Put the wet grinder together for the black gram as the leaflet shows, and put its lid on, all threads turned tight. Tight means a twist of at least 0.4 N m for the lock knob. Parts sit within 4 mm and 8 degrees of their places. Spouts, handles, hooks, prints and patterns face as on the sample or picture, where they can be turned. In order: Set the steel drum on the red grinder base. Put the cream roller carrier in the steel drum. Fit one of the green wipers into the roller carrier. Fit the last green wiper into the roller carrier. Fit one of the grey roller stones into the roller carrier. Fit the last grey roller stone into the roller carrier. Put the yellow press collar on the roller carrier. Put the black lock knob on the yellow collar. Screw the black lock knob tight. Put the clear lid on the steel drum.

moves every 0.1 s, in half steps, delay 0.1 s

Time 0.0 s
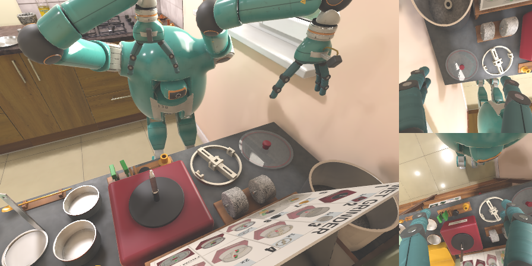C541 R464574415500600501598500521126t500425646i512574647m488574647e402547387 L571574382500600500402500479126t500575645i512426647m488426647e510537419

hold
R500492502e517510492 L500492502
R499476504498500500500e528514488 L499474504498500500500e500486502
R499460504498500498500e520490498 L499454504e501474504
R499448504498500498500e503460514 L499440504498500498500e504462509
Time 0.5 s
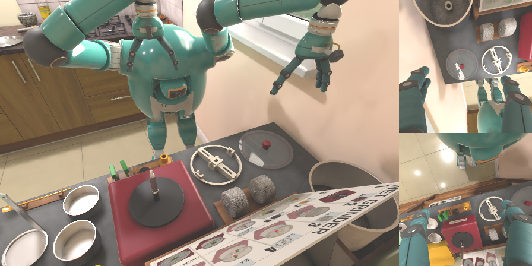C541 R463570416500600500598500522126t500425646i512574647m488574647e405548386 L571570383500600499402500479126t500575645i512426647m488426647e510535419

R499446504e496448521 L499440504498500498500e507458513
R499454504498500500500e494454520 L499454504e509464512
R500466500e492462520 L500466500e509470512
R500474498e492470518 L502474498500500500500e508476511
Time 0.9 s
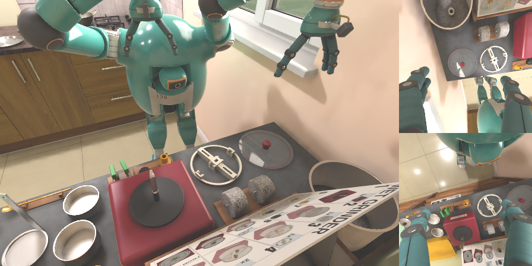C541 R463559417501600498598499522126t500425646i512574647m488574647e404538390 L571558384501600497402500479126t500575645i512426647m488426647e511526422

R502470498e490470522 L502472498e511476514
R501476496502500502500e483470528 L501480496500500500500e518478517
R502494491504500501500e484484522 L502502491504500501500e520496508
R502508491504500501500 L502518491e515510495
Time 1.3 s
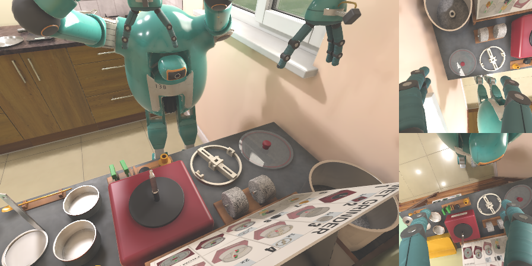C541 R463553416500600498598500522126t500425646i512574647m488574647e402531395 L571552384501600497402500479126t500575645i512426647m488426647e514521425

L502518491
R500498498500500500500
hold
hold
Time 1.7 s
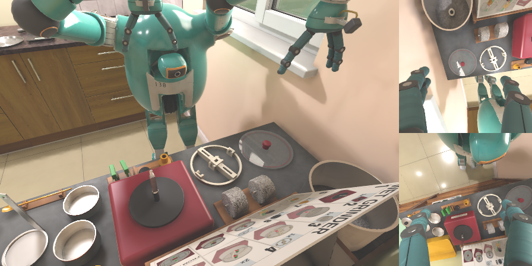C541 R464555415500600501598500521126t500425646i512574647m488574647e401532395 L572555382500600500402500479126t500575645i512426647m488426647e515523424

L498498502500500500500 B500499501
B502495503
B505490506
B507486509
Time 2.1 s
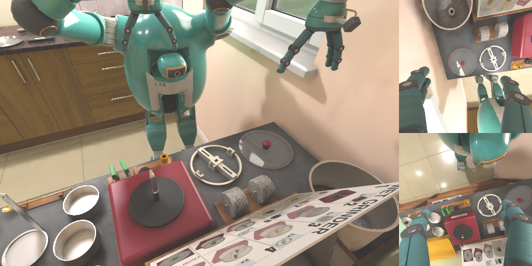C541 R463555415500600500598500522126t500425646i512574647m488574647e401532395 L571555382500600500402500479126t500575645i512426647m488426647e515523424

B509481512
B512477515
B514473518
B515470520
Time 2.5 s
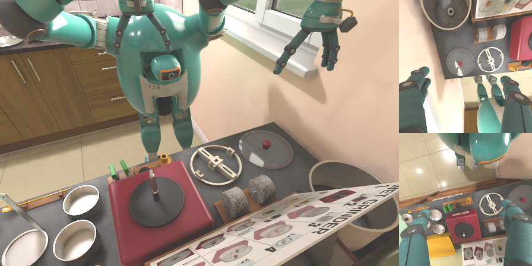C541 R459555408500600500597500526126t500425646i512574647m488574647e397532387 L568555381500600499403500475126t500575645i512426647m488426647e510523420

B516468521
B517466522
B518464524
B519463524
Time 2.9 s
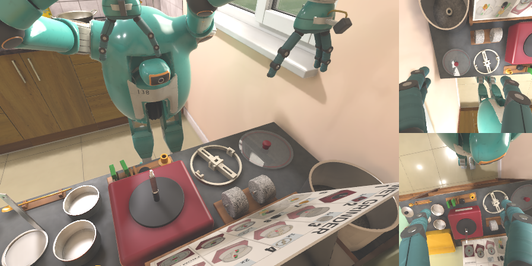C541 R452555398500600500595500532126t500425646i512574647m488574647e392532373 L562555377500600499405500469126t500575645i512426647m488426647e503522414

B519463524
B519463524
B518464524
B517466523
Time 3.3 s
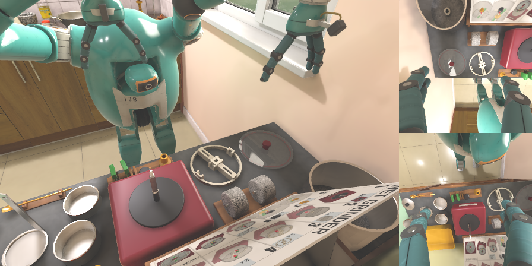C541 R445555387500600500592500538126t500425646i512574647m488574647e387532357 L557555373500600500407500463126t500575645i512426647m488426647e495523405

B516468521
B515471519
B513474517
B511478515
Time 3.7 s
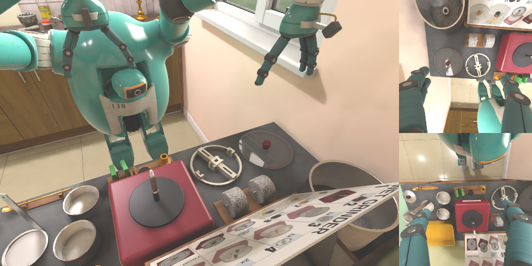C541 R439555375500600500590500545126t500425646i512574647m488574647e384532342 L552555369500600500410500456126t500575645i512426647m488426647e488522397

B509482512
B507486509
B504491506
B502496503
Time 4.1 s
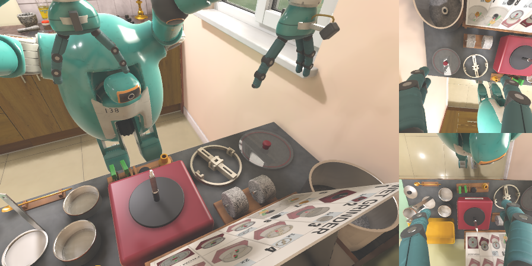C541 R437555369500600500588500548126t500425646i512574647m488574647e382532333 L549555367500600500412500453126t500575645i512426647m488426647e484522392

hold
hold
hold
hold
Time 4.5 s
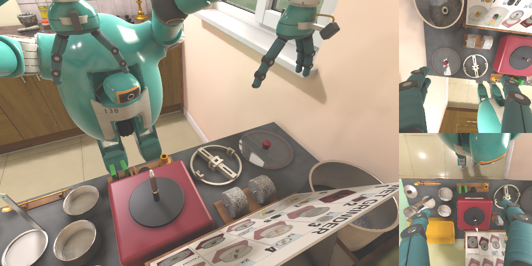C541 R437555369500600500588500548126t500425646i512574647m488574647e382532332 L550555367500600500412500453126t500575645i512426647m488426647e484522392

R505494495500502500500 L507510496500498500500t500498500i500502500m500502500e503496504
R512486489498506498500e499484506 L517522494498492498500t500490500i500510500m500510500e507496505
R523478483494520493500e487460515 L531538490493474497500t500488500i500512500m500512500e510508498
R530468477491536488500e475438526 L542552487489452494500t500489500i500511500m500511500
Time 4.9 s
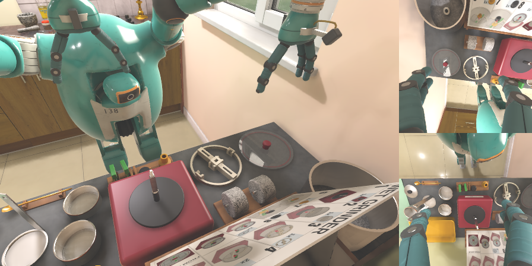C541 R439553367501600499590499545126t500425646i512574647m488574647e383531333 L552558366501600498414500449119t500569646i512433647m488433647e485522392

R535466472488548484500e477440527 L546564484484438493500t500492500i500511500m500511500
R537460470488552482500e489450527 L548560484480432494500t500494500i500511500m500511500
R537462470492554479500 L548564484479430496500t500495500i500511500m500511500
R539460469491556475500e493462524 L550562483479430498500t500494500i500511500m500511500
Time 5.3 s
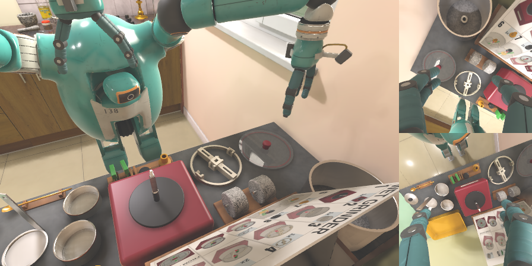C541 R446545361510599490599491511126t500425646i512574647m488574647e379519338 L562571362507599488447494416094t500558646i512447647m488447647e487528390

R539460469491556475500e490456529 L550562483477430499500t500493500i500511500m500511500e514544487
R537460472493554475500e493464526 L548562484474430501500t500492500i500511500m500511500
R535464472495548475500 L548564484472430504500t500491500i500512500m500512500
R534466475497542476500 L548564484473432506500t500491500i500512500m500512500
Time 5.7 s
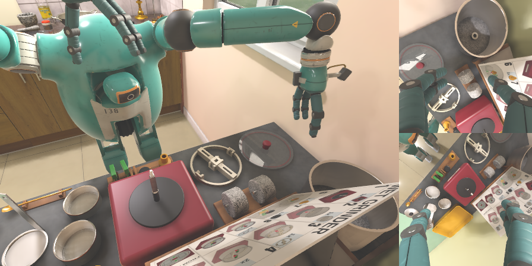C541 R454537355520596479594475476126t500425646i512574647m488574647e378511344 L572583359515596478489480403076t500551646i512458647m488458647e491537387

R528472478498530482500 L548564484471432508500t500491500i500511500m500511500
R521480483500520488500 L548562484469436509500t500492500i500505500m500505500
R512486489499510494500 L542554485475452507500t500489500i500504500m500504500
R507492496 L534544489485468505500t500489500
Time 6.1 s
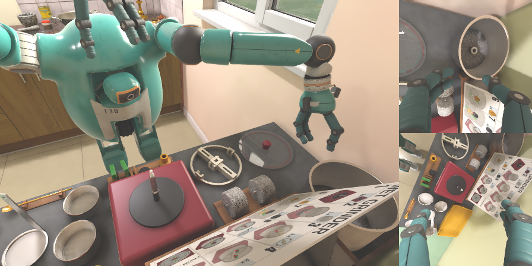C541 R461531349527592472580462454126t500425646i512574647m488574647e380508346 L583598355523591466542459419052t500539646i512470647m488470647e495545386

L523528491493484504500t500492498i500508498m500508498
L511516496t500497500i500501500m500501500
R500500498 Lt500498500i500499500m500499500
L500500500
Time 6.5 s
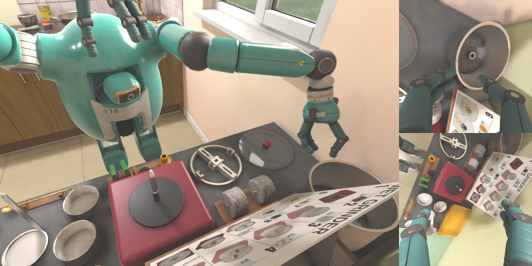C541 R461530349527592472580462454126t500425646i512574647m488574647e381508346 L588603353525590464551457426039t500530645i512474646m488474646e500549387

hold
hold
L506510499t500499500i500501500m500501500
L512522500t500490497i500507498m500507498
L515542503500500498500t500496500i500503500m500503500
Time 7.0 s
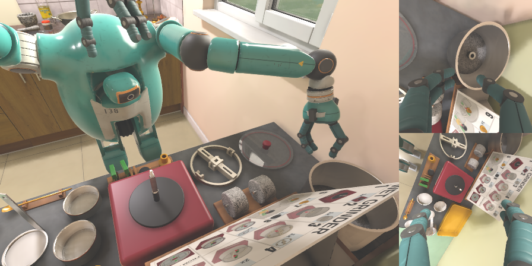C541 R461530349527592472580462454126t500425646i512574647m488574647e381508346 L588604353525590464551456426039t500529646i512473647m488473647e500549387

L515554503t500492498i500506499m500506499
L508562500t500482493i500515496m500515496
L504562499t500496500i500503500m500503500
L500564500t500507503i500496502m500496502
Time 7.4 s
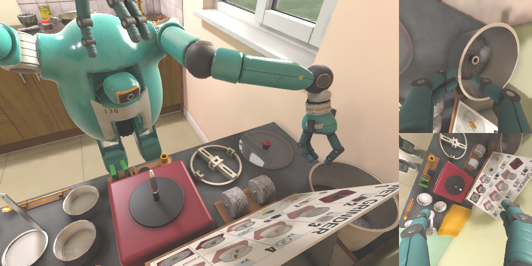C541 R461530349527592472580462454126t500425646i512574647m488574647e381508346 L591615353525590464551456426019t500517643i512481645m488481645e503555387

L500562500
L500556500
L500548500i500498500m500498500
L500536500
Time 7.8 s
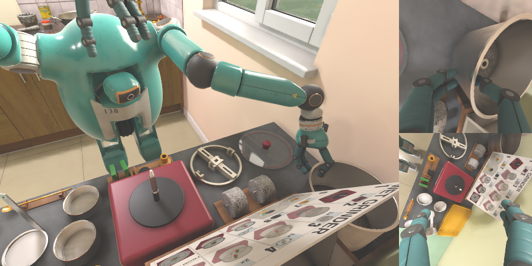C541 R461530349527592472580462454126t500425646i512574647m488574647e381508346 L591627353525590464551456426027t500523645i512478647m488478647e504563387

L500524500
L500512500
hold
hold
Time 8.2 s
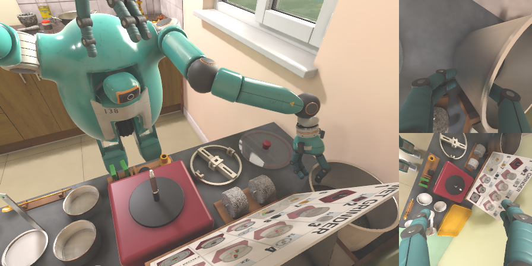C541 R461530349527592472580462454126t500425646i512574647m488574647e381508346 L591634353525590464551456426030t500524646i512477647m488477647e504566387

hold
Lt500495500i500505500m500505500
hold
Lt500495500i500505500m500505500
Lt500495500i500505500m500505500
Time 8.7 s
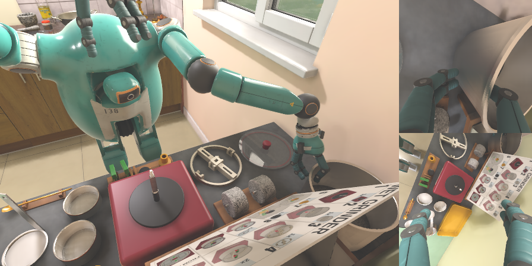C541 R461530349527592472580462454126t500425646i512574647m488574647e381508346 L591634353525590464551456426022t500520646i512481647m488481647e504566387

Lt500495500i500505500m500505500
Lt500495500i500505500m500505500
Lt500495500i500505500m500505500
Lt500495500i500505500m500505500
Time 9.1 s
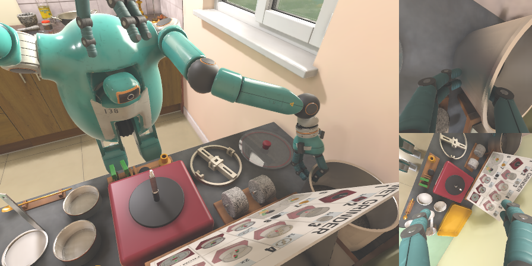C541 R461530349527592472580462454126t500425646i512574647m488574647e381508346 L591634353525590464551456426011t500514646i512486647m488486647e504566387

Lt500495500i500505500m500505500
Lt500495500i500505500m500505500
Lt500495500i500505500m500505500
Lt500493497i500505498m500505498
Lt500481489i500514492m500514492
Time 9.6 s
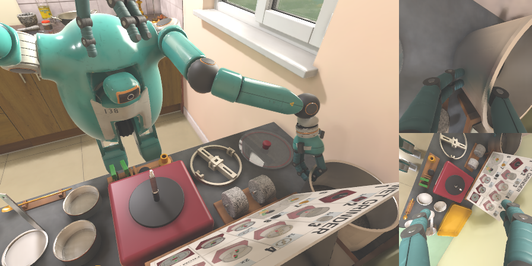C541 R461530349527592472580462454126t500425646i512574647m488574647e381508346 L591634353525590464551456426001t500509647i512491647m488491647e504566387

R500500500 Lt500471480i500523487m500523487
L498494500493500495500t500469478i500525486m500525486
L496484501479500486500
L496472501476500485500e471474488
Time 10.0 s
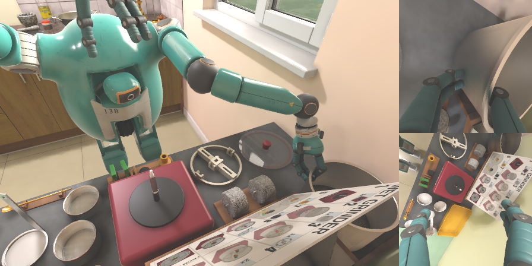C541 R461530349527592472580462454126t500425646i512574647m488574647e381508346 L591634353527588461550453427000t500508645i512492646m488492646e504566387

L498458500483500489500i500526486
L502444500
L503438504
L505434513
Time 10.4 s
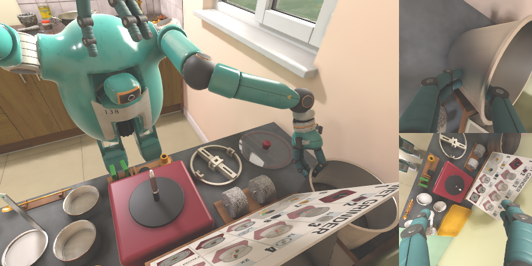C541 R462530349527592471580462454126t500425646i512574647m488574647e381508346 L591628354529585457549448430003t500507645i512488648m488487648e501562386

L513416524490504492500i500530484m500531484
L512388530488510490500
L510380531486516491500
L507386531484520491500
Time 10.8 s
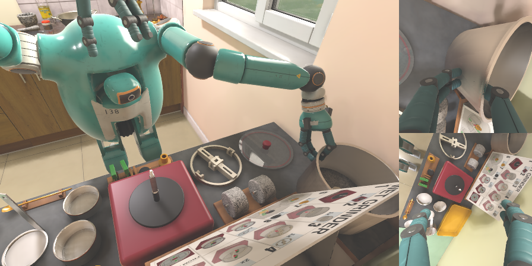C541 R462530349527592471580462454126t500425646i512574647m488574647e381508346 L593615358527586458547450427005t500507645i512485648m488485648e502554387

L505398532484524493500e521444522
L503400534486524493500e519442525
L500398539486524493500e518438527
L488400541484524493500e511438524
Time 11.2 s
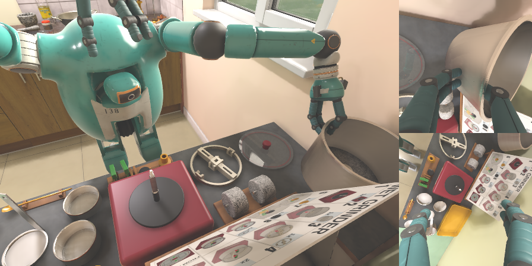C541 R462530349527592471580462454126t500425646i512574647m488574647e380508347 L595593367519586453533449420004t500507645i512486648m488485648e508543392

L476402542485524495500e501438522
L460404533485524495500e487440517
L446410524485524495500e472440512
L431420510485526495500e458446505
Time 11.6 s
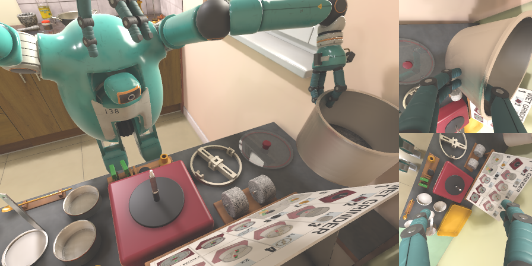C541 R462530349527592471580462454126t500425646i512574647m488574647e381508346 L589576375511586450520449416004t500507645i512485648m488486648e509532396

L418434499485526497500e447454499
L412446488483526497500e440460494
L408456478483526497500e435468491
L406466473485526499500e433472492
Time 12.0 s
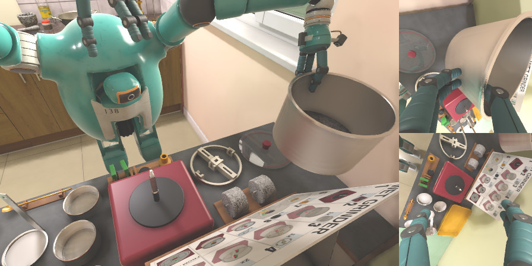C541 R462530349527592472580462454126t500425646i512574647m488574647e381508347 L573565375502586449504449414004t500507645i512485648m488486648e499524395

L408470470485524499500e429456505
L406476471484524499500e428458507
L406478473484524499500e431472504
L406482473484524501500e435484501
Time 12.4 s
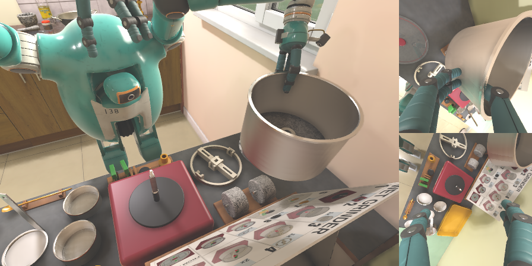C541 R462530349527592472580462454126t500425646i512574647m488574647e381508346 L553563368493586450489449415004t500507645i512485648m488486648e484519394

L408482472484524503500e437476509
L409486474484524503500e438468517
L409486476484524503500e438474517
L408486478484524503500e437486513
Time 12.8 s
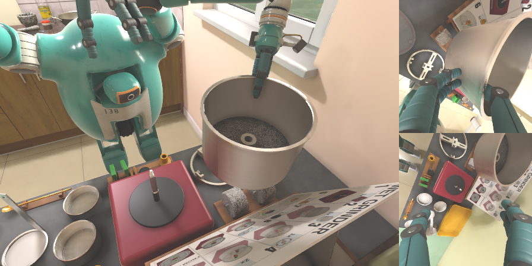C541 R462531348527592472580462454126t500425646i512574647m488574647e381508346 L536564363485586451476449417004t500507645i512485648m488486648e470517394

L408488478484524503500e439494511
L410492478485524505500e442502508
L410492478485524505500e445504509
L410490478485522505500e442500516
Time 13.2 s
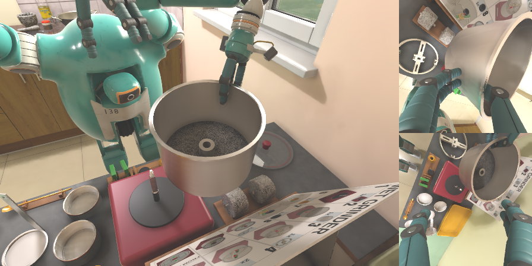C541 R461531348527592472580462454126t500425646i512574647m488574647e381508346 L513565357476586456460449423004t500507645i512485648m488485648e455519394

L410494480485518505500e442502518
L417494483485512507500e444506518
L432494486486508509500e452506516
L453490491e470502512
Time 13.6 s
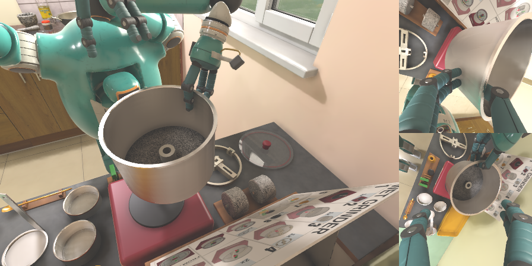C541 R461530348527592472580462454126t500425646i512574647m488574647e380508347 L494567353471586459451450429004t500507645i512485648m488485648e441523397

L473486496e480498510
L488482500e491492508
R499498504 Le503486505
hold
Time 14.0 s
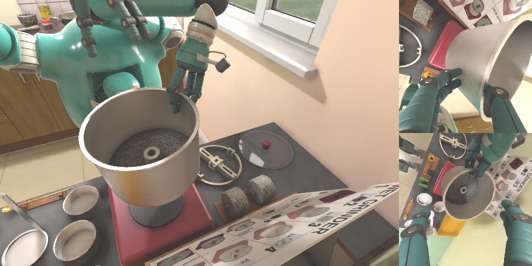C541 R461530349527592472580462454126t500425646i512574647m488574647e381508347 L489568351470586459451449429004t500507645i512485648m488486648e435525399

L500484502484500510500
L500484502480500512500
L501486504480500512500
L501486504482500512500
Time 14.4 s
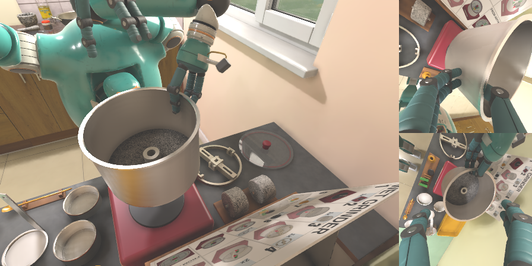C541 R461530349527592472580462454126t500425646i512574647m488574647e381508346 L489568351470585457451447430004t500507645i512485648m488485648e435525399

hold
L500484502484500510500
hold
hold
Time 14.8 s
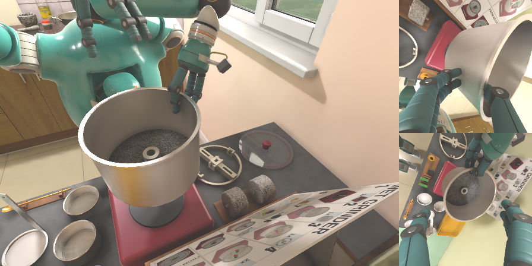C541 R461530348527592472580462454126t500425646i512574647m488574647e381508346 L489568351468583455452445432004t500507645i512485648m488485648e436524399

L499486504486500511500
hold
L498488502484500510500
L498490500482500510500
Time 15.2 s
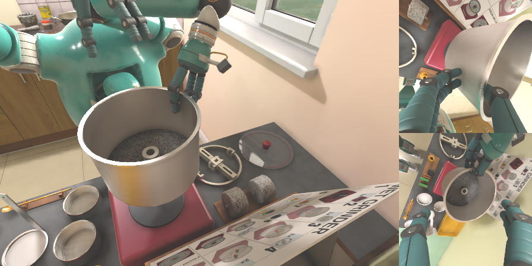C541 R461530348527592472580462454126t500425646i512574647m488574647e381508346 L489567351468583455453444432004t500507645i512485648m488485648e436524399

L497492496480500512500
L497496496479500515500
L498504498479500515500e502498498
L498510500e503502495
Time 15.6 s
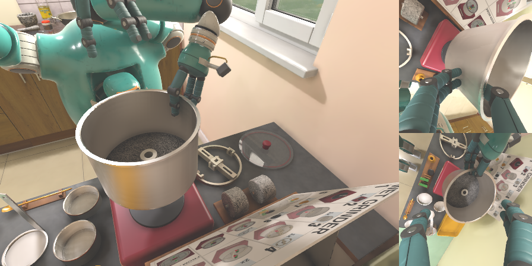C541 R461530348527592472580462454126t500425646i512574647m488574647e381508346 L488569350466580451455440434004t500507645i512485648m488485648e436525399

L500514500484502510500e504498497
L500516502e504488501
L501512504e506476507
L501516504e508486500
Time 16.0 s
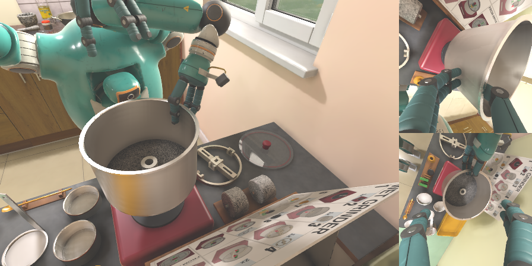C541 R461530349527592471580462454126t500425646i512574647m488574647e380507347 L488574350465579450454439436005t500507645i512485648m488485648e436526398

L500510502e506492499
L500504500e504490499
L500498502e506490499
L501490504e504488501
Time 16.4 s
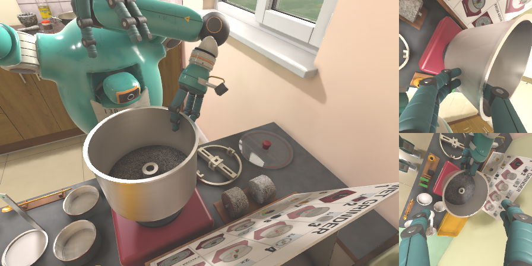C541 R461531348527592472580462454126t500425646i512574647m488574647e381508346 L488581350465579450454439435005t500506644i512484648m488484648e436527397

Le503486505
Le507488503
Le506490501
Le505488503
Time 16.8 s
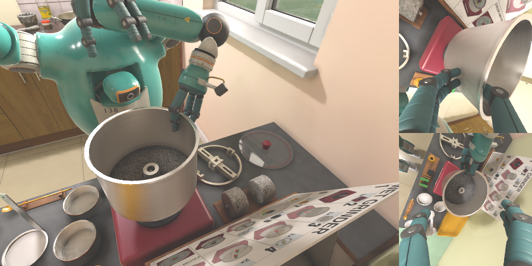C541 R461531349527592472580462454126t500425646i512574647m488574647e380508347 L488581350465579450455439435005t500506644i512484648m488484649e436527397

Le505488503
Le506486501
Le507488503
L500494502e506490499
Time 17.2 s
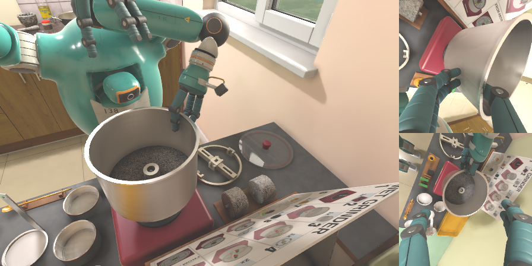C541 R461530349527592472580462454126t500425646i512574647m488574647e380508347 L488580350465579450454439435005t500506644i512484648m488484649e436527397

L500500502e506492499
L500514502484500512500e507498494
L500522502e509500492
L500530502e508506490
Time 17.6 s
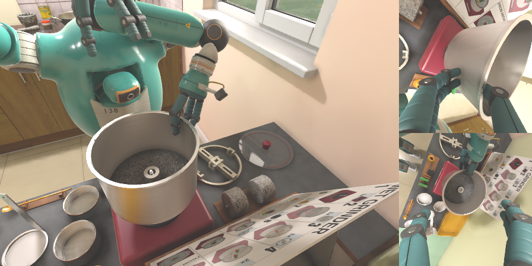C541 R461530349527592472580462454126t500425646i512574647m488574647e380507347 L488584350465578449455438436005t500506644i512484648m488484649e436528397

L500532502e508508490
R497494505500500498500 L500528502e507504492
R498504502 L500534502e512508487
L502530502e510504490
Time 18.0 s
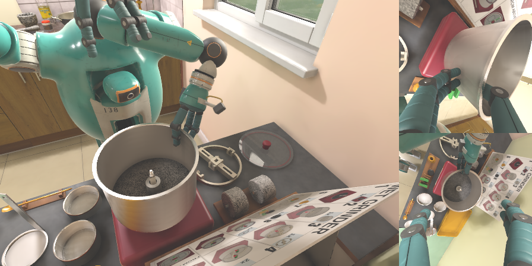C541 R461531349527592472580462454126t500425646i512574647m488574647e380507347 L488594350465578449455438436005t500506644i512483649m488483649e437532395

L502518500e511498492
L500510502e511494494
L499506504e509492494
L500496502489500508500e506484499
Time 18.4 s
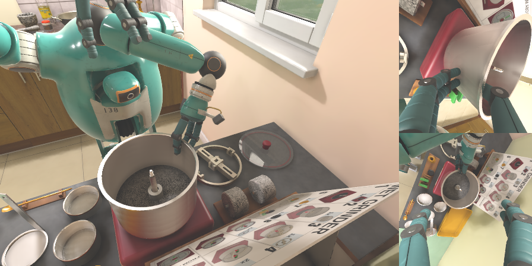C541 R461531348527592472580462453126t500425646i512574647m488574647e380508347 L488601350465579449455438436006t500506644i512483649m488483649e438536393

L500492500493502506500e504482499
L500494502493502506500e502482502
L500494502493500506500e502484502
Le501488504
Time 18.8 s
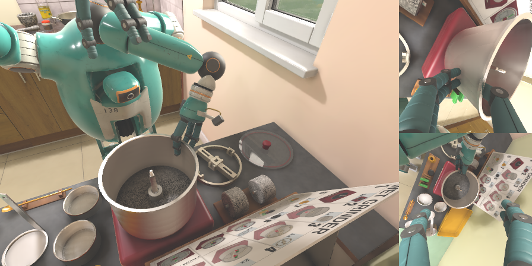C541 R461530349527592472580462453126t500425646i512574647m488574647e380508346 L488602349466580451454441434005t500505644i512483649m488484649e438535393

L501496504e502490498
Le502492498
Le500492502
Le500492502
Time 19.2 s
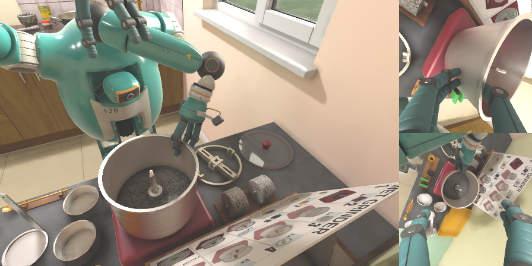C541 R461531348527592472580462453126t500425646i512574647m488574647e380508346 L488602349466581452454441434004t500505644i512484648m488484649e438534394

Le500492502
Le500492502
Le502492502
R498500502t500504500i500496500m500496500 L500504500504502497500t500478486i500526488m500526488e500492502
R495510505500502500500t500512500i500488500m500488500 L500504500505502497500t500492496i500509497m500509497e500492502
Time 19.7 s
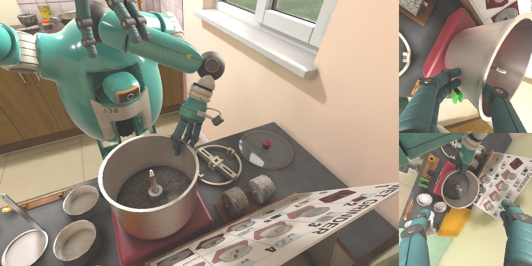C541 R461531349527592472580462453126t500425646i512574647m488574647e380508346 L488602349466581452454441434004t500505644i512484648m488484649e437534394

R487524507502504500500 L500502502502500500500t500501500i500498500m500498500e504492501
R479546506508516498500t500510499i500490499m500490499 L502500502500500502500t500503500i500496500m500496500e504490501
R469564510516532497500t500507500i500489500m500489500 L502500502502500500500t500503500i500495500m500495500e502492502
R466574511522544497500t500506500i500489500m500489500 Lt500503500i500494500m500494500
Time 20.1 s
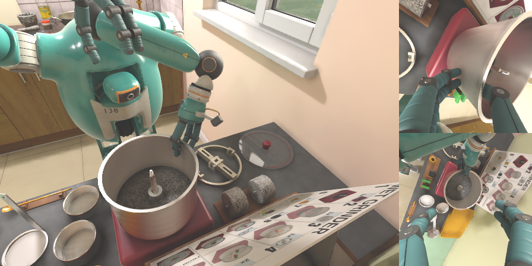C541 R459535349527592472578462451109t500436646i512562647m488562647e377510344 L488602349469584456452446431005t500507644i512485648m488485648e437533394

R466572511524550497500t500506500i500488500m500488500 L500496502t500515500i500490499m500491499
R468570511524554497500t500506500i500489500m500489500 L498482500500500498500t500527500i500485499m500485499
R468572511524556499500t500507500i500488500m500488500e473516487 L496470501503500495500t500529501i500480499m500480499
R466572511525556501500t500508500i500488500m500488500e475514489 L496458501t500521501i500484499m500483499e491476516
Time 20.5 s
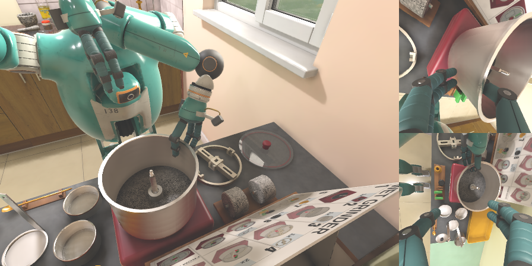C541 R452551352521596480556471422087t500444646i512549647m488549647e372515340 L488602349469585457452447430024t500517644i512476648m488477648e437532395

R466572511523556501500t500509500i500488500m500488500e477518488 L498450500m500490499e497472515
R468572511521558504500t500509500i500488500m500488500e481518490 L500444500
R469574509520558506500t500509500i500488500m500488500e481520488 L502448500
R467574509520558506500t500509500i500495500m500495500e485522489 L505454505
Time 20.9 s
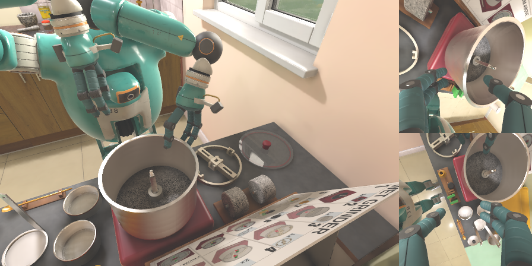C541 R444569355512599491513489401061t500455646i512533647m488533647e366519338 L488591349471586458450449430067t500543646i512458646m488458647e435527398

R468574511518558507500t500512500i500494500m500494500e485522489 L513460516502500500500
R468574511516558509500t500512500e489524488 L527482529505502497500
R469576510515556511500t500505500i500499500m500499500e494522489 L540504543507504492500
R471574508513556514500t500509498i500492498m500492498 L550530555512506487500
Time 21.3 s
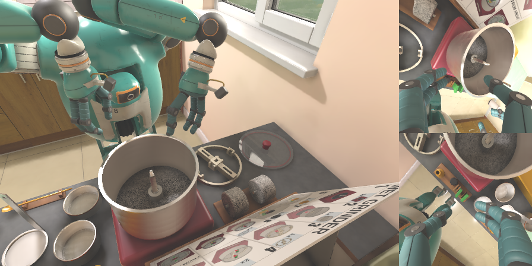C541 R437585357505600501470502405040t500468646i512525647m488525647e363524335 L491584353471587460450451429068t500543646i512458646m488458647e437523399

R473576508513558514500t500504500i500499500m500499500 L555550560517508484500
R477578507511558514500t500509498i500494499m500494499 L553568556521508481500
R480580504510556516500t500501501i500503501m500503501 L548576551521508481500
R488584500508554517500t500499500e519532486 L542582546521510481500
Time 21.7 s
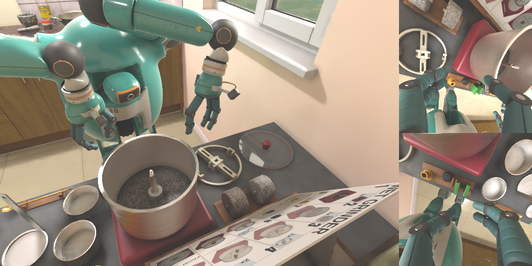C541 R431602359496599511433506426029t500476645i512521646m488521646e363530332 L502594365480594471441465427068t500543646i512458646m488458647e442527395

R496586499507548515500e526534486 L542586542521510483500
R504576497504530509500t500499500e526534488 L539590539521510483500
R505562497501512504500 L536592537521508483500
R504540499 L531592532519508484500e510556481
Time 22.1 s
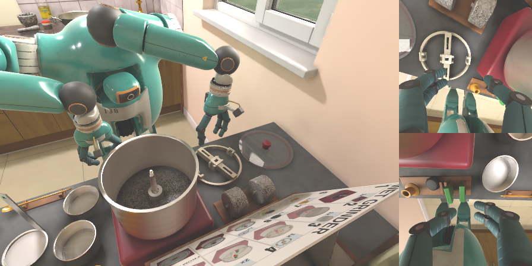C541 R429620360490598519412500452032t500475645i512524647m488524647e368537329 L512613375490599487433484428068t500543646i512458646m488458647e445537389

R500522500 L526592527518508486500e509556484
L518576519510506490500e510546488
R500500500 L510558508505502495500
L503538504
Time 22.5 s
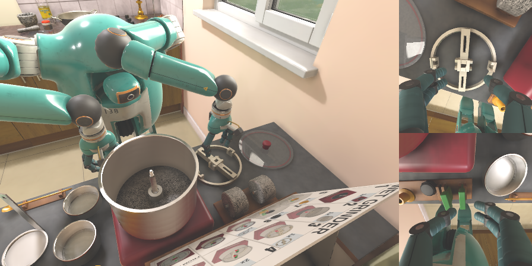C541 R430626359490598518412500453032t500475645i512524647m488524647e370541328 L517630381499600499428499430068t500543646i512458646m488458647e448549386

L500520500
hold
hold
hold
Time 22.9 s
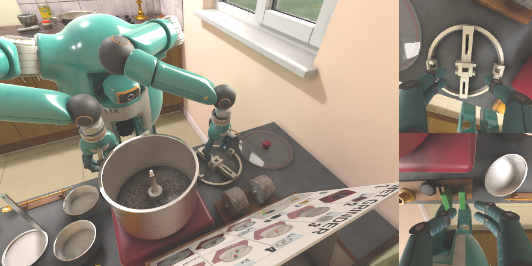C541 R430626359490598518412500453032t500475645i512524647m488524647e370541328 L518638381500600501428500431068t500543646i512458646m488458647e449552385

hold
L502508498
L502518498498502500500
L502532498
L502540498500502500500
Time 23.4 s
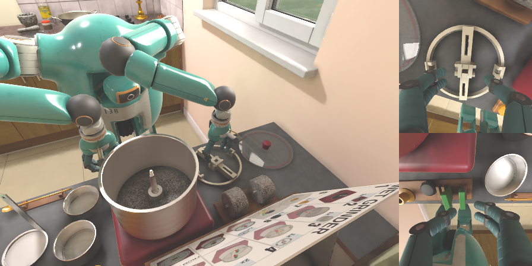C541 R430626359490598518412500453032t500475645i512524647m488524647e370541328 L518639381500600500428500431068t500543646i512458646m488458647e449553385

L502540498
L500534500500502500500
L500526500
L500518500
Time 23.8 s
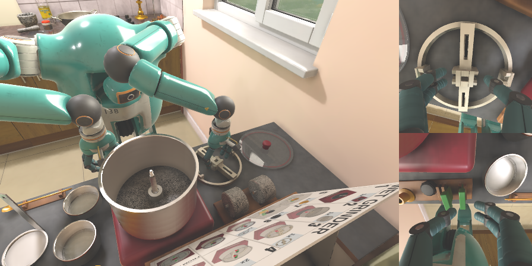C541 R430626359490598518412500453032t500475645i512524647m488524647e370541328 L519648381500600500427500432068t500543646i512458646m488458647e451558384

L500510500
hold
L500500500
hold
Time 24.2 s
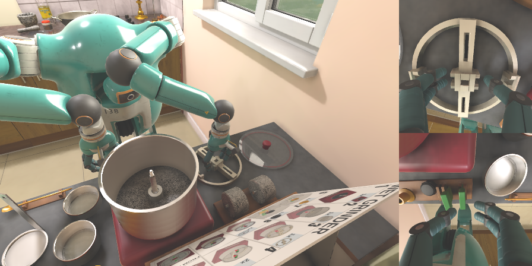C541 R430626359490598518412500453032t500475645i512524647m488524647e370541328 L519650381500600500427500432068t500543646i512458646m488458647e452559383

Lt500496500i500504500m500504500
Lt500495500i500505500m500505500
Lt500495500i500505500m500505500
Lt500495500i500505500m500505500
Lt500495500i500505500m500505500
Lt500495500i500505500m500505500
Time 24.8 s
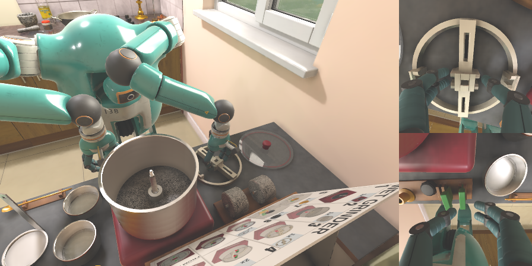C541 R430626359490598518412500453032t500475645i512524647m488524647e370541328 L519650381500600500427500432057t500538646i512463646m488463647e452559383

Lt500495500i500505500m500505500
Lt500495500i500505500m500505500
Lt500495500i500505500m500500499
Lt500494498i500504499m500505499
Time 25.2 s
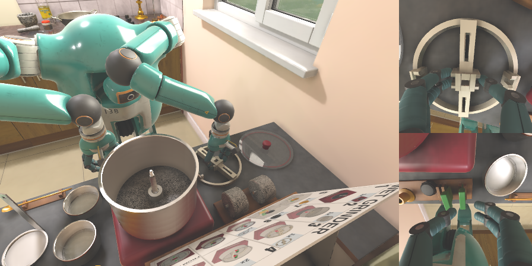C541 R430626359490598518412500453032t500475645i512524647m488524647e370541328 L519650381500600500427500432047t500532646i512468647m488468647e452559383

Lt500480494i500514497m500515497
Lt500469488i500524493m500525493
L500498500t500467485i500528491m500527491
L500488500t500466485i500529491m500528491
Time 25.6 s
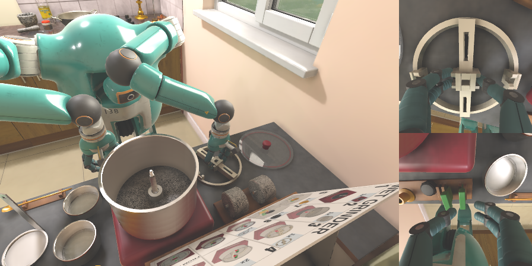C541 R430626359490598518412500453032t500475645i512524647m488524647e370541328 L519650381500600500427500432041t500528645i512469646m488470646e452559383

L500474500i500528491
L500460498
L499444496e491464506
L497424495500502500500e488454509
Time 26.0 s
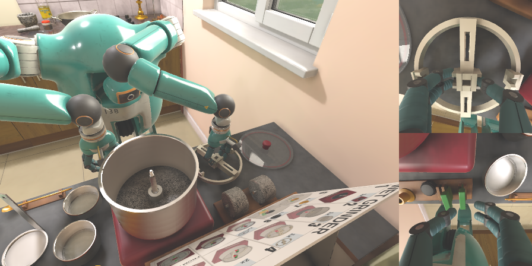C541 R430626359490598518412500453032t500475645i512524647m488524647e370541328 L519645380500600500427500432036t500525644i512472646m488472646e450557384

L496406491500506500500e482448512
L496400489500508500500
L495396485500508500500
L495396485500508502500
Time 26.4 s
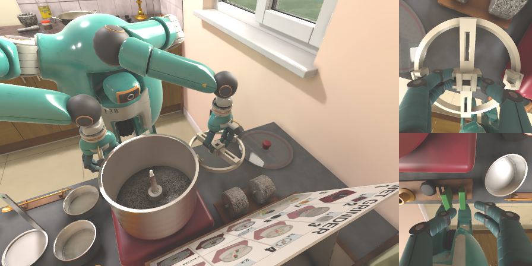C541 R430626359490598518412500453032t500475645i512524647m488524647e370541328 L518624378500600499424500435036t500525644i512472646m488472646e447546386

L492396483500508502500
L492396481500508500500
L490398480500508500500e492452520
L486400474500508500500e494454520
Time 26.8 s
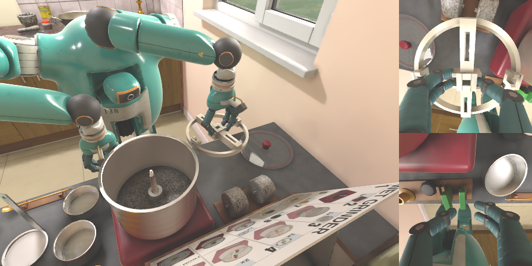C541 R430626359490598518412500453032t500475645i512524647m488524647e370541328 L516601374500600500420500440036t500525644i512472646m488472646e444537390

L483406469500510500500e493462518
L474426463502508502500e492478512
L465440452500506500500e488482513
L452460438500508500500
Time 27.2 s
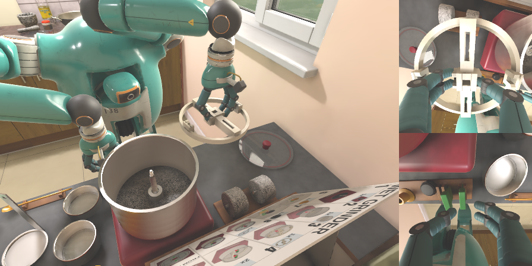C541 R430626359490598518412500453032t500475645i512524647m488524647e370541328 L512585368500600500417500445036t500525644i512472646m488472646e442529394

L440474427500508500500
L435486422500508500500
L434492420500510500500
L435496422498508502500
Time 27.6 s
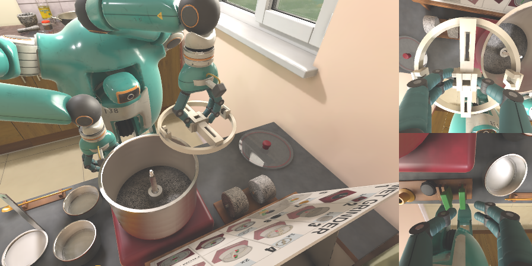C541 R430626359490598518412500453032t500475645i512524647m488524647e370540328 L498578352501600501413501450036t500525644i512472646m488472646e438530395

L437498425498506502500
L448498439
L462498455
L478498472
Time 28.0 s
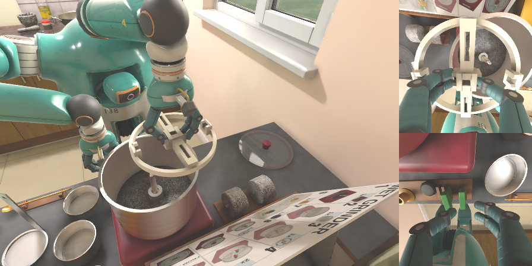C541 R430626359490598518412500453032t500475645i512524647m488524647e370540328 L486578337500600501411500454036t500525644i512472646m488472646e439532394

L488498484
hold
hold
hold
hold
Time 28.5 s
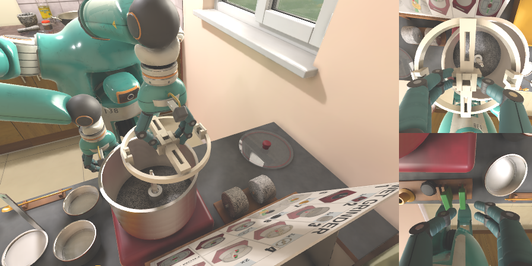C541 R430626359490598518412500453032t500475645i512524647m488524647e370540328 L483577334499600500411500454036t500525644i512472646m488472646e440533393

hold
R502500498 L502498500 B499501499
R505500495 L505498497500498498500 B497502496
R511500492500498500500 L511500496 B495503492
R514498487500494500500 L518500496500496500500 B492504489
R517500482500494500500 L521498494500494500500 B490506486
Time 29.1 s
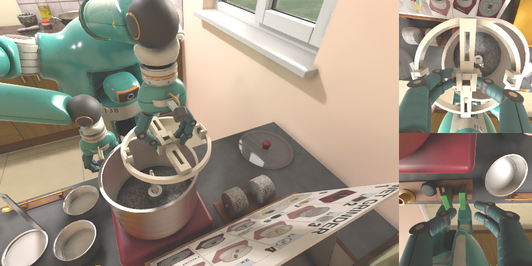C541 R430626359490598518411500454032t500475645i512524647m488524647e369541330 L483577334500600500411500454036t500525644i512472646m488472646e440533394

R518500480500494500500 L525498493500492500500 B489507484
R520500477500492500500 L527498492500492500500 B488507482
R522500477500492500500 L529500490500494500500 B488507482
R518500478500494500500 L522498489500494500500 B488507483
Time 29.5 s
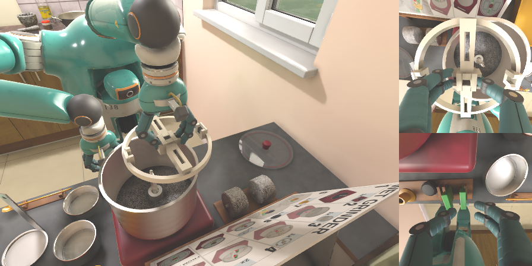C541 R430626359490598518412500453032t500475645i512524647m488524647e367542337 L484577334500600500412500453036t500525644i512472646m488472646e443532396

R516500480500494500500 L521498492500494500500 B490506485
R515500485 L519500494498496500500 B492505487
R510500488500496500500 L513500495498496500500 B494503491
R505500493 L507500496 B496502495
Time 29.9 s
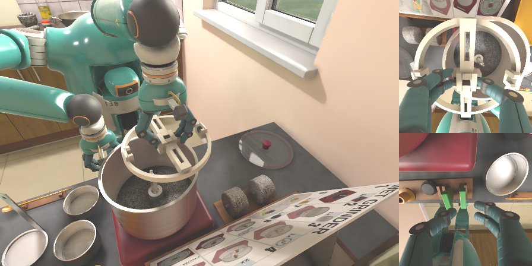C541 R430626360490598519411500454032t500475645i512524647m488524647e366543344 L483577335500600500411500454036t500525644i512472646m488472646e446532398

R502500498
hold
hold
hold
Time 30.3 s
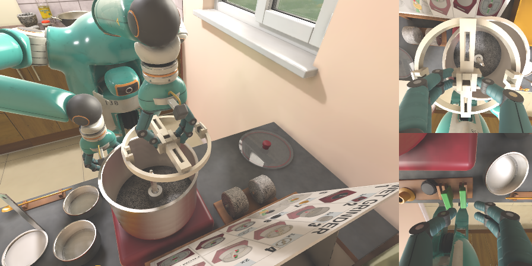C541 R430626360490598519412500453032t500475645i512524647m488524647e366544346 L483577335500600500411500454036t500525644i512472646m488472646e446532398

hold
L491502496
L483508487500502500500
L471518479502504500500
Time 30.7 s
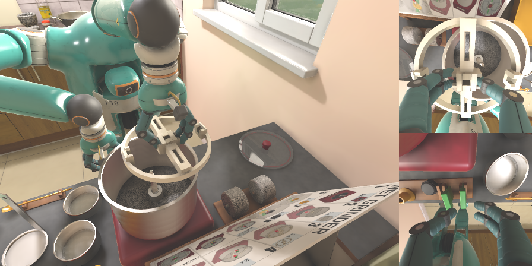C541 R430626360490598519411500453032t500475645i512524647m488524647e366544346 L483577334500600500411500454036t500525644i512472646m488472646e446532398

L462522473502504498500
L462524475502504498500
L471524479
L483528487
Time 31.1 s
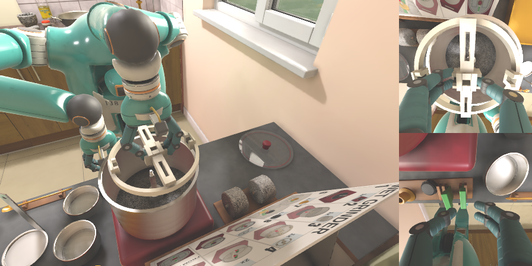C541 R430626360490598519411500453032t500475645i512524647m488524647e366544346 L476582330501600501410502456036t500525644i512472646m488472646e446536397

L492534493
L498532498
L498526500
L500524500
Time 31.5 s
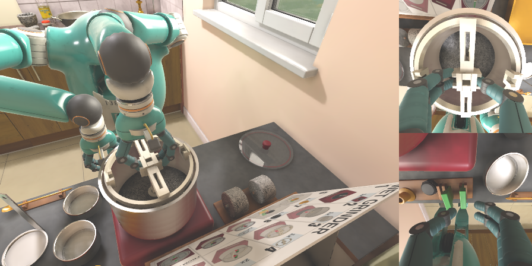C541 R430626360490598519411500453032t500475645i512524647m488524647e366544346 L473588328501600501410502457036t500525644i512472646m488472646e446539396

L500528500
L500532500
L500532500
L500526500
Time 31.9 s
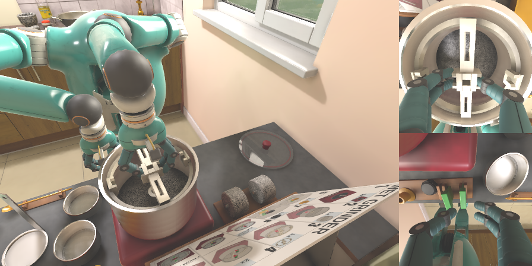C541 R430626360490598519411500453032t500475645i512524647m488524647e366544346 L473595328501600501410501457036t500525644i512472646m488472646e444542396

L502518500
L502508500500502500500
hold
L500500498
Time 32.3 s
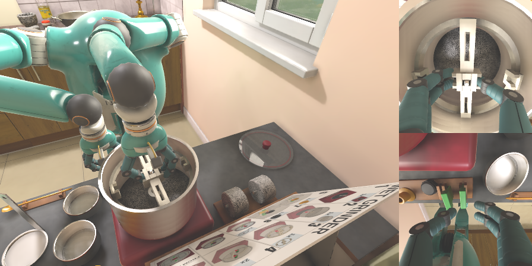C541 R430626360490598519411500453032t500475645i512524647m488524647e366544346 L473599328501600501410501457036t500525644i512472646m488472646e443544396

hold
hold
hold
R502506500496500499500 L500506500
R504512499491500496500 L500518500
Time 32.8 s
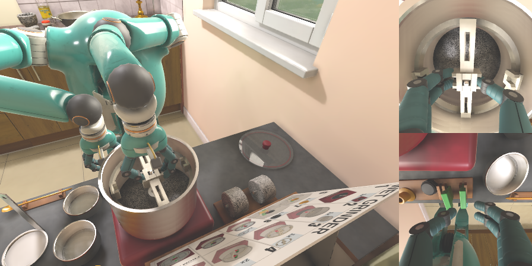C541 R430626360491598518411500454032t500475645i512524647m488524647e366544346 L473600328501600501410501457036t500525644i512472646m488472646e443544396

R508522498484500491500 L500530500
R510532498481500490500 L500536500
R506534501486500493500 L500534500
R502532500 L500532500
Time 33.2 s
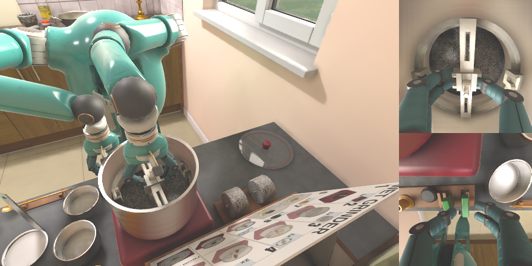C541 R432630359495600509411500453032t500475645i512524647m488524647e366544346 L473605328501600501410501457036t500525644i512472646m488472646e442547396

R500524500 L500524500e502502498
R500518500 L500516500
R500510500
L500502500
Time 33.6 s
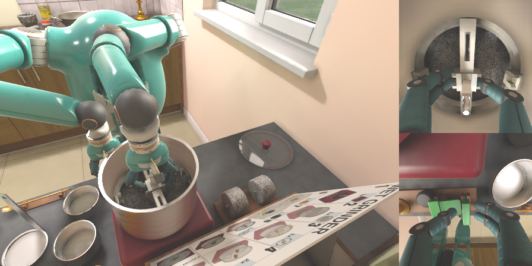C541 R432636359497600506411500454032t500475645i512524647m488524647e367547345 L473611328501600501410501457036t500525644i512472646m488472646e442549396

hold
hold
Rt500504500i500494500m500494500 Lt500484495i500514497m500514497
Lt500501500i500501500m500501500
Rt500504500i500494499m500494499 Lt500501500i500499500m500499500
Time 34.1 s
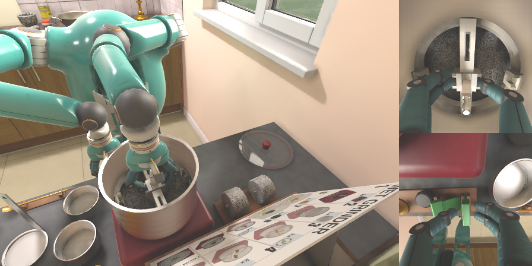C541 R432636360497600506411500454030t500476645i512523647m488523647e367547345 L473611328501600501410501457036t500525644i512471646m488472646e442549396

Rt500504500i500494499m500494499 Lt500502500i500497500m500497500
Rt500504500i500495500m500495500 Lt500503500i500496500m500496500
Rt500504500i500496500m500496500 Lt500510501i500492500m500492500
Rt500504500i500496500m500496500 Lt500515501m500492500
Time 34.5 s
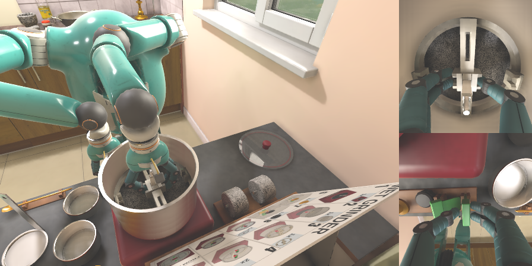C541 R432636360497600506411500454017t500481645i512515646m488515646e367547345 L473611328501600501410501457041t500527644i512468646m488469646e442549396

Rt500504500i500495500m500495500 Lt500517501
Rt500502500i500495500m500495500 Lt500518502
Rt500506498i500495498m500496498 Lt500518502
Rt500519491i500486493m500487493 Lt500519501i500499500
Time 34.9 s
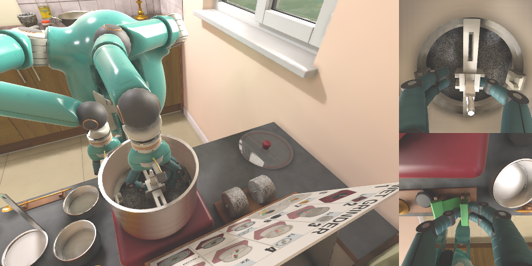C541 R432636360496600506411500454011t500484646i512512647m488512647e367547345 L474611328501600501410501457053t500532644i512462646m488462646e442549396

Rt500530482i500478488m500478488 Lt500520501
Rt500532480i500476487m500476487 Lt500521501
Rt500531481i500475487 Lt500521501
Rt500530482m500476487 Lt500522500
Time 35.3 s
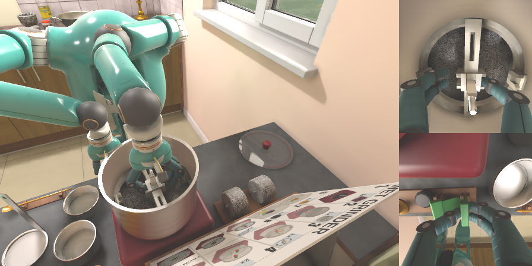C541 R432636360496600506411500454007t500487644i512511646m488511646e367547345 L475611329501600501410502457056t500535644i512462646m488462646e443548396

Lt500523500
Lt500524500
L486502493t500524500
Lt500525500
hold
L491494496t500507499
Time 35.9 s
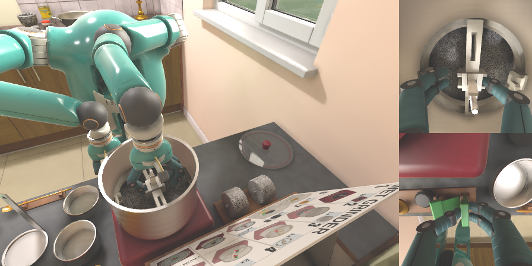C541 R432636360496600506411500454007t500487644i512511646m488511646e367547345 L474611328501600501410501457067t500546646i512461646m488462646e443548396

L500478500t500487500
L502464502t500483500
L502456502t500487500
R500494500 L503446504
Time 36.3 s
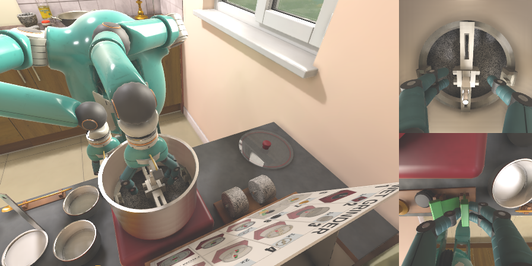C541 R432636359497600506411500454007t500487644i512511646m488511646e367547345 L473608328501600501410501457071t500550645i512461646m488462646e442547396

R500484500 L506432509
R500472500 L517426523
R500464500 L532428538500498500500
R500460500 L545440548500482502500
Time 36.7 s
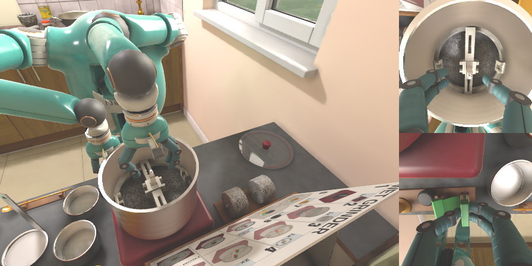C541 R432633359497600506411500454007t500487644i512511646m488511646e366545346 L475593330501600501410501457062t500540645i512461646m488462646e443540397

R498458500 L551454551497458505500
R498448502 L554470552495438507500e498472511
R497430505 L551480549498426509500e504476507
R502412502e487450517 L548486545498422509500
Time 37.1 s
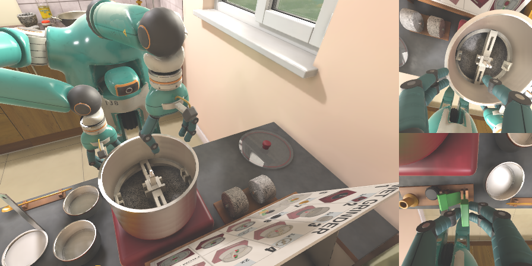C541 R432623360497600506411500454007t500487644i512511646m488511646e364540347 L485582341498600498425497434062t500540645i512461646m488462646e441534400

R511404496e497450517 L548490545500422508500
R524396489e506450519 L548486545500422510500
R530402488 L548494545500422512500
R536400484 L548490543500424512500
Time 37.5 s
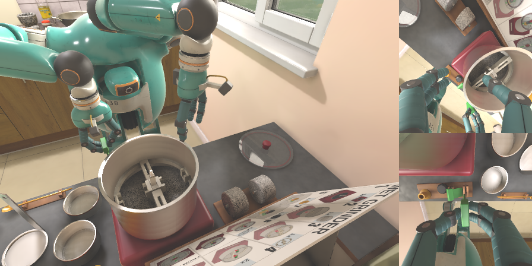C541 R433606359497600506411500453007t500487644i512511646m488511646e363530351 L495580349493600495467493406062t500540645i512461646m488462646e443530400

R539404482 L548492543503424514500
R545408478 L548494545505424515500
R550416473 L548492545505422515500
R557434468 L548492545506422517500
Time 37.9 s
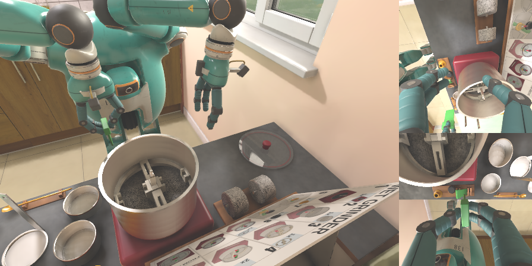C541 R442582355497600506412500453007t500487644i512511646m488511646e370523354 L506577360486599490532495405062t500540645i512461646m488462646e448528400

R563458460 L548492545508424517500e538484496
R567484457 L548494543510426518500e544482497
R565508460 L548494543510426520500
R556532466 L548492545510424520500
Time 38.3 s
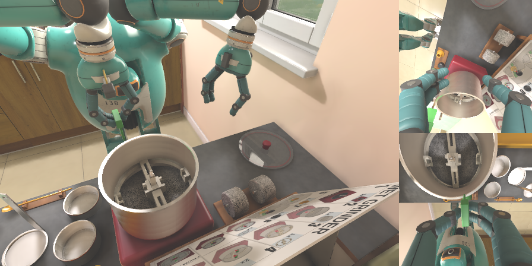C541 R455572347497600506412500453007t500487644i512511646m488511646e385522357 L517576369480597485578506438062t500540645i512461646m488462646e457525398

R544554475 L548492545512424520500e551472508
R529562484 L546492545513426522500e554466513
R515558493 L546492545515426521500e556468515
R504548497 L551494547515428523500e559470516
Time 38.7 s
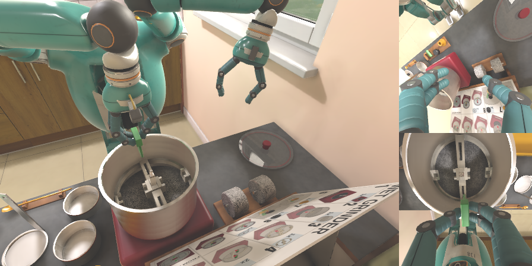C541 R465581341497600506412500453007t500487644i512511646m488511646e396529357 L527574379475595481597524490062t500540645i512461646m488462646e468519399

R500530498t500529483i500474486m500475487 L553492548515432521500e569476516
R500512500 L553492548512448518500e562472524
L546492544506472509500e550472526
L534496534503492504500e534484517
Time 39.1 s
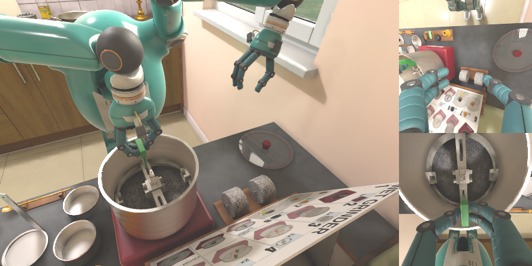C541 R466589340497600506412500453007t500487644i512511646m488511646e396532356 L539572389470592477585537538062t500540645i512461646m488462646e482513403

L520498518
L509498506
hold
hold
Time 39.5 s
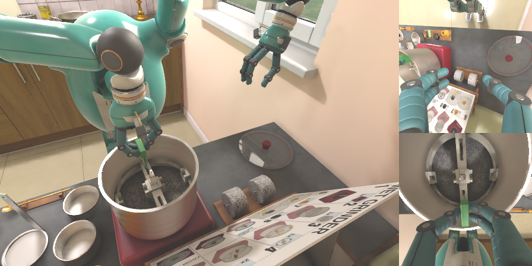C541 R466589341497600506412500453007t500487644i512511646m488511646e396532355 L544572394469592477582538542062t500540645i512461646m488462646e487511406

hold
hold
hold
R502508502498502502500
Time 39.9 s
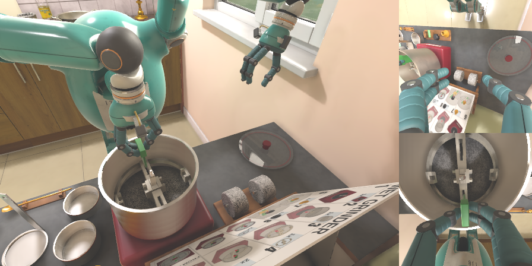C541 R466589341497600506412500453007t500487644i512511646m488511646e396532355 L544571394469592477583538542062t500540645i512461646m488462646e487511406

R507518503499502504500
R507526503
R504528501498500502500
R500526500 L500500500
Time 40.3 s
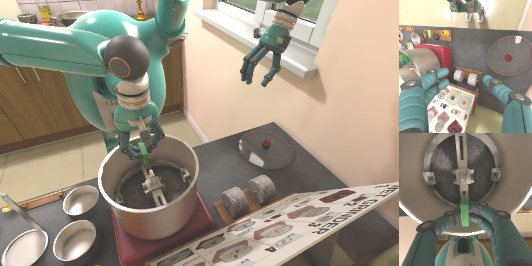C541 R467593341495600505411498454007t500487644i512511646m488511646e397534356 L544572394469592477583538542062t500540645i512461646m488462646e487511406

R500522500500500500500
R500518500e500502500 L500500500500498500500
R500516500
hold
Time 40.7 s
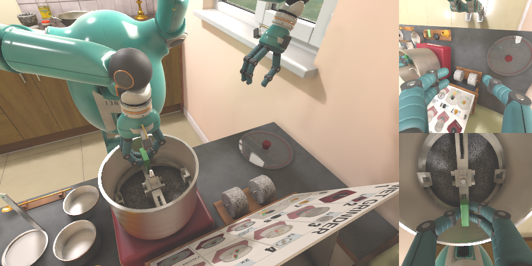C541 R467597341494600505411497454007t500487644i512511646m488511646e398535355 L544571394469592477582538542062t500540645i512461646m488462646e487511406

hold
hold
R498510502
R498522502
R500532500
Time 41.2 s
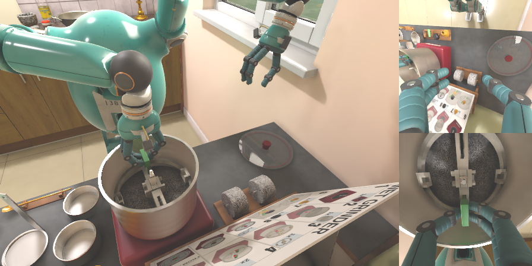C541 R467599341495600505411497454007t500487644i512511646m488511646e398536355 L544572394469592477582538542062t500540645i512461646m488462646e487511406

R500536500
R500530500
R498520502
R500510502
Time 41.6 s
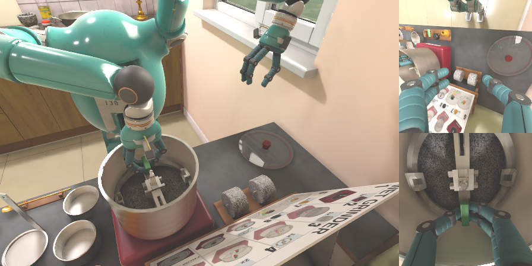C541 R467605341494600505411497454007t500487644i512511646m488511646e398539354 L544572394469592477582538542062t500540645i512461646m488462646e487511406

hold
hold
hold
R498504500t500522489i500480490m500481491 Lt500496500i500504500m500504500
Rt500508497i500493497m500493497 Lt500488500i500512500m500512500
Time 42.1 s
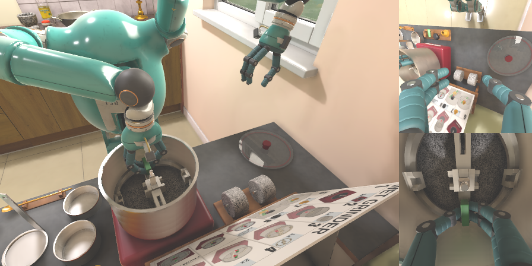C541 R467606341495600505411497454007t500487644i512511646m488511646e398539354 L544572394469592477582538542062t500540645i512461646m488462646e487511406

Rt500499500i500501500m500501500 Lt500488500i500512500
Rt500498500i500502500m500502500 Lt500492500i500507500m500507500
Rt500497500i500503500m500503500 Lt500491498i500507499m500507499
Rt500497500i500504500m500504500 Lt500497500i500503500m500502500
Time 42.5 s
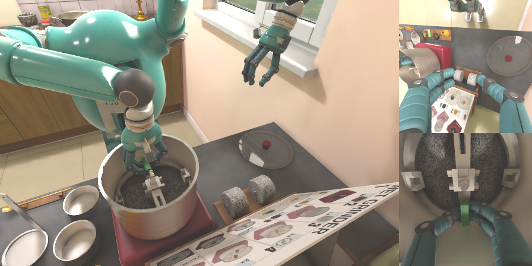C541 R467607341494600505411497454012t500484644i512513646m488513646e398540354 L544572394469592477582538542039t500528645i512472646m488472646e487511406

R500498500t500486500i500514500m500514500 Lt500492498i500507499m500506499
Rt500479501i500521500m500521500 Lt500480493i500515496m500515496
Rt500479501i500522500m500522500 Lt500497500i500502500m500502500
Rt500487500m500515500 Lt500507503i500496502m500496502
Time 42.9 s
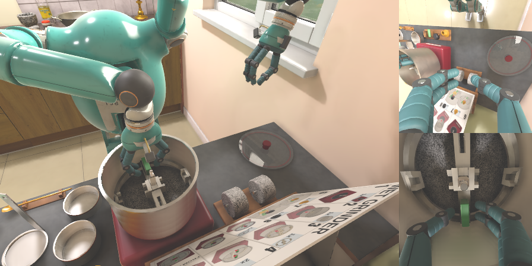C541 R467606341494600505411497454044t500468645i512529646m488529646e398540354 L544571394469592477582538542014t500514641i512483644m488483644e487511406

hold
Rt500498500 Li500496501
Lm500499500
Lt500501500
hold
R500498500
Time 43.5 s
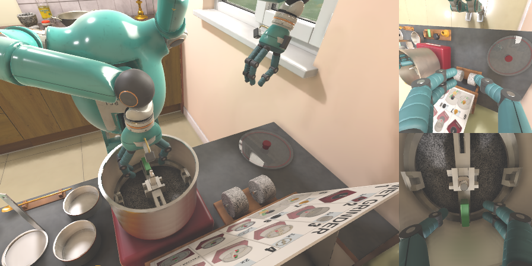C541 R467606341494600505411497454064t500459645i512540646m488540646e398540354 L544571394469592477582538542031t500525646i512477647m488476647e487511406

R500496500
R500484500
R500472500
R500458500
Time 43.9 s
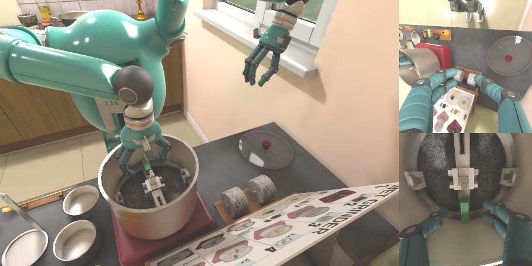C541 R467604341495600505411497454064t500459645i512540646m488540646e398539354 L544572394469592477582538542031t500525646i512476647m488476647e487511406

R500448502
R505434505
R507426513
R498432529500506500500
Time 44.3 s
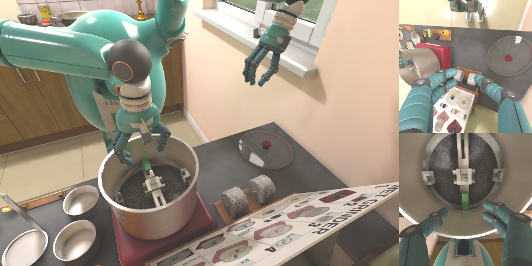C541 R467592342495600505411498454064t500459645i512540646m488540646e398534356 L544571394469592477582538542031t500525646i512476647m488476647e487511406

R485444544498516502500
R471464559495534503500
R463484569491552504500e464448512
R460510572489562506500
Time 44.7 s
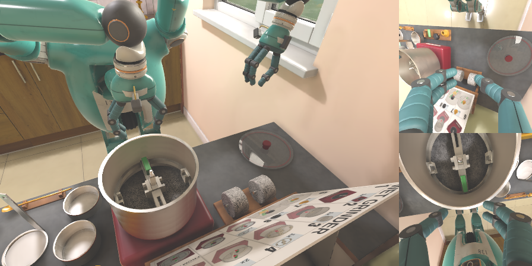C541 R463581352494600503404495471064t500459645i512540646m488540646e394525358 L544572394469592477582538542031t500525646i512476647m488476647e487511406

R459530568489566504500
R461548557489566504500
R462560545488566502500 L500500500
R465570536488566502500e500488508
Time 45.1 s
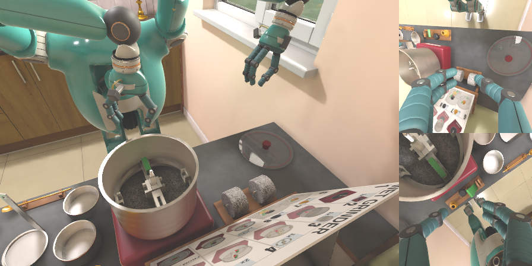C541 R455589366490599498402491520064t500459645i512540646m488540646e388517361 L544572394469592477582538542031t500525646i512476647m488476647e487511406

R469576529488566500500e506490509
R473580520488566500500e516498507
R478584511488564500500
R484586501485562499500
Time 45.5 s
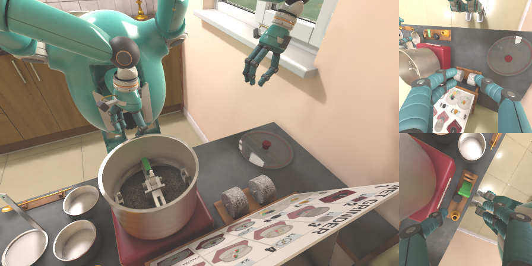C541 R448606372487599495423493564064t500459645i512540646m488540646e389515362 L544572394469592477582538542031t500525646i512476647m488476647e487511406

R489586494485558499500
R492576493489540498500
R497562495496520499500
R499542496
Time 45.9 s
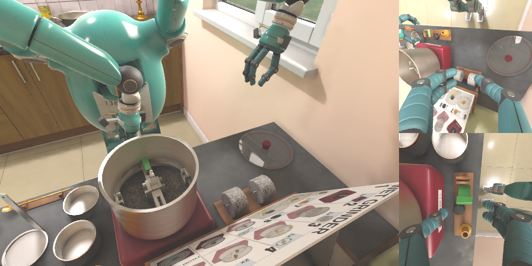C541 R446623371485598491450500587064t500459645i512540646m488540646e397520362 L544572394469592477582538542031t500525646i512476647m488476647e487511406

R502522498
R500508500
R500502500
hold
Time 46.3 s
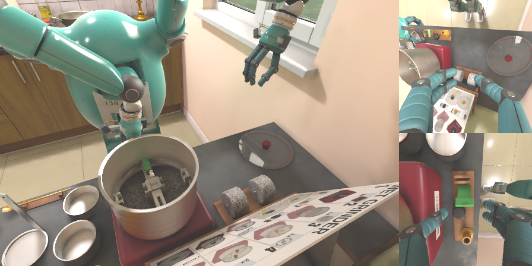C541 R446627370485598492452500588064t500459645i512540646m488540646e399523361 L544571394469592477582538542031t500525646i512476647m488476647e487511406

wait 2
R498504498503502493500t500503500i500498500m500498500
R498508498505502485500t500509499i500493500m500493500
R495512497507502476500t500504500i500497500m500497500e457498482
R493516495510502469500t500499500i500501500m500501500e444500477
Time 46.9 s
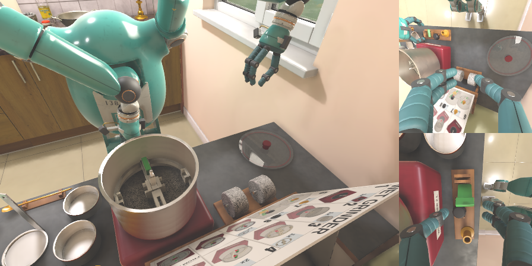C541 R446628370488599493452501588062t500460645i512539646m488539646e396523360 L544572394469592477582538542031t500525646i512476647m488476647e487511406

R491518494511502467500
R493520495511502467500i500502500m500502500
R495520495511502467500
R493524495512502469500
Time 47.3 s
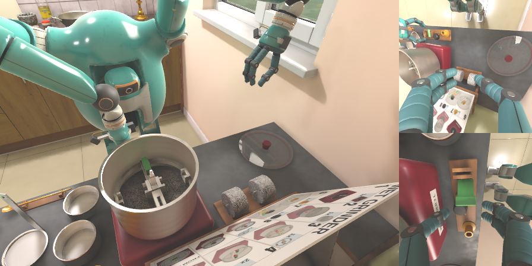C541 R445632369510599500454505589059t500462645i512538646m488538646e383525355 L544572394469592477582538542031t500525646i512476647m488476647e487511406

R493532497510502478500
R498536498505500487500
R500532498e505520493
R500522500
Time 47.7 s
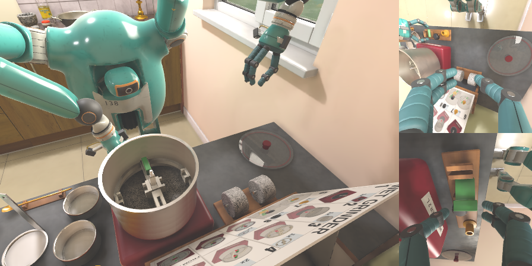C541 R444638369530595507457507590060t500461645i512538646m488538646e375531350 L544571394469592477582538542031t500525646i512476647m488476647e487511406

R500510500
R498506500
hold
hold
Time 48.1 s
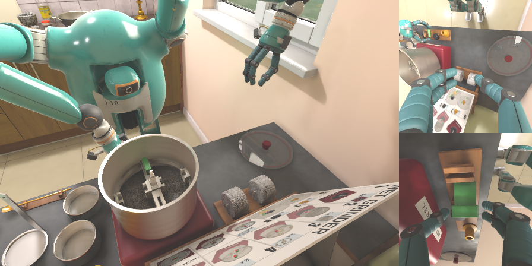C541 R444641369531595507457508590060t500461645i512538646m488538646e376533350 L544572394469592477582538542031t500525646i512476647m488476647e487511406

hold
Rt500505500i500495500m500495500
hold
Rt500505500i500495500m500495500
Rt500505500i500495500m500495500
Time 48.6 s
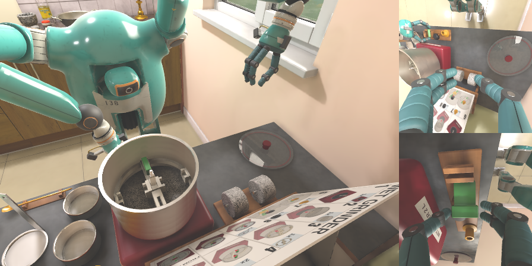C541 R444641369531595507457508590052t500465645i512534646m488534646e376533350 L544572394469592477582538542031t500525646i512476647m488476647e487511406

Rt500505500i500495500m500495500
Rt500505500i500495500m500495500
Rt500501500i500499500m500499500
Rt500514497i500490498m500490498
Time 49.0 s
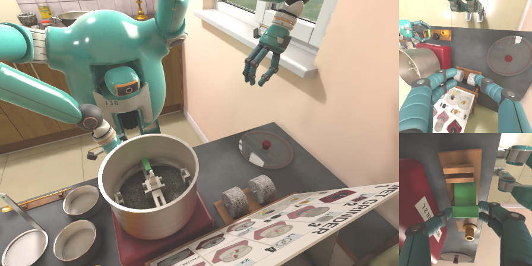C541 R444641369531595507457508590045t500468646i512531647m488531647e376533350 L544572394469592477582538542031t500525646i512476647m488476647e487511406

Rt500527491i500480495m500480495
Rt500535485i500473491m500473491
Rm500473491
Rt500534485i500471490m500471490
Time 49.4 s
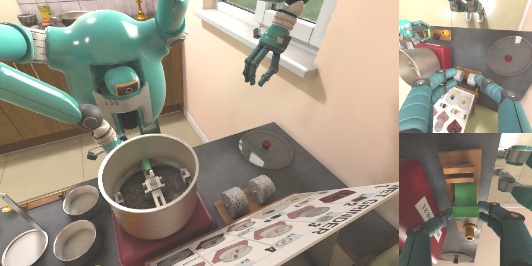C541 R444641369531595507457508590042t500471645i512530646m488530646e376533350 L544572394469592477582538542031t500525646i512476647m488476647e487511406

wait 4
R502494500 L496500499
R502482502 L489500494
R505470505 L482500492
R508462507 L478500490
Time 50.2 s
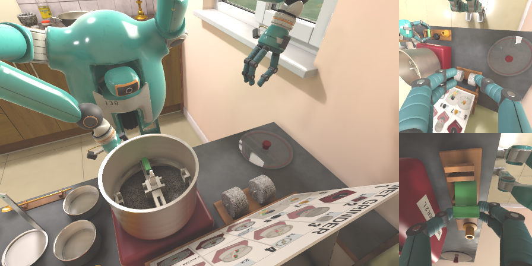C541 R444641369531595507457508590042t500472645i512530646m488530646e376532350 L543572393469592477582538542031t500525646i512476647m488476647e486511406

R510456508501500496500 L475500489
R511454512503500493500 L472500485
R514442518506500491500e476472511 L470500484
R521426522508500488500 L468498484
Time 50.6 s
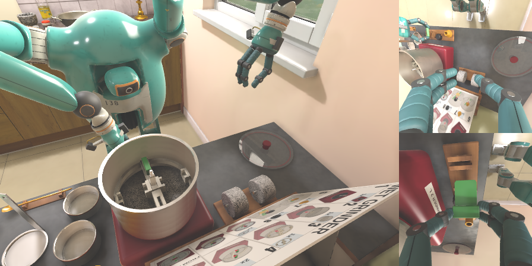C541 R446632370532594507457508590042t500472645i512530646m488530646e373527352 L538572391469592477582538543031t500525646i512476647m488476647e481512405

R530414526509498486500 L469498486
R538414525511498483500 L469500486
R551418520510498481500 L468500484
R564428513510498481500 L470500484
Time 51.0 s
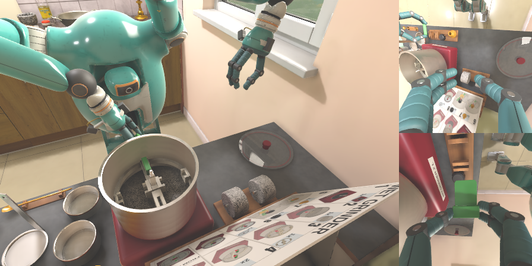C541 R453613376543589514457507590041t500472645i512530646m488530646e366522354 L530571388469592477582538543031t500525646i512476647m488476647e474512404

R575438509510498481500 L470500486
R582446503510500481500 L470502486
R588452500510500481500 L470500484e470498504
R591460497511498483500 L468498484
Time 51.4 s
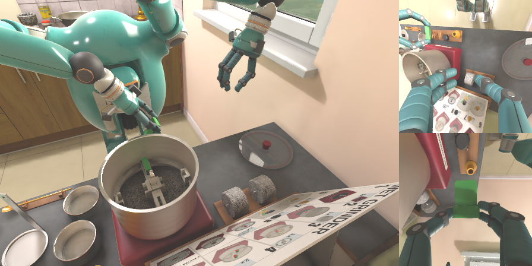C541 R466600378553583519457506590041t500472645i512530646m488530646e369524353 L525572385469592477582538543031t500525646i512476647m488476647e467513403

R593464495511498483500 L469498486
R593464495508498482500 L469500486
R591464493508500482500 L470500486
R585466495509500484500 L475500487
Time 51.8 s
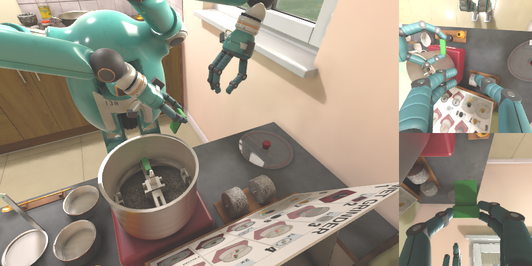C541 R489590377563573527456505590041t500472645i512530646m488530646e380531351 L517571381469592477582538543031t500525646i512476647m488476647e461514404

R569474496507500486500 L477500488
R547484498504500491500 L480500490
R524490499 L486500493
L493500497
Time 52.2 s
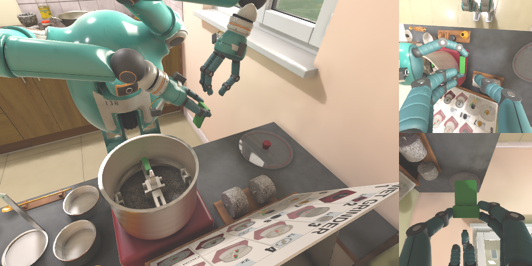C541 R504584376570565531457504590041t500472645i512530646m488530646e390537351 L512571379469592477582538543031t500525646i512476647m488476647e456515404

R502498500500500498500
hold
hold
hold
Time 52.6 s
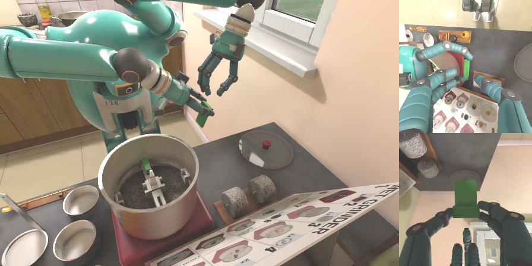C541 R505583376570564531456505590041t500472645i512530646m488530646e390538351 L511571378469592477582538542031t500525646i512476647m488476647e455515404

L498508500498500500500
L496518499496498499500
L491532498494498499500
L487540499494498499500
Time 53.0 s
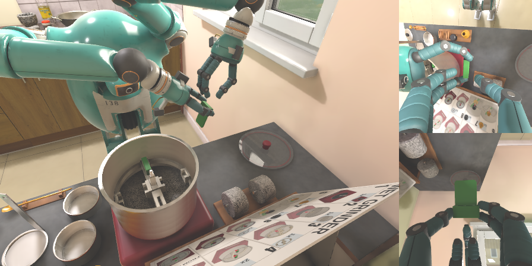C541 R505583376570564531457505590041t500472645i512530646m488530646e390538351 L510574378470592475582539542031t500525646i512476647m488476647e454516404

L485540497496498501500
L487534495
L491524494e493508497
L493518495e496502501
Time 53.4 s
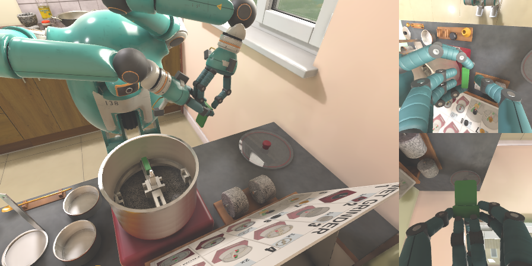C541 R505584376570564531457505590041t500472645i512530646m488530646e390538351 L507582377470591472581540542031t500525646i512476647m488476647e452520403

Le496500501
hold
L500502500
hold
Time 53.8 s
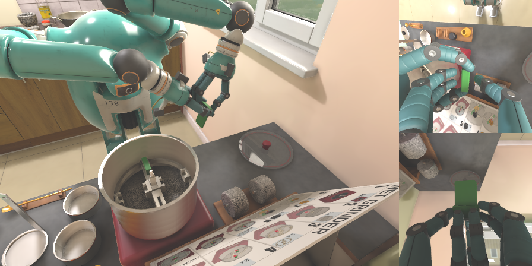C541 R505584376570564531457504590041t500472645i512530646m488530646e390538351 L507584377470591472581540542031t500525646i512476647m488476647e451520402

hold
hold
L500500500496498499500t500495500i500504500m500504500
L500500500493496497500i500505500m500505500
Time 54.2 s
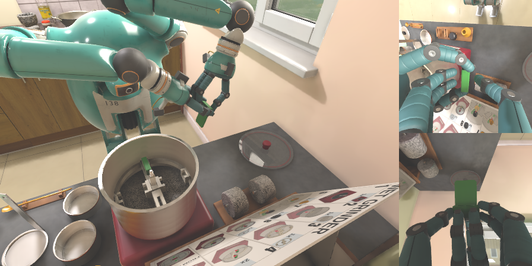C541 R505583376570564531457505590041t500472645i512530646m488530646e390538351 L507584377470591472581540542031t500525646i512476647m488476647e451520403

L498500502495498497500t500495500i500505500m500505500
Lt500495500i500505500m500505500
Lt500495500i500505500m500505500
Lt500495500i500505500m500505500
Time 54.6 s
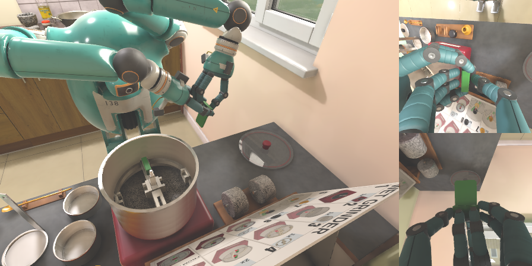C541 R505583376570564531457505590041t500472645i512530646m488530646e390538351 L506584377472591469581540542020t500519646i512482647m488482647e450520403

Lt500495500i500505500m500505500
Lt500495500i500505500m500505500
Lt500499500i500501500m500501500
Lt500487494i500510496m500509496
Rt500525491i500477493m500477493 Lt500475486i500519491m500519491
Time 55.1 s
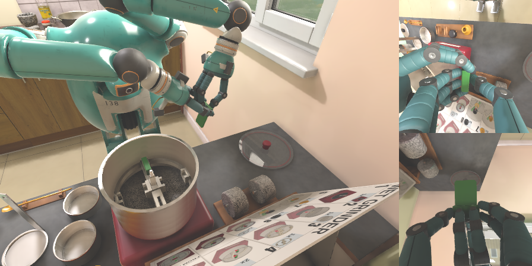C541 R505584376570564531457505590041t500472645i512530646m488530646e390538351 L507584377471591469581540542011t500514646i512486647m488486647e450520403

R500500500t500509498i500492499m500492499 Lt500467479i500526486m500526486
Rt500499500i500501500m500501500 Lt500469480m500525487
R500502500t500498500i500502500m500502500 Lm500525487
Rt500497500i500503500m500503500 Li500526487
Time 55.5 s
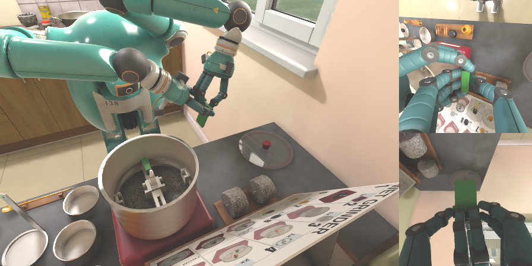C541 R505583376570564531457505590044t500470645i512531647m488531647e390538351 L507584377472591469581540542007t500512645i512487646m488488646e450520403

Rt500497500i500504500m500504500
Rt500487500i500511500m500511500
Ri500509500m500509500
hold
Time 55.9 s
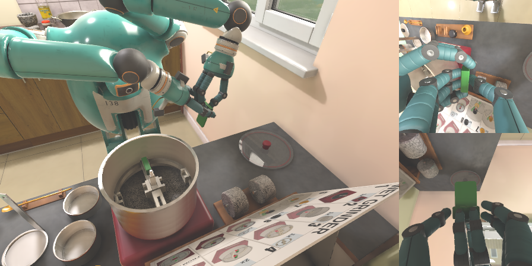C541 R505584376570564531457505590060t500461645i512539647m488539647e390538351 L507584377471591469581540542007t500512644i512487646m488487646e450520403

hold
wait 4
R498498498
R489496496
R478494490
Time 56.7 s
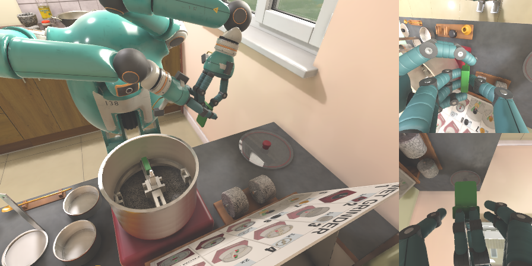C541 R505584376570564531457505590070t500456645i512543647m488542647e390538351 L507584377472591469581540542007t500512644i512487646m488487646e450520403

R464490485
R451486482
R444488485498500502500
R441492490497498507500 L500500498
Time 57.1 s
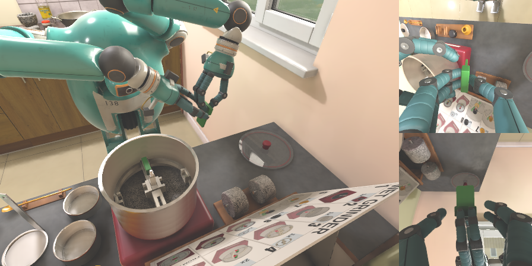C541 R499582374570564530457505590070t500456645i512543647m488542647e383537350 L507584377471591469581540542007t500512644i512487646m488487646e450520403

R434496497494496511500 L496496491
R425502503491496516500 L491490477
R412506508488494521500 L483478457503500495500
R404512510487492525500 L475468440506500489500
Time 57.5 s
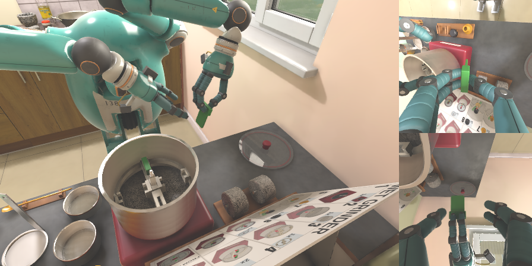C541 R483581372565571529455505589070t500456645i512543647m488542647e371532350 L506583375471591469581540542007t500512644i512487646m488487646e449520403

R403520504485492526500 L468464425509500484500
R406532499485494526500e454472516 L466462415509500484500
R412542490485494528500e464478514 L463466410510500481500
R419550484485492528500 L462472408510500481500
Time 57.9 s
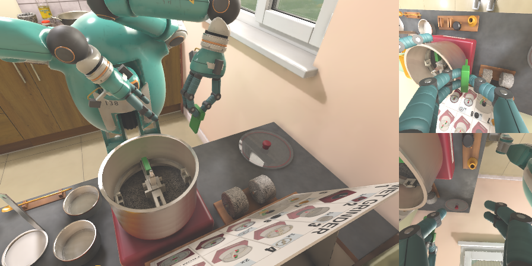C541 R462586374549584523449506586070t500456645i512543647m488542647e360526353 L499576359481595475585529544007t500512644i512487646m488487646e442524404

R424560477485492528500 L460486408508500482500
R429564472485492526500 L460494406508498482500t500470482i500527486m500526487
R434566469485492526500 L458502407508498482500
R436568468485494526500 L458510407508500482500
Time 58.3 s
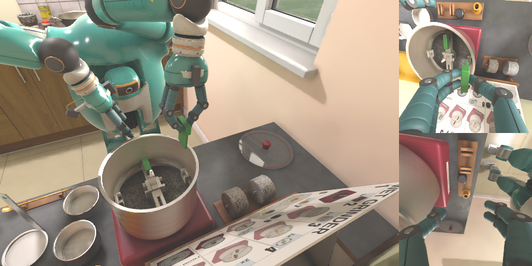C541 R445598369531594516443505582070t500456645i512543647m488542647e355525354 L491572340495598482588513546007t500512644i512487646m488487646e442529401

R439566470485494526500 L462518414505500487500
R439564472486494523500 L465526421504500491500
R443560473486494521500e505506497 L472536436
R448556474488494521500e509504496 L480548451
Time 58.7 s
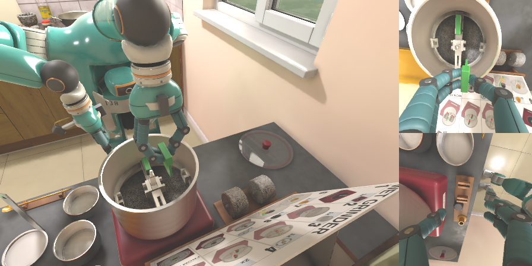C541 R430613363513599507439502579070t500456645i512543647m488542647e354528352 L482576321505599488589501547007t500512644i512487646m488487646e451535395

R461542482491496516500 L488550472498500500500
R475528487494498509500 L495548487
R486512493495498505500 L497532496
L500522500
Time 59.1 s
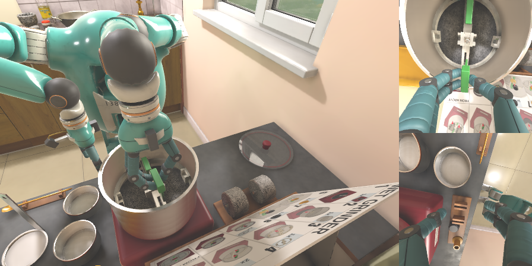C541 R422622358501600501436500577070t500456645i512543647m488542647e355529352 L479585315506599489588500547007t500512644i512487646m488487646e456541392

hold
hold
L500500500
hold
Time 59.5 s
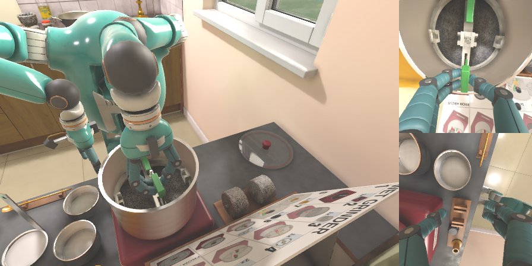C541 R421623358500600500436500577070t500456645i512543647m488542647e356529351 L479589314506599488589500547007t500512644i512487646m488487646e455543392

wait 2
L498508502498504502500
L495516507495506505500
L495522507497506505500
L497526505e489502504
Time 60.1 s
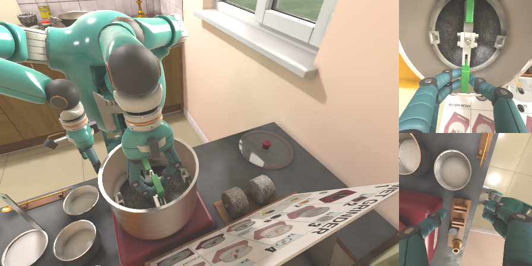C541 R421623358500600500436500577070t500456645i512543647m488542647e356529351 L479590315504599487589502545007t500512644i512487646m488487646e452543393

L500526500e496504503
L500520500498500500500
L500520500
L500514500
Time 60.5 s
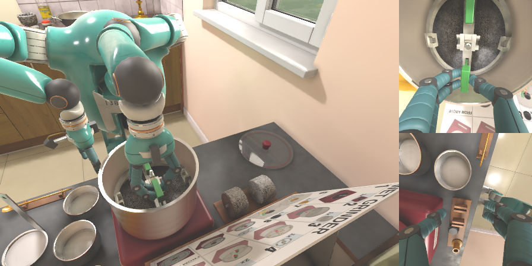C541 R421623358500600500436500577070t500456645i512543647m488542647e356529352 L478595316502599485590504543007t500512644i512487646m488487646e450544393

L500508500
hold
hold
hold
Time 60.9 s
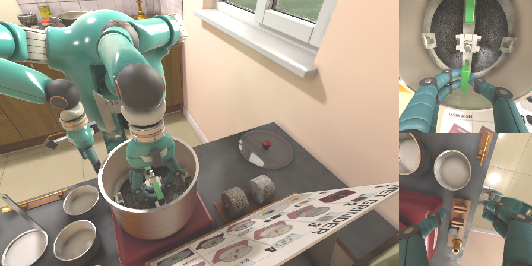C541 R421623358500600500436500577070t500456645i512543647m488542647e356529352 L478597316502599485590504543007t500512644i512487646m488487646e449545393

L500510500
L500522500
R500502500 L500532500
L500534500t500471483m500526486
L500528500
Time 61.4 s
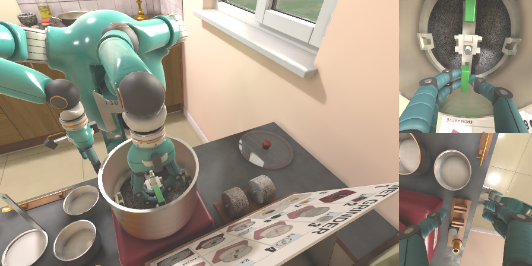C541 R421623358500600500436500577070t500456645i512543647m488542647e356529352 L478602316502599485590504543007t500512644i512487646m488487646e449547393

L498520500
hold
L500504500
hold
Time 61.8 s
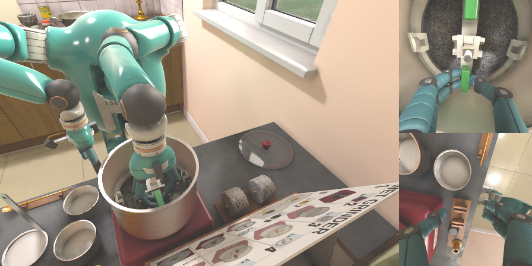C541 R421623358500600500436500577070t500456645i512543647m488542647e356529352 L478606316502599485590504543007t500512644i512487646m488487646e448549393

hold
Lt500477488i500521490m500520490
Lt500492497i500507498m500507498
L500498500t500501500i500499500m500499500
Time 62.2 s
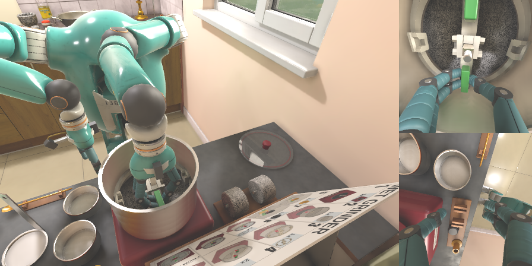C541 R421623358500600500436500577070t500456645i512543647m488542647e356529352 L478606316502599485590504543007t500512645i512487646m488487646e448549393

Lt500502500i500498500m500498500
Lt500503500i500497500m500497500
Lt500503500i500496500m500496500
Lt500513500i500488500m500488500
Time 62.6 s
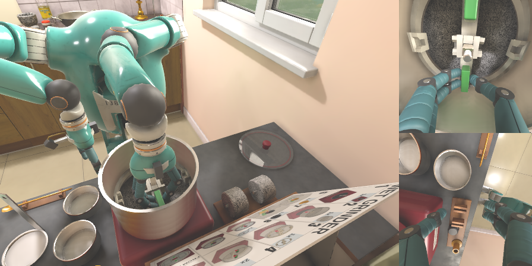C541 R421623358500600500436500577070t500456645i512543647m488542647e356529352 L478606316502599485590504543013t500515645i512485647m488485646e448549393

Lt500520500i500481500m500481500
Lt500525500i500475500m500475500
Lt500527500i500473500m500473500
Lt500519500
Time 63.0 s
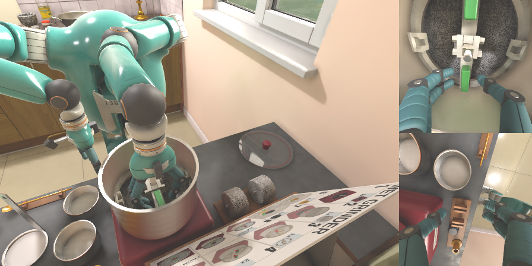C541 R421623358500600500436500577070t500456645i512543647m488542647e356529352 L478606316502599485590504543050t500534645i512467647m488467647e448549393

hold
hold
hold
hold
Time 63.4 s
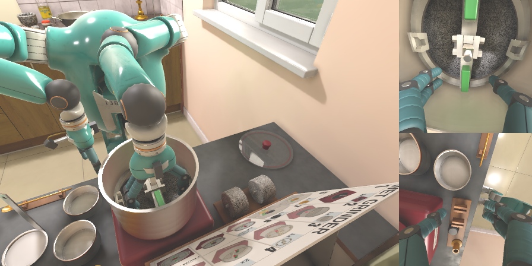C541 R421623358500600500436500577070t500456645i512543647m488542647e356529352 L478606316502599485590504543088t500553646i512448647m488448647e448549393

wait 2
L500498500
L500496500
L500484500
L500472500
L500460500
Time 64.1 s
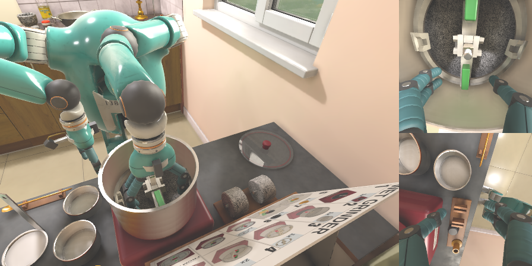C541 R421623358500600500436500577070t500456645i512543647m488542647e356529352 L478604316502599485590504543088t500553646i512448647m488448647e448548393

L500450502
L504436509
L510430520
L527438531500504500500
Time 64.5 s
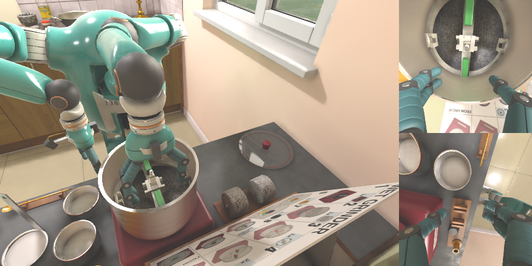C541 R421623358500600500436500577070t500456645i512543647m488542647e356529352 L478594316502599485590504543088t500553646i512448647m488448647e449544394

L547450537502510498500
L563464540501522496500
L574478542498536492500
L578490541498544490500e507478505
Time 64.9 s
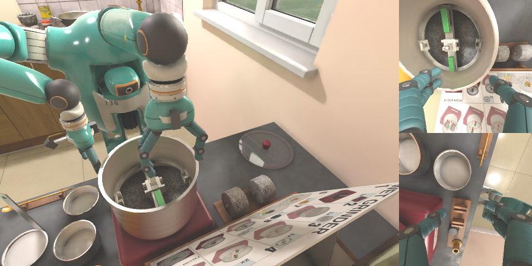C541 R421623358500600500436500577070t500456645i512543647m488542647e356529352 L488582324503599485594503535088t500553646i512448647m488448647e448537396

L578496539500546488500
L577504537500546488500
L577512537500546488500
L575522535500544488500
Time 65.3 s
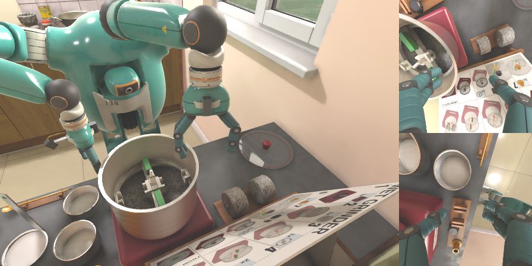C541 R421623358500600500436500577070t500456645i512543647m488542647e356529352 L505581332505598482600495503088t500553646i512448647m488448647e451534396

L572530534500544488500
L568538533500546488500
L566542533499546486500e525500495
L564548532501546485500e527502494
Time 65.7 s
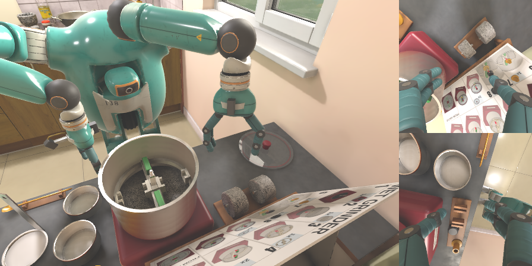C541 R421623358500600500436500577070t500456645i512543647m488542647e356529352 L523589340507597478593485466088t500553646i512448647m488448647e456534395

L564548532501546485500
L561554530501546485500
L561552528501544485500e530524488
L557554529501544485500e531536483
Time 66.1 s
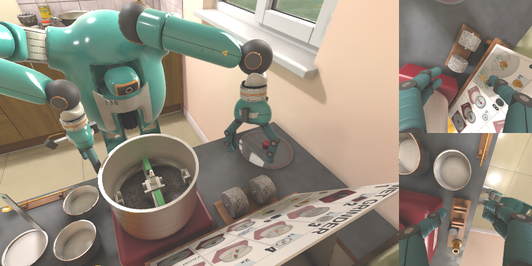C541 R421623358500600500436500577070t500456645i512543647m488542647e356529352 L536599346510596475574477437088t500553646i512448647m488448647e463535393

L557558529501544485500e534536487
L554562525501542485500
L550566524501536485500
L532572518502524491500e524550489
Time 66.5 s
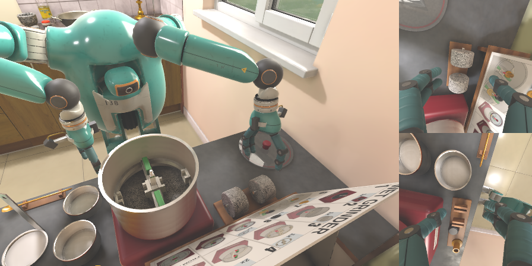C541 R421623358500600499436501577070t500456645i512543647m488542647e356529352 L547610351512596473552471420088t500553646i512448647m488448647e471542390

R500500500 L518558508501512496500e512552489
L507538503500504498500
L500520500
hold
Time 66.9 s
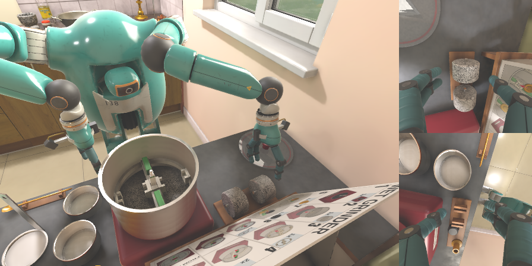C541 R421623358500600500436500577070t500456645i512543647m488542647e356529352 L552623354513595472541470414088t500553646i512448647m488448647e474551388

hold
L500502500
hold
L500500500
hold
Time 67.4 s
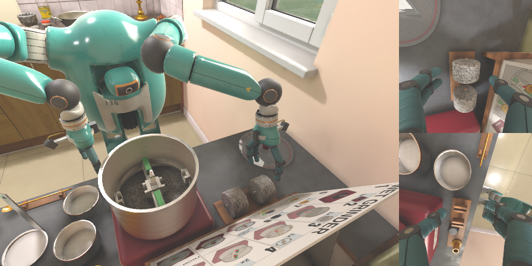C541 R421623358500600500436500577070t500456645i512543647m488542647e356529352 L552624354513595472541470414088t500553646i512448647m488448647e474552388

L500500498
L499512494500498500500
L498526488
L501542484500498498500
L504552481
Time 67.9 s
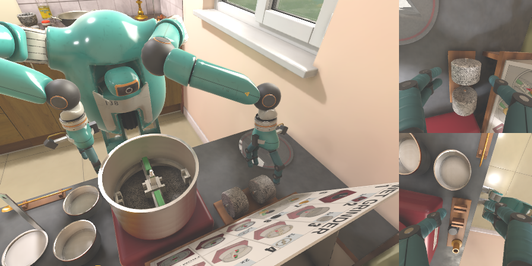C541 R421623358500600500436500577070t500456645i512543647m488542647e356529352 L552628352513595472542470414088t500553646i512448647m488448647e474553388

L507556482500498500500
L507550484
L506538489e508538500
L503526493e502534500
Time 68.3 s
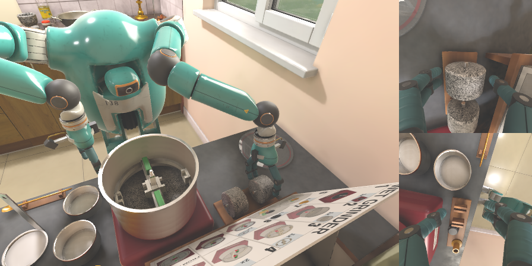C541 R421623358500600500436500577070t500456645i512543647m488542647e356529352 L553638349514595473543469415088t500553646i512448647m488448647e477561387

L501514496e500518500
hold
hold
hold
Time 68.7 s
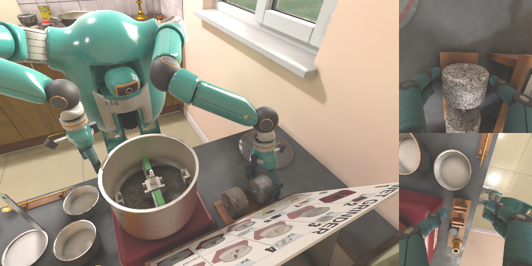C541 R421623358500600500436500577070t500456645i512543647m488542647e356529352 L553641348514595473543469415088t500553646i512448647m488448647e478565387

Lt500493500i500503500m500504500
Lt500492500i500504500m500505500
Lt500494500i500504500m500505500
Lt500499500i500504500m500505500
Lt500504500i500504500m500505500
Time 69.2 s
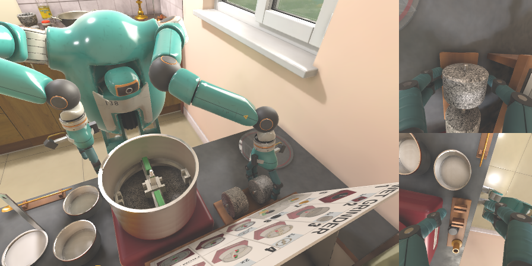C541 R421623358500600500436500577070t500456645i512543647m488542647e356529352 L554641348514595472543469415078t500547646i512451647m488452647e478565387

Li500504500m500499500
Li500505500m500499500
Li500500499
Lt500485499i500509499m500511499
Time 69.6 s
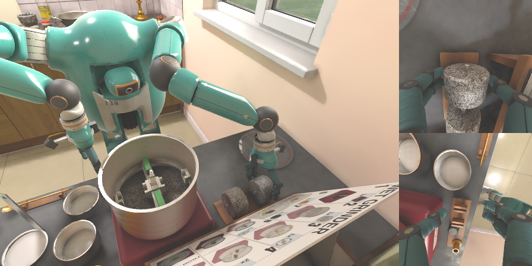C541 R421623358500600500436500577070t500456645i512543647m488542647e356529352 L554641348514595472543469415079t500550646i512454647m488453647e478565387

Lt500470496i500520498m500522498
L500498500t500461491i500529495m500530495
L500488500i500529495
L500476500t500461490i500532494m500531494
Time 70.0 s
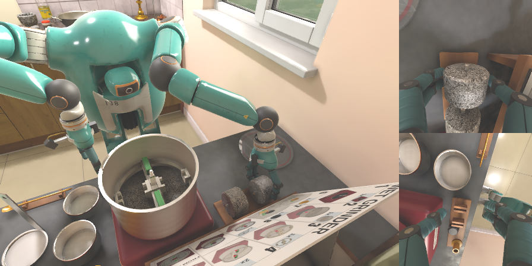C541 R421623358500600500436500577070t500456645i512543647m488542647e356529352 L554641348514595472543469415073t500546645i512456646m488456646e478565387

L500462500
L498452498t500462491
L485438497
L472426492502500500500
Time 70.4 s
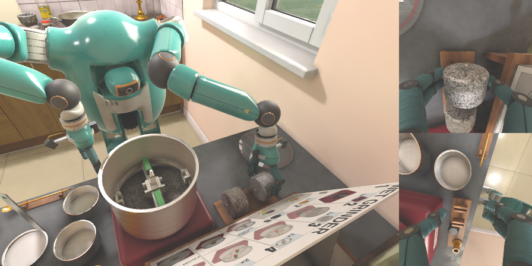C541 R421623358500600499436500577070t500456645i512543647m488542647e356529352 L553635348514595472543469415073t500546645i512456646m488456646e477562387

L458416486504500501500
L447412482507500505500
L441412480507500505500
L436414479507500505500
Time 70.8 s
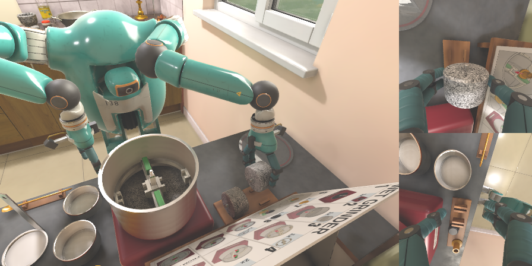C541 R421623358500600500436500577070t500456645i512543647m488542647e356529352 L545619345513596475543472414073t500546645i512456646m488456646e469554388

L435416481509500506500
L436416479509500506500
L434418479509500504500
L432418477507500505500e478462513
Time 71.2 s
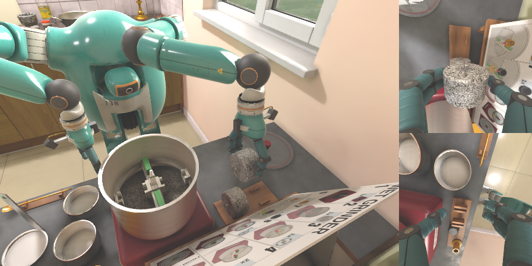C541 R421623358500600500436500577070t500456645i512543647m488542647e356529352 L531601341509598482544480413073t500546645i512456646m488456646e462546390

L430420478507500505500e484462512
L430424478509500506500e490466512
L424434477509500506500e492474510
L419440474507500505500e490476510
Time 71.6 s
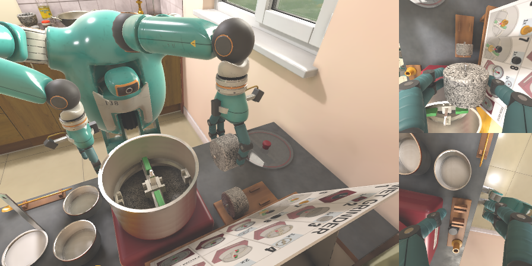C541 R421623358500600500436500577070t500456645i512543647m488542647e356529352 L516585336506599488544487411073t500546645i512456646m488456646e458539393

L411458474507500505500e484484510
L404480473508500507500e485496505
L400496472508500507500e484504503
L400500472507500505500e485504505
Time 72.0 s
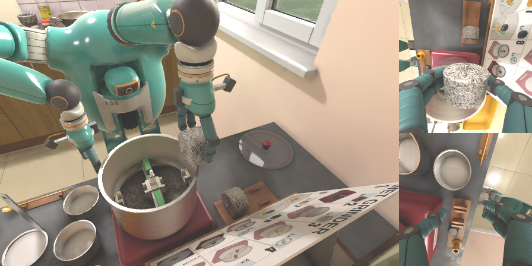C541 R421623358500600500436500577070t500456645i512543647m488542647e356529351 L497577331503600495545494411073t500546645i512456646m488456646e455537394

L399510474507500505500e488508502
L403518475505500503500e487514499
L407524476502500502500e484516501
L416532481e484518501
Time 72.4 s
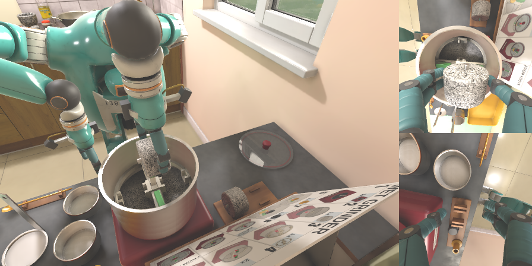C541 R421623358500600500436500577070t500456645i512543647m488542647e356529352 L475579325500600500545500411073t500546645i512456646m488456646e452539394

L438534486e484518501
L464534493e484518501
L487528497e489514498
L498512498e494506499
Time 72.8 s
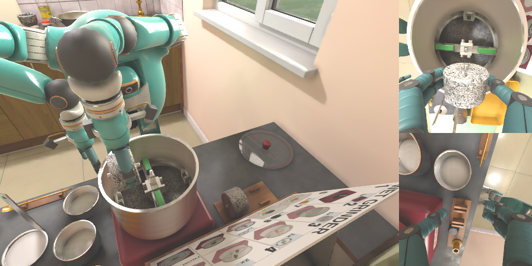C541 R421623358500600499436500577070t500456645i512543647m488542647e356529352 L462586323500600500545500411073t500546645i512456646m488456646e448543394

Le498500500
L500496502
hold
hold
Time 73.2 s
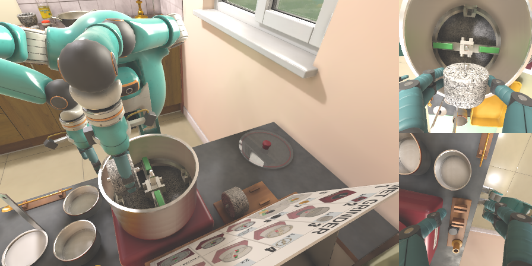C541 R421623358500600499436500577070t500456645i512543647m488542647e356529352 L461589322500600500545500411073t500546645i512456646m488456646e447544394

hold
hold
L503504504500504502500
L503516505498506502500
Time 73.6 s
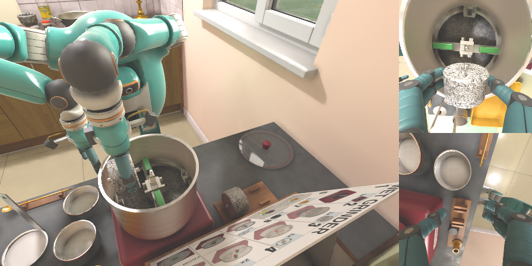C541 R421623358500600500436500577070t500456645i512543647m488542647e356529351 L461590322500600500545500411073t500546645i512456646m488456646e447544394

L503526505498504502500
L503528504
L503526504500502500500
L500522502
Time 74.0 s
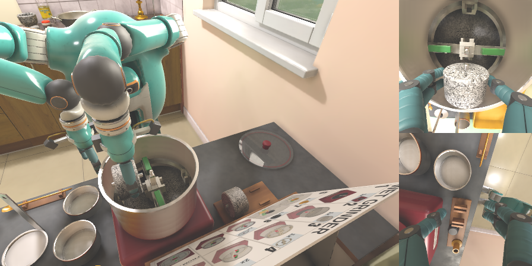C541 R421623358500600500436500577070t500456645i512543647m488542647e356529351 L462595323498600500542500409073t500546645i512456646m488456646e444547395

L498520500e495504503
L498524500e496498503
L500530502e496496503
L500532502e496498503
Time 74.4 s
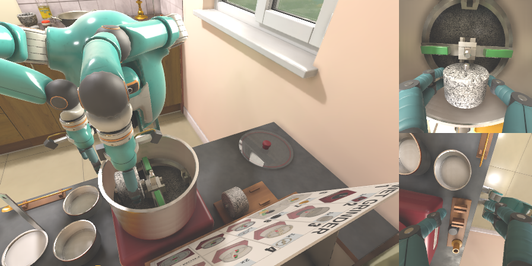C541 R421623358500600500436500577070t500456645i512543647m488542647e356529351 L462602323499600500542500409073t500546645i512456646m488456646e443549395

L500534500e498502500
L500530500e500502500
L500522500e500502500
L500510500e500498500
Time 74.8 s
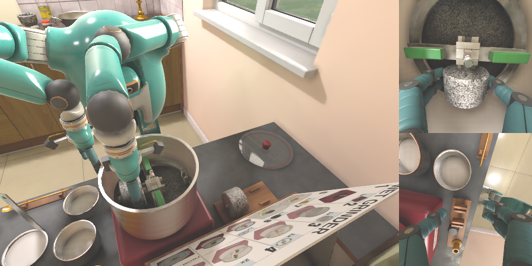C541 R421623358500600500436500577070t500456645i512543647m488542647e356529351 L462610323498600500542501409073t500546645i512456646m488456646e442549395

L498506502
hold
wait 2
L500504500t500480498i500517499m500516499
L500502500t500499500i500500501m500500501
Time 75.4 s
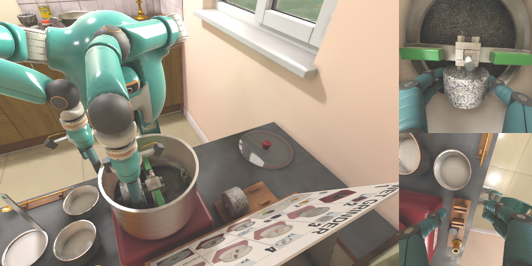C541 R421623358500600500436500577070t500456645i512543647m488542647e356529351 L462611323499600500542500409073t500546645i512456646m488456646e442549395

Lt500501500i500499500m500499500
L500500500t500503500i500498500m500498500
Lt500503500i500497500m500497500
L500494500t500506500i500494500m500494500
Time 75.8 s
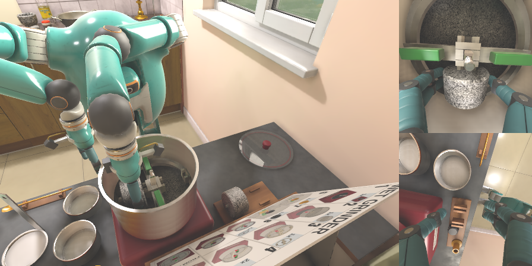C541 R421623358500600500436500577070t500456645i512543647m488542647e356529351 L462611323498600500542500409078t500548645i512454647m488453647e442549395

L500484500t500504500
L500472500
L500458500i500499500
L500450500
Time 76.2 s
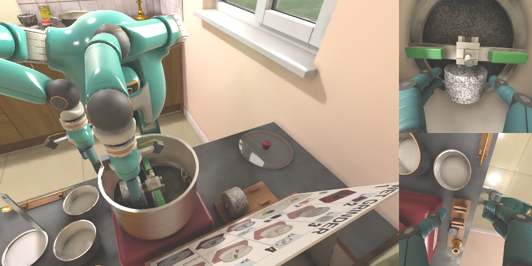C541 R421623358500600500436500577070t500456645i512543647m488542647e356529351 L462608323498600500542500409088t500553645i512448647m488448647e442548396

L500446500
L504446501
L518446507
L536446515
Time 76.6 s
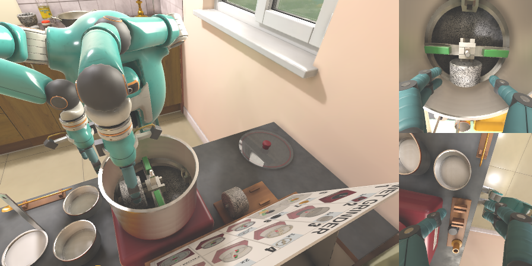C541 R421623358500600500436500577070t500456645i512543647m488542647e356529351 L462597323499600500542500409088t500553645i512448647m488448647e444543396

L561450526498500500500
L581456534496500499500
L592466540493500495500e500466510
L596474541491498494500
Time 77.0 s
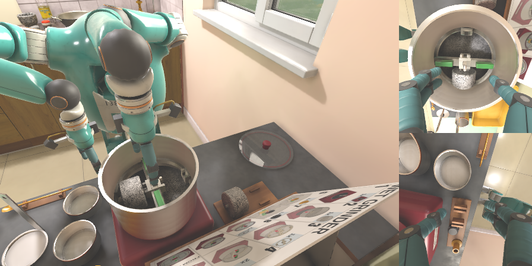C541 R421623358500600500436500577070t500456645i512543647m488542647e356529351 L472587327499600498542499409088t500553645i512448647m488448647e445537397

L596484541491498494500
L598498539490498492500
L593512534488498492500
L583530528489500494500
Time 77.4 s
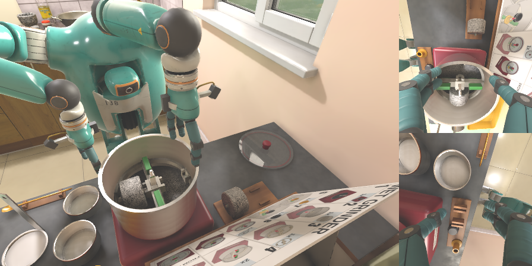C541 R421623358500600500436500577070t500456645i512543647m488542647e356529352 L496583336503599490543490410088t500553645i512448647m488448647e446532399

L575556519491500494500
L570576510490498492500e516522487
L562588505488498492500
L554592503488498492500
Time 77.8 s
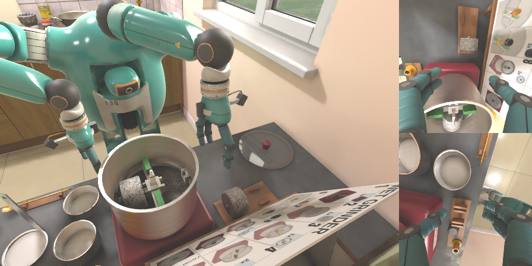C541 R421623358500600500436500577070t500456645i512543647m488542647e356529352 L511591340507598483543482411088t500553645i512448647m488448647e449534397

L546594503488498492500
L537592500489498494500
L525580501
L512562500498500498500
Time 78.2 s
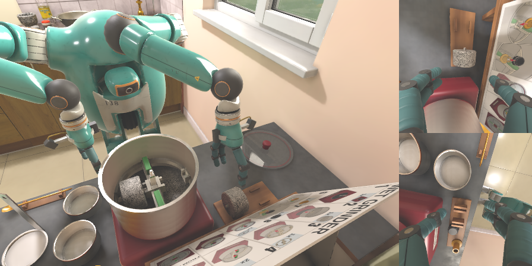C541 R421623358500600500436500577070t500456645i512543647m488542647e356529352 L523614341512596474543471415088t500553645i512448647m488448647e453543393

L504538499
L500520500
L498508500
hold
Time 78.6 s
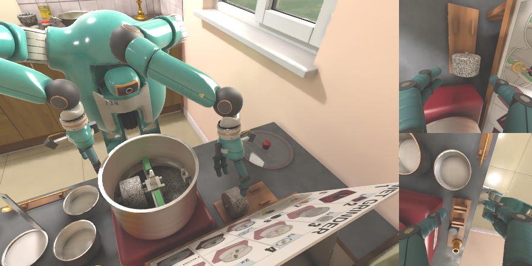C541 R421623358500600500436500577070t500456645i512543647m488542647e356529352 L525623341513595473543470415088t500553645i512448647m488448647e454547391

hold
hold
L503512495
L506528491500500498500e511510496
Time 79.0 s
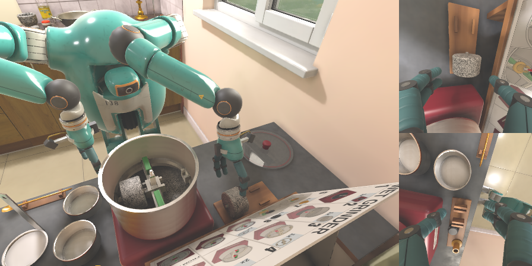C541 R421623358500600500436500577070t500456645i512543647m488542647e356529352 L525624340513595473543470415088t500553645i512448647m488448647e454548391

L510544488
L509554484
L509556484
L509550484
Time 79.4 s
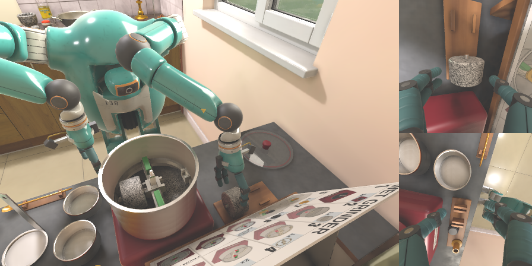C541 R421623358500600500436500577070t500456645i512543647m488542647e356529352 L527634337514595473543469415088t500553645i512448647m488448647e458552390

L506538489
L505526493
L501512496e500516500
hold
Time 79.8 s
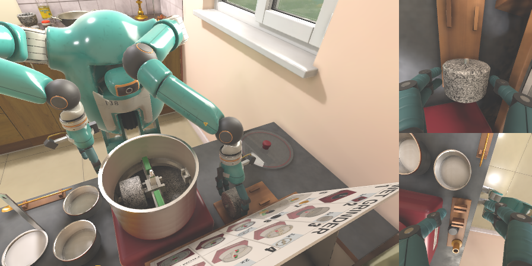C541 R421623358500600500436500577070t500456645i512543647m488542647e356529352 L528641335514595473543469415088t500553645i512448647m488448647e461558389

hold
hold
Lt500495500i500504500m500504500
Lt500494500i500505500
Li500505500m500504500
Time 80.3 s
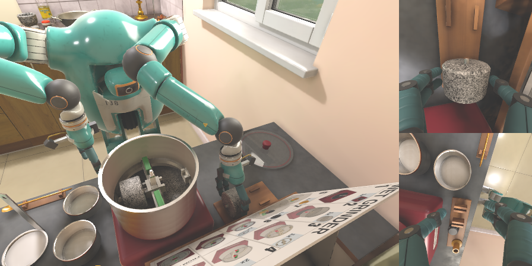C541 R421623358500600500436500577070t500456645i512543647m488542647e356529352 L528642335514595472543469415086t500552645i512449647m488448647e461559389

Li500505500m500505500
Li500505500m500505500
Lt500503500i500501500m500505500
Lt500496501i500504500
Lt500480499i500515499m500514499
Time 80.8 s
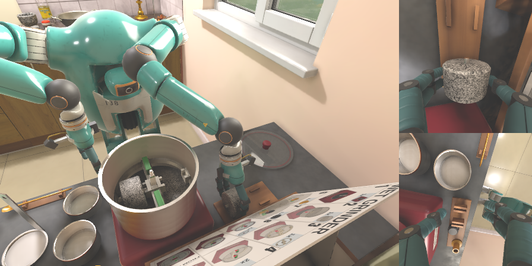C541 R421623358500600500436500577070t500456645i512543647m488542647e356529352 L528642335514595472543469415077t500548645i512454647m488454647e461559389

Lt500466494i500526496m500525496
Lt500464492i500529495m500529495
Lt500462490i500532494m500532494
L500488500
L500476500
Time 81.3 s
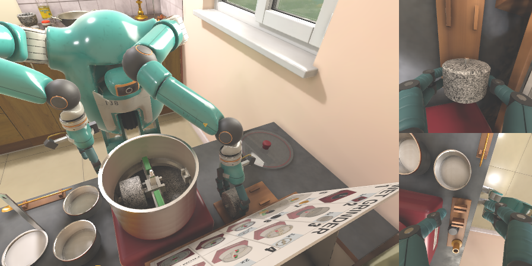C541 R421623358500600500436500577070t500456645i512543647m488542647e356529352 L528641335514595472543469415073t500545645i512456646m488456647e461559389

L502462500i500533494
L500450500
L492430502502500500500
L484414501504502501500
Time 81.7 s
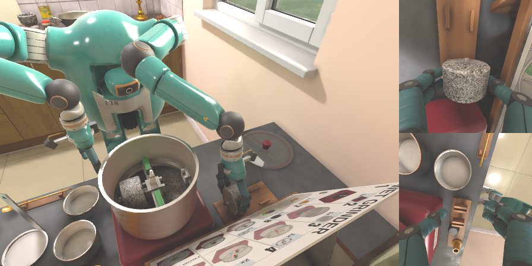C541 R421623358500600499436500577070t500456645i512543647m488542647e356529352 L528635335514595472543469415072t500545645i512455647m488455647e460556389

L476402501507502505500
L472398502511500506500
L469394500513500505500e496450511
L467394501514500507500e502450510
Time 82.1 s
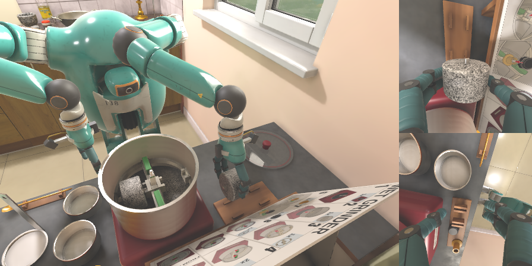C541 R421623358500600499436500577070t500456645i512543647m488542647e356529352 L523616335511597477543475413072t500545645i512455647m488455647e456547391

L465394499514500507500e504452511
L461400500514502507500e506458511
L454396497511502506500e506456511
L448404497514500507500
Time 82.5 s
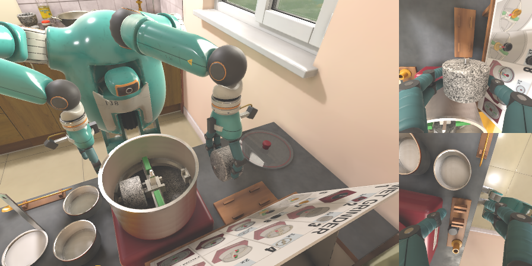C541 R421623358500600500436500577070t500456645i512543647m488542647e356529352 L516597336507599487543485411072t500545645i512456647m488455647e457537394

L440424494514500507500
L433442492509502506500
L422470490509502504500
L414494489507500503500
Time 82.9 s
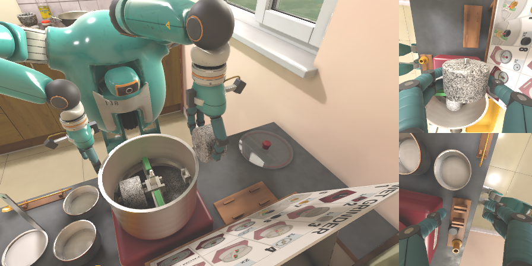C541 R421623358500600500436500577070t500456645i512543647m488542647e356529352 L503578335501600496543496410072t500545645i512456647m488456647e457531396

L420520490505500503500
L435538491
L456548497
L475546499
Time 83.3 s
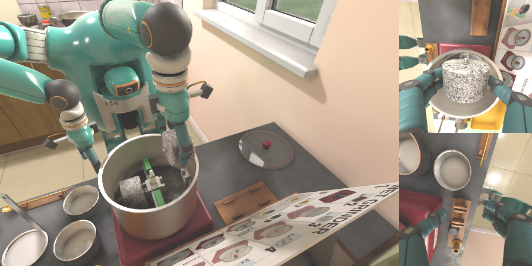C541 R421623358500600500436500577070t500456645i512543647m488542647e356529352 L487580333500600500543501410072t500545645i512456647m488456647e449534397

L490532500
L498516500
L500504500
hold
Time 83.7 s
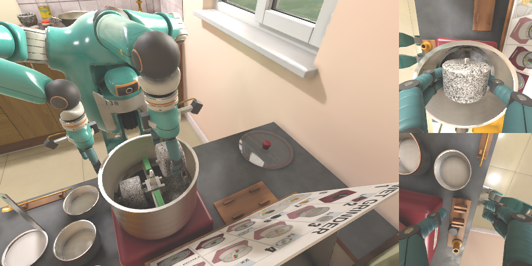C541 R421623358500600500436500577070t500456645i512543647m488542647e356529352 L483589333499600500543501410072t500545645i512456647m488456647e445538397

hold
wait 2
L500508502500502498500
L503520504501502496500
L501530504501500496500
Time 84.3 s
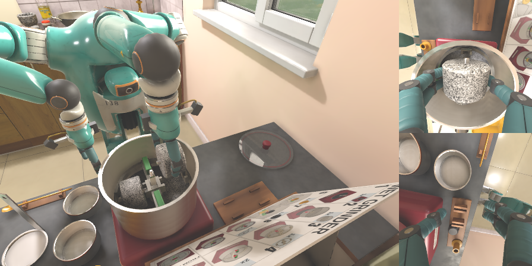C541 R421623358500600500436500577070t500456645i512543647m488542647e356529352 L483591333500600500542500409072t500545645i512456647m488456647e445539397

L500528502e492510502
L498528500e494508501
L500524500e496508501
L500532500e496516499
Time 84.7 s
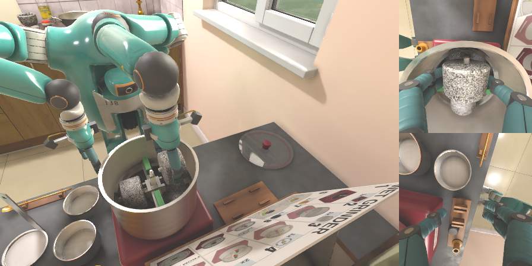C541 R421623358500600500436500577070t500456645i512543647m488542647e356529352 L483597333502600501542500409072t500545645i512456647m488456647e443541397

L500536500e496516499
L498540500e496518499
L498538502e496518499
L500528502e498514498
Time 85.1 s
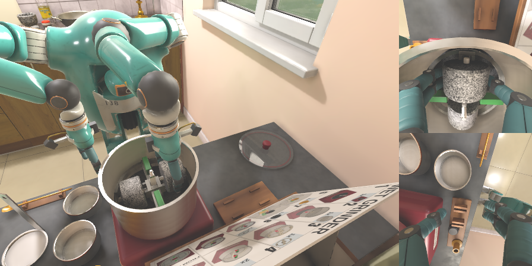C541 R421623358500600500436500577070t500456645i512543647m488542647e356529352 L483606333501600501542500409072t500545645i512456647m488456647e443545396

L500518500e498508498
L500506500e498504500
hold
hold
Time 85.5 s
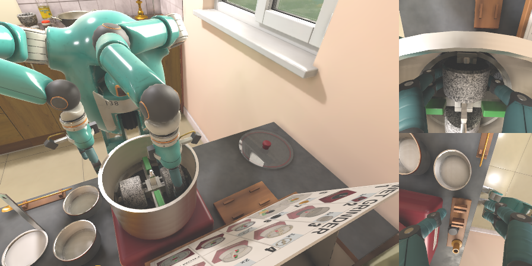C541 R421623358500600500436500577070t500456645i512543647m488542647e356529351 L483611333502600500542500409072t500545645i512456647m488456647e442548396

hold
hold
hold
Rt500504501i500497500m500497500 L500502500t500470494i500526496m500526496
Rt500512501i500488500m500488500 Lt500488499i500510499m500510499
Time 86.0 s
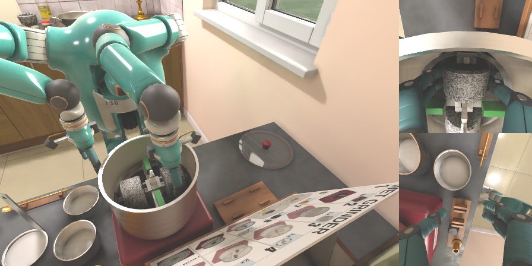C541 R421623358500600500436500577070t500456645i512543647m488542647e356529352 L483611333502600501542500409072t500545645i512456647m488456647e442548396

R500500500t500512500 L498500500t500501500i500499500m500499500
R500502500t500512500i500488500m500488500 Lt500502500i500498500m500498500
Rt500508498i500494499m500494499 Lt500502500i500497500m500497500
Rt500502500i500498500m500498500 Lt500503500i500496500m500496500
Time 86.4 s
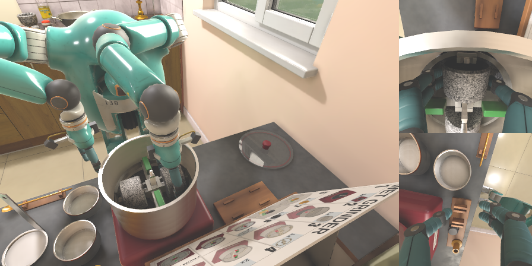C541 R421623358500600500436500577046t500468646i512531647m488531647e356529352 L483611333502600501542500409077t500548645i512454647m488454646e442548396

Rt500507499i500494499m500494499 Lt500506500i500494500m500494500
Rt500518495i500486497m500486497 Lt500505500i500496500m500496500
Rt500503500i500497500m500497500 Lt500503500
Rt500494502i500504501m500504501
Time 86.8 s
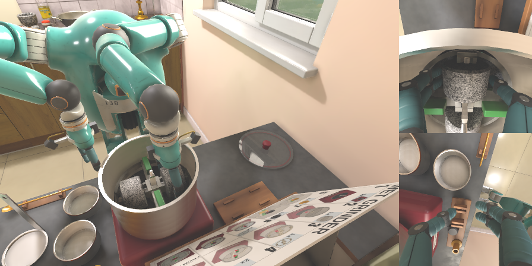C541 R421623358500600500436500577028t500478644i512523646m488523646e356529352 L483611333502600501542500409087t500553645i512449647m488449647e442548396

hold
Ri500504501
Rt500498500
L500498500
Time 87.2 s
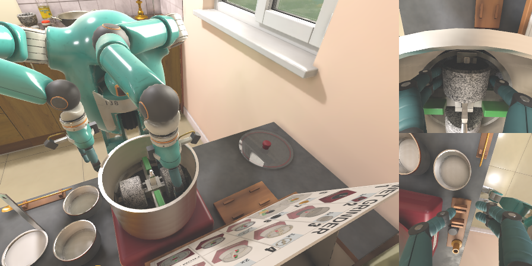C541 R421623358500600500436500577037t500472646i512527647m488527646e356529352 L483611333502600501542500409088t500553645i512448647m488448647e442548396

R500498500
hold
L502496500
L502486500
L500472500
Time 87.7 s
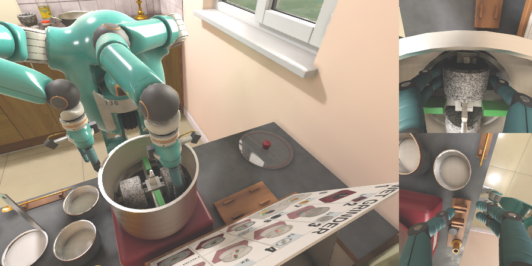C541 R421623358500600500436500577038t500472645i512527647m488527647e356529352 L483611333502600501542500409088t500553645i512448647m488448647e442548396

L500458500
L500450500
L500446500
L500446500
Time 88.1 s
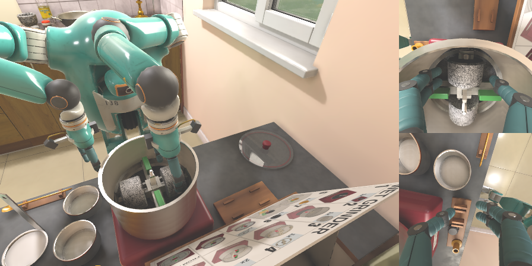C541 R421623358500600500436500577038t500472645i512527647m488527647e356529352 L483601333502600500542500409088t500553645i512448647m488448647e443544396

L506438499
L516432497
L528442508e525464501
L541458522
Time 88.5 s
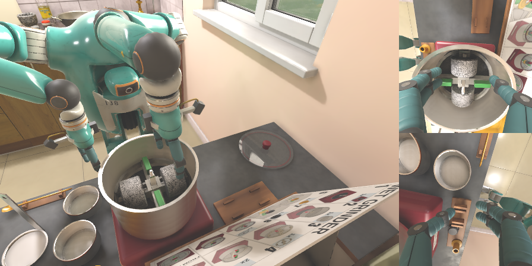C541 R421623358500600500436500577038t500472645i512527647m488527647e356529352 L485588333502600501542500409088t500553645i512448647m488448647e446539396

L557478539500500502500
L571500557501500504500
L579518563501500506500
L579532567502500508500
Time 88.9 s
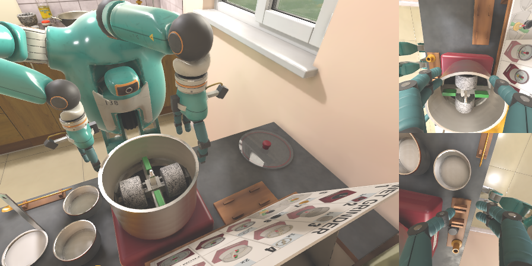C541 R421623358500600500436500577038t500472645i512527647m488527647e356529352 L498585342500600501542501409088t500554645i512448647m488448647e449534397

L577544568502500508500
L575546566502500508500e537496490
L573550564502500508500e545494491
R502500500 L573552564502500508500e550512485
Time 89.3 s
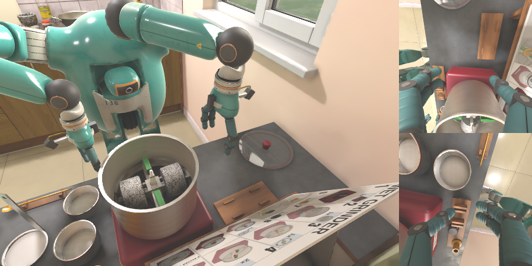C541 R421623358500600500436500577038t500472645i512527647m488527647e356529352 L515594356493600501542504409088t500554645i512448647m488448647e455533395

R511498504 L575550566502500508500e551530481
R523500512 L575552566502500508500
R548500525 L573554564502500508500
R571496534 L572550563502500508500
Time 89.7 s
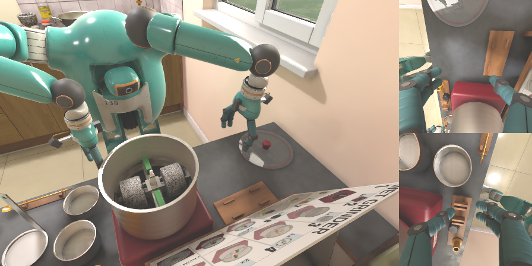C541 R423623359500600500436500577038t500472645i512527647m488527647e359529351 L529604369488599502542507409088t500554645i512448647m488448647e467537392

R585496544 L575552564502500508500
R591496546 L575552566502500508500
R596498547e599500516 L575550564501500506500
R596500549e599502522 L575550564501500506500
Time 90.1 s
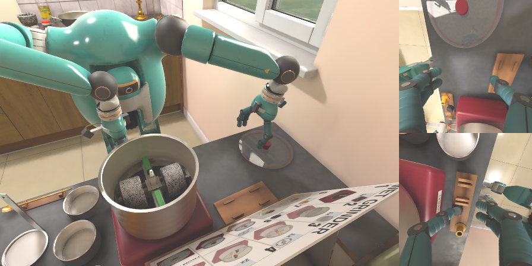C541 R443622369499600500436500577038t500472645i512527647m488527647e377529351 L547617384481598504541511409088t500554645i512448647m488448647e484541391

R596502549e595510525 L575550564502500508500
R594508548e592518528 L575548564502500508500
R584516542e579522528 L574540560501500506500
R568524533500500498500 L568532553
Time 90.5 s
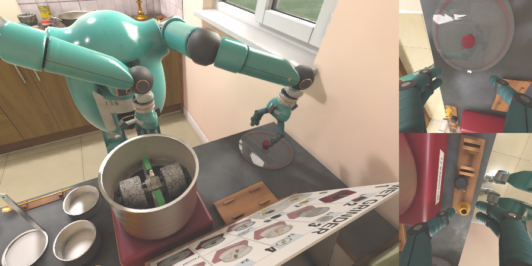C541 R463623379499600500436500577038t500472645i512527647m488527647e398532357 L564627398475597505540515410088t500554645i512448647m488448647e504548394

R543536522 L549528537500500502500
R521542512 L528528519
R507534503 L509524506
R500520498 L500516498500500498500
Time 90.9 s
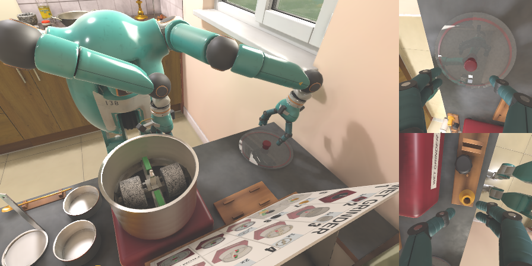C541 R472630383499600500436500577038t500472645i512527647m488527647e409538361 L573633405473596505540516410088t500554645i512448647m488448647e517555399

R498508498 L495508497
hold
hold
hold
R498512500
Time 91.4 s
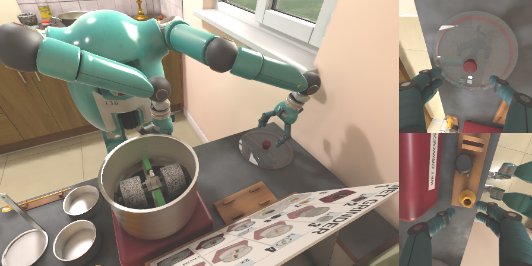C541 R472633383500600500436500577038t500472645i512527647m488527647e410539361 L573635404474596505540515410088t500554645i512448647m488448647e517556399

R494526501 L500500500
R492538502
R494542501
R498538500
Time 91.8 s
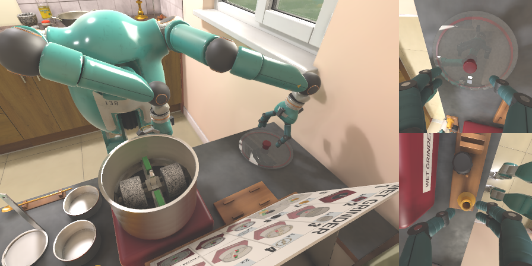C541 R471638383500600500436500577038t500472645i512527647m488527647e411542360 L573635404474596505540515410088t500554645i512448647m488448647e517556399

R500526500
R500514500
hold
hold
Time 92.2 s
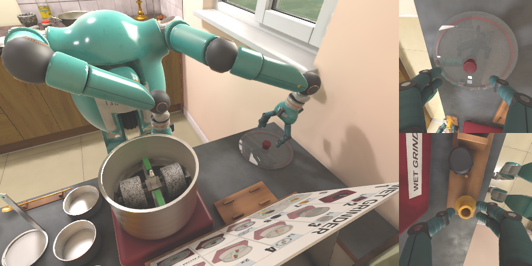C541 R470644383500600500436500577038t500472645i512527647m488527647e412546360 L573635404474596505540515410088t500554645i512448647m488448647e517556399

hold
Rt500505500i500495500m500495500
hold
Rt500505500i500494500m500495500
Rt500505500i500494500m500495500
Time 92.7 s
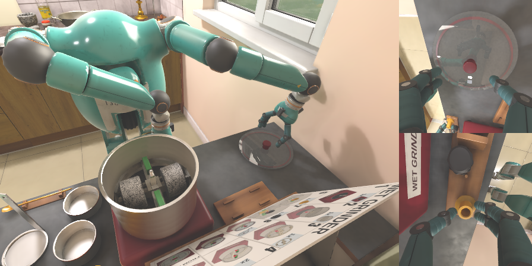C541 R470644383500600500436500577030t500476645i512523647m488523647e412546360 L573635404474596505540515410088t500554645i512448647m488448647e517556399

Rt500505500i500494500m500495500
Rt500505500i500494500m500495500
Rt500505500i500494500m500495500
Rt500499500i500499499m500495500
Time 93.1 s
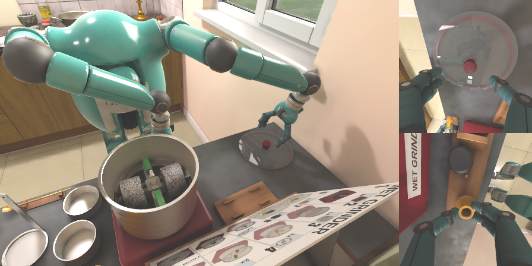C541 R470644383500600500436500577020t500481646i512518647m488518647e412546360 L573635404474596505540515410088t500554645i512448647m488448647e517556399

Rt500507498i500494498m500496499
Rt500520491i500484493m500487494
Rt500531483i500476489m500479490
Rt500525488i500480492m500483493
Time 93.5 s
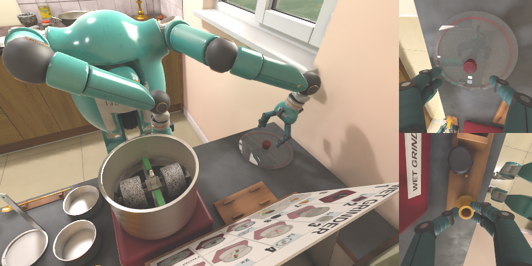C541 R470644383500600500436500577017t500482645i512516647m488516646e412546360 L573635404474596505540515410088t500554645i512448647m488448647e517556399

R500494500t500523489m500483493
R500484500
R500472500
R500464500
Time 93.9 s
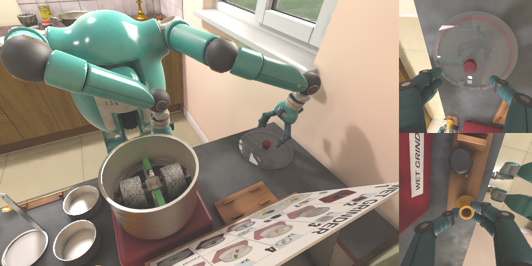C541 R470642383500600500436500577016t500483645i512517647m488516646e411545360 L573635404474596505540515410088t500554645i512448647m488448647e517556399

R500460498
R500456498
R499442494500502500500
R502422489500504500500
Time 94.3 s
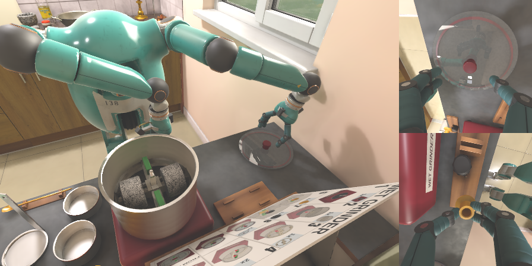C541 R470632383500600500436500577016t500483645i512517647m488516646e409540360 L573635404474596505540515410088t500554645i512448647m488448647e517556399

R503408483500506500500
R503402477500508500500
R503400473500510502500
R502400471500510502500e476454511
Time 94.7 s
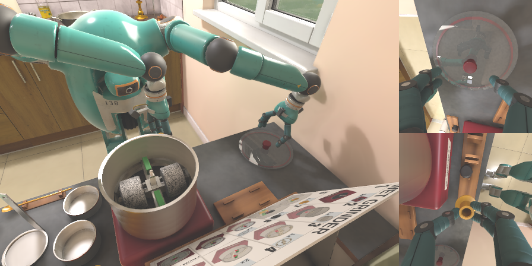C541 R471612379500600499440501580016t500483645i512517647m488516646e404530360 L573635404474596505540515410088t500554645i512448647m488448647e517556399

R501402467500510500500e476456511
R503402465500508500500e480464510
R504410458500508502500e486474509
R504414450500508500500e488478509
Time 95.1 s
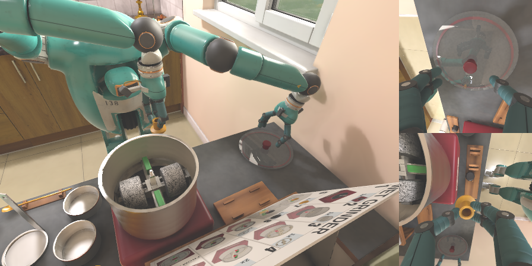C541 R471591371500600500445500584016t500483645i512517647m488516646e399521362 L573635404474596505540515410088t500554645i512448647m488448647e517556399

R504434442500508500500e495488505
R506456429500508500500
R506480419500508502500
R507496409498508500500
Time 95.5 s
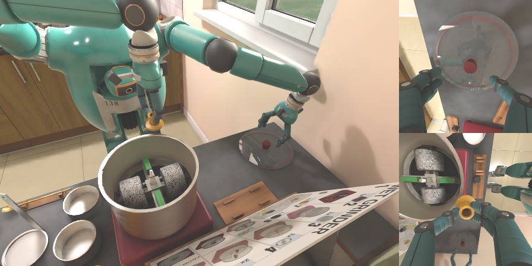C541 R472578358500600500450500587016t500483645i512517647m488516646e398519363 L573635404474596505540515410088t500554645i512448647m488448647e517556399

R507506415498506500500
R504508432t500524489i500479491m500481492
R502506453t500523489m500482492
R503504473i500480492
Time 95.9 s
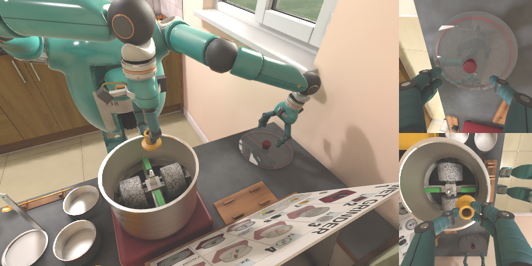C541 R473579341500600500453500588016t500483645i512517647m488516646e402524362 L573635404474596505540515410088t500554645i512448647m488448647e517556399

R501502487
hold
hold
hold
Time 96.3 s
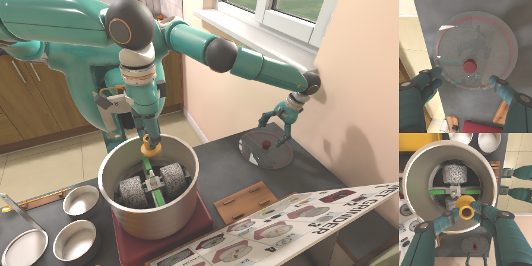C541 R473580338500600500453500588016t500483645i512517647m488516646e403526362 L573635404474596505540515410088t500554645i512448647m488448647e517556399

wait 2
R501502487
R503506473502500500500
R504512458
R504516452502500502500
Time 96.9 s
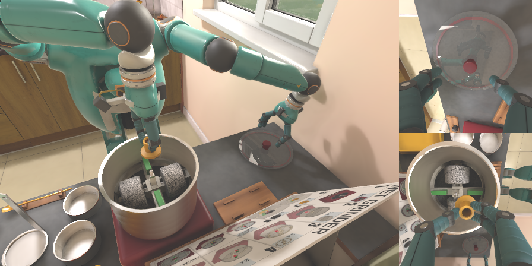C541 R473580337500600500453500588016t500483645i512517647m488516646e404528362 L573635404474596505540515410088t500554645i512448647m488448647e517556399

R505526466
R503534483
R501530494
R500528500
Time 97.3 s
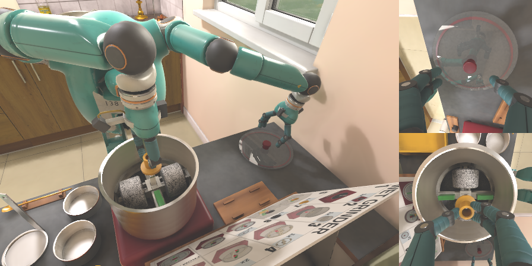C541 R474585328499600501453498588016t500483645i512517647m488516646e409534362 L573635404474596505540515410088t500554645i512448647m488448647e517556399

R500532500
R500540500
R500544500
R500542500
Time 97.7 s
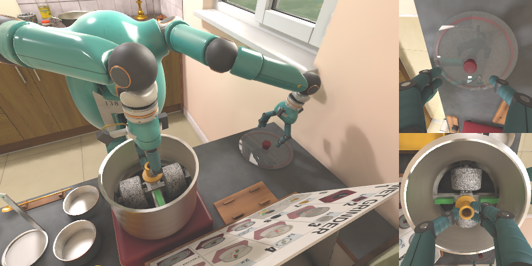C541 R474591328499600501453499588016t500483645i512517647m488516646e408536360 L573635404474596505540515410088t500554645i512448647m488448647e517556399

R500534500
R502522500t500524489i500478491m500481492
R502510500t500522490i500480492m500482492
hold
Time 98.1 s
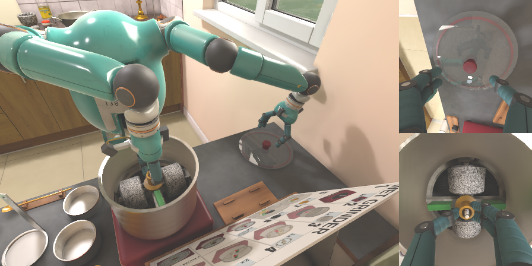C541 R474600328499600501454499589016t500483645i512517647m488516646e407539358 L573635404474596505540515410088t500554645i512448647m488448647e517556399

Rt500525488i500477490m500480491
Rt500528485i500475488m500478489
Rt500531483i500472487m500475488
Ri500473487
Rt500524488i500479491m500481492 Lt500494500i500504500m500504500
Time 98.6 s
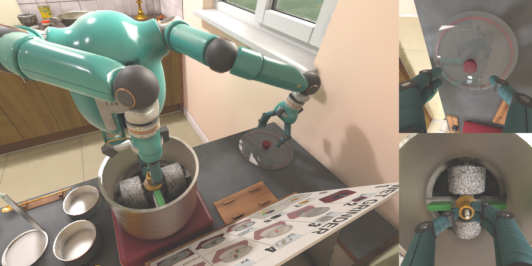C541 R474600328499600501454499589016t500483645i512516646m488515646e407540358 L573635404474596505540515410088t500554645i512448647m488448647e517556399

Rt500509497i500493498m500493498 Lt500486500i500512500m500512500
Rt500499500i500501500m500501500 Li500512500m500512500
Rt500498500i500502500m500502500 Li500512500m500512500
Rt500497500i500503500m500503500 Li500512500m500512500
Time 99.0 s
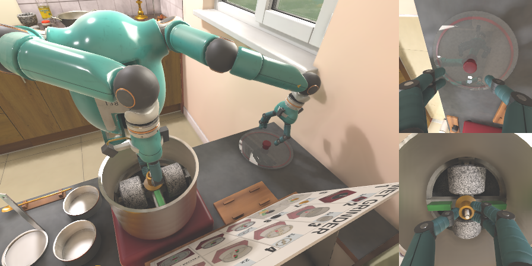C541 R474600328499600501454499589018t500482645i512518647m488516646e407539358 L573635404474596505540515410068t500543645i512457647m488457647e517556399

Rt500496500i500503500m500503500 Lt500497500i500506500m500506500
Rt500487500i500513500m500512500 Lt500495500i500505500m500505500
R500498500t500486500i500516499m500515500 Li500504500m500504500
Ri500511499 Lt500495500
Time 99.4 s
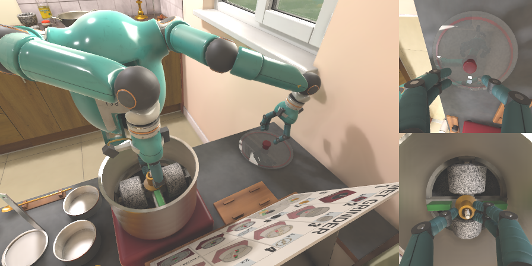C541 R474600328499600501453499589029t500476645i512523647m488521646e407540358 L573635404474596505540515410054t500538645i512467647m488467647e517556399

Rt500495500i500505500 Lt500495500
Lt500497500i500503500m500503500
Lt500489498i500509498m500509498
Lt500499500i500499500m500499500
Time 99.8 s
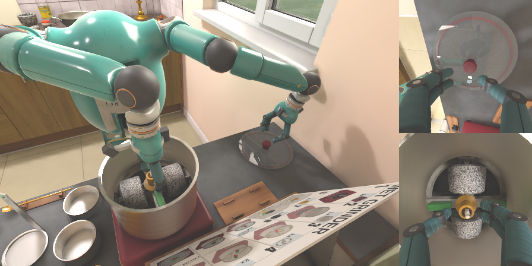C541 R474600328499600501453499589051t500466645i512534646m488533646e407540358 L573635404474596505540515410046t500533645i512470647m488470647e517556399

Li500498500m500498500
R500498500 Li500496501m500496501
hold
R500496500
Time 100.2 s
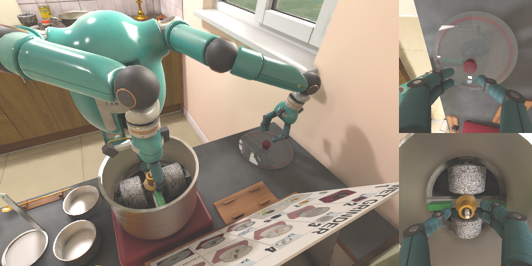C541 R474600328499600501453499589052t500465645i512534647m488534646e407540358 L573635404474596505540515410042t500531645i512471646m488471646e517556399

R500488500
R500474500
R500460500
R498454502
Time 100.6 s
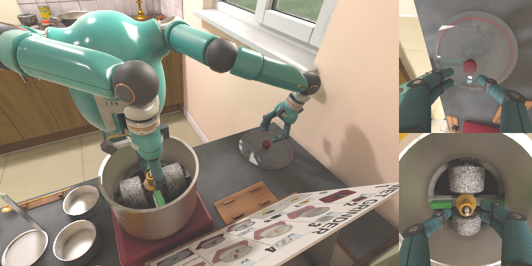C541 R474597328499600501453499588052t500465645i512534647m488534646e407538359 L573635404474596505540515410043t500531645i512470647m488470647e517556399

R493452514
R483450528502502500500
R467456550502510500500
R455466567502518500500e429440494
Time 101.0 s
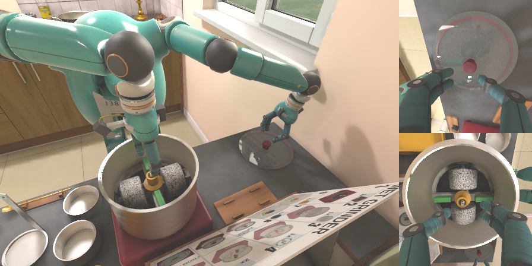C541 R473587331500600502454498589052t500465645i512534647m488534646e404532360 L573635404474596505540515410043t500531645i512470647m488470647e517556399

R449480578502526498500
R448490582502532498500
R448504584504536499500
R452512582506536501500
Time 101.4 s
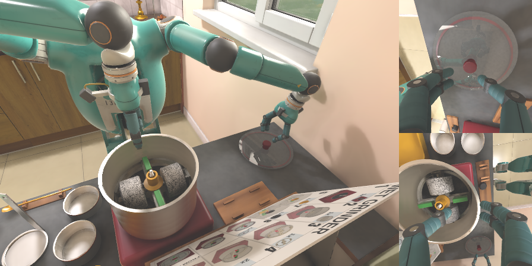C541 R464582345501600502468499595052t500465645i512534647m488534646e388520359 L573635404474596505540515410043t500531645i512470647m488470647e517556399

R457528570504532501500
R467544558504530499500
R479566547504532499500
R489584535504534501500
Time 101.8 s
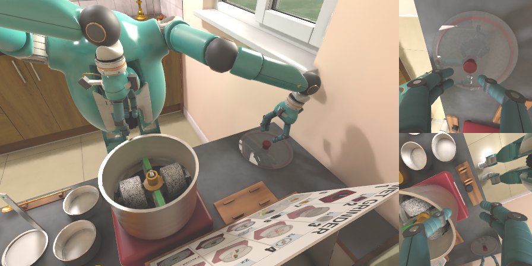C541 R453587363502600504495496600052t500465645i512534647m488534646e379516359 L573635404474596505540515410044t500531645i512470647m488470647e517556399

R499594523504534501500
R505598515506534499500e527526490
R508598509506536499500
R509598504504536501500
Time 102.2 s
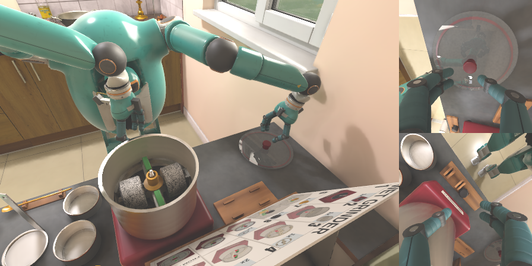C541 R452604369503600506518493598052t500465645i512534647m488534646e382520357 L573635404474596505540515410044t500531645i512470647m488470647e517556399

R511600502504532501500
R510594500502526500500
R506578501500516500500
R502558500500506500500
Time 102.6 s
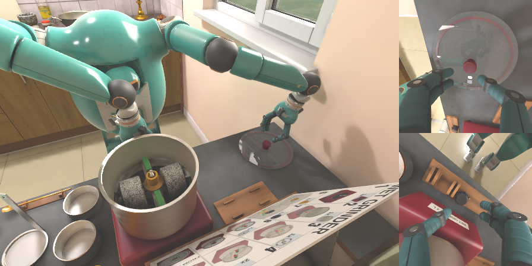C541 R454626370504599509542490590052t500465645i512534647m488534646e390529355 L573635404474596505540515410044t500531645i512470647m488470647e517556399

R500536500
R500518500
R500506500
R500502500
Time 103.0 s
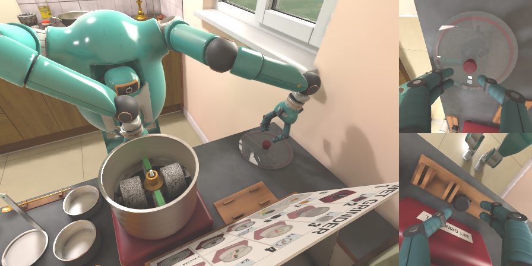C541 R455637370504599509546490588052t500465645i512534647m488534646e394534354 L573635404474596505540515410044t500531645i512470647m488470647e517556399

hold
hold
R499512496
R498524492
R498536492
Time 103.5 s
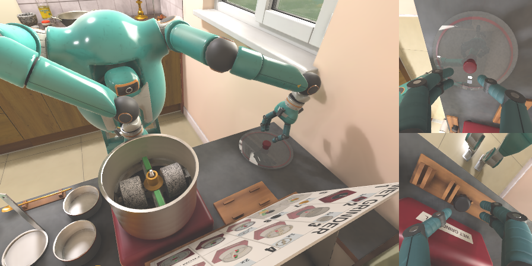C541 R455638369505599509546490588052t500465645i512534647m488534646e394535354 L573635404474596505540515410044t500531645i512470647m488470647e517556399

R499542496500498498500
R500536498
R500526498
R500514500
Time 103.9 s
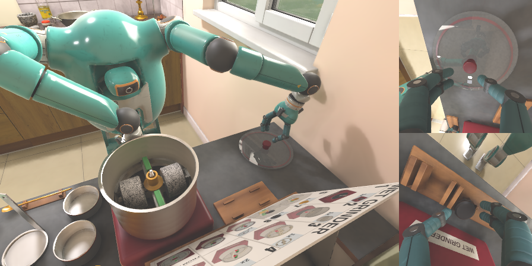C541 R455646368505599509545490589052t500465645i512534647m488534646e395540353 L573635404474596505540515410044t500531645i512470647m488470647e517556399

hold
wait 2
Rt500505500i500495500m500495500
hold
Ri500495500
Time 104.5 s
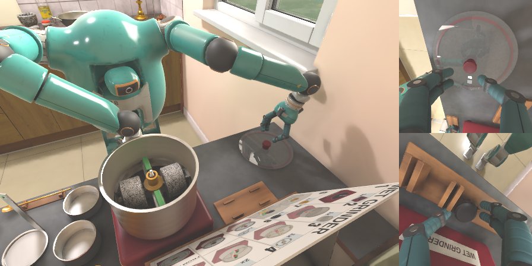C541 R455648368505599509545490589051t500465645i512534647m488534646e396541353 L573635404474596505540515410044t500531645i512470647m488470647e517556399

Rt500505500i500495500m500496500
Rt500505500i500495500m500495500
Rt500505500i500495500
Rt500499500i500499500m500496500
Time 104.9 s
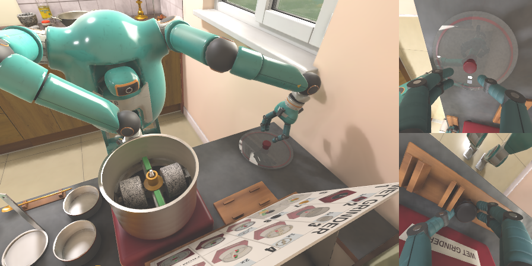C541 R455648368505599509545490589038t500472646i512528647m488527646e396541353 L573635404474596505540515410044t500531645i512470647m488470647e517556399

Rt500507498i500494498m500496499
Rt500520493i500484495m500486496
Rt500532486i500476491m500478492
R500494500t500534484i500473490m500475491
R500482500i500472490m500474490
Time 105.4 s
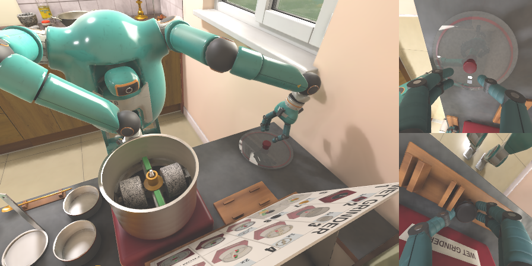C541 R455648368505599509545490589034t500474645i512526646m488525646e396541353 L573635404474596505540515410044t500531645i512470647m488470647e517556399

R500470500
R498462500
R498448502
R498430502500502500500
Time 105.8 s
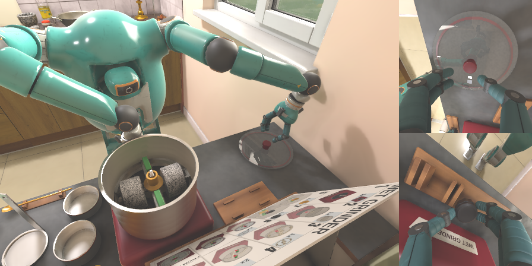C541 R455642368505599509545490589033t500475644i512526646m488525646e394538353 L573635404474596505540515410044t500531645i512470647m488470647e517556399

R500412500
R502400498500504502500
R503394493
R504392489502504500500
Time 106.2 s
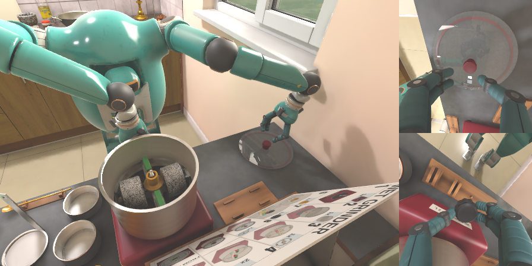C541 R454624368505599509547490588033t500475644i512526646m488525646e388527355 L573635404474596505540515410044t500531645i512470647m488470647e517556399

R505392485502504500500
R507392482500504502500
R512398477500504502500
R516406470500504500500
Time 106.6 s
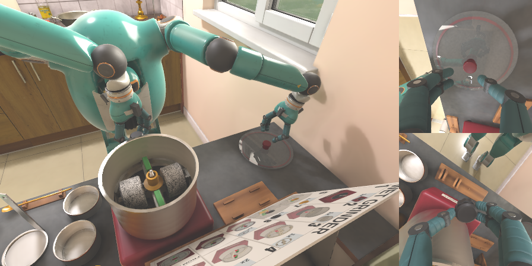C541 R455600365505599509549489586033t500475644i512526646m488525646e382518358 L573635404474596505540515410044t500531645i512470647m488470647e517556399

R520424459500504500500
R526446448500504500500
R533474434
R542492420500504500500
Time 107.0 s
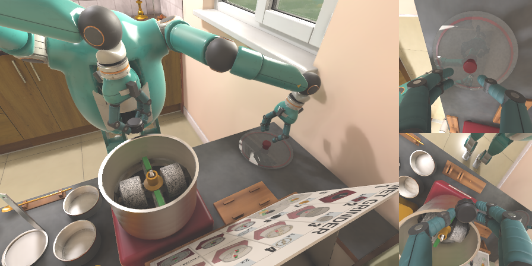C541 R460584357506599509552489585033t500475644i512526646m488525646e383515361 L573635404474596505540515410044t500531645i512470647m488470647e517556399

R542502420
R535506433498502500500
R523506454
R513504473
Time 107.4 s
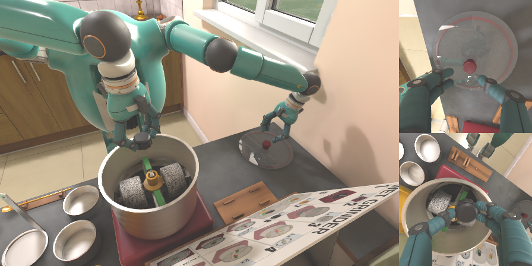C541 R467583342506599510553489584033t500475644i512526646m488525646e394523360 L573635404474596505540515410044t500531645i512470647m488470647e517556399

R505502487
hold
R502500500
hold
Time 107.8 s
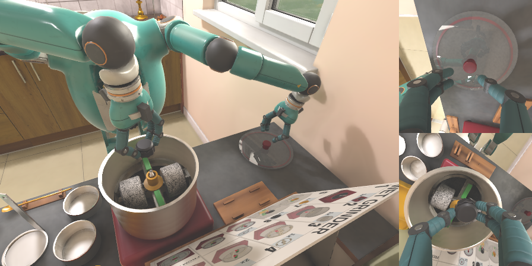C541 R470584337506599509553490584033t500475644i512526646m488525646e398525360 L573635404474596505540515410044t500531645i512470647m488470647e517556399

hold
hold
R504502491
R508504478
R515510466
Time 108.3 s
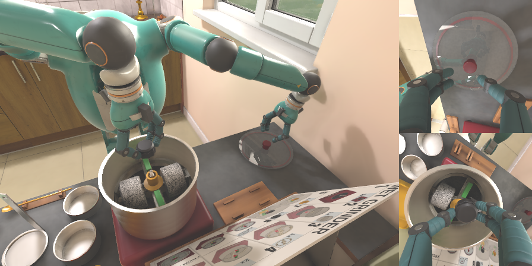C541 R470584335506599509553490584033t500475644i512526646m488525646e398526360 L573635404474596505540515410044t500531645i512470647m488470647e517556399

R518514459
R512522471
R505528485
R503528493
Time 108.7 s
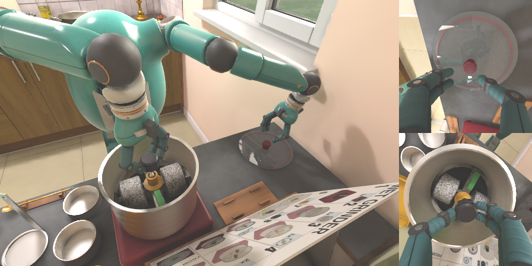C541 R473587329506599509553489584033t500475644i512526646m488525646e405532360 L573635404474596505540515410044t500531645i512470647m488470647e517556399

R500526498
R500520500
R500516500
R500510500
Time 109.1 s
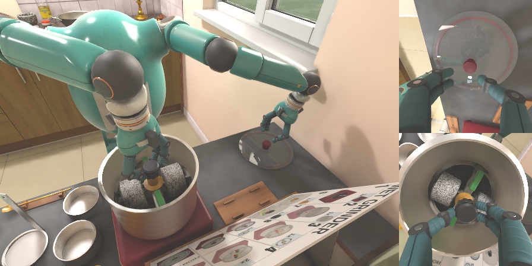C541 R473592328506599508553490584033t500475644i512526646m488525646e405534359 L573635404474596505540515410044t500531645i512470647m488470647e517556399

hold
R502500500500500500500
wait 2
Rt500517494i500486496m500486496
Rt500499500i500499500m500499500
Rt500499500i500501500m500501500
Rt500498500i500502500m500503500
Rt500498500i500503500m500504500
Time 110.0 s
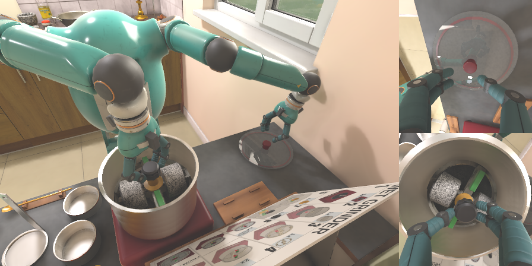C541 R473594328506599509553490584038t500472645i512528647m488526646e405535359 L573635404474596505540515410044t500531645i512470647m488470647e517556399

Rt500494500i500506500m500507500
Rt500493500i500506500
Ri500504500
Rt500498501
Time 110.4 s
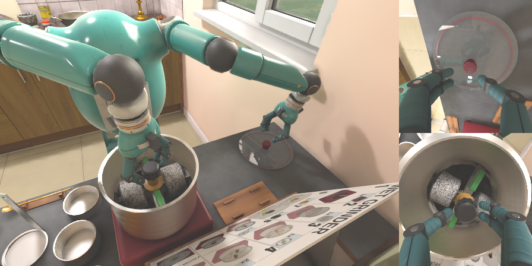C541 R473594328506599509553490584049t500466645i512533647m488532646e405535359 L573635404474596505540515410044t500531645i512470647m488470647e517556399

Rt500499501
R500500500498500502500
R502498502493500506500
R502498502489500506500
R503498504487500507500
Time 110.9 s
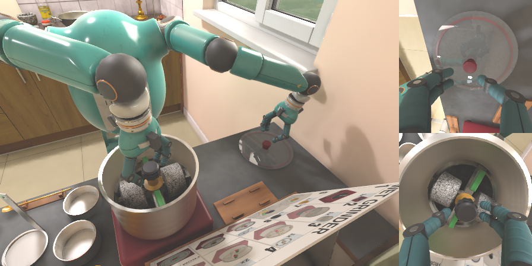C541 R473594328504600506553493584052t500465646i512534647m488533646e406535360 L573635404474596505540515410044t500531645i512470647m488470647e517556399

R500500502491484504500
R500500502495454503500
R500500500500424502500
R500500500502404502500
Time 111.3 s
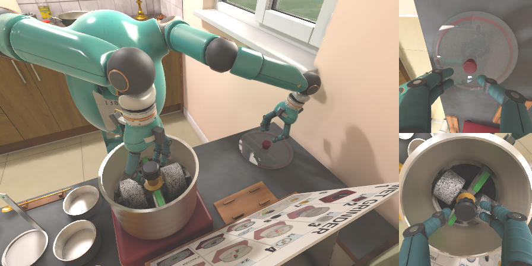C541 R474593328500600500540500592052t500465646i512534647m488533646e407533361 L573635404474596505540515410044t500531645i512470647m488470647e517556399

R500500500500396500500
R500500500500392500500
R500500500502390502500
R500502500502390502500e502504498
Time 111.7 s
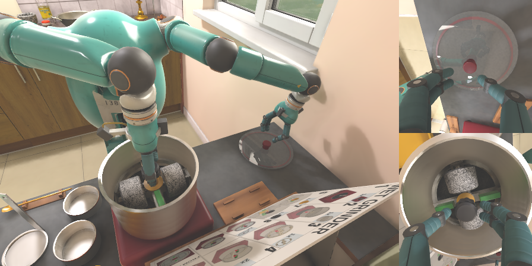C541 R474593328500600500467500594052t500465646i512534647m488533646e406535360 L573635404474596505540515410044t500531645i512470647m488470647e517556399

R500500500500390500500
R500500500500390500500
R500498500500392502500
R500500500500392502500
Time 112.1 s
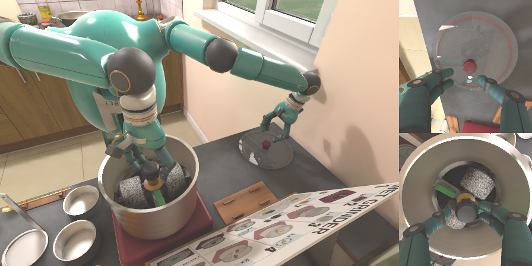C541 R474593328500600500408500540052t500465646i512534647m488533646e405536359 L573635404474596505540515410044t500531645i512470647m488470647e517556399

R500500500502390502500
R500500500502390502500
R500500500502390500500
R500502500500390500500
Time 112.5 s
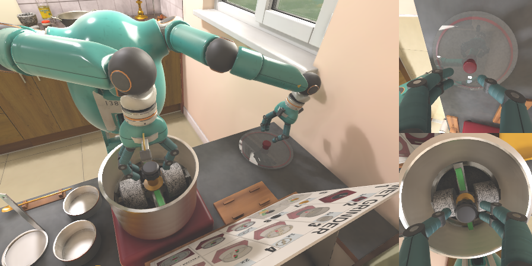C541 R474593328500600500408500461052t500465646i512534647m488533646e406539358 L573635404474596505540515410044t500531645i512470647m488470647e517556399

R500502498500392500500
R500500500502392502500
R500500500502390502500
R500500500500390500500
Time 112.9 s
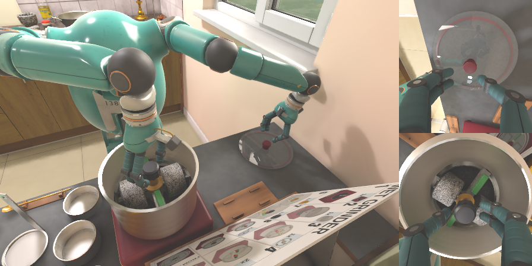C541 R474593328500600500465500406052t500465646i512534647m488533646e405541357 L573635404474596505540515410044t500531645i512470647m488470647e517556399

R500500500500390500500
R500500500500390502500
R500500500500402502500
R500500500502424502500
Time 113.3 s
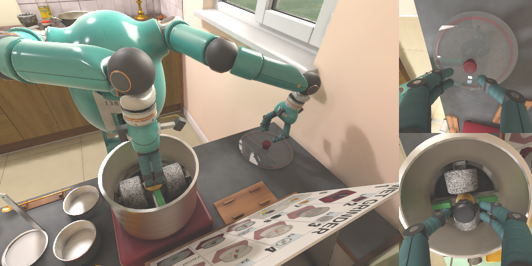C541 R474593328500600500544500410052t500465646i512534647m488533646e405542356 L573635404474596505540515410044t500531645i512470647m488470647e517556399

R500500500500452500500
R500500502500478500500
R500500500
hold
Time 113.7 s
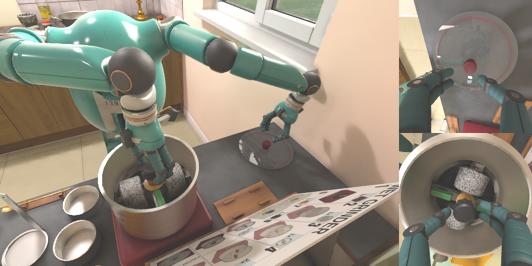C541 R474593328500600499575500434052t500465646i512534647m488533646e405543356 L573635404474596505540515410044t500531645i512470647m488470647e517556399

hold
R498500502t500505500i500495500m500496501
R496500503
Rt500505500i500495500m500495500
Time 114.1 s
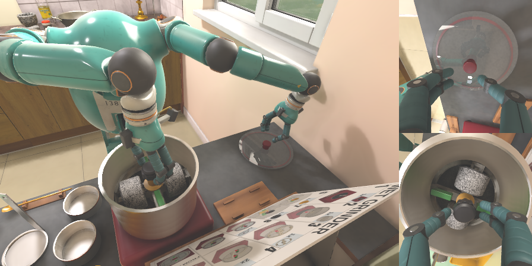C541 R474593328500600500575500434052t500465646i512534647m488533646e405543356 L573635404474596505540515410044t500531645i512470647m488470647e517556399

Rt500505500i500495500m500495500
Rt500506500i500495500m500495500
Rt500506500i500495500m500495500
Rt500500499i500495500m500499500
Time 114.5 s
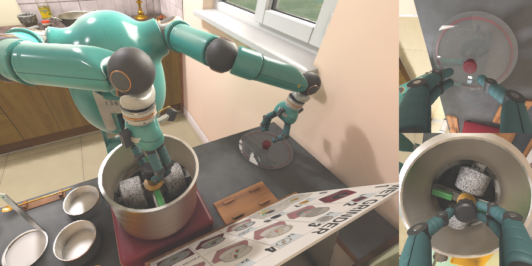C541 R473593329500600500575500434038t500471646i512527647m488527647e404543356 L573635404474596505540515410044t500531645i512470647m488470647e517556399

R500500500500504500500t500507498i500495499m500495499
R500502500500526500500t500521492i500486495m500484495
R500502500500550500500t500532486i500478491m500476491
R500502500500576498500t500526490i500482494m500480494e501490504
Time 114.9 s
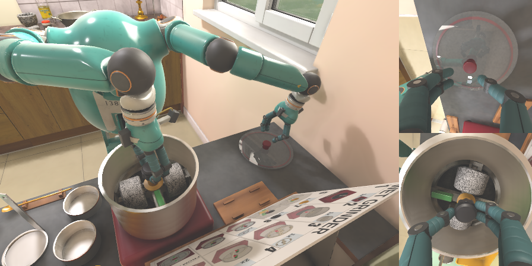C541 R473594329500600500566500425034t500473645i512524646m488525646e404543356 L573635404474596505540515410044t500531645i512470647m488470647e517556399

R500500500498594498500
R500502500498600500500t500526490i500482494m500480494
R500502498500602500500i500481494m500479493
R500502498500602498500t500528488i500479493m500478492
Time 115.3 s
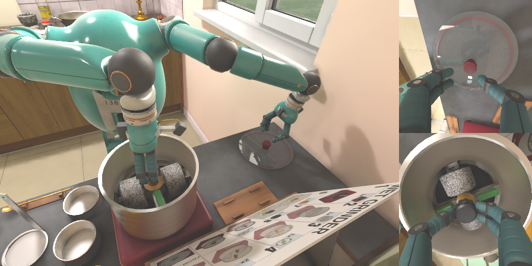C541 R473594329500600500504500400034t500474645i512524646m488525646e405541357 L573635404474596505540515410044t500531645i512470647m488470647e517556400

R500502498498602498500t500531486i500477491m500475491
R500502498498604500500t500534484i500474490m500473490
R500502498500604500500
R500502498500602498500
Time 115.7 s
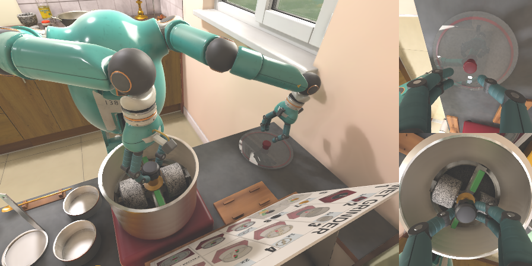C541 R473594329500600500441500419033t500474645i512524646m488525646e405540357 L573635404474596505540515410044t500531645i512470647m488470647e517556399

R498502498498602498500
R498502498498602500500
R498502498500602500500e503486505
R498500500498604500500
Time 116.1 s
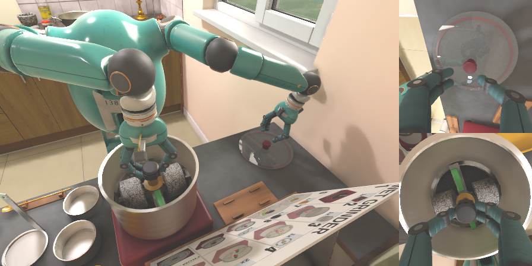C541 R473594329500600500400500491033t500474645i512524646m488525646e405539358 L573635404474596505540515410044t500531645i512470647m488470647e517556399

R498500500498604500500
R498502500498602498500
R498500500500602498500
R498500500500602498500
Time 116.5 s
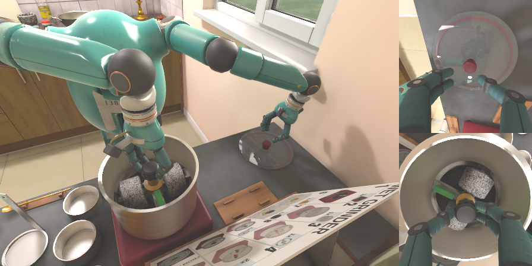C541 R473594328500600499422501562033t500474645i512524646m488525646e405536359 L573635404474596505540515410044t500531645i512470647m488470647e517556399

R498502500500602500500
R498500500498602500500
R500500502498602500500
R500500502498602498500
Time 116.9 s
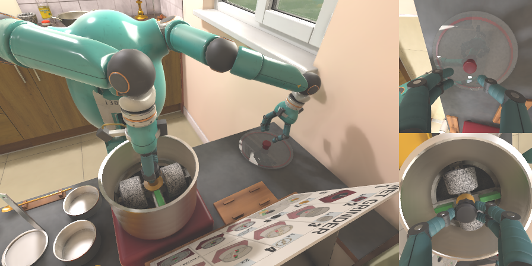C541 R473594328500600500486500599033t500474645i512524646m488525646e406535360 L573635404474596505540515410044t500531645i512470647m488470647e517556399

R500500502498602498500
R500500502498602498500e504484509
R500500502498604500500
R500500500500604500500
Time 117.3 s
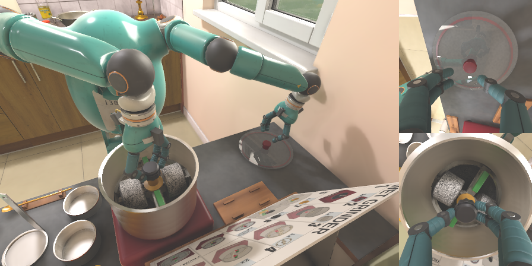C541 R473594328500600500558500581033t500474645i512524646m488525646e406532361 L573635404474596505540515410044t500531645i512470647m488470647e517556399

R500500500500600498500
R500500500498586498500
R502500500498570500500
R502500500498550502500
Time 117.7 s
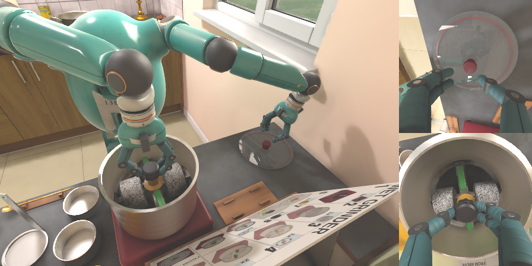C541 R473594328501600500595499532033t500474645i512524646m488525646e407530362 L573635404474596505540515410044t500531645i512470647m488470647e517556399

R502500500498532500500
R502500500500516500500
hold
hold
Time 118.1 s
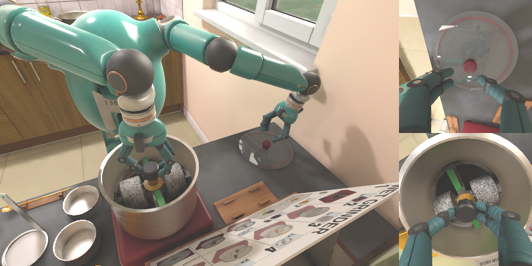C541 R473594329500600500600500505033t500474645i512524646m488525646e407529363 L573635404474596505540515410044t500531645i512470647m488470647e517556399

Rt500526490i500480493m500480493
Rt500509497i500493498m500493498
Rt500499500i500501500m500501500
Rt500498500i500502500m500502500
Rt500498500i500503500m500503500
Rt500497500i500504500m500504500
Rt500494500i500508500m500507500
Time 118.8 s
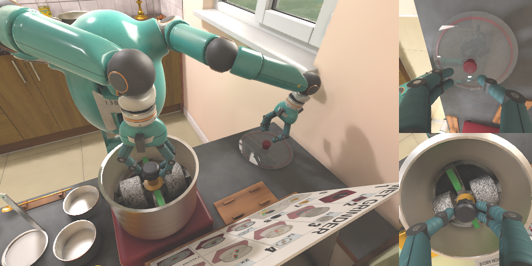C541 R473594329500600500600500506040t500470645i512527646m488528646e408530363 L573635404474596505540515410044t500531645i512470647m488470647e517556399

Rt500494500
Rt500497500
hold
R500500500500494500500
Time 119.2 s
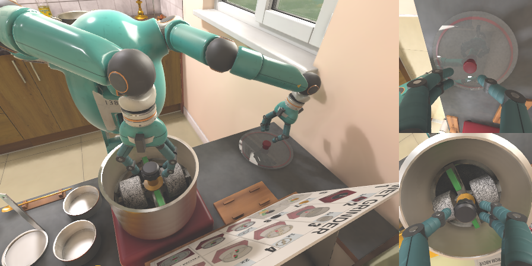C541 R473594328500600500600500506051t500465645i512533646m488533646e408530363 L573635404474596505540515410044t500531645i512470647m488470647e517556399

R500500500500468500500
R498500500500440500500
R498500500500416502500
R500500500500404502500
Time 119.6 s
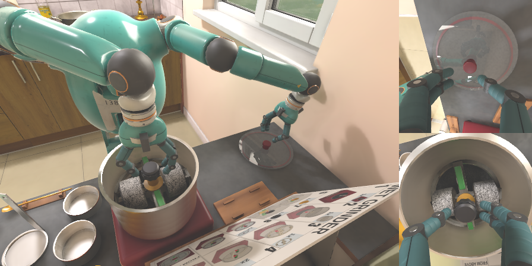C541 R473594328500600500593500536052t500465645i512534646m488534646e407530363 L573635404474596505540515410044t500531645i512470647m488470647e517556399

R500502500502398502500
R500500500502396502500
R500500500500396500500
R500500500500396500500
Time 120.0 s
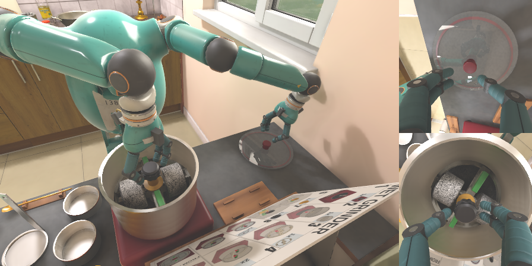C541 R473594328500600500551500586052t500465645i512534646m488534646e406533361 L573635404474596505540515410044t500531645i512470647m488470647e517556399

R500500500500396502500
R500500500500398502500
R500500500502398502500
R500500500502396502500e499504496
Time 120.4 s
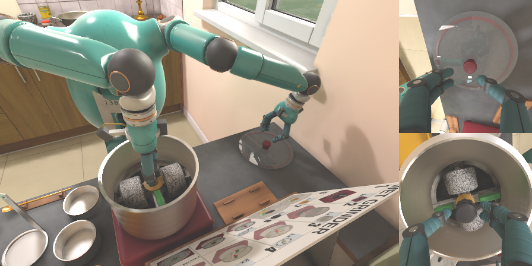C541 R473594329500600499477501597052t500465645i512534646m488534646e405535359 L573635404474596505540515410044t500531645i512470647m488470647e517556399

R500500500500396500500
R500500500500396500500
R502496500500396500500
R500500500502396502500
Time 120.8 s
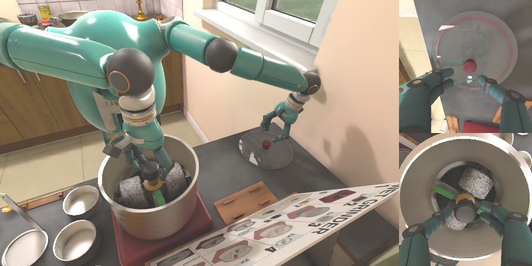C541 R473594328500600499411501545052t500465645i512534646m488534646e405536358 L573635404474596505540515410044t500531645i512470647m488470647e517556399

R500502500502396502500
R500502500500396502500
R500500500500396502500
R500500502500398502500
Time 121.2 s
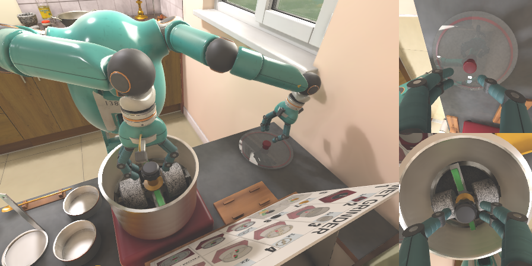C541 R473594328500600500405500470052t500465645i512534646m488534646e405538357 L573635404474596505540515410044t500531645i512470647m488470647e517556399

R500500500502398500500
R500500500502396500500
R500500498500396500500
R500500500500396502500
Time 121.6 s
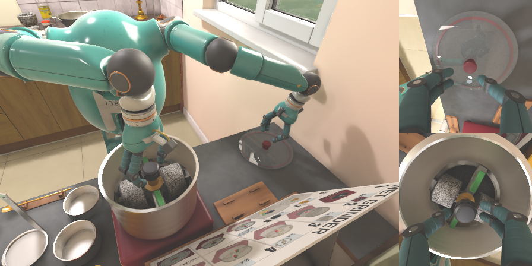C541 R473594328500600500452500412052t500465645i512534646m488534646e404540357 L573635404474596505540515410044t500531645i512470647m488470647e517556399

R500500500500396502500
R500500502502396502500
R500500500502396502500
R500500500502400500500
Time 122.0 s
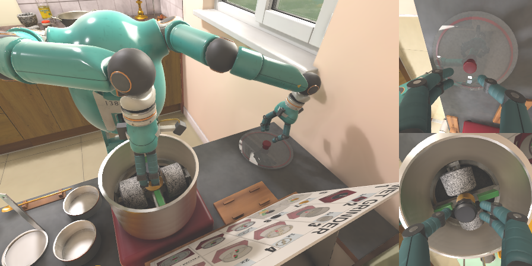C541 R473594329500600500527500404052t500465645i512534646m488534646e404542356 L573635404474596505540515410044t500531645i512470647m488470647e517556399

R500500500500416500500
R500500500500438500500
R500500500500466500500
R500500500500488500500
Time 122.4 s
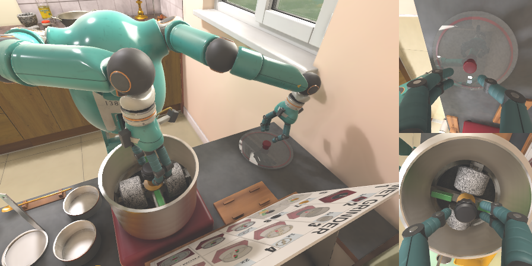C541 R473594329500600500574500432052t500465645i512534646m488534646e404543356 L573635404474596505540515410044t500531645i512470647m488470647e517556399

hold
hold
Rt500505500i500496500m500495500
hold
Ri500496500
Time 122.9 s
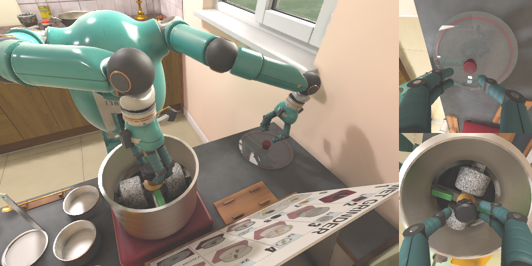C541 R473594329500600500575500434048t500467645i512532646m488532646e404543356 L573635404474596505540515410044t500531645i512470647m488470647e517556399

Rt500504500i500496500m500495500
Rt500504500i500496500m500495500
Rt500504500i500496500
Rt500499500i500496500m500496500
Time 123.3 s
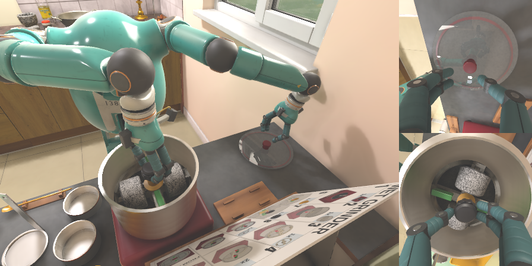C541 R473594329500600500575500434039t500471645i512528646m488526646e404543356 L573635404474596505540515410044t500531645i512470647m488470647e517556399

Ri500496500m500501500
Rt500507498i500496499m500496499
Rt500521494i500486496m500485496
Rt500526491i500482494m500481494
Ri500482494
R500500500500514500500t500524491i500481494m500481494e503492505
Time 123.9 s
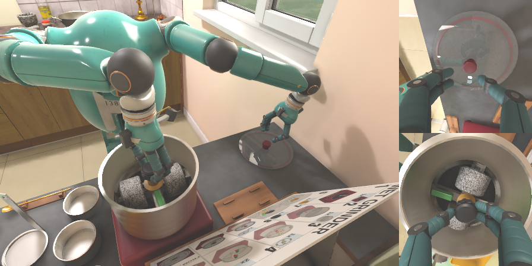C541 R473594329500600500575500434035t500473645i512525646m488525646e404543356 L573635404474596505540515410044t500531645i512470647m488470647e517556399

R500500500500538500500t500527489i500478493m500478493
R500500500500564500500t500529488i500477492m500477492
R500500500500586500500
R500500500498598500500
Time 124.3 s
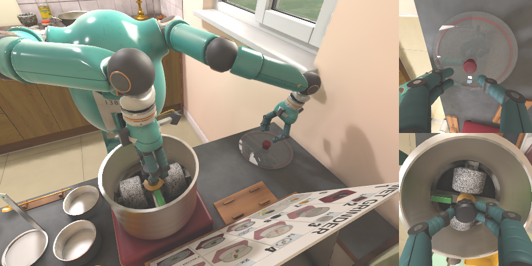C541 R473594329500600500555500417034t500474645i512525646m488524646e404542357 L573635404474596505540515410044t500531645i512470647m488470647e517556400

R500500498498602498500
R500500498498602498500
R500500498500602498500
R500500498500602498500t500532485i500475491m500475490
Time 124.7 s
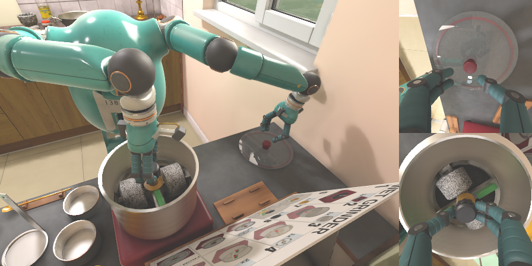C541 R473594329500600500485500401033t500474645i512525646m488524646e405541357 L573635404474596505540515410044t500531645i512470647m488470647e517556399

R500500500498604500500t500527489i500479493m500478493
R500498500498604500500
R498498500498602498500t500529488i500478492m500477492e498486500
R498500500498602498500
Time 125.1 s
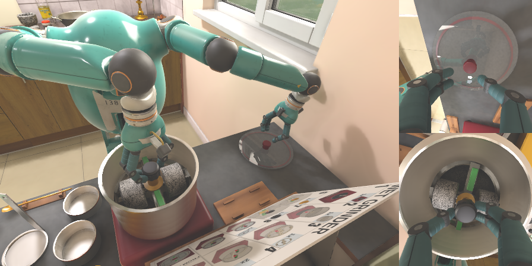C541 R473594329500600500421500439034t500474645i512525646m488524646e405540357 L573635404474596505540515410044t500531645i512470647m488470647e517556399

R498500500500602500500
R498498500500602500500t500532486i500475491m500475490
R498500500498602500500t500533484i500474490m500473489
R498500500498602498500
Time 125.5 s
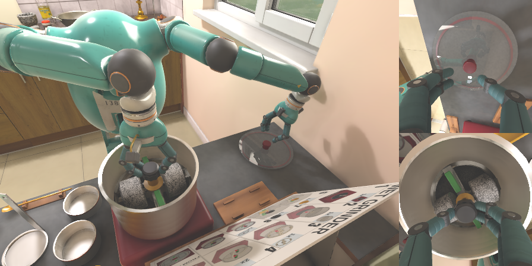C541 R473594328500600500400500501033t500474645i512525646m488524646e405538358 L573635404474596505540515410044t500531645i512470647m488470647e517556399

R498498500500604498500e501486506
R500498500500604500500m500474490
R500498500498602500500
R500498500498602498500
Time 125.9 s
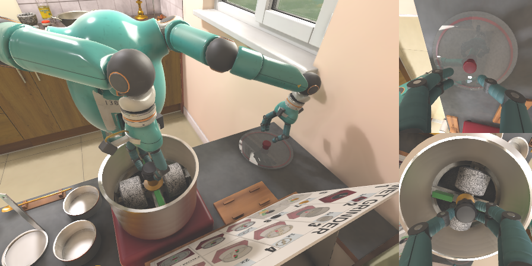C541 R473594328500600500435500576033t500474645i512525646m488524646e406536359 L573635404474596505540515410044t500531645i512470647m488470647e517556399

R500498500498602498500 L500500500
R500498500500602498500
R500498500498602498500
R500498500498604500500
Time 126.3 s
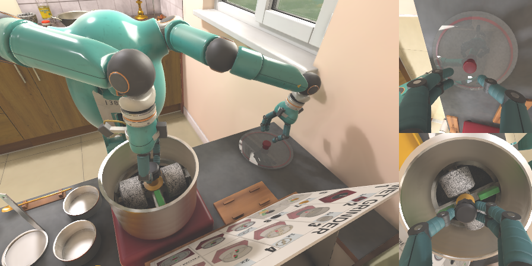C541 R473594328500600500505500600033t500474645i512525646m488524646e406534360 L573635404474596505540515410044t500531645i512470647m488470647e517556399

R500498500498604500500
R500498500498602498500e504482509
R500498500498602498500
R500498500498594500500
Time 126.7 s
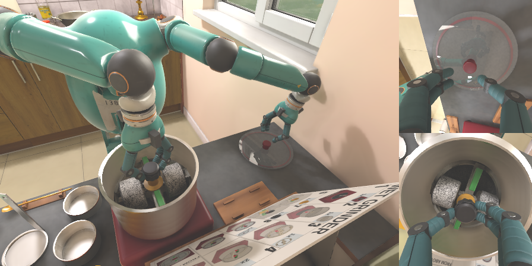C541 R473594328500600500573500569033t500474645i512525646m488524646e406532361 L573635404474596505540515410044t500531645i512470647m488470647e517556399

R502498500498580500500
R502498500500560500500
R500498500500540500500
R500498500498522500500
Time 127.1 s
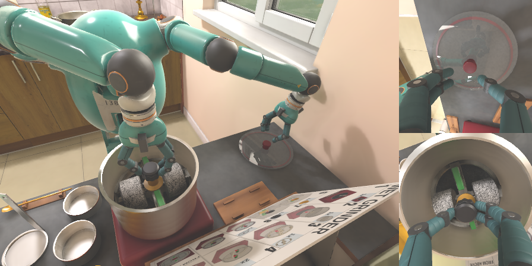C541 R473594329500600500598500520033t500474645i512525646m488524646e407530363 L573635404474596505540515410044t500531645i512470647m488470647e517556399

R500498500498510500500
hold
hold
hold
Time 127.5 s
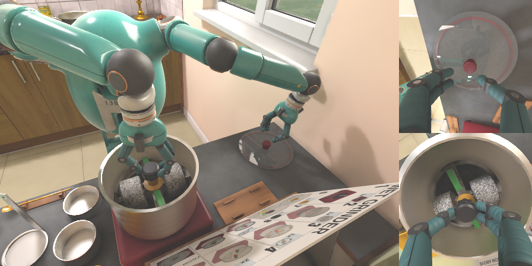C541 R473594329500600500600500506033t500474645i512525646m488524646e407529363 L573635404474596505540515410044t500531645i512470647m488470647e517556399

hold
Rt500518494i500486496m500486496
Rt500499500i500499500m500499500
Rt500499500i500501500m500501500
Rt500498500i500503500m500503500
Rt500498500i500504500m500504500
R500500500t500494500i500507500m500508500
Rt500494500
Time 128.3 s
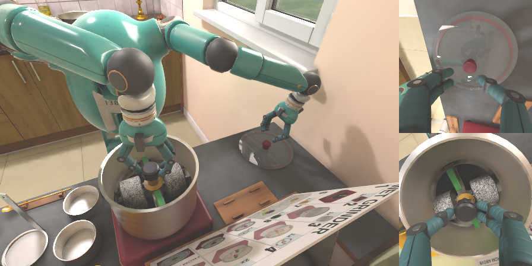C541 R473594328500600499600500506040t500470645i512528646m488527647e407529363 L573635404474596505540515410044t500531645i512470647m488470647e517556399

Rt500496500
hold
hold
R500500500500482500500
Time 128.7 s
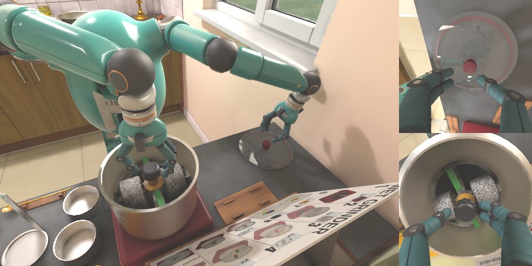C541 R473594329500600500600500506051t500465645i512533646m488533646e407529363 L573635404474596505540515410044t500531645i512470647m488470647e517556399

R500500500500454500500
R500500500502426502500
R500500500502408502500
R500500500500400502500
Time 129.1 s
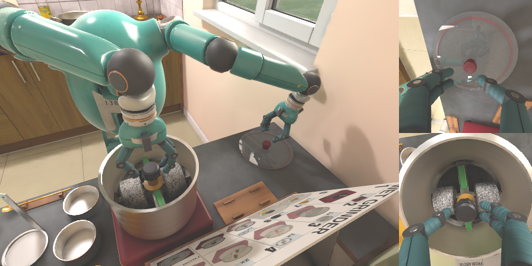C541 R473594328500600500590500544051t500465645i512534646m488534646e407530362 L573635404474596505540515410044t500531645i512470647m488470647e517556399

R500500500500398500500
R500500500502396500500
R500500500500396502500
R500500500500396502500
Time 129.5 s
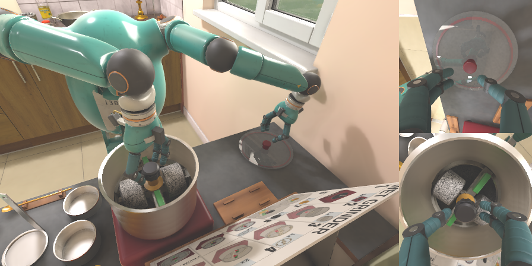C541 R473594328500600500534500594051t500465645i512534646m488534646e406533360 L573635404474596505540515410044t500531645i512470647m488470647e517556399

R500500502500396502500
R500500500502396502500
R500500500502396502500
R500500500500398500500
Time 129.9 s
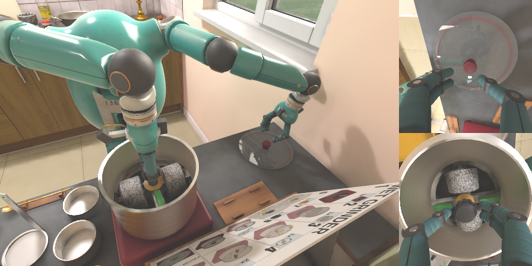C541 R473594329500600500459500591051t500465645i512534646m488534646e406535359 L573635404474596505540515410044t500531645i512470647m488470647e517556399

R500500500500398500500
R500500500502396502500
R500500500502396502500
R500500500500396500500e498500498
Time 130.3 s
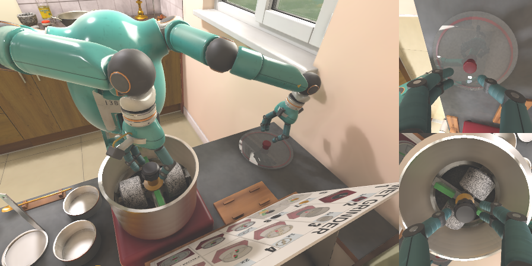C541 R473594329500600500407500537051t500465645i512534646m488534646e405537358 L573635404474596505540515410044t500531645i512470647m488470647e517556399

R500500500500396500500
R500498500500396500500
R500502500502396502500
R500500500502396502500
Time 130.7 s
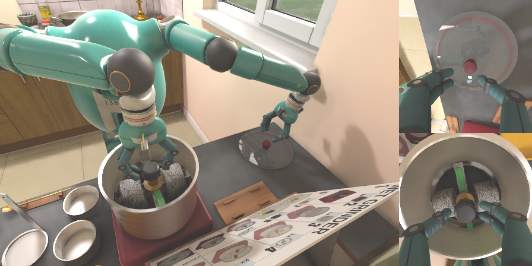C541 R473594329500600499404500470051t500465645i512534646m488534646e405538358 L573635404474596505540515410044t500531645i512470647m488470647e517556400

R500500500500396502500
R500500500500398500500
R500500500502398500500
R500500500502396502500
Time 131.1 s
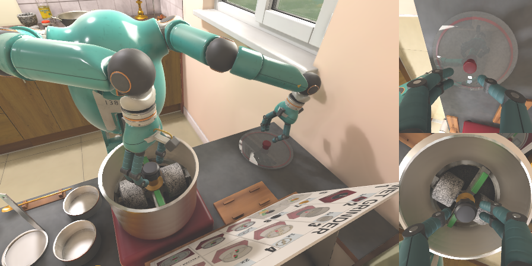C541 R473594329500600500460500408051t500465645i512534646m488534646e405540357 L573635404474596505540515410044t500531645i512470647m488470647e517556400

R500500500500396502500
R500500500500396500500
R500500500500396500500
R500500500502406502500
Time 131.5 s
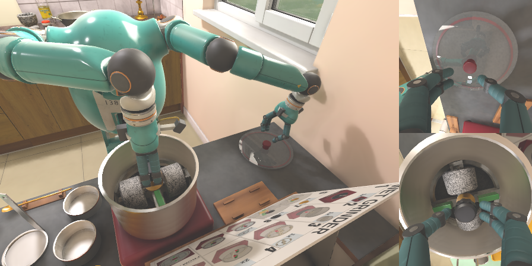C541 R473594328500600500527500404051t500465645i512534646m488534646e404542356 L573635404474596505540515410044t500531645i512470647m488470647e517556399

R500500500500426502500
R500500500500452500500
R500500500500478500500
hold
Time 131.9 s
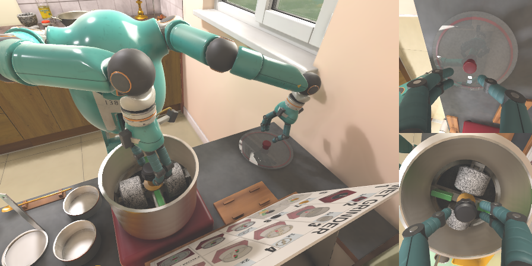C541 R473594328500600500575500434051t500465645i512534646m488534646e404543356 L573635404474596505540515410044t500531645i512470647m488470647e517556399

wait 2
Rt500505500i500495500m500495500
hold
Rm500495500
Rt500504500i500495500m500495500
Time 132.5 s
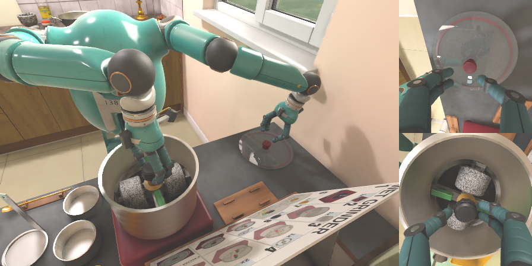C541 R473594328500600500575500434045t500468645i512531646m488531647e404543356 L573635404474596505540515410044t500531645i512470647m488470647e517556399

Rt500504500i500495500m500495500
Rt500501500m500495500
Rt500499500i500499500m500495500
Rt500506499i500496499m500496499
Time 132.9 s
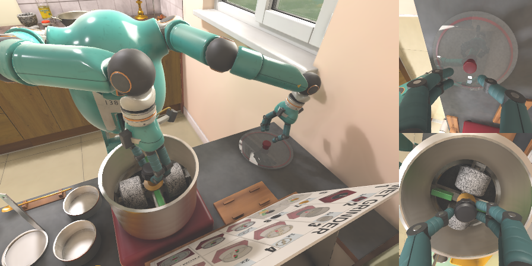C541 R473594329500600500575500434038t500471645i512526647m488526647e404543356 L573635404474596505540515410044t500531645i512470647m488470647e517556399

Rt500521494i500486496m500487496
Rt500532487i500476492m500478492
R500500500500514500500t500534484i500474490m500475490
R502500500500538500500t500534484i500473490m500473490
R502498500500564498500
R502498500500586498500i500473490
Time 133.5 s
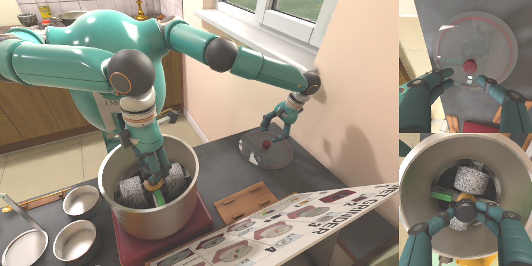C541 R473594328500600500570500428033t500474645i512525646m488524646e405543356 L573635404474596505540515410044t500531645i512470647m488470647e517556399

R502498500500598498500
R502498500498602500500e501486504
R502498500498604500500
R502498498498604498500
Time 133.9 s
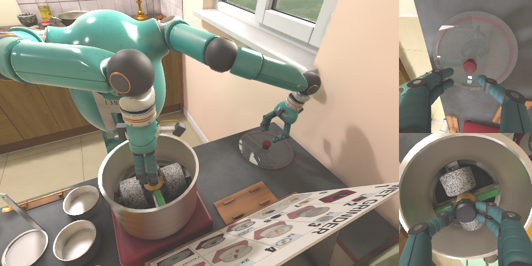C541 R473594329500600500504500400033t500474645i512525646m488524646e404541357 L573635404474596505540515410044t500531645i512470647m488470647e517556399

R502498498498602498500
R500498498500602498500
R500498498500604498500
R500498498498604498500
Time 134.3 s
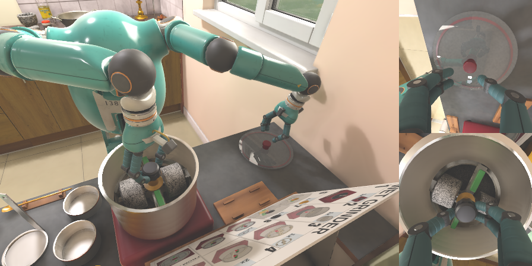C541 R473594329500600500434500425033t500474645i512525646m488524646e405540357 L573635404474596505540515410044t500531645i512470647m488470647e517556399

R500498498498602500500
R500498498498602500500
R500498498498602500500
R498498498498604498500e501486506
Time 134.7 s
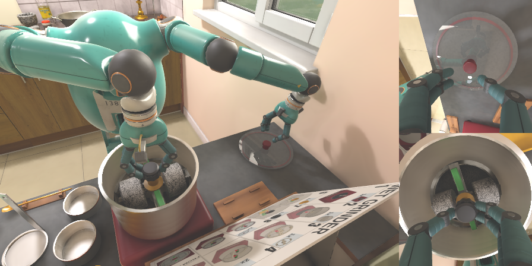C541 R473594329500600500402500482033t500474645i512525646m488524646e405539357 L573635404474596505540515410044t500531645i512470647m488470647e517556399

R498498498500604498500
R498498498500602498500
R498498498498602500500
R498498500498602500500
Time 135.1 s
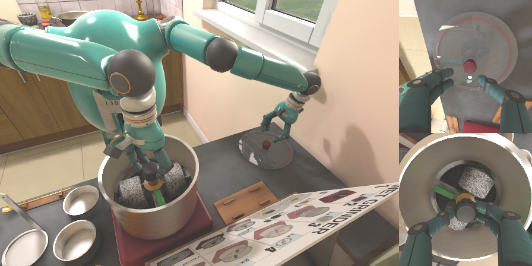C541 R474594329500600500422500562033t500474645i512525646m488524646e405537358 L573635404474596505540515410044t500531645i512470647m488470647e517556399

R498498500498602500500
R498498500500602498500
R498498500498604498500
R498498500498604498500e504482507
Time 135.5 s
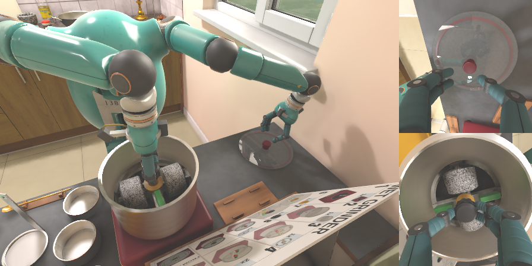C541 R473594328500600500477500597033t500474645i512525646m488524646e406535359 L573635404474596505540515410044t500531645i512470647m488470647e517556399

R498498500498602500500
R498498502498602500500
R498498502498602500500
R500498502498602498500
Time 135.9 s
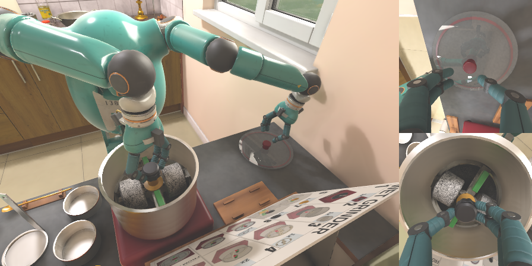C541 R473594328500600500559500581033t500474645i512525646m488524646e406532361 L573635404474596505540515410044t500531645i512470647m488470647e517556399

R500498502498594498500
R500498502500580500500
R500498502500560500500
R500498502500540500500
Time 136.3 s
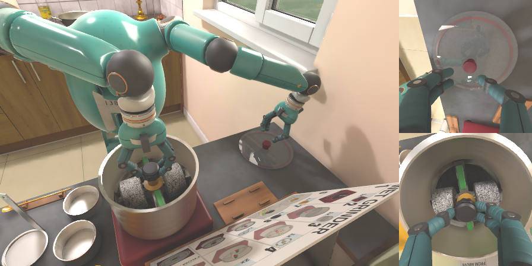C541 R473595328500600500597500526033t500474645i512525646m488524646e407531362 L573635404474596505540515410044t500531645i512470647m488470647e517556399

R500498502500522500500
hold
R500498502498502502500
hold
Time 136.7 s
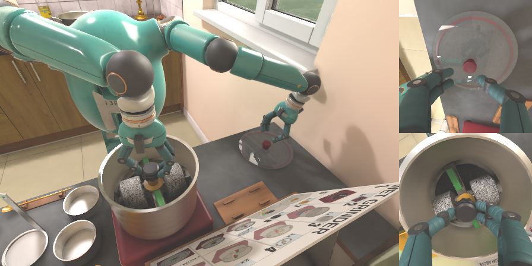C541 R473595328501600500600499506033t500474645i512525646m488524646e407530362 L573635404474596505540515410044t500531645i512470647m488470647e517556399

hold
Rt500518494i500486496m500486496
Rt500501500i500499500m500499500
Rt500499500i500501500m500501500
Rt500498500i500503500m500503500
Rt500497500i500504500m500503500
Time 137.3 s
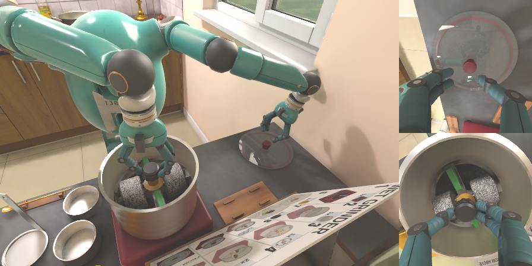C541 R473594328500600500600500506037t500471645i512526647m488525647e407530363 L573635404474596505540515410044t500531645i512470647m488470647e517556399

R500500500t500494500i500507500m500509500
Rt500494500
Rt500497500m500505500
Rt500499500
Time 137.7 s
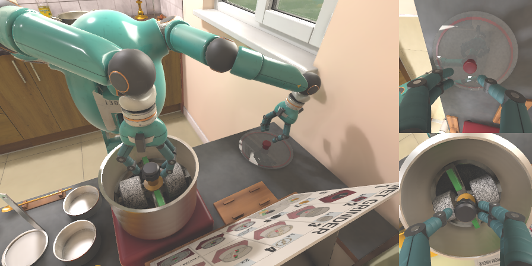C541 R473594329500600500600500506049t500466645i512532646m488532647e407530363 L573635404474596505540515410044t500531645i512470647m488470647e517556399

hold
R500500500500484500500
R500500500502454500500
R500500500502426500500
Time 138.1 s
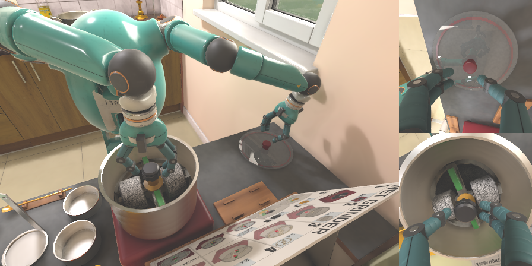C541 R473594329500600500599500515051t500465645i512534646m488533647e407530363 L573635404474596505540515410044t500531645i512470647m488470647e517556399

R500500500500408500500
R500500500500400502500
R500500500500398502500
R500500500500396502500
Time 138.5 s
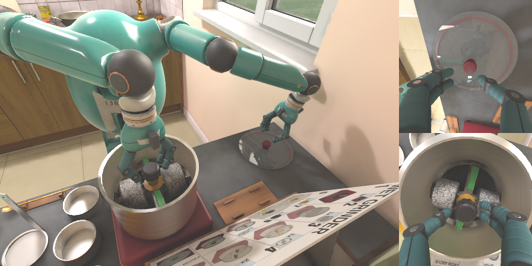C541 R473594329500600500567500574051t500465645i512534646m488533647e406532361 L573635404474596505540515410044t500531645i512470647m488470647e517556399

R500500500502396502500
R500500500502396502500
R500500500500396500500
R500500500500396500500
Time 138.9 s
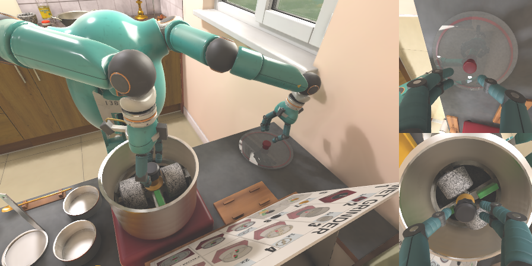C541 R473594329500600500496500600051t500465645i512534646m488533647e406535360 L573635404474596505540515410044t500531645i512470647m488470647e517556399

R500500500502396502500e500504500
R500500500502398502500
R500498500500398500500
R500498500500396500500
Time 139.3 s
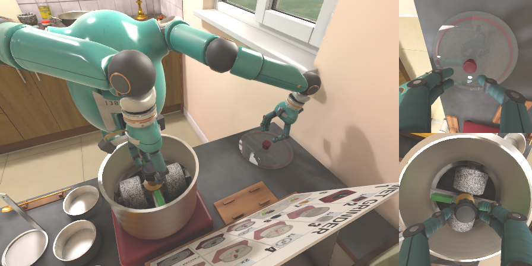C541 R473594329500600500428500569051t500465645i512534646m488533647e406536359 L573635404474596505540515410044t500531645i512470647m488470647e517556399

R500500500500396502500
R500502500502396502500
R500500500502396500500
R500500500500396500500
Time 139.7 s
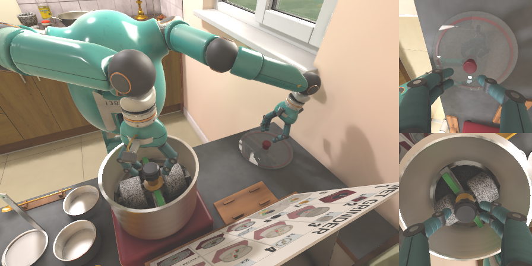C541 R473594329500600500400500499051t500465645i512534646m488533647e405538358 L573635404474596505540515410044t500531645i512470647m488470647e517556399

R500500500500396502500
R500500500500396502500
R500500500502396500500
R500500500502398500500
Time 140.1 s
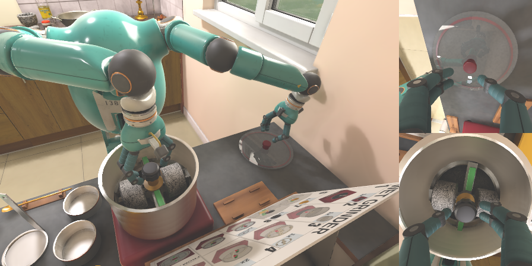C541 R473594329500600500429500429051t500465645i512534646m488533647e405540357 L573635404474596505540515410044t500531645i512470647m488470647e517556399

R500500500500398502500
R500500500500396502500
R500500500502396502500
R500500500502396500500
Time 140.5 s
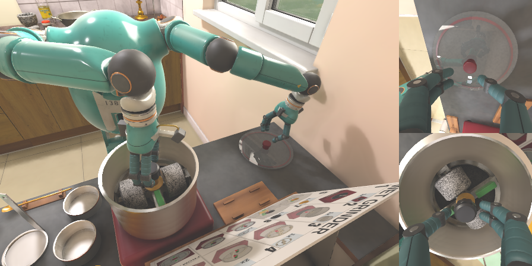C541 R473594329500600500498500400051t500465645i512534646m488533647e405542356 L573635404474596505540515410044t500531645i512470647m488470647e517556399

R500500500500396500500
R500500500500406500500
R500500500500426502500
R500500500500452502500
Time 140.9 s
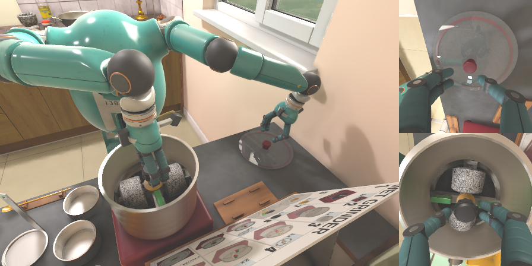C541 R473594328500600500564500423051t500465645i512534646m488533647e404543356 L573635404474596505540515410044t500531645i512470647m488470647e517556399

R500500500500478500500
hold
R500500500
hold
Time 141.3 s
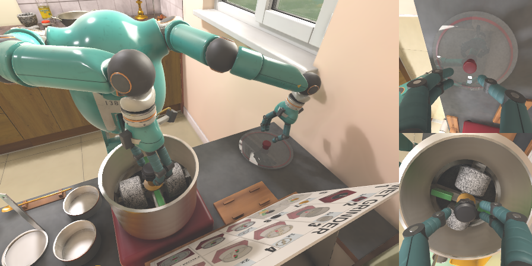C541 R473594329500600500575500434051t500465645i512534646m488533647e404543356 L573635404474596505540515410044t500531645i512470647m488470647e517556399

Rt500505500i500495500m500495500
hold
Rt500505500i500495500m500495500
Rt500505500i500495500m500495500
Rt500505500i500495500m500495500
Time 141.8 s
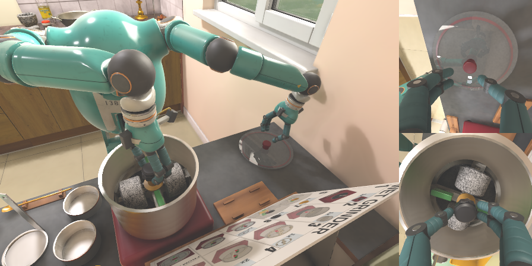C541 R473594329500600500575500434042t500470645i512529647m488529647e404543356 L573635404474596505540515410044t500531645i512470647m488470647e517556399

Rt500499500i500495500m500495500
Rt500499500i500495500m500499500
Rt500508498i500496499m500495499
Rt500523492i500487495m500485495
Rt500534485i500478491m500476491
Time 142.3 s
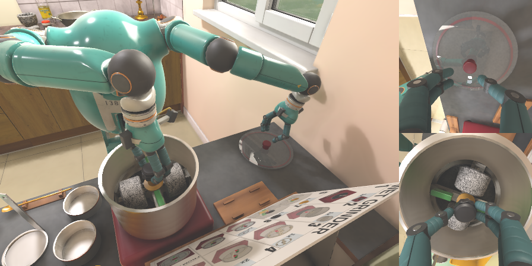C541 R473594328500600500575500434038t500470646i512525647m488526647e404543356 L573635404474596505540515410044t500531645i512470647m488470647e517556399

R500500500500514500500t500535483i500475490m500473489
R500498498500538500500t500534484
R500498498500564500500
R500498498500586498500e501488504
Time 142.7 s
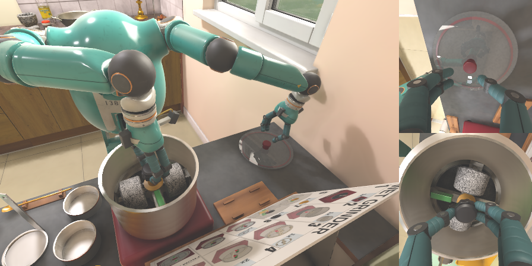C541 R473595329500600500570500428034t500474645i512524646m488525646e404543356 L573635404474596505540515410044t500531645i512470647m488470647e517556399

R500498498500598498500
R500498498498602500500
R500498498500602500500
R500498498500602498500
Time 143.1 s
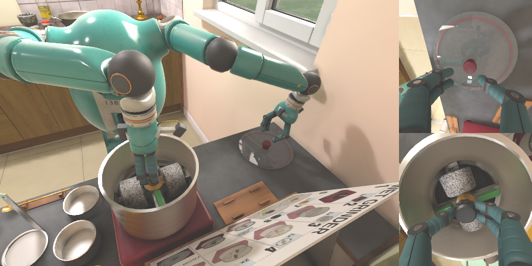C541 R473595329500600500504500400033t500474645i512524646m488525646e405542357 L573635404474596505540515410044t500531645i512470647m488470647e517556400

R498498498498604498500
R498498500498604500500
R498498500500602500500
R498498500500602498500
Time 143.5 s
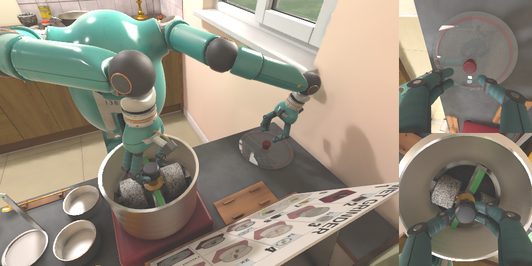C541 R473595329500600500441500419033t500474645i512524646m488525646e405540357 L573635404474596505540515410044t500531645i512470647m488470647e517556399

R498498500498602498500
R498498500498602500500e503486505
R498498500500604500500
R498498500500604500500
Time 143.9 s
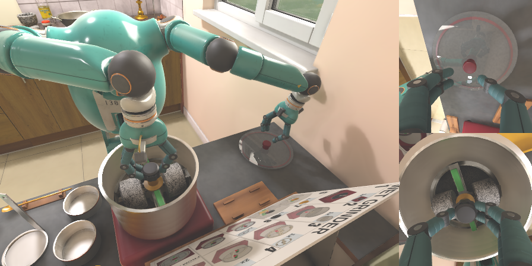C541 R473595328500600500400500491033t500474645i512524646m488525646e405539358 L573635404474596505540515410044t500531645i512470647m488470647e517556399

R498498500498602498500
R498498502498602498500
R500498502500602498500
R500498502500602500500
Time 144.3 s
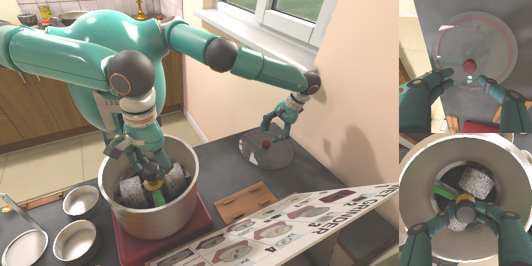C541 R473595328500600500416500555033t500474645i512524646m488525646e405537358 L573635404474596505540515410044t500531645i512470647m488470647e517556399

R500498502498602500500
R500498502498602498500e504484507
R500498502498602498500
R500498500500604498500
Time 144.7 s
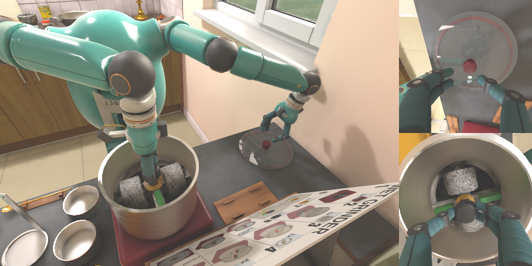C541 R473595328500600500486500599033t500474645i512524646m488525646e405535359 L573635404474596505540515410044t500531645i512470647m488470647e517556399

R500498500500604498500
R500498500498602500500
R502498500498602500500
R502498500498602500500
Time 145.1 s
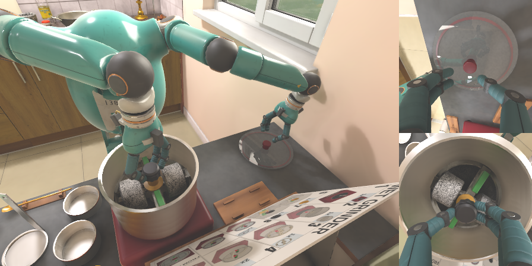C541 R473595329500600500558500581033t500474645i512524646m488525646e406533361 L573635404474596505540515410044t500531645i512470647m488470647e517556399

R502498500498594500500
R502498500498580500500
R502498500498560500500
R500498500498540500500
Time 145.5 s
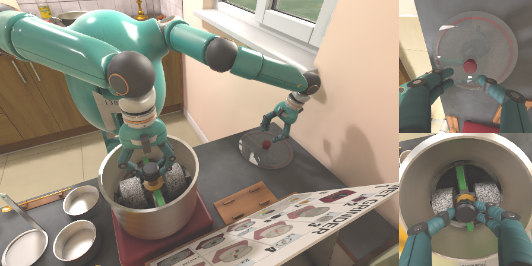C541 R473595329500600500597500526033t500473645i512524646m488524646e407531362 L573635404474596505540515410044t500531645i512470647m488470647e517556399

R500498500498524500500
hold
hold
hold
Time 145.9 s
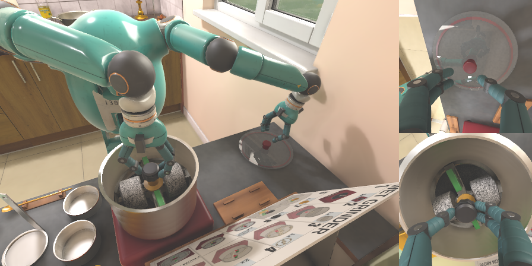C541 R473595329500600500600500506033t500473645i512524646m488525646e407530362 L573635404474596505540515410044t500531645i512470647m488470647e517556399

Rt500518494i500487496m500486496
Rt500501500i500499500m500499500
Rt500499500i500501500m500501500
R500498498t500498500i500502500m500502500
Rt500497500i500503500m500503500
R500500500t500494500i500508500m500507500
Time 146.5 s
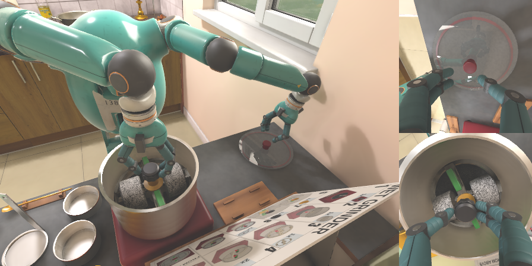C541 R473594328500600499600500506039t500470645i512526646m488527647e407530362 L573635404474596505540515410044t500531645i512470647m488470647e517556399

Rt500494500i500508500
Rt500497500i500506500
Ri500502500
hold
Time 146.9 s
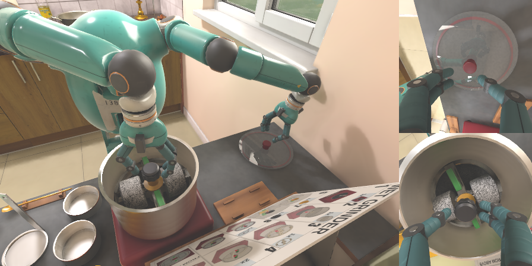C541 R473595328500600499600500506051t500465645i512534646m488533647e407530362 L573635404474596505540515410044t500531645i512470647m488470647e517556399

R500500500500484500500m500501500
R500500500502454500500
R500500500502426500500e497502496
R500500498500408502500
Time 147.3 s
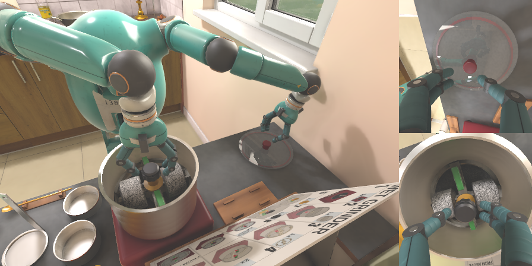C541 R473595329500600500596500528052t500465645i512534646m488534647e407531362 L573635404474596505540515410044t500531645i512470647m488470647e517556399

R500498500500400502500
R500500502500396502500
R500500500500396500500
R500500500502396500500
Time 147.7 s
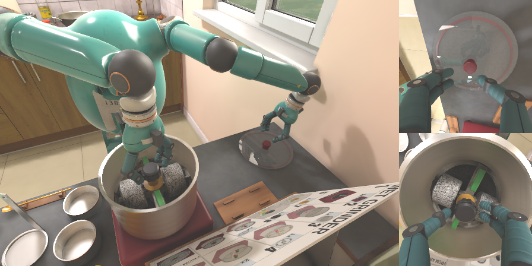C541 R473595329500600500559500580052t500465645i512534646m488534647e406532361 L573635404474596505540515410044t500531645i512470647m488470647e517556399

R500500500502396502500
R500500500500396502500
R500500500500398502500
R500500500500398500500
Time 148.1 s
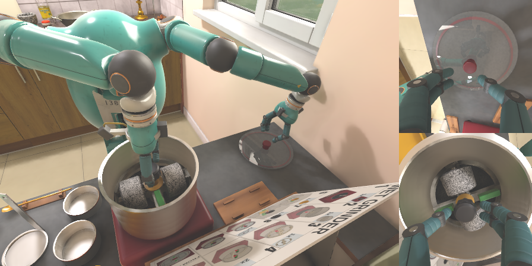C541 R473595329500600500477500597052t500465645i512534646m488534647e406535359 L573635404474596505540515410044t500531645i512470647m488470647e517556399

R500500500502396500500
R500500500502396502500
R500500500500396502500
R500500500500396500500
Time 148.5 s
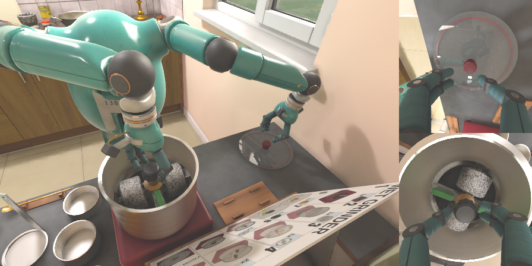C541 R473595329500600500421500562052t500465645i512534646m488534647e405537358 L573635404474596505540515410044t500531645i512470647m488470647e517556399

R500500500500396500500
R500500500500396502500
R500500500502396502500
R500500500502398502500
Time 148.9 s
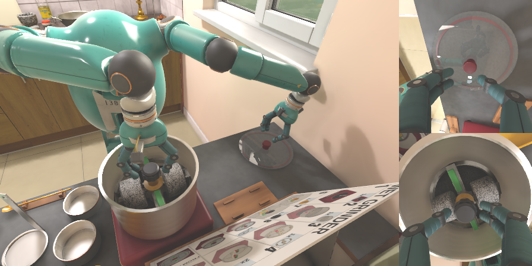C541 R473595329500600500402500479052t500465645i512534646m488534647e405539357 L573635404474596505540515410044t500531645i512470647m488470647e517556399

R500500500500398500500
R500500500500396500500
R500500500502396502500
R500500500502396502500
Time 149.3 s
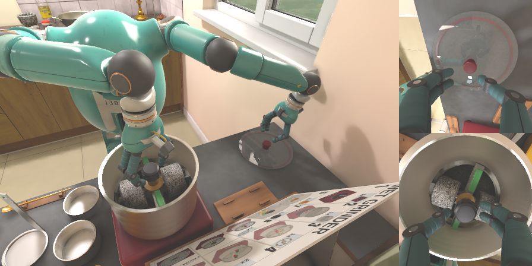C541 R473595329500600500436500423052t500465645i512534646m488534647e404541357 L573635404474596505540515410044t500531645i512470647m488470647e517556399

R500500500500396500500
R500500500500396500500
R500500500502396502500
R500500500502396502500
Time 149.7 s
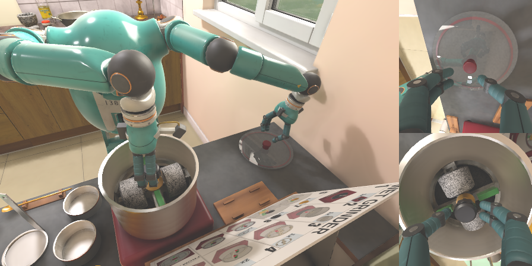C541 R473594329500600500518500402052t500465645i512534646m488534647e404542356 L573635404474596505540515410044t500531645i512470647m488470647e517556399

R500500500500408500500
R500500500500426500500
R500500500500452500500
R500500500500478500500
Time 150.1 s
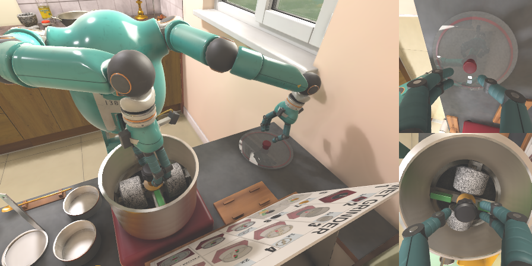C541 R473594328500600500571500430052t500465645i512534646m488534647e404544356 L573635404474596505540515410044t500531645i512470647m488470647e517556399

R500500500
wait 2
Rt500505500i500495500m500495500
hold
Rm500495500
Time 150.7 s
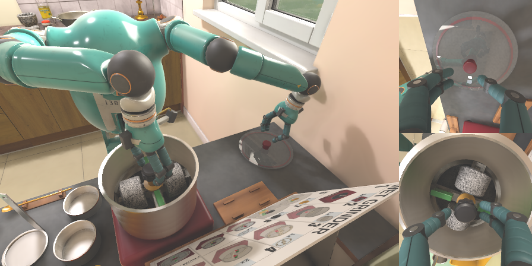C541 R473595328500600500575500434051t500465645i512534646m488534647e404544356 L573635404474596505540515410044t500531645i512470647m488470647e517556399

Rt500504500i500496500m500495500
Rt500504500i500496500m500495500
Rt500504500i500496500m500495500
Rt500499500i500496500m500499500
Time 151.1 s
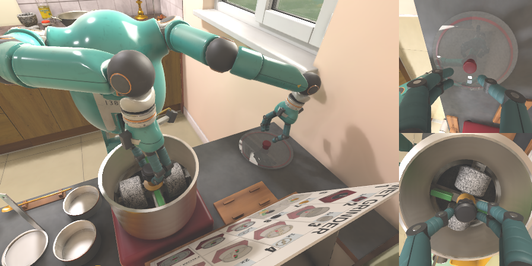C541 R473595329500600500575500434039t500471645i512527646m488527647e404544356 L573635404474596505540515410044t500531645i512470647m488470647e517556399

Ri500496500
Rt500507498i500496499m500494498
Rt500522493i500486496m500484495
Rt500526491i500482494m500480494
Ri500482494
R500500500500514500500t500525490i500481493m500479493e502490502 L500502500499500496500
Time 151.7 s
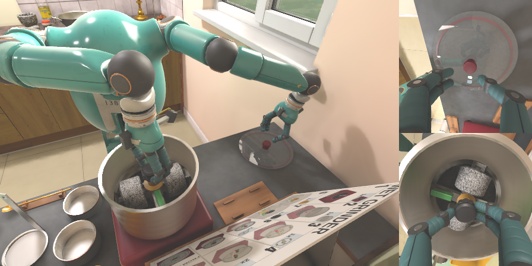C541 R473595329500600500575500434034t500474645i512524646m488525646e404544356 L573635404474596505540515410044t500531645i512470647m488470647e517556399

R500500500500538500500t500528488i500478492m500477492 L498508498498500488500
R500500500500564500500t500529488m500476492 L495518497495500478500
R500500500500590500500i500477492 L495526495494500471500
R500500500498604500500t500530487 L495534495496500470500
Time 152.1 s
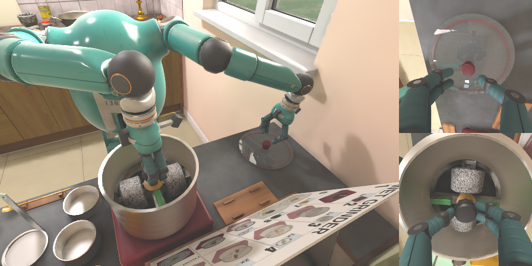C541 R473595329500600500548500412033t500474645i512524646m488525646e404542356 L572638404485599502541508409044t500531645i512470647m488470647e512555397

R500500500498608498500m500475491 L498542498497500476500
R500500500498610498500t500531486i500476491 L498542500499500486500e477532488
R500500498500610498500i500475491m500474490 L500534500e489536494
R500498498500610498500t500532485 L500520498e495528497
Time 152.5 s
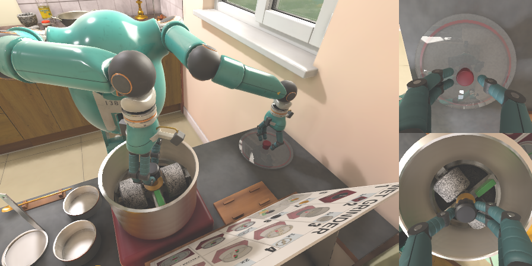C541 R473595329500600500470500405033t500474645i512524646m488525646e404541356 L572646403500600500542500409044t500531645i512470647m488470647e504559393

R500498498498610500500i500474490m500473490 L500508498
R500500500498610500500t500533485 L498502500
R500498500498608498500
R498498498498608498500
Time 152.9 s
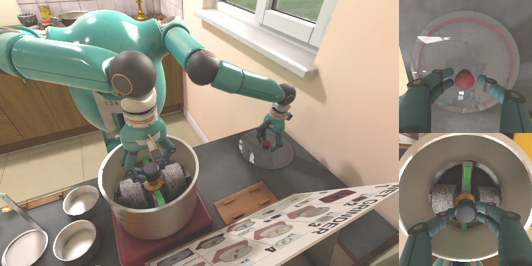C541 R473595329500600500410500456033t500474645i512524646m488525646e405540357 L572648403500600500542500409044t500531645i512470647m488470647e503563392

R498498500500610498500
R498498500500610498500
R500498500498610500500e504486509 L500500500
R500498500498610500500
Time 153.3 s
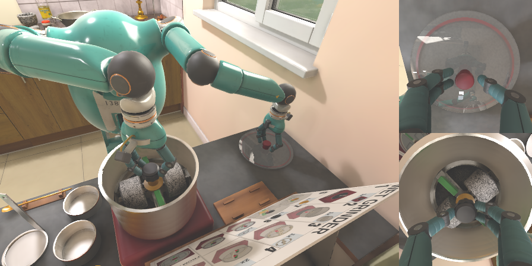C541 R473595328500600500406500535033t500474645i512524646m488524646e404538357 L572648403500600500542500409044t500531645i512470647m488470647e503563392

R498498500498610498500
R498498500500610498500
R500498500500610498500
R500498500498608500500
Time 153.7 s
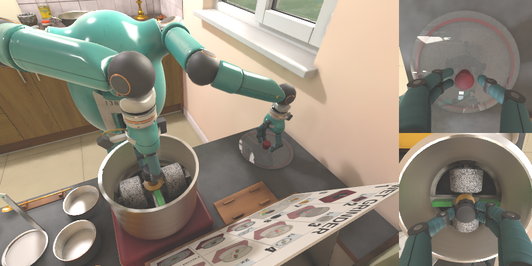C541 R473595328500600500461500592033t500474645i512524646m488525646e405536359 L572648403500600500542500409044t500531645i512470647m488470647e503563392

R500498500498608500500
R500498500498610498500e502482510
R500498500498612498500
R500498500498612498500
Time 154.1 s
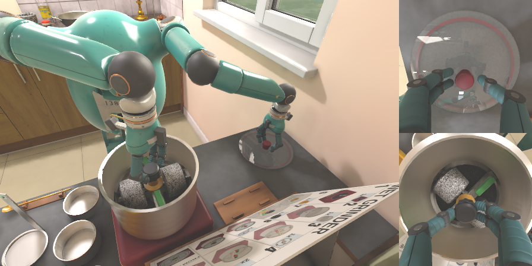C541 R473595328500600500539500592033t500474645i512524646m488524646e406534360 L572648403500600500542500409044t500531645i512470647m488470647e503563392

R500498500498610498500
R500498500498612498500
R502498500498614500500
R504498497498590500500
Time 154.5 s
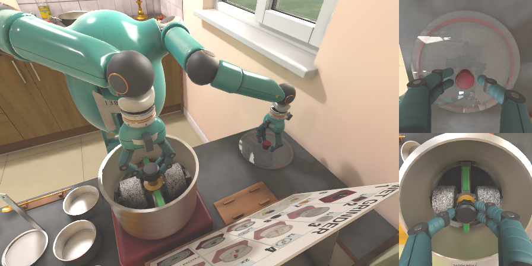C541 R473595329500600500593500536033t500474645i512523646m488525646e406531361 L572648403500600500542500409044t500531645i512470647m488470647e503563393

R503500495500548498500
Ri500480492m500471489
hold
R501498487498504500500
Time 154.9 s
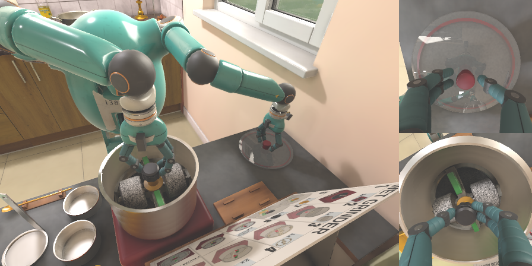C541 R473595330500600501600500508031t500474645i512519645m488525646e407530362 L572648404500600500542500409044t500531645i512470647m488470647e503563393

hold
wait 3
L501502496
hold
hold
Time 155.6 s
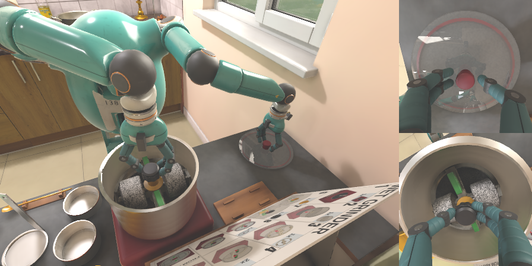C541 R473595330500600501600500507031t500474645i512519645m488525646e407530362 L572648403500600500542500409044t500531645i512470647m488470647e503563393

L502500498
hold
R501498485498506500500
R501498485498520498500
R501498485498532498500i500482493m500470488
R501498485498526498500
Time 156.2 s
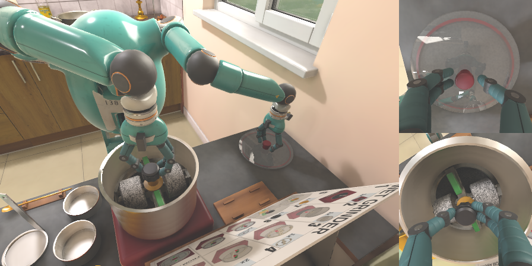C541 R473595330500600501600500502030t500474645i512518645m488525646e407530363 L572648403500600500542500409044t500531645i512470647m488470647e504563393

R499498484498514500500
Ri500485494
hold
hold
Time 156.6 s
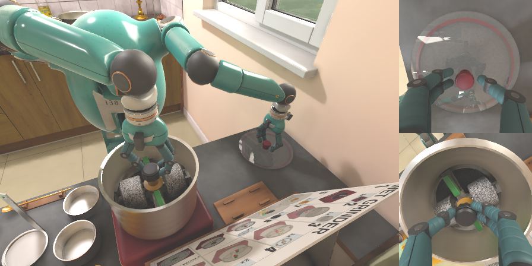C541 R473595331500600501600500493030t500474645i512517645m488526646e407530363 L572648403500600500542500409044t500531645i512470647m488470647e504563393

R498498482t500518494i500492497m500484495 Lt500495500i500505500m500505500
Rt500499500i500499500m500499500
Rt500498500i500501500m500501500 Li500505500m500505500
Rt500498500i500503500m500502500 Lt500495500i500505500m500505500
Rt500498500i500502499m500504500 L500502498i500505500m500505500
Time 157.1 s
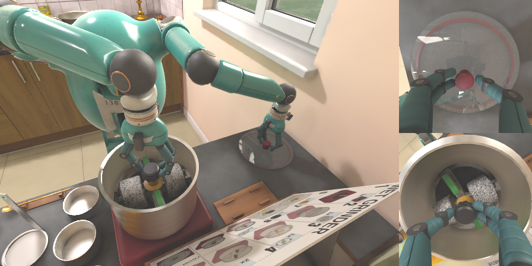C541 R474595329500600500600500491036t500471645i512521646m488527647e407530363 L572648403500600500542500409034t500526645i512475647m488475647e504563393

Rt500494500i500510499m500508500 Lt500496500i500505500m500502500
Rt500492500i500512499m500506500 Lt500496500i500505500m500499500
Rt500495500i500512500 Lt500499500i500501500m500502500
Rt500499501i500505501 Lt500487495i500510496m500512496
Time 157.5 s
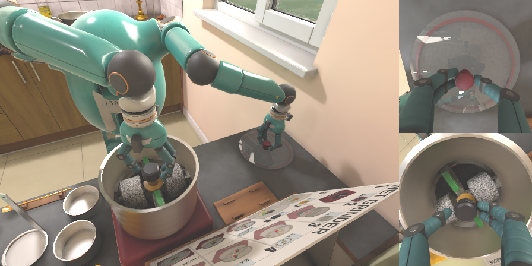C541 R473595328500600500600500490051t500465645i512532646m488533647e407530363 L572648403500600500542500409027t500523646i512479647m488477647e504563393

Ri500501501 Lt500475489i500520492m500521492
Rt500501500 Lt500467483i500527488m500526489
Ri500499500 Lt500472485i500523490
R500498500i500499500 Lt500473485i500524489m500526489
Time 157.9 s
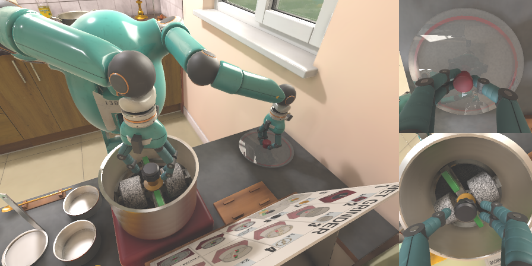C541 R473595328500600500600500490052t500465646i512535647m488534647e407530363 L572648403500600500542500409016t500516643i512484645m488482645e504563393

hold
hold
R500498502
R500492500
R500482500
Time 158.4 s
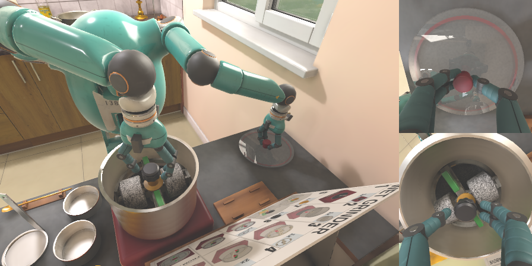C541 R473595328500600500600500490052t500465645i512534647m488534647e408530363 L572648403500600500542500409016t500516643i512484645m488482645e504563393

R498468500
R498456500 L500498500
R486452501 L500492500
R468454503500498500500 L500480500
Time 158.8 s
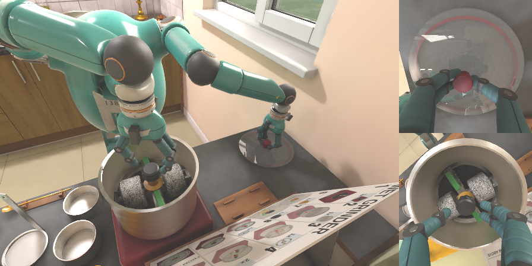C541 R473588328500600500600500491052t500465645i512534647m488534647e408528364 L572648403500600500542500409016t500516643i512484645m488482645e504563393

R444460504500494500500 L498466498
R420468507500488500500 L491452494
R404476508500486500500 L478436482
R397480507502486500500e397454495 L463424471
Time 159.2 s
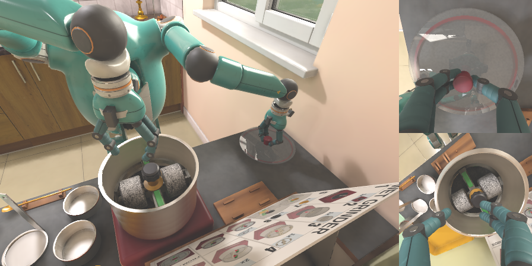C541 R462579330500600499600500495052t500465645i512534647m488534647e395518363 L572642402500600500542500409016t500516643i512484645m488482645e502559392

R397486507502484502500e400464500 L453418463
R398488509500484502500 L444420459
R398490509500484502500 L441422453500498500500
R397490507500484500500 L439424451
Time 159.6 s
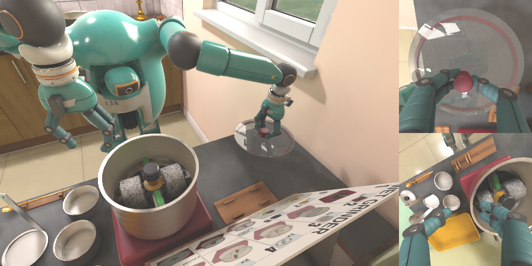C541 R440576332500600499600500507052t500465645i512534647m488534647e372510362 L562625395500600500542500409016t500516643i512484645m488482645e490549390

R399492507502486500500 L439426451
R402490508502488502500 L439428451
R414492508500490502500 L439428451500498502500
R434494506 L438428450
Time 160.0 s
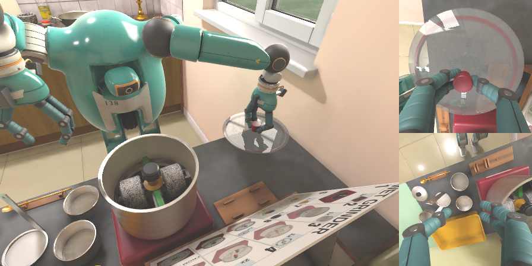C541 R418574334501600500598499518052t500465645i512534647m488534647e351509365 L549609385500600500543500410016t500516643i512484645m488482645e475541390

R454496505 L436428450e446468513
R474498501 L436430450e448470515
R488498500 L436430450500498500500e454476516
L436432448e458480515
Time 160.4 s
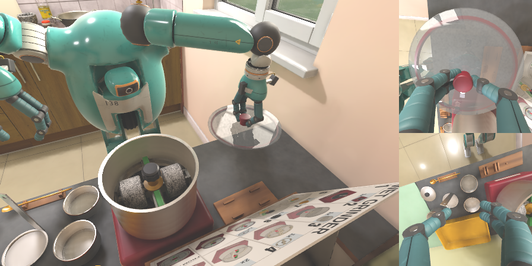C541 R408573335500600499598500520052t500465645i512534647m488534647e340511367 L536596375500600500544500410016t500516643i512484645m488482645e463535393

L433436444t500474487e462482516
L427448444
L424456440498498500500
L419474437
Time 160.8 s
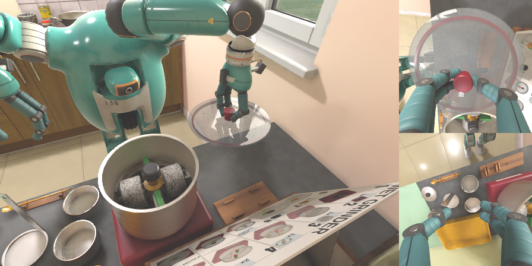C541 R407573335500600499598500520052t500465645i512534647m488534647e340510368 L520580362500600500544500410016t500516643i512484645m488482645e454532396

L419484435
L419488433
L417492434500498502500
L415494434
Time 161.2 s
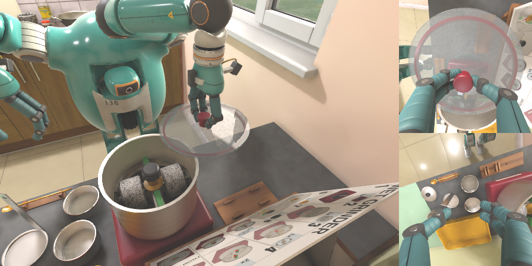C541 R407573335500600500598500520052t500465645i512534647m488534647e340510368 L504576351500600500545500411016t500516643i512484645m488482645e448534397

L417496434
L419496435
L429498443
L446498456
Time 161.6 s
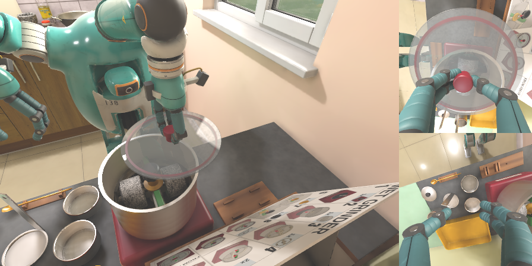C541 R407573335500600499598500520052t500465645i512534647m488534647e340510368 L483575335500600501546501411016t500516643i512484645m488482645e448536397

L463498469
L478498482
L490498492
hold
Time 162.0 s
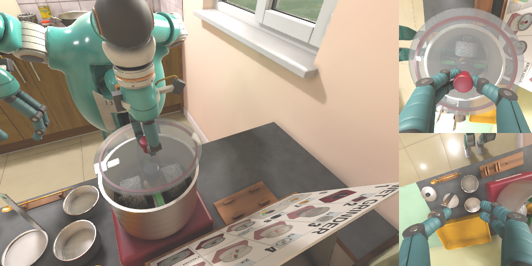C541 R407573335500600499598500520052t500465645i512534647m488534647e340510368 L474575328499600501546501411016t500516643i512484645m488482645e451536395

hold
hold
L500498500
hold
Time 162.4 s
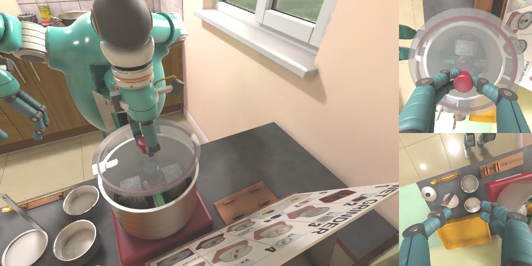C541 R407573335500600499598500520052t500465645i512534647m488534647e340510368 L474575327499600500546501411016t500516643i512484645m488482645e451536395

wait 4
L500498502
hold
hold
hold
L498508500
L496518499502500500500
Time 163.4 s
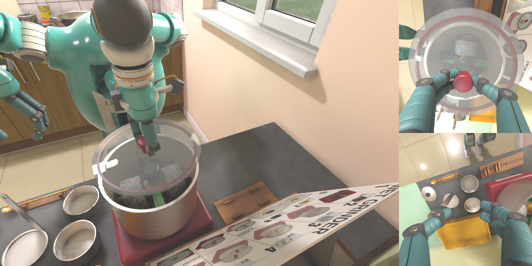C541 R407573335500600499598500520052t500465645i512534647m488534647e340510368 L474575328499600500546501411016t500516643i512484645m488482645e451536395

L493530497504500501500
L495536497505500503500
L498536498
L498530500
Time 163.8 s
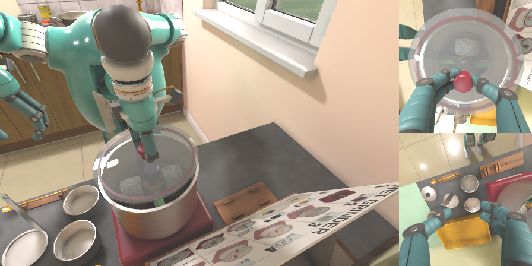C541 R407573335500600499598500520052t500465645i512534647m488534647e340510368 L473580327499600502546503411016t500516643i512484645m488482645e451539395

L498524500502500500500e494506501
L500520500m500527488
L500516500
L498514500
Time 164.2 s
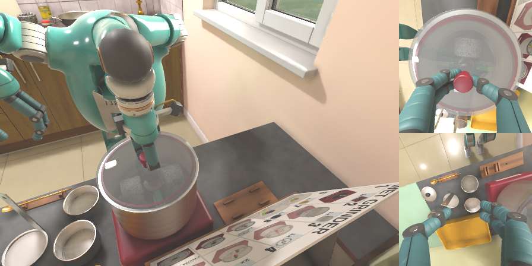C541 R407573335500600500598500520052t500465645i512534647m488534647e340511367 L473586327498600504546505411016t500516643i512484645m488482645e450541394

hold
hold
L498508498
hold
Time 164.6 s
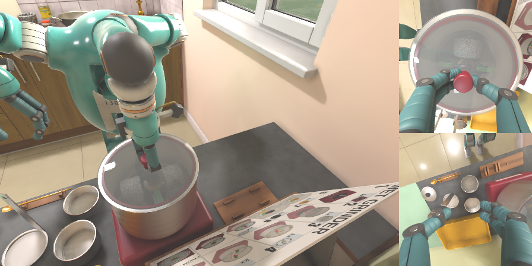C541 R407573335500600499598500520052t500465645i512534647m488534647e340510368 L473587327498600503546504411015t500516643i512485645m488482645e449541394

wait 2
Lt500487495i500513495m500514495
L496506501t500501500i500501500m500501500
L496504501t500502500i500499500m500499500
Lt500502500i500497500m500498500
L498502498500500500500t500503500i500496500m500496500
L498498500t500509501i500490500m500491500
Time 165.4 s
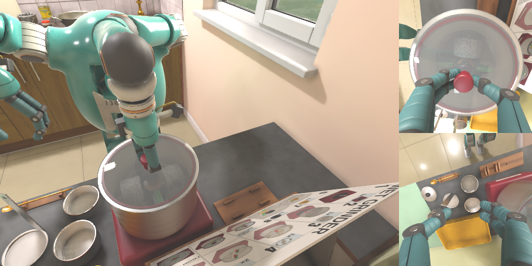C541 R407573335500600500598500520052t500465645i512534647m488534647e340511367 L473587327498600504546504411020t500518643i512482646m488481646e449541394

L498488500t500517502i500484500m500485500
L500476500t500518503i500487501m500489501
L502462502t500508502i500493501m500494501
L505452503
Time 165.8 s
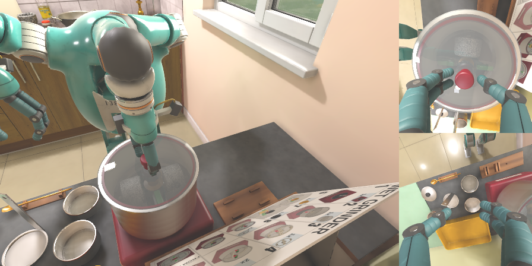C541 R407573335500600499598500520052t500465645i512534647m488534647e340510368 L473586327498600504546504411042t500530644i512471646m488470646e450540394

L515450515t500498500
L530452528
L546456545
L562460561
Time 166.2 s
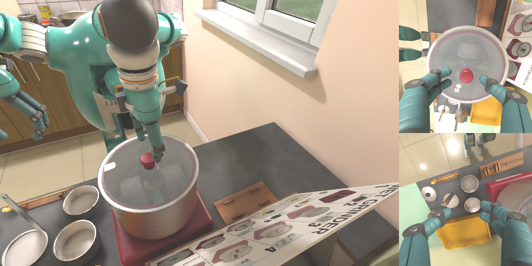C541 R407573335500600499598500520052t500465645i512534647m488534647e340510368 L475576329498600503546504411051t500535646i512467647m488467647e451535396

L569466567e487466517
L569472567e494460520
L570476569e501466514
L572478569e508474509
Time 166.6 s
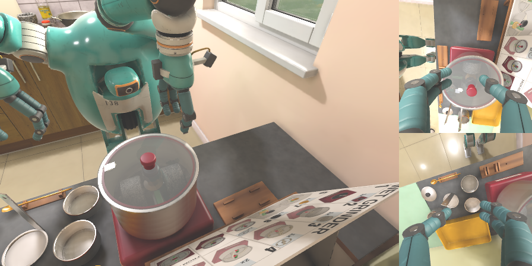C541 R407573335500600499598500520052t500465645i512534647m488534647e340510368 L490567344498600503546504411051t500534646i512467647m488467647e448528399

L571480567
L566480562
L553484550
L538490537
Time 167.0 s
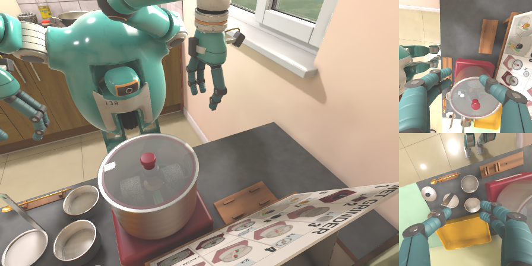C541 R407573335500600500598500520052t500465645i512534647m488534647e340510368 L506562358498600503546504411051t500534646i512467647m488467647e451523401

L523494524
L513496512
hold
hold
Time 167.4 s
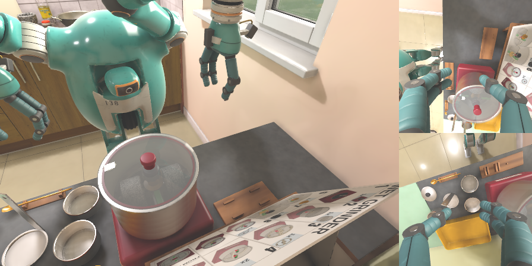C541 R407573335500600499598500520052t500465645i512534647m488534647e340510368 L512561364498600503546504411051t500534646i512467647m488467647e453521401

L500500500
hold
hold
hold
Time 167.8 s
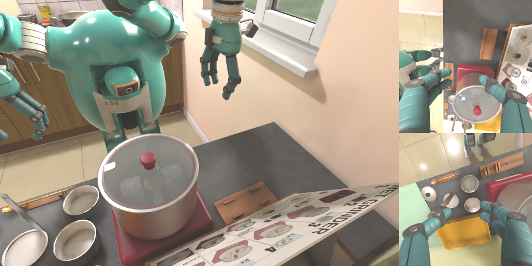C541 R407573335500600499598500520052t500465645i512534647m488534647e340510368 L512560364498600504546504411051t500534646i512467647m488467647e453521401

hold
hold
hold
hold
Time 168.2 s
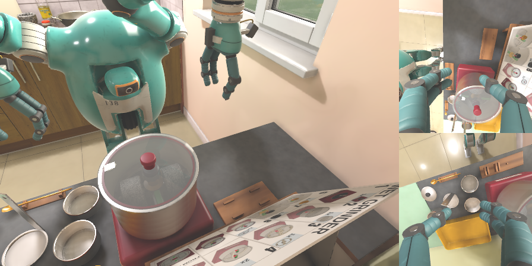C541 R407573335500600499598500520052t500465645i512534647m488534647e340510368 L512560364498600504546504411051t500534646i512467647m488467647e453521401

done
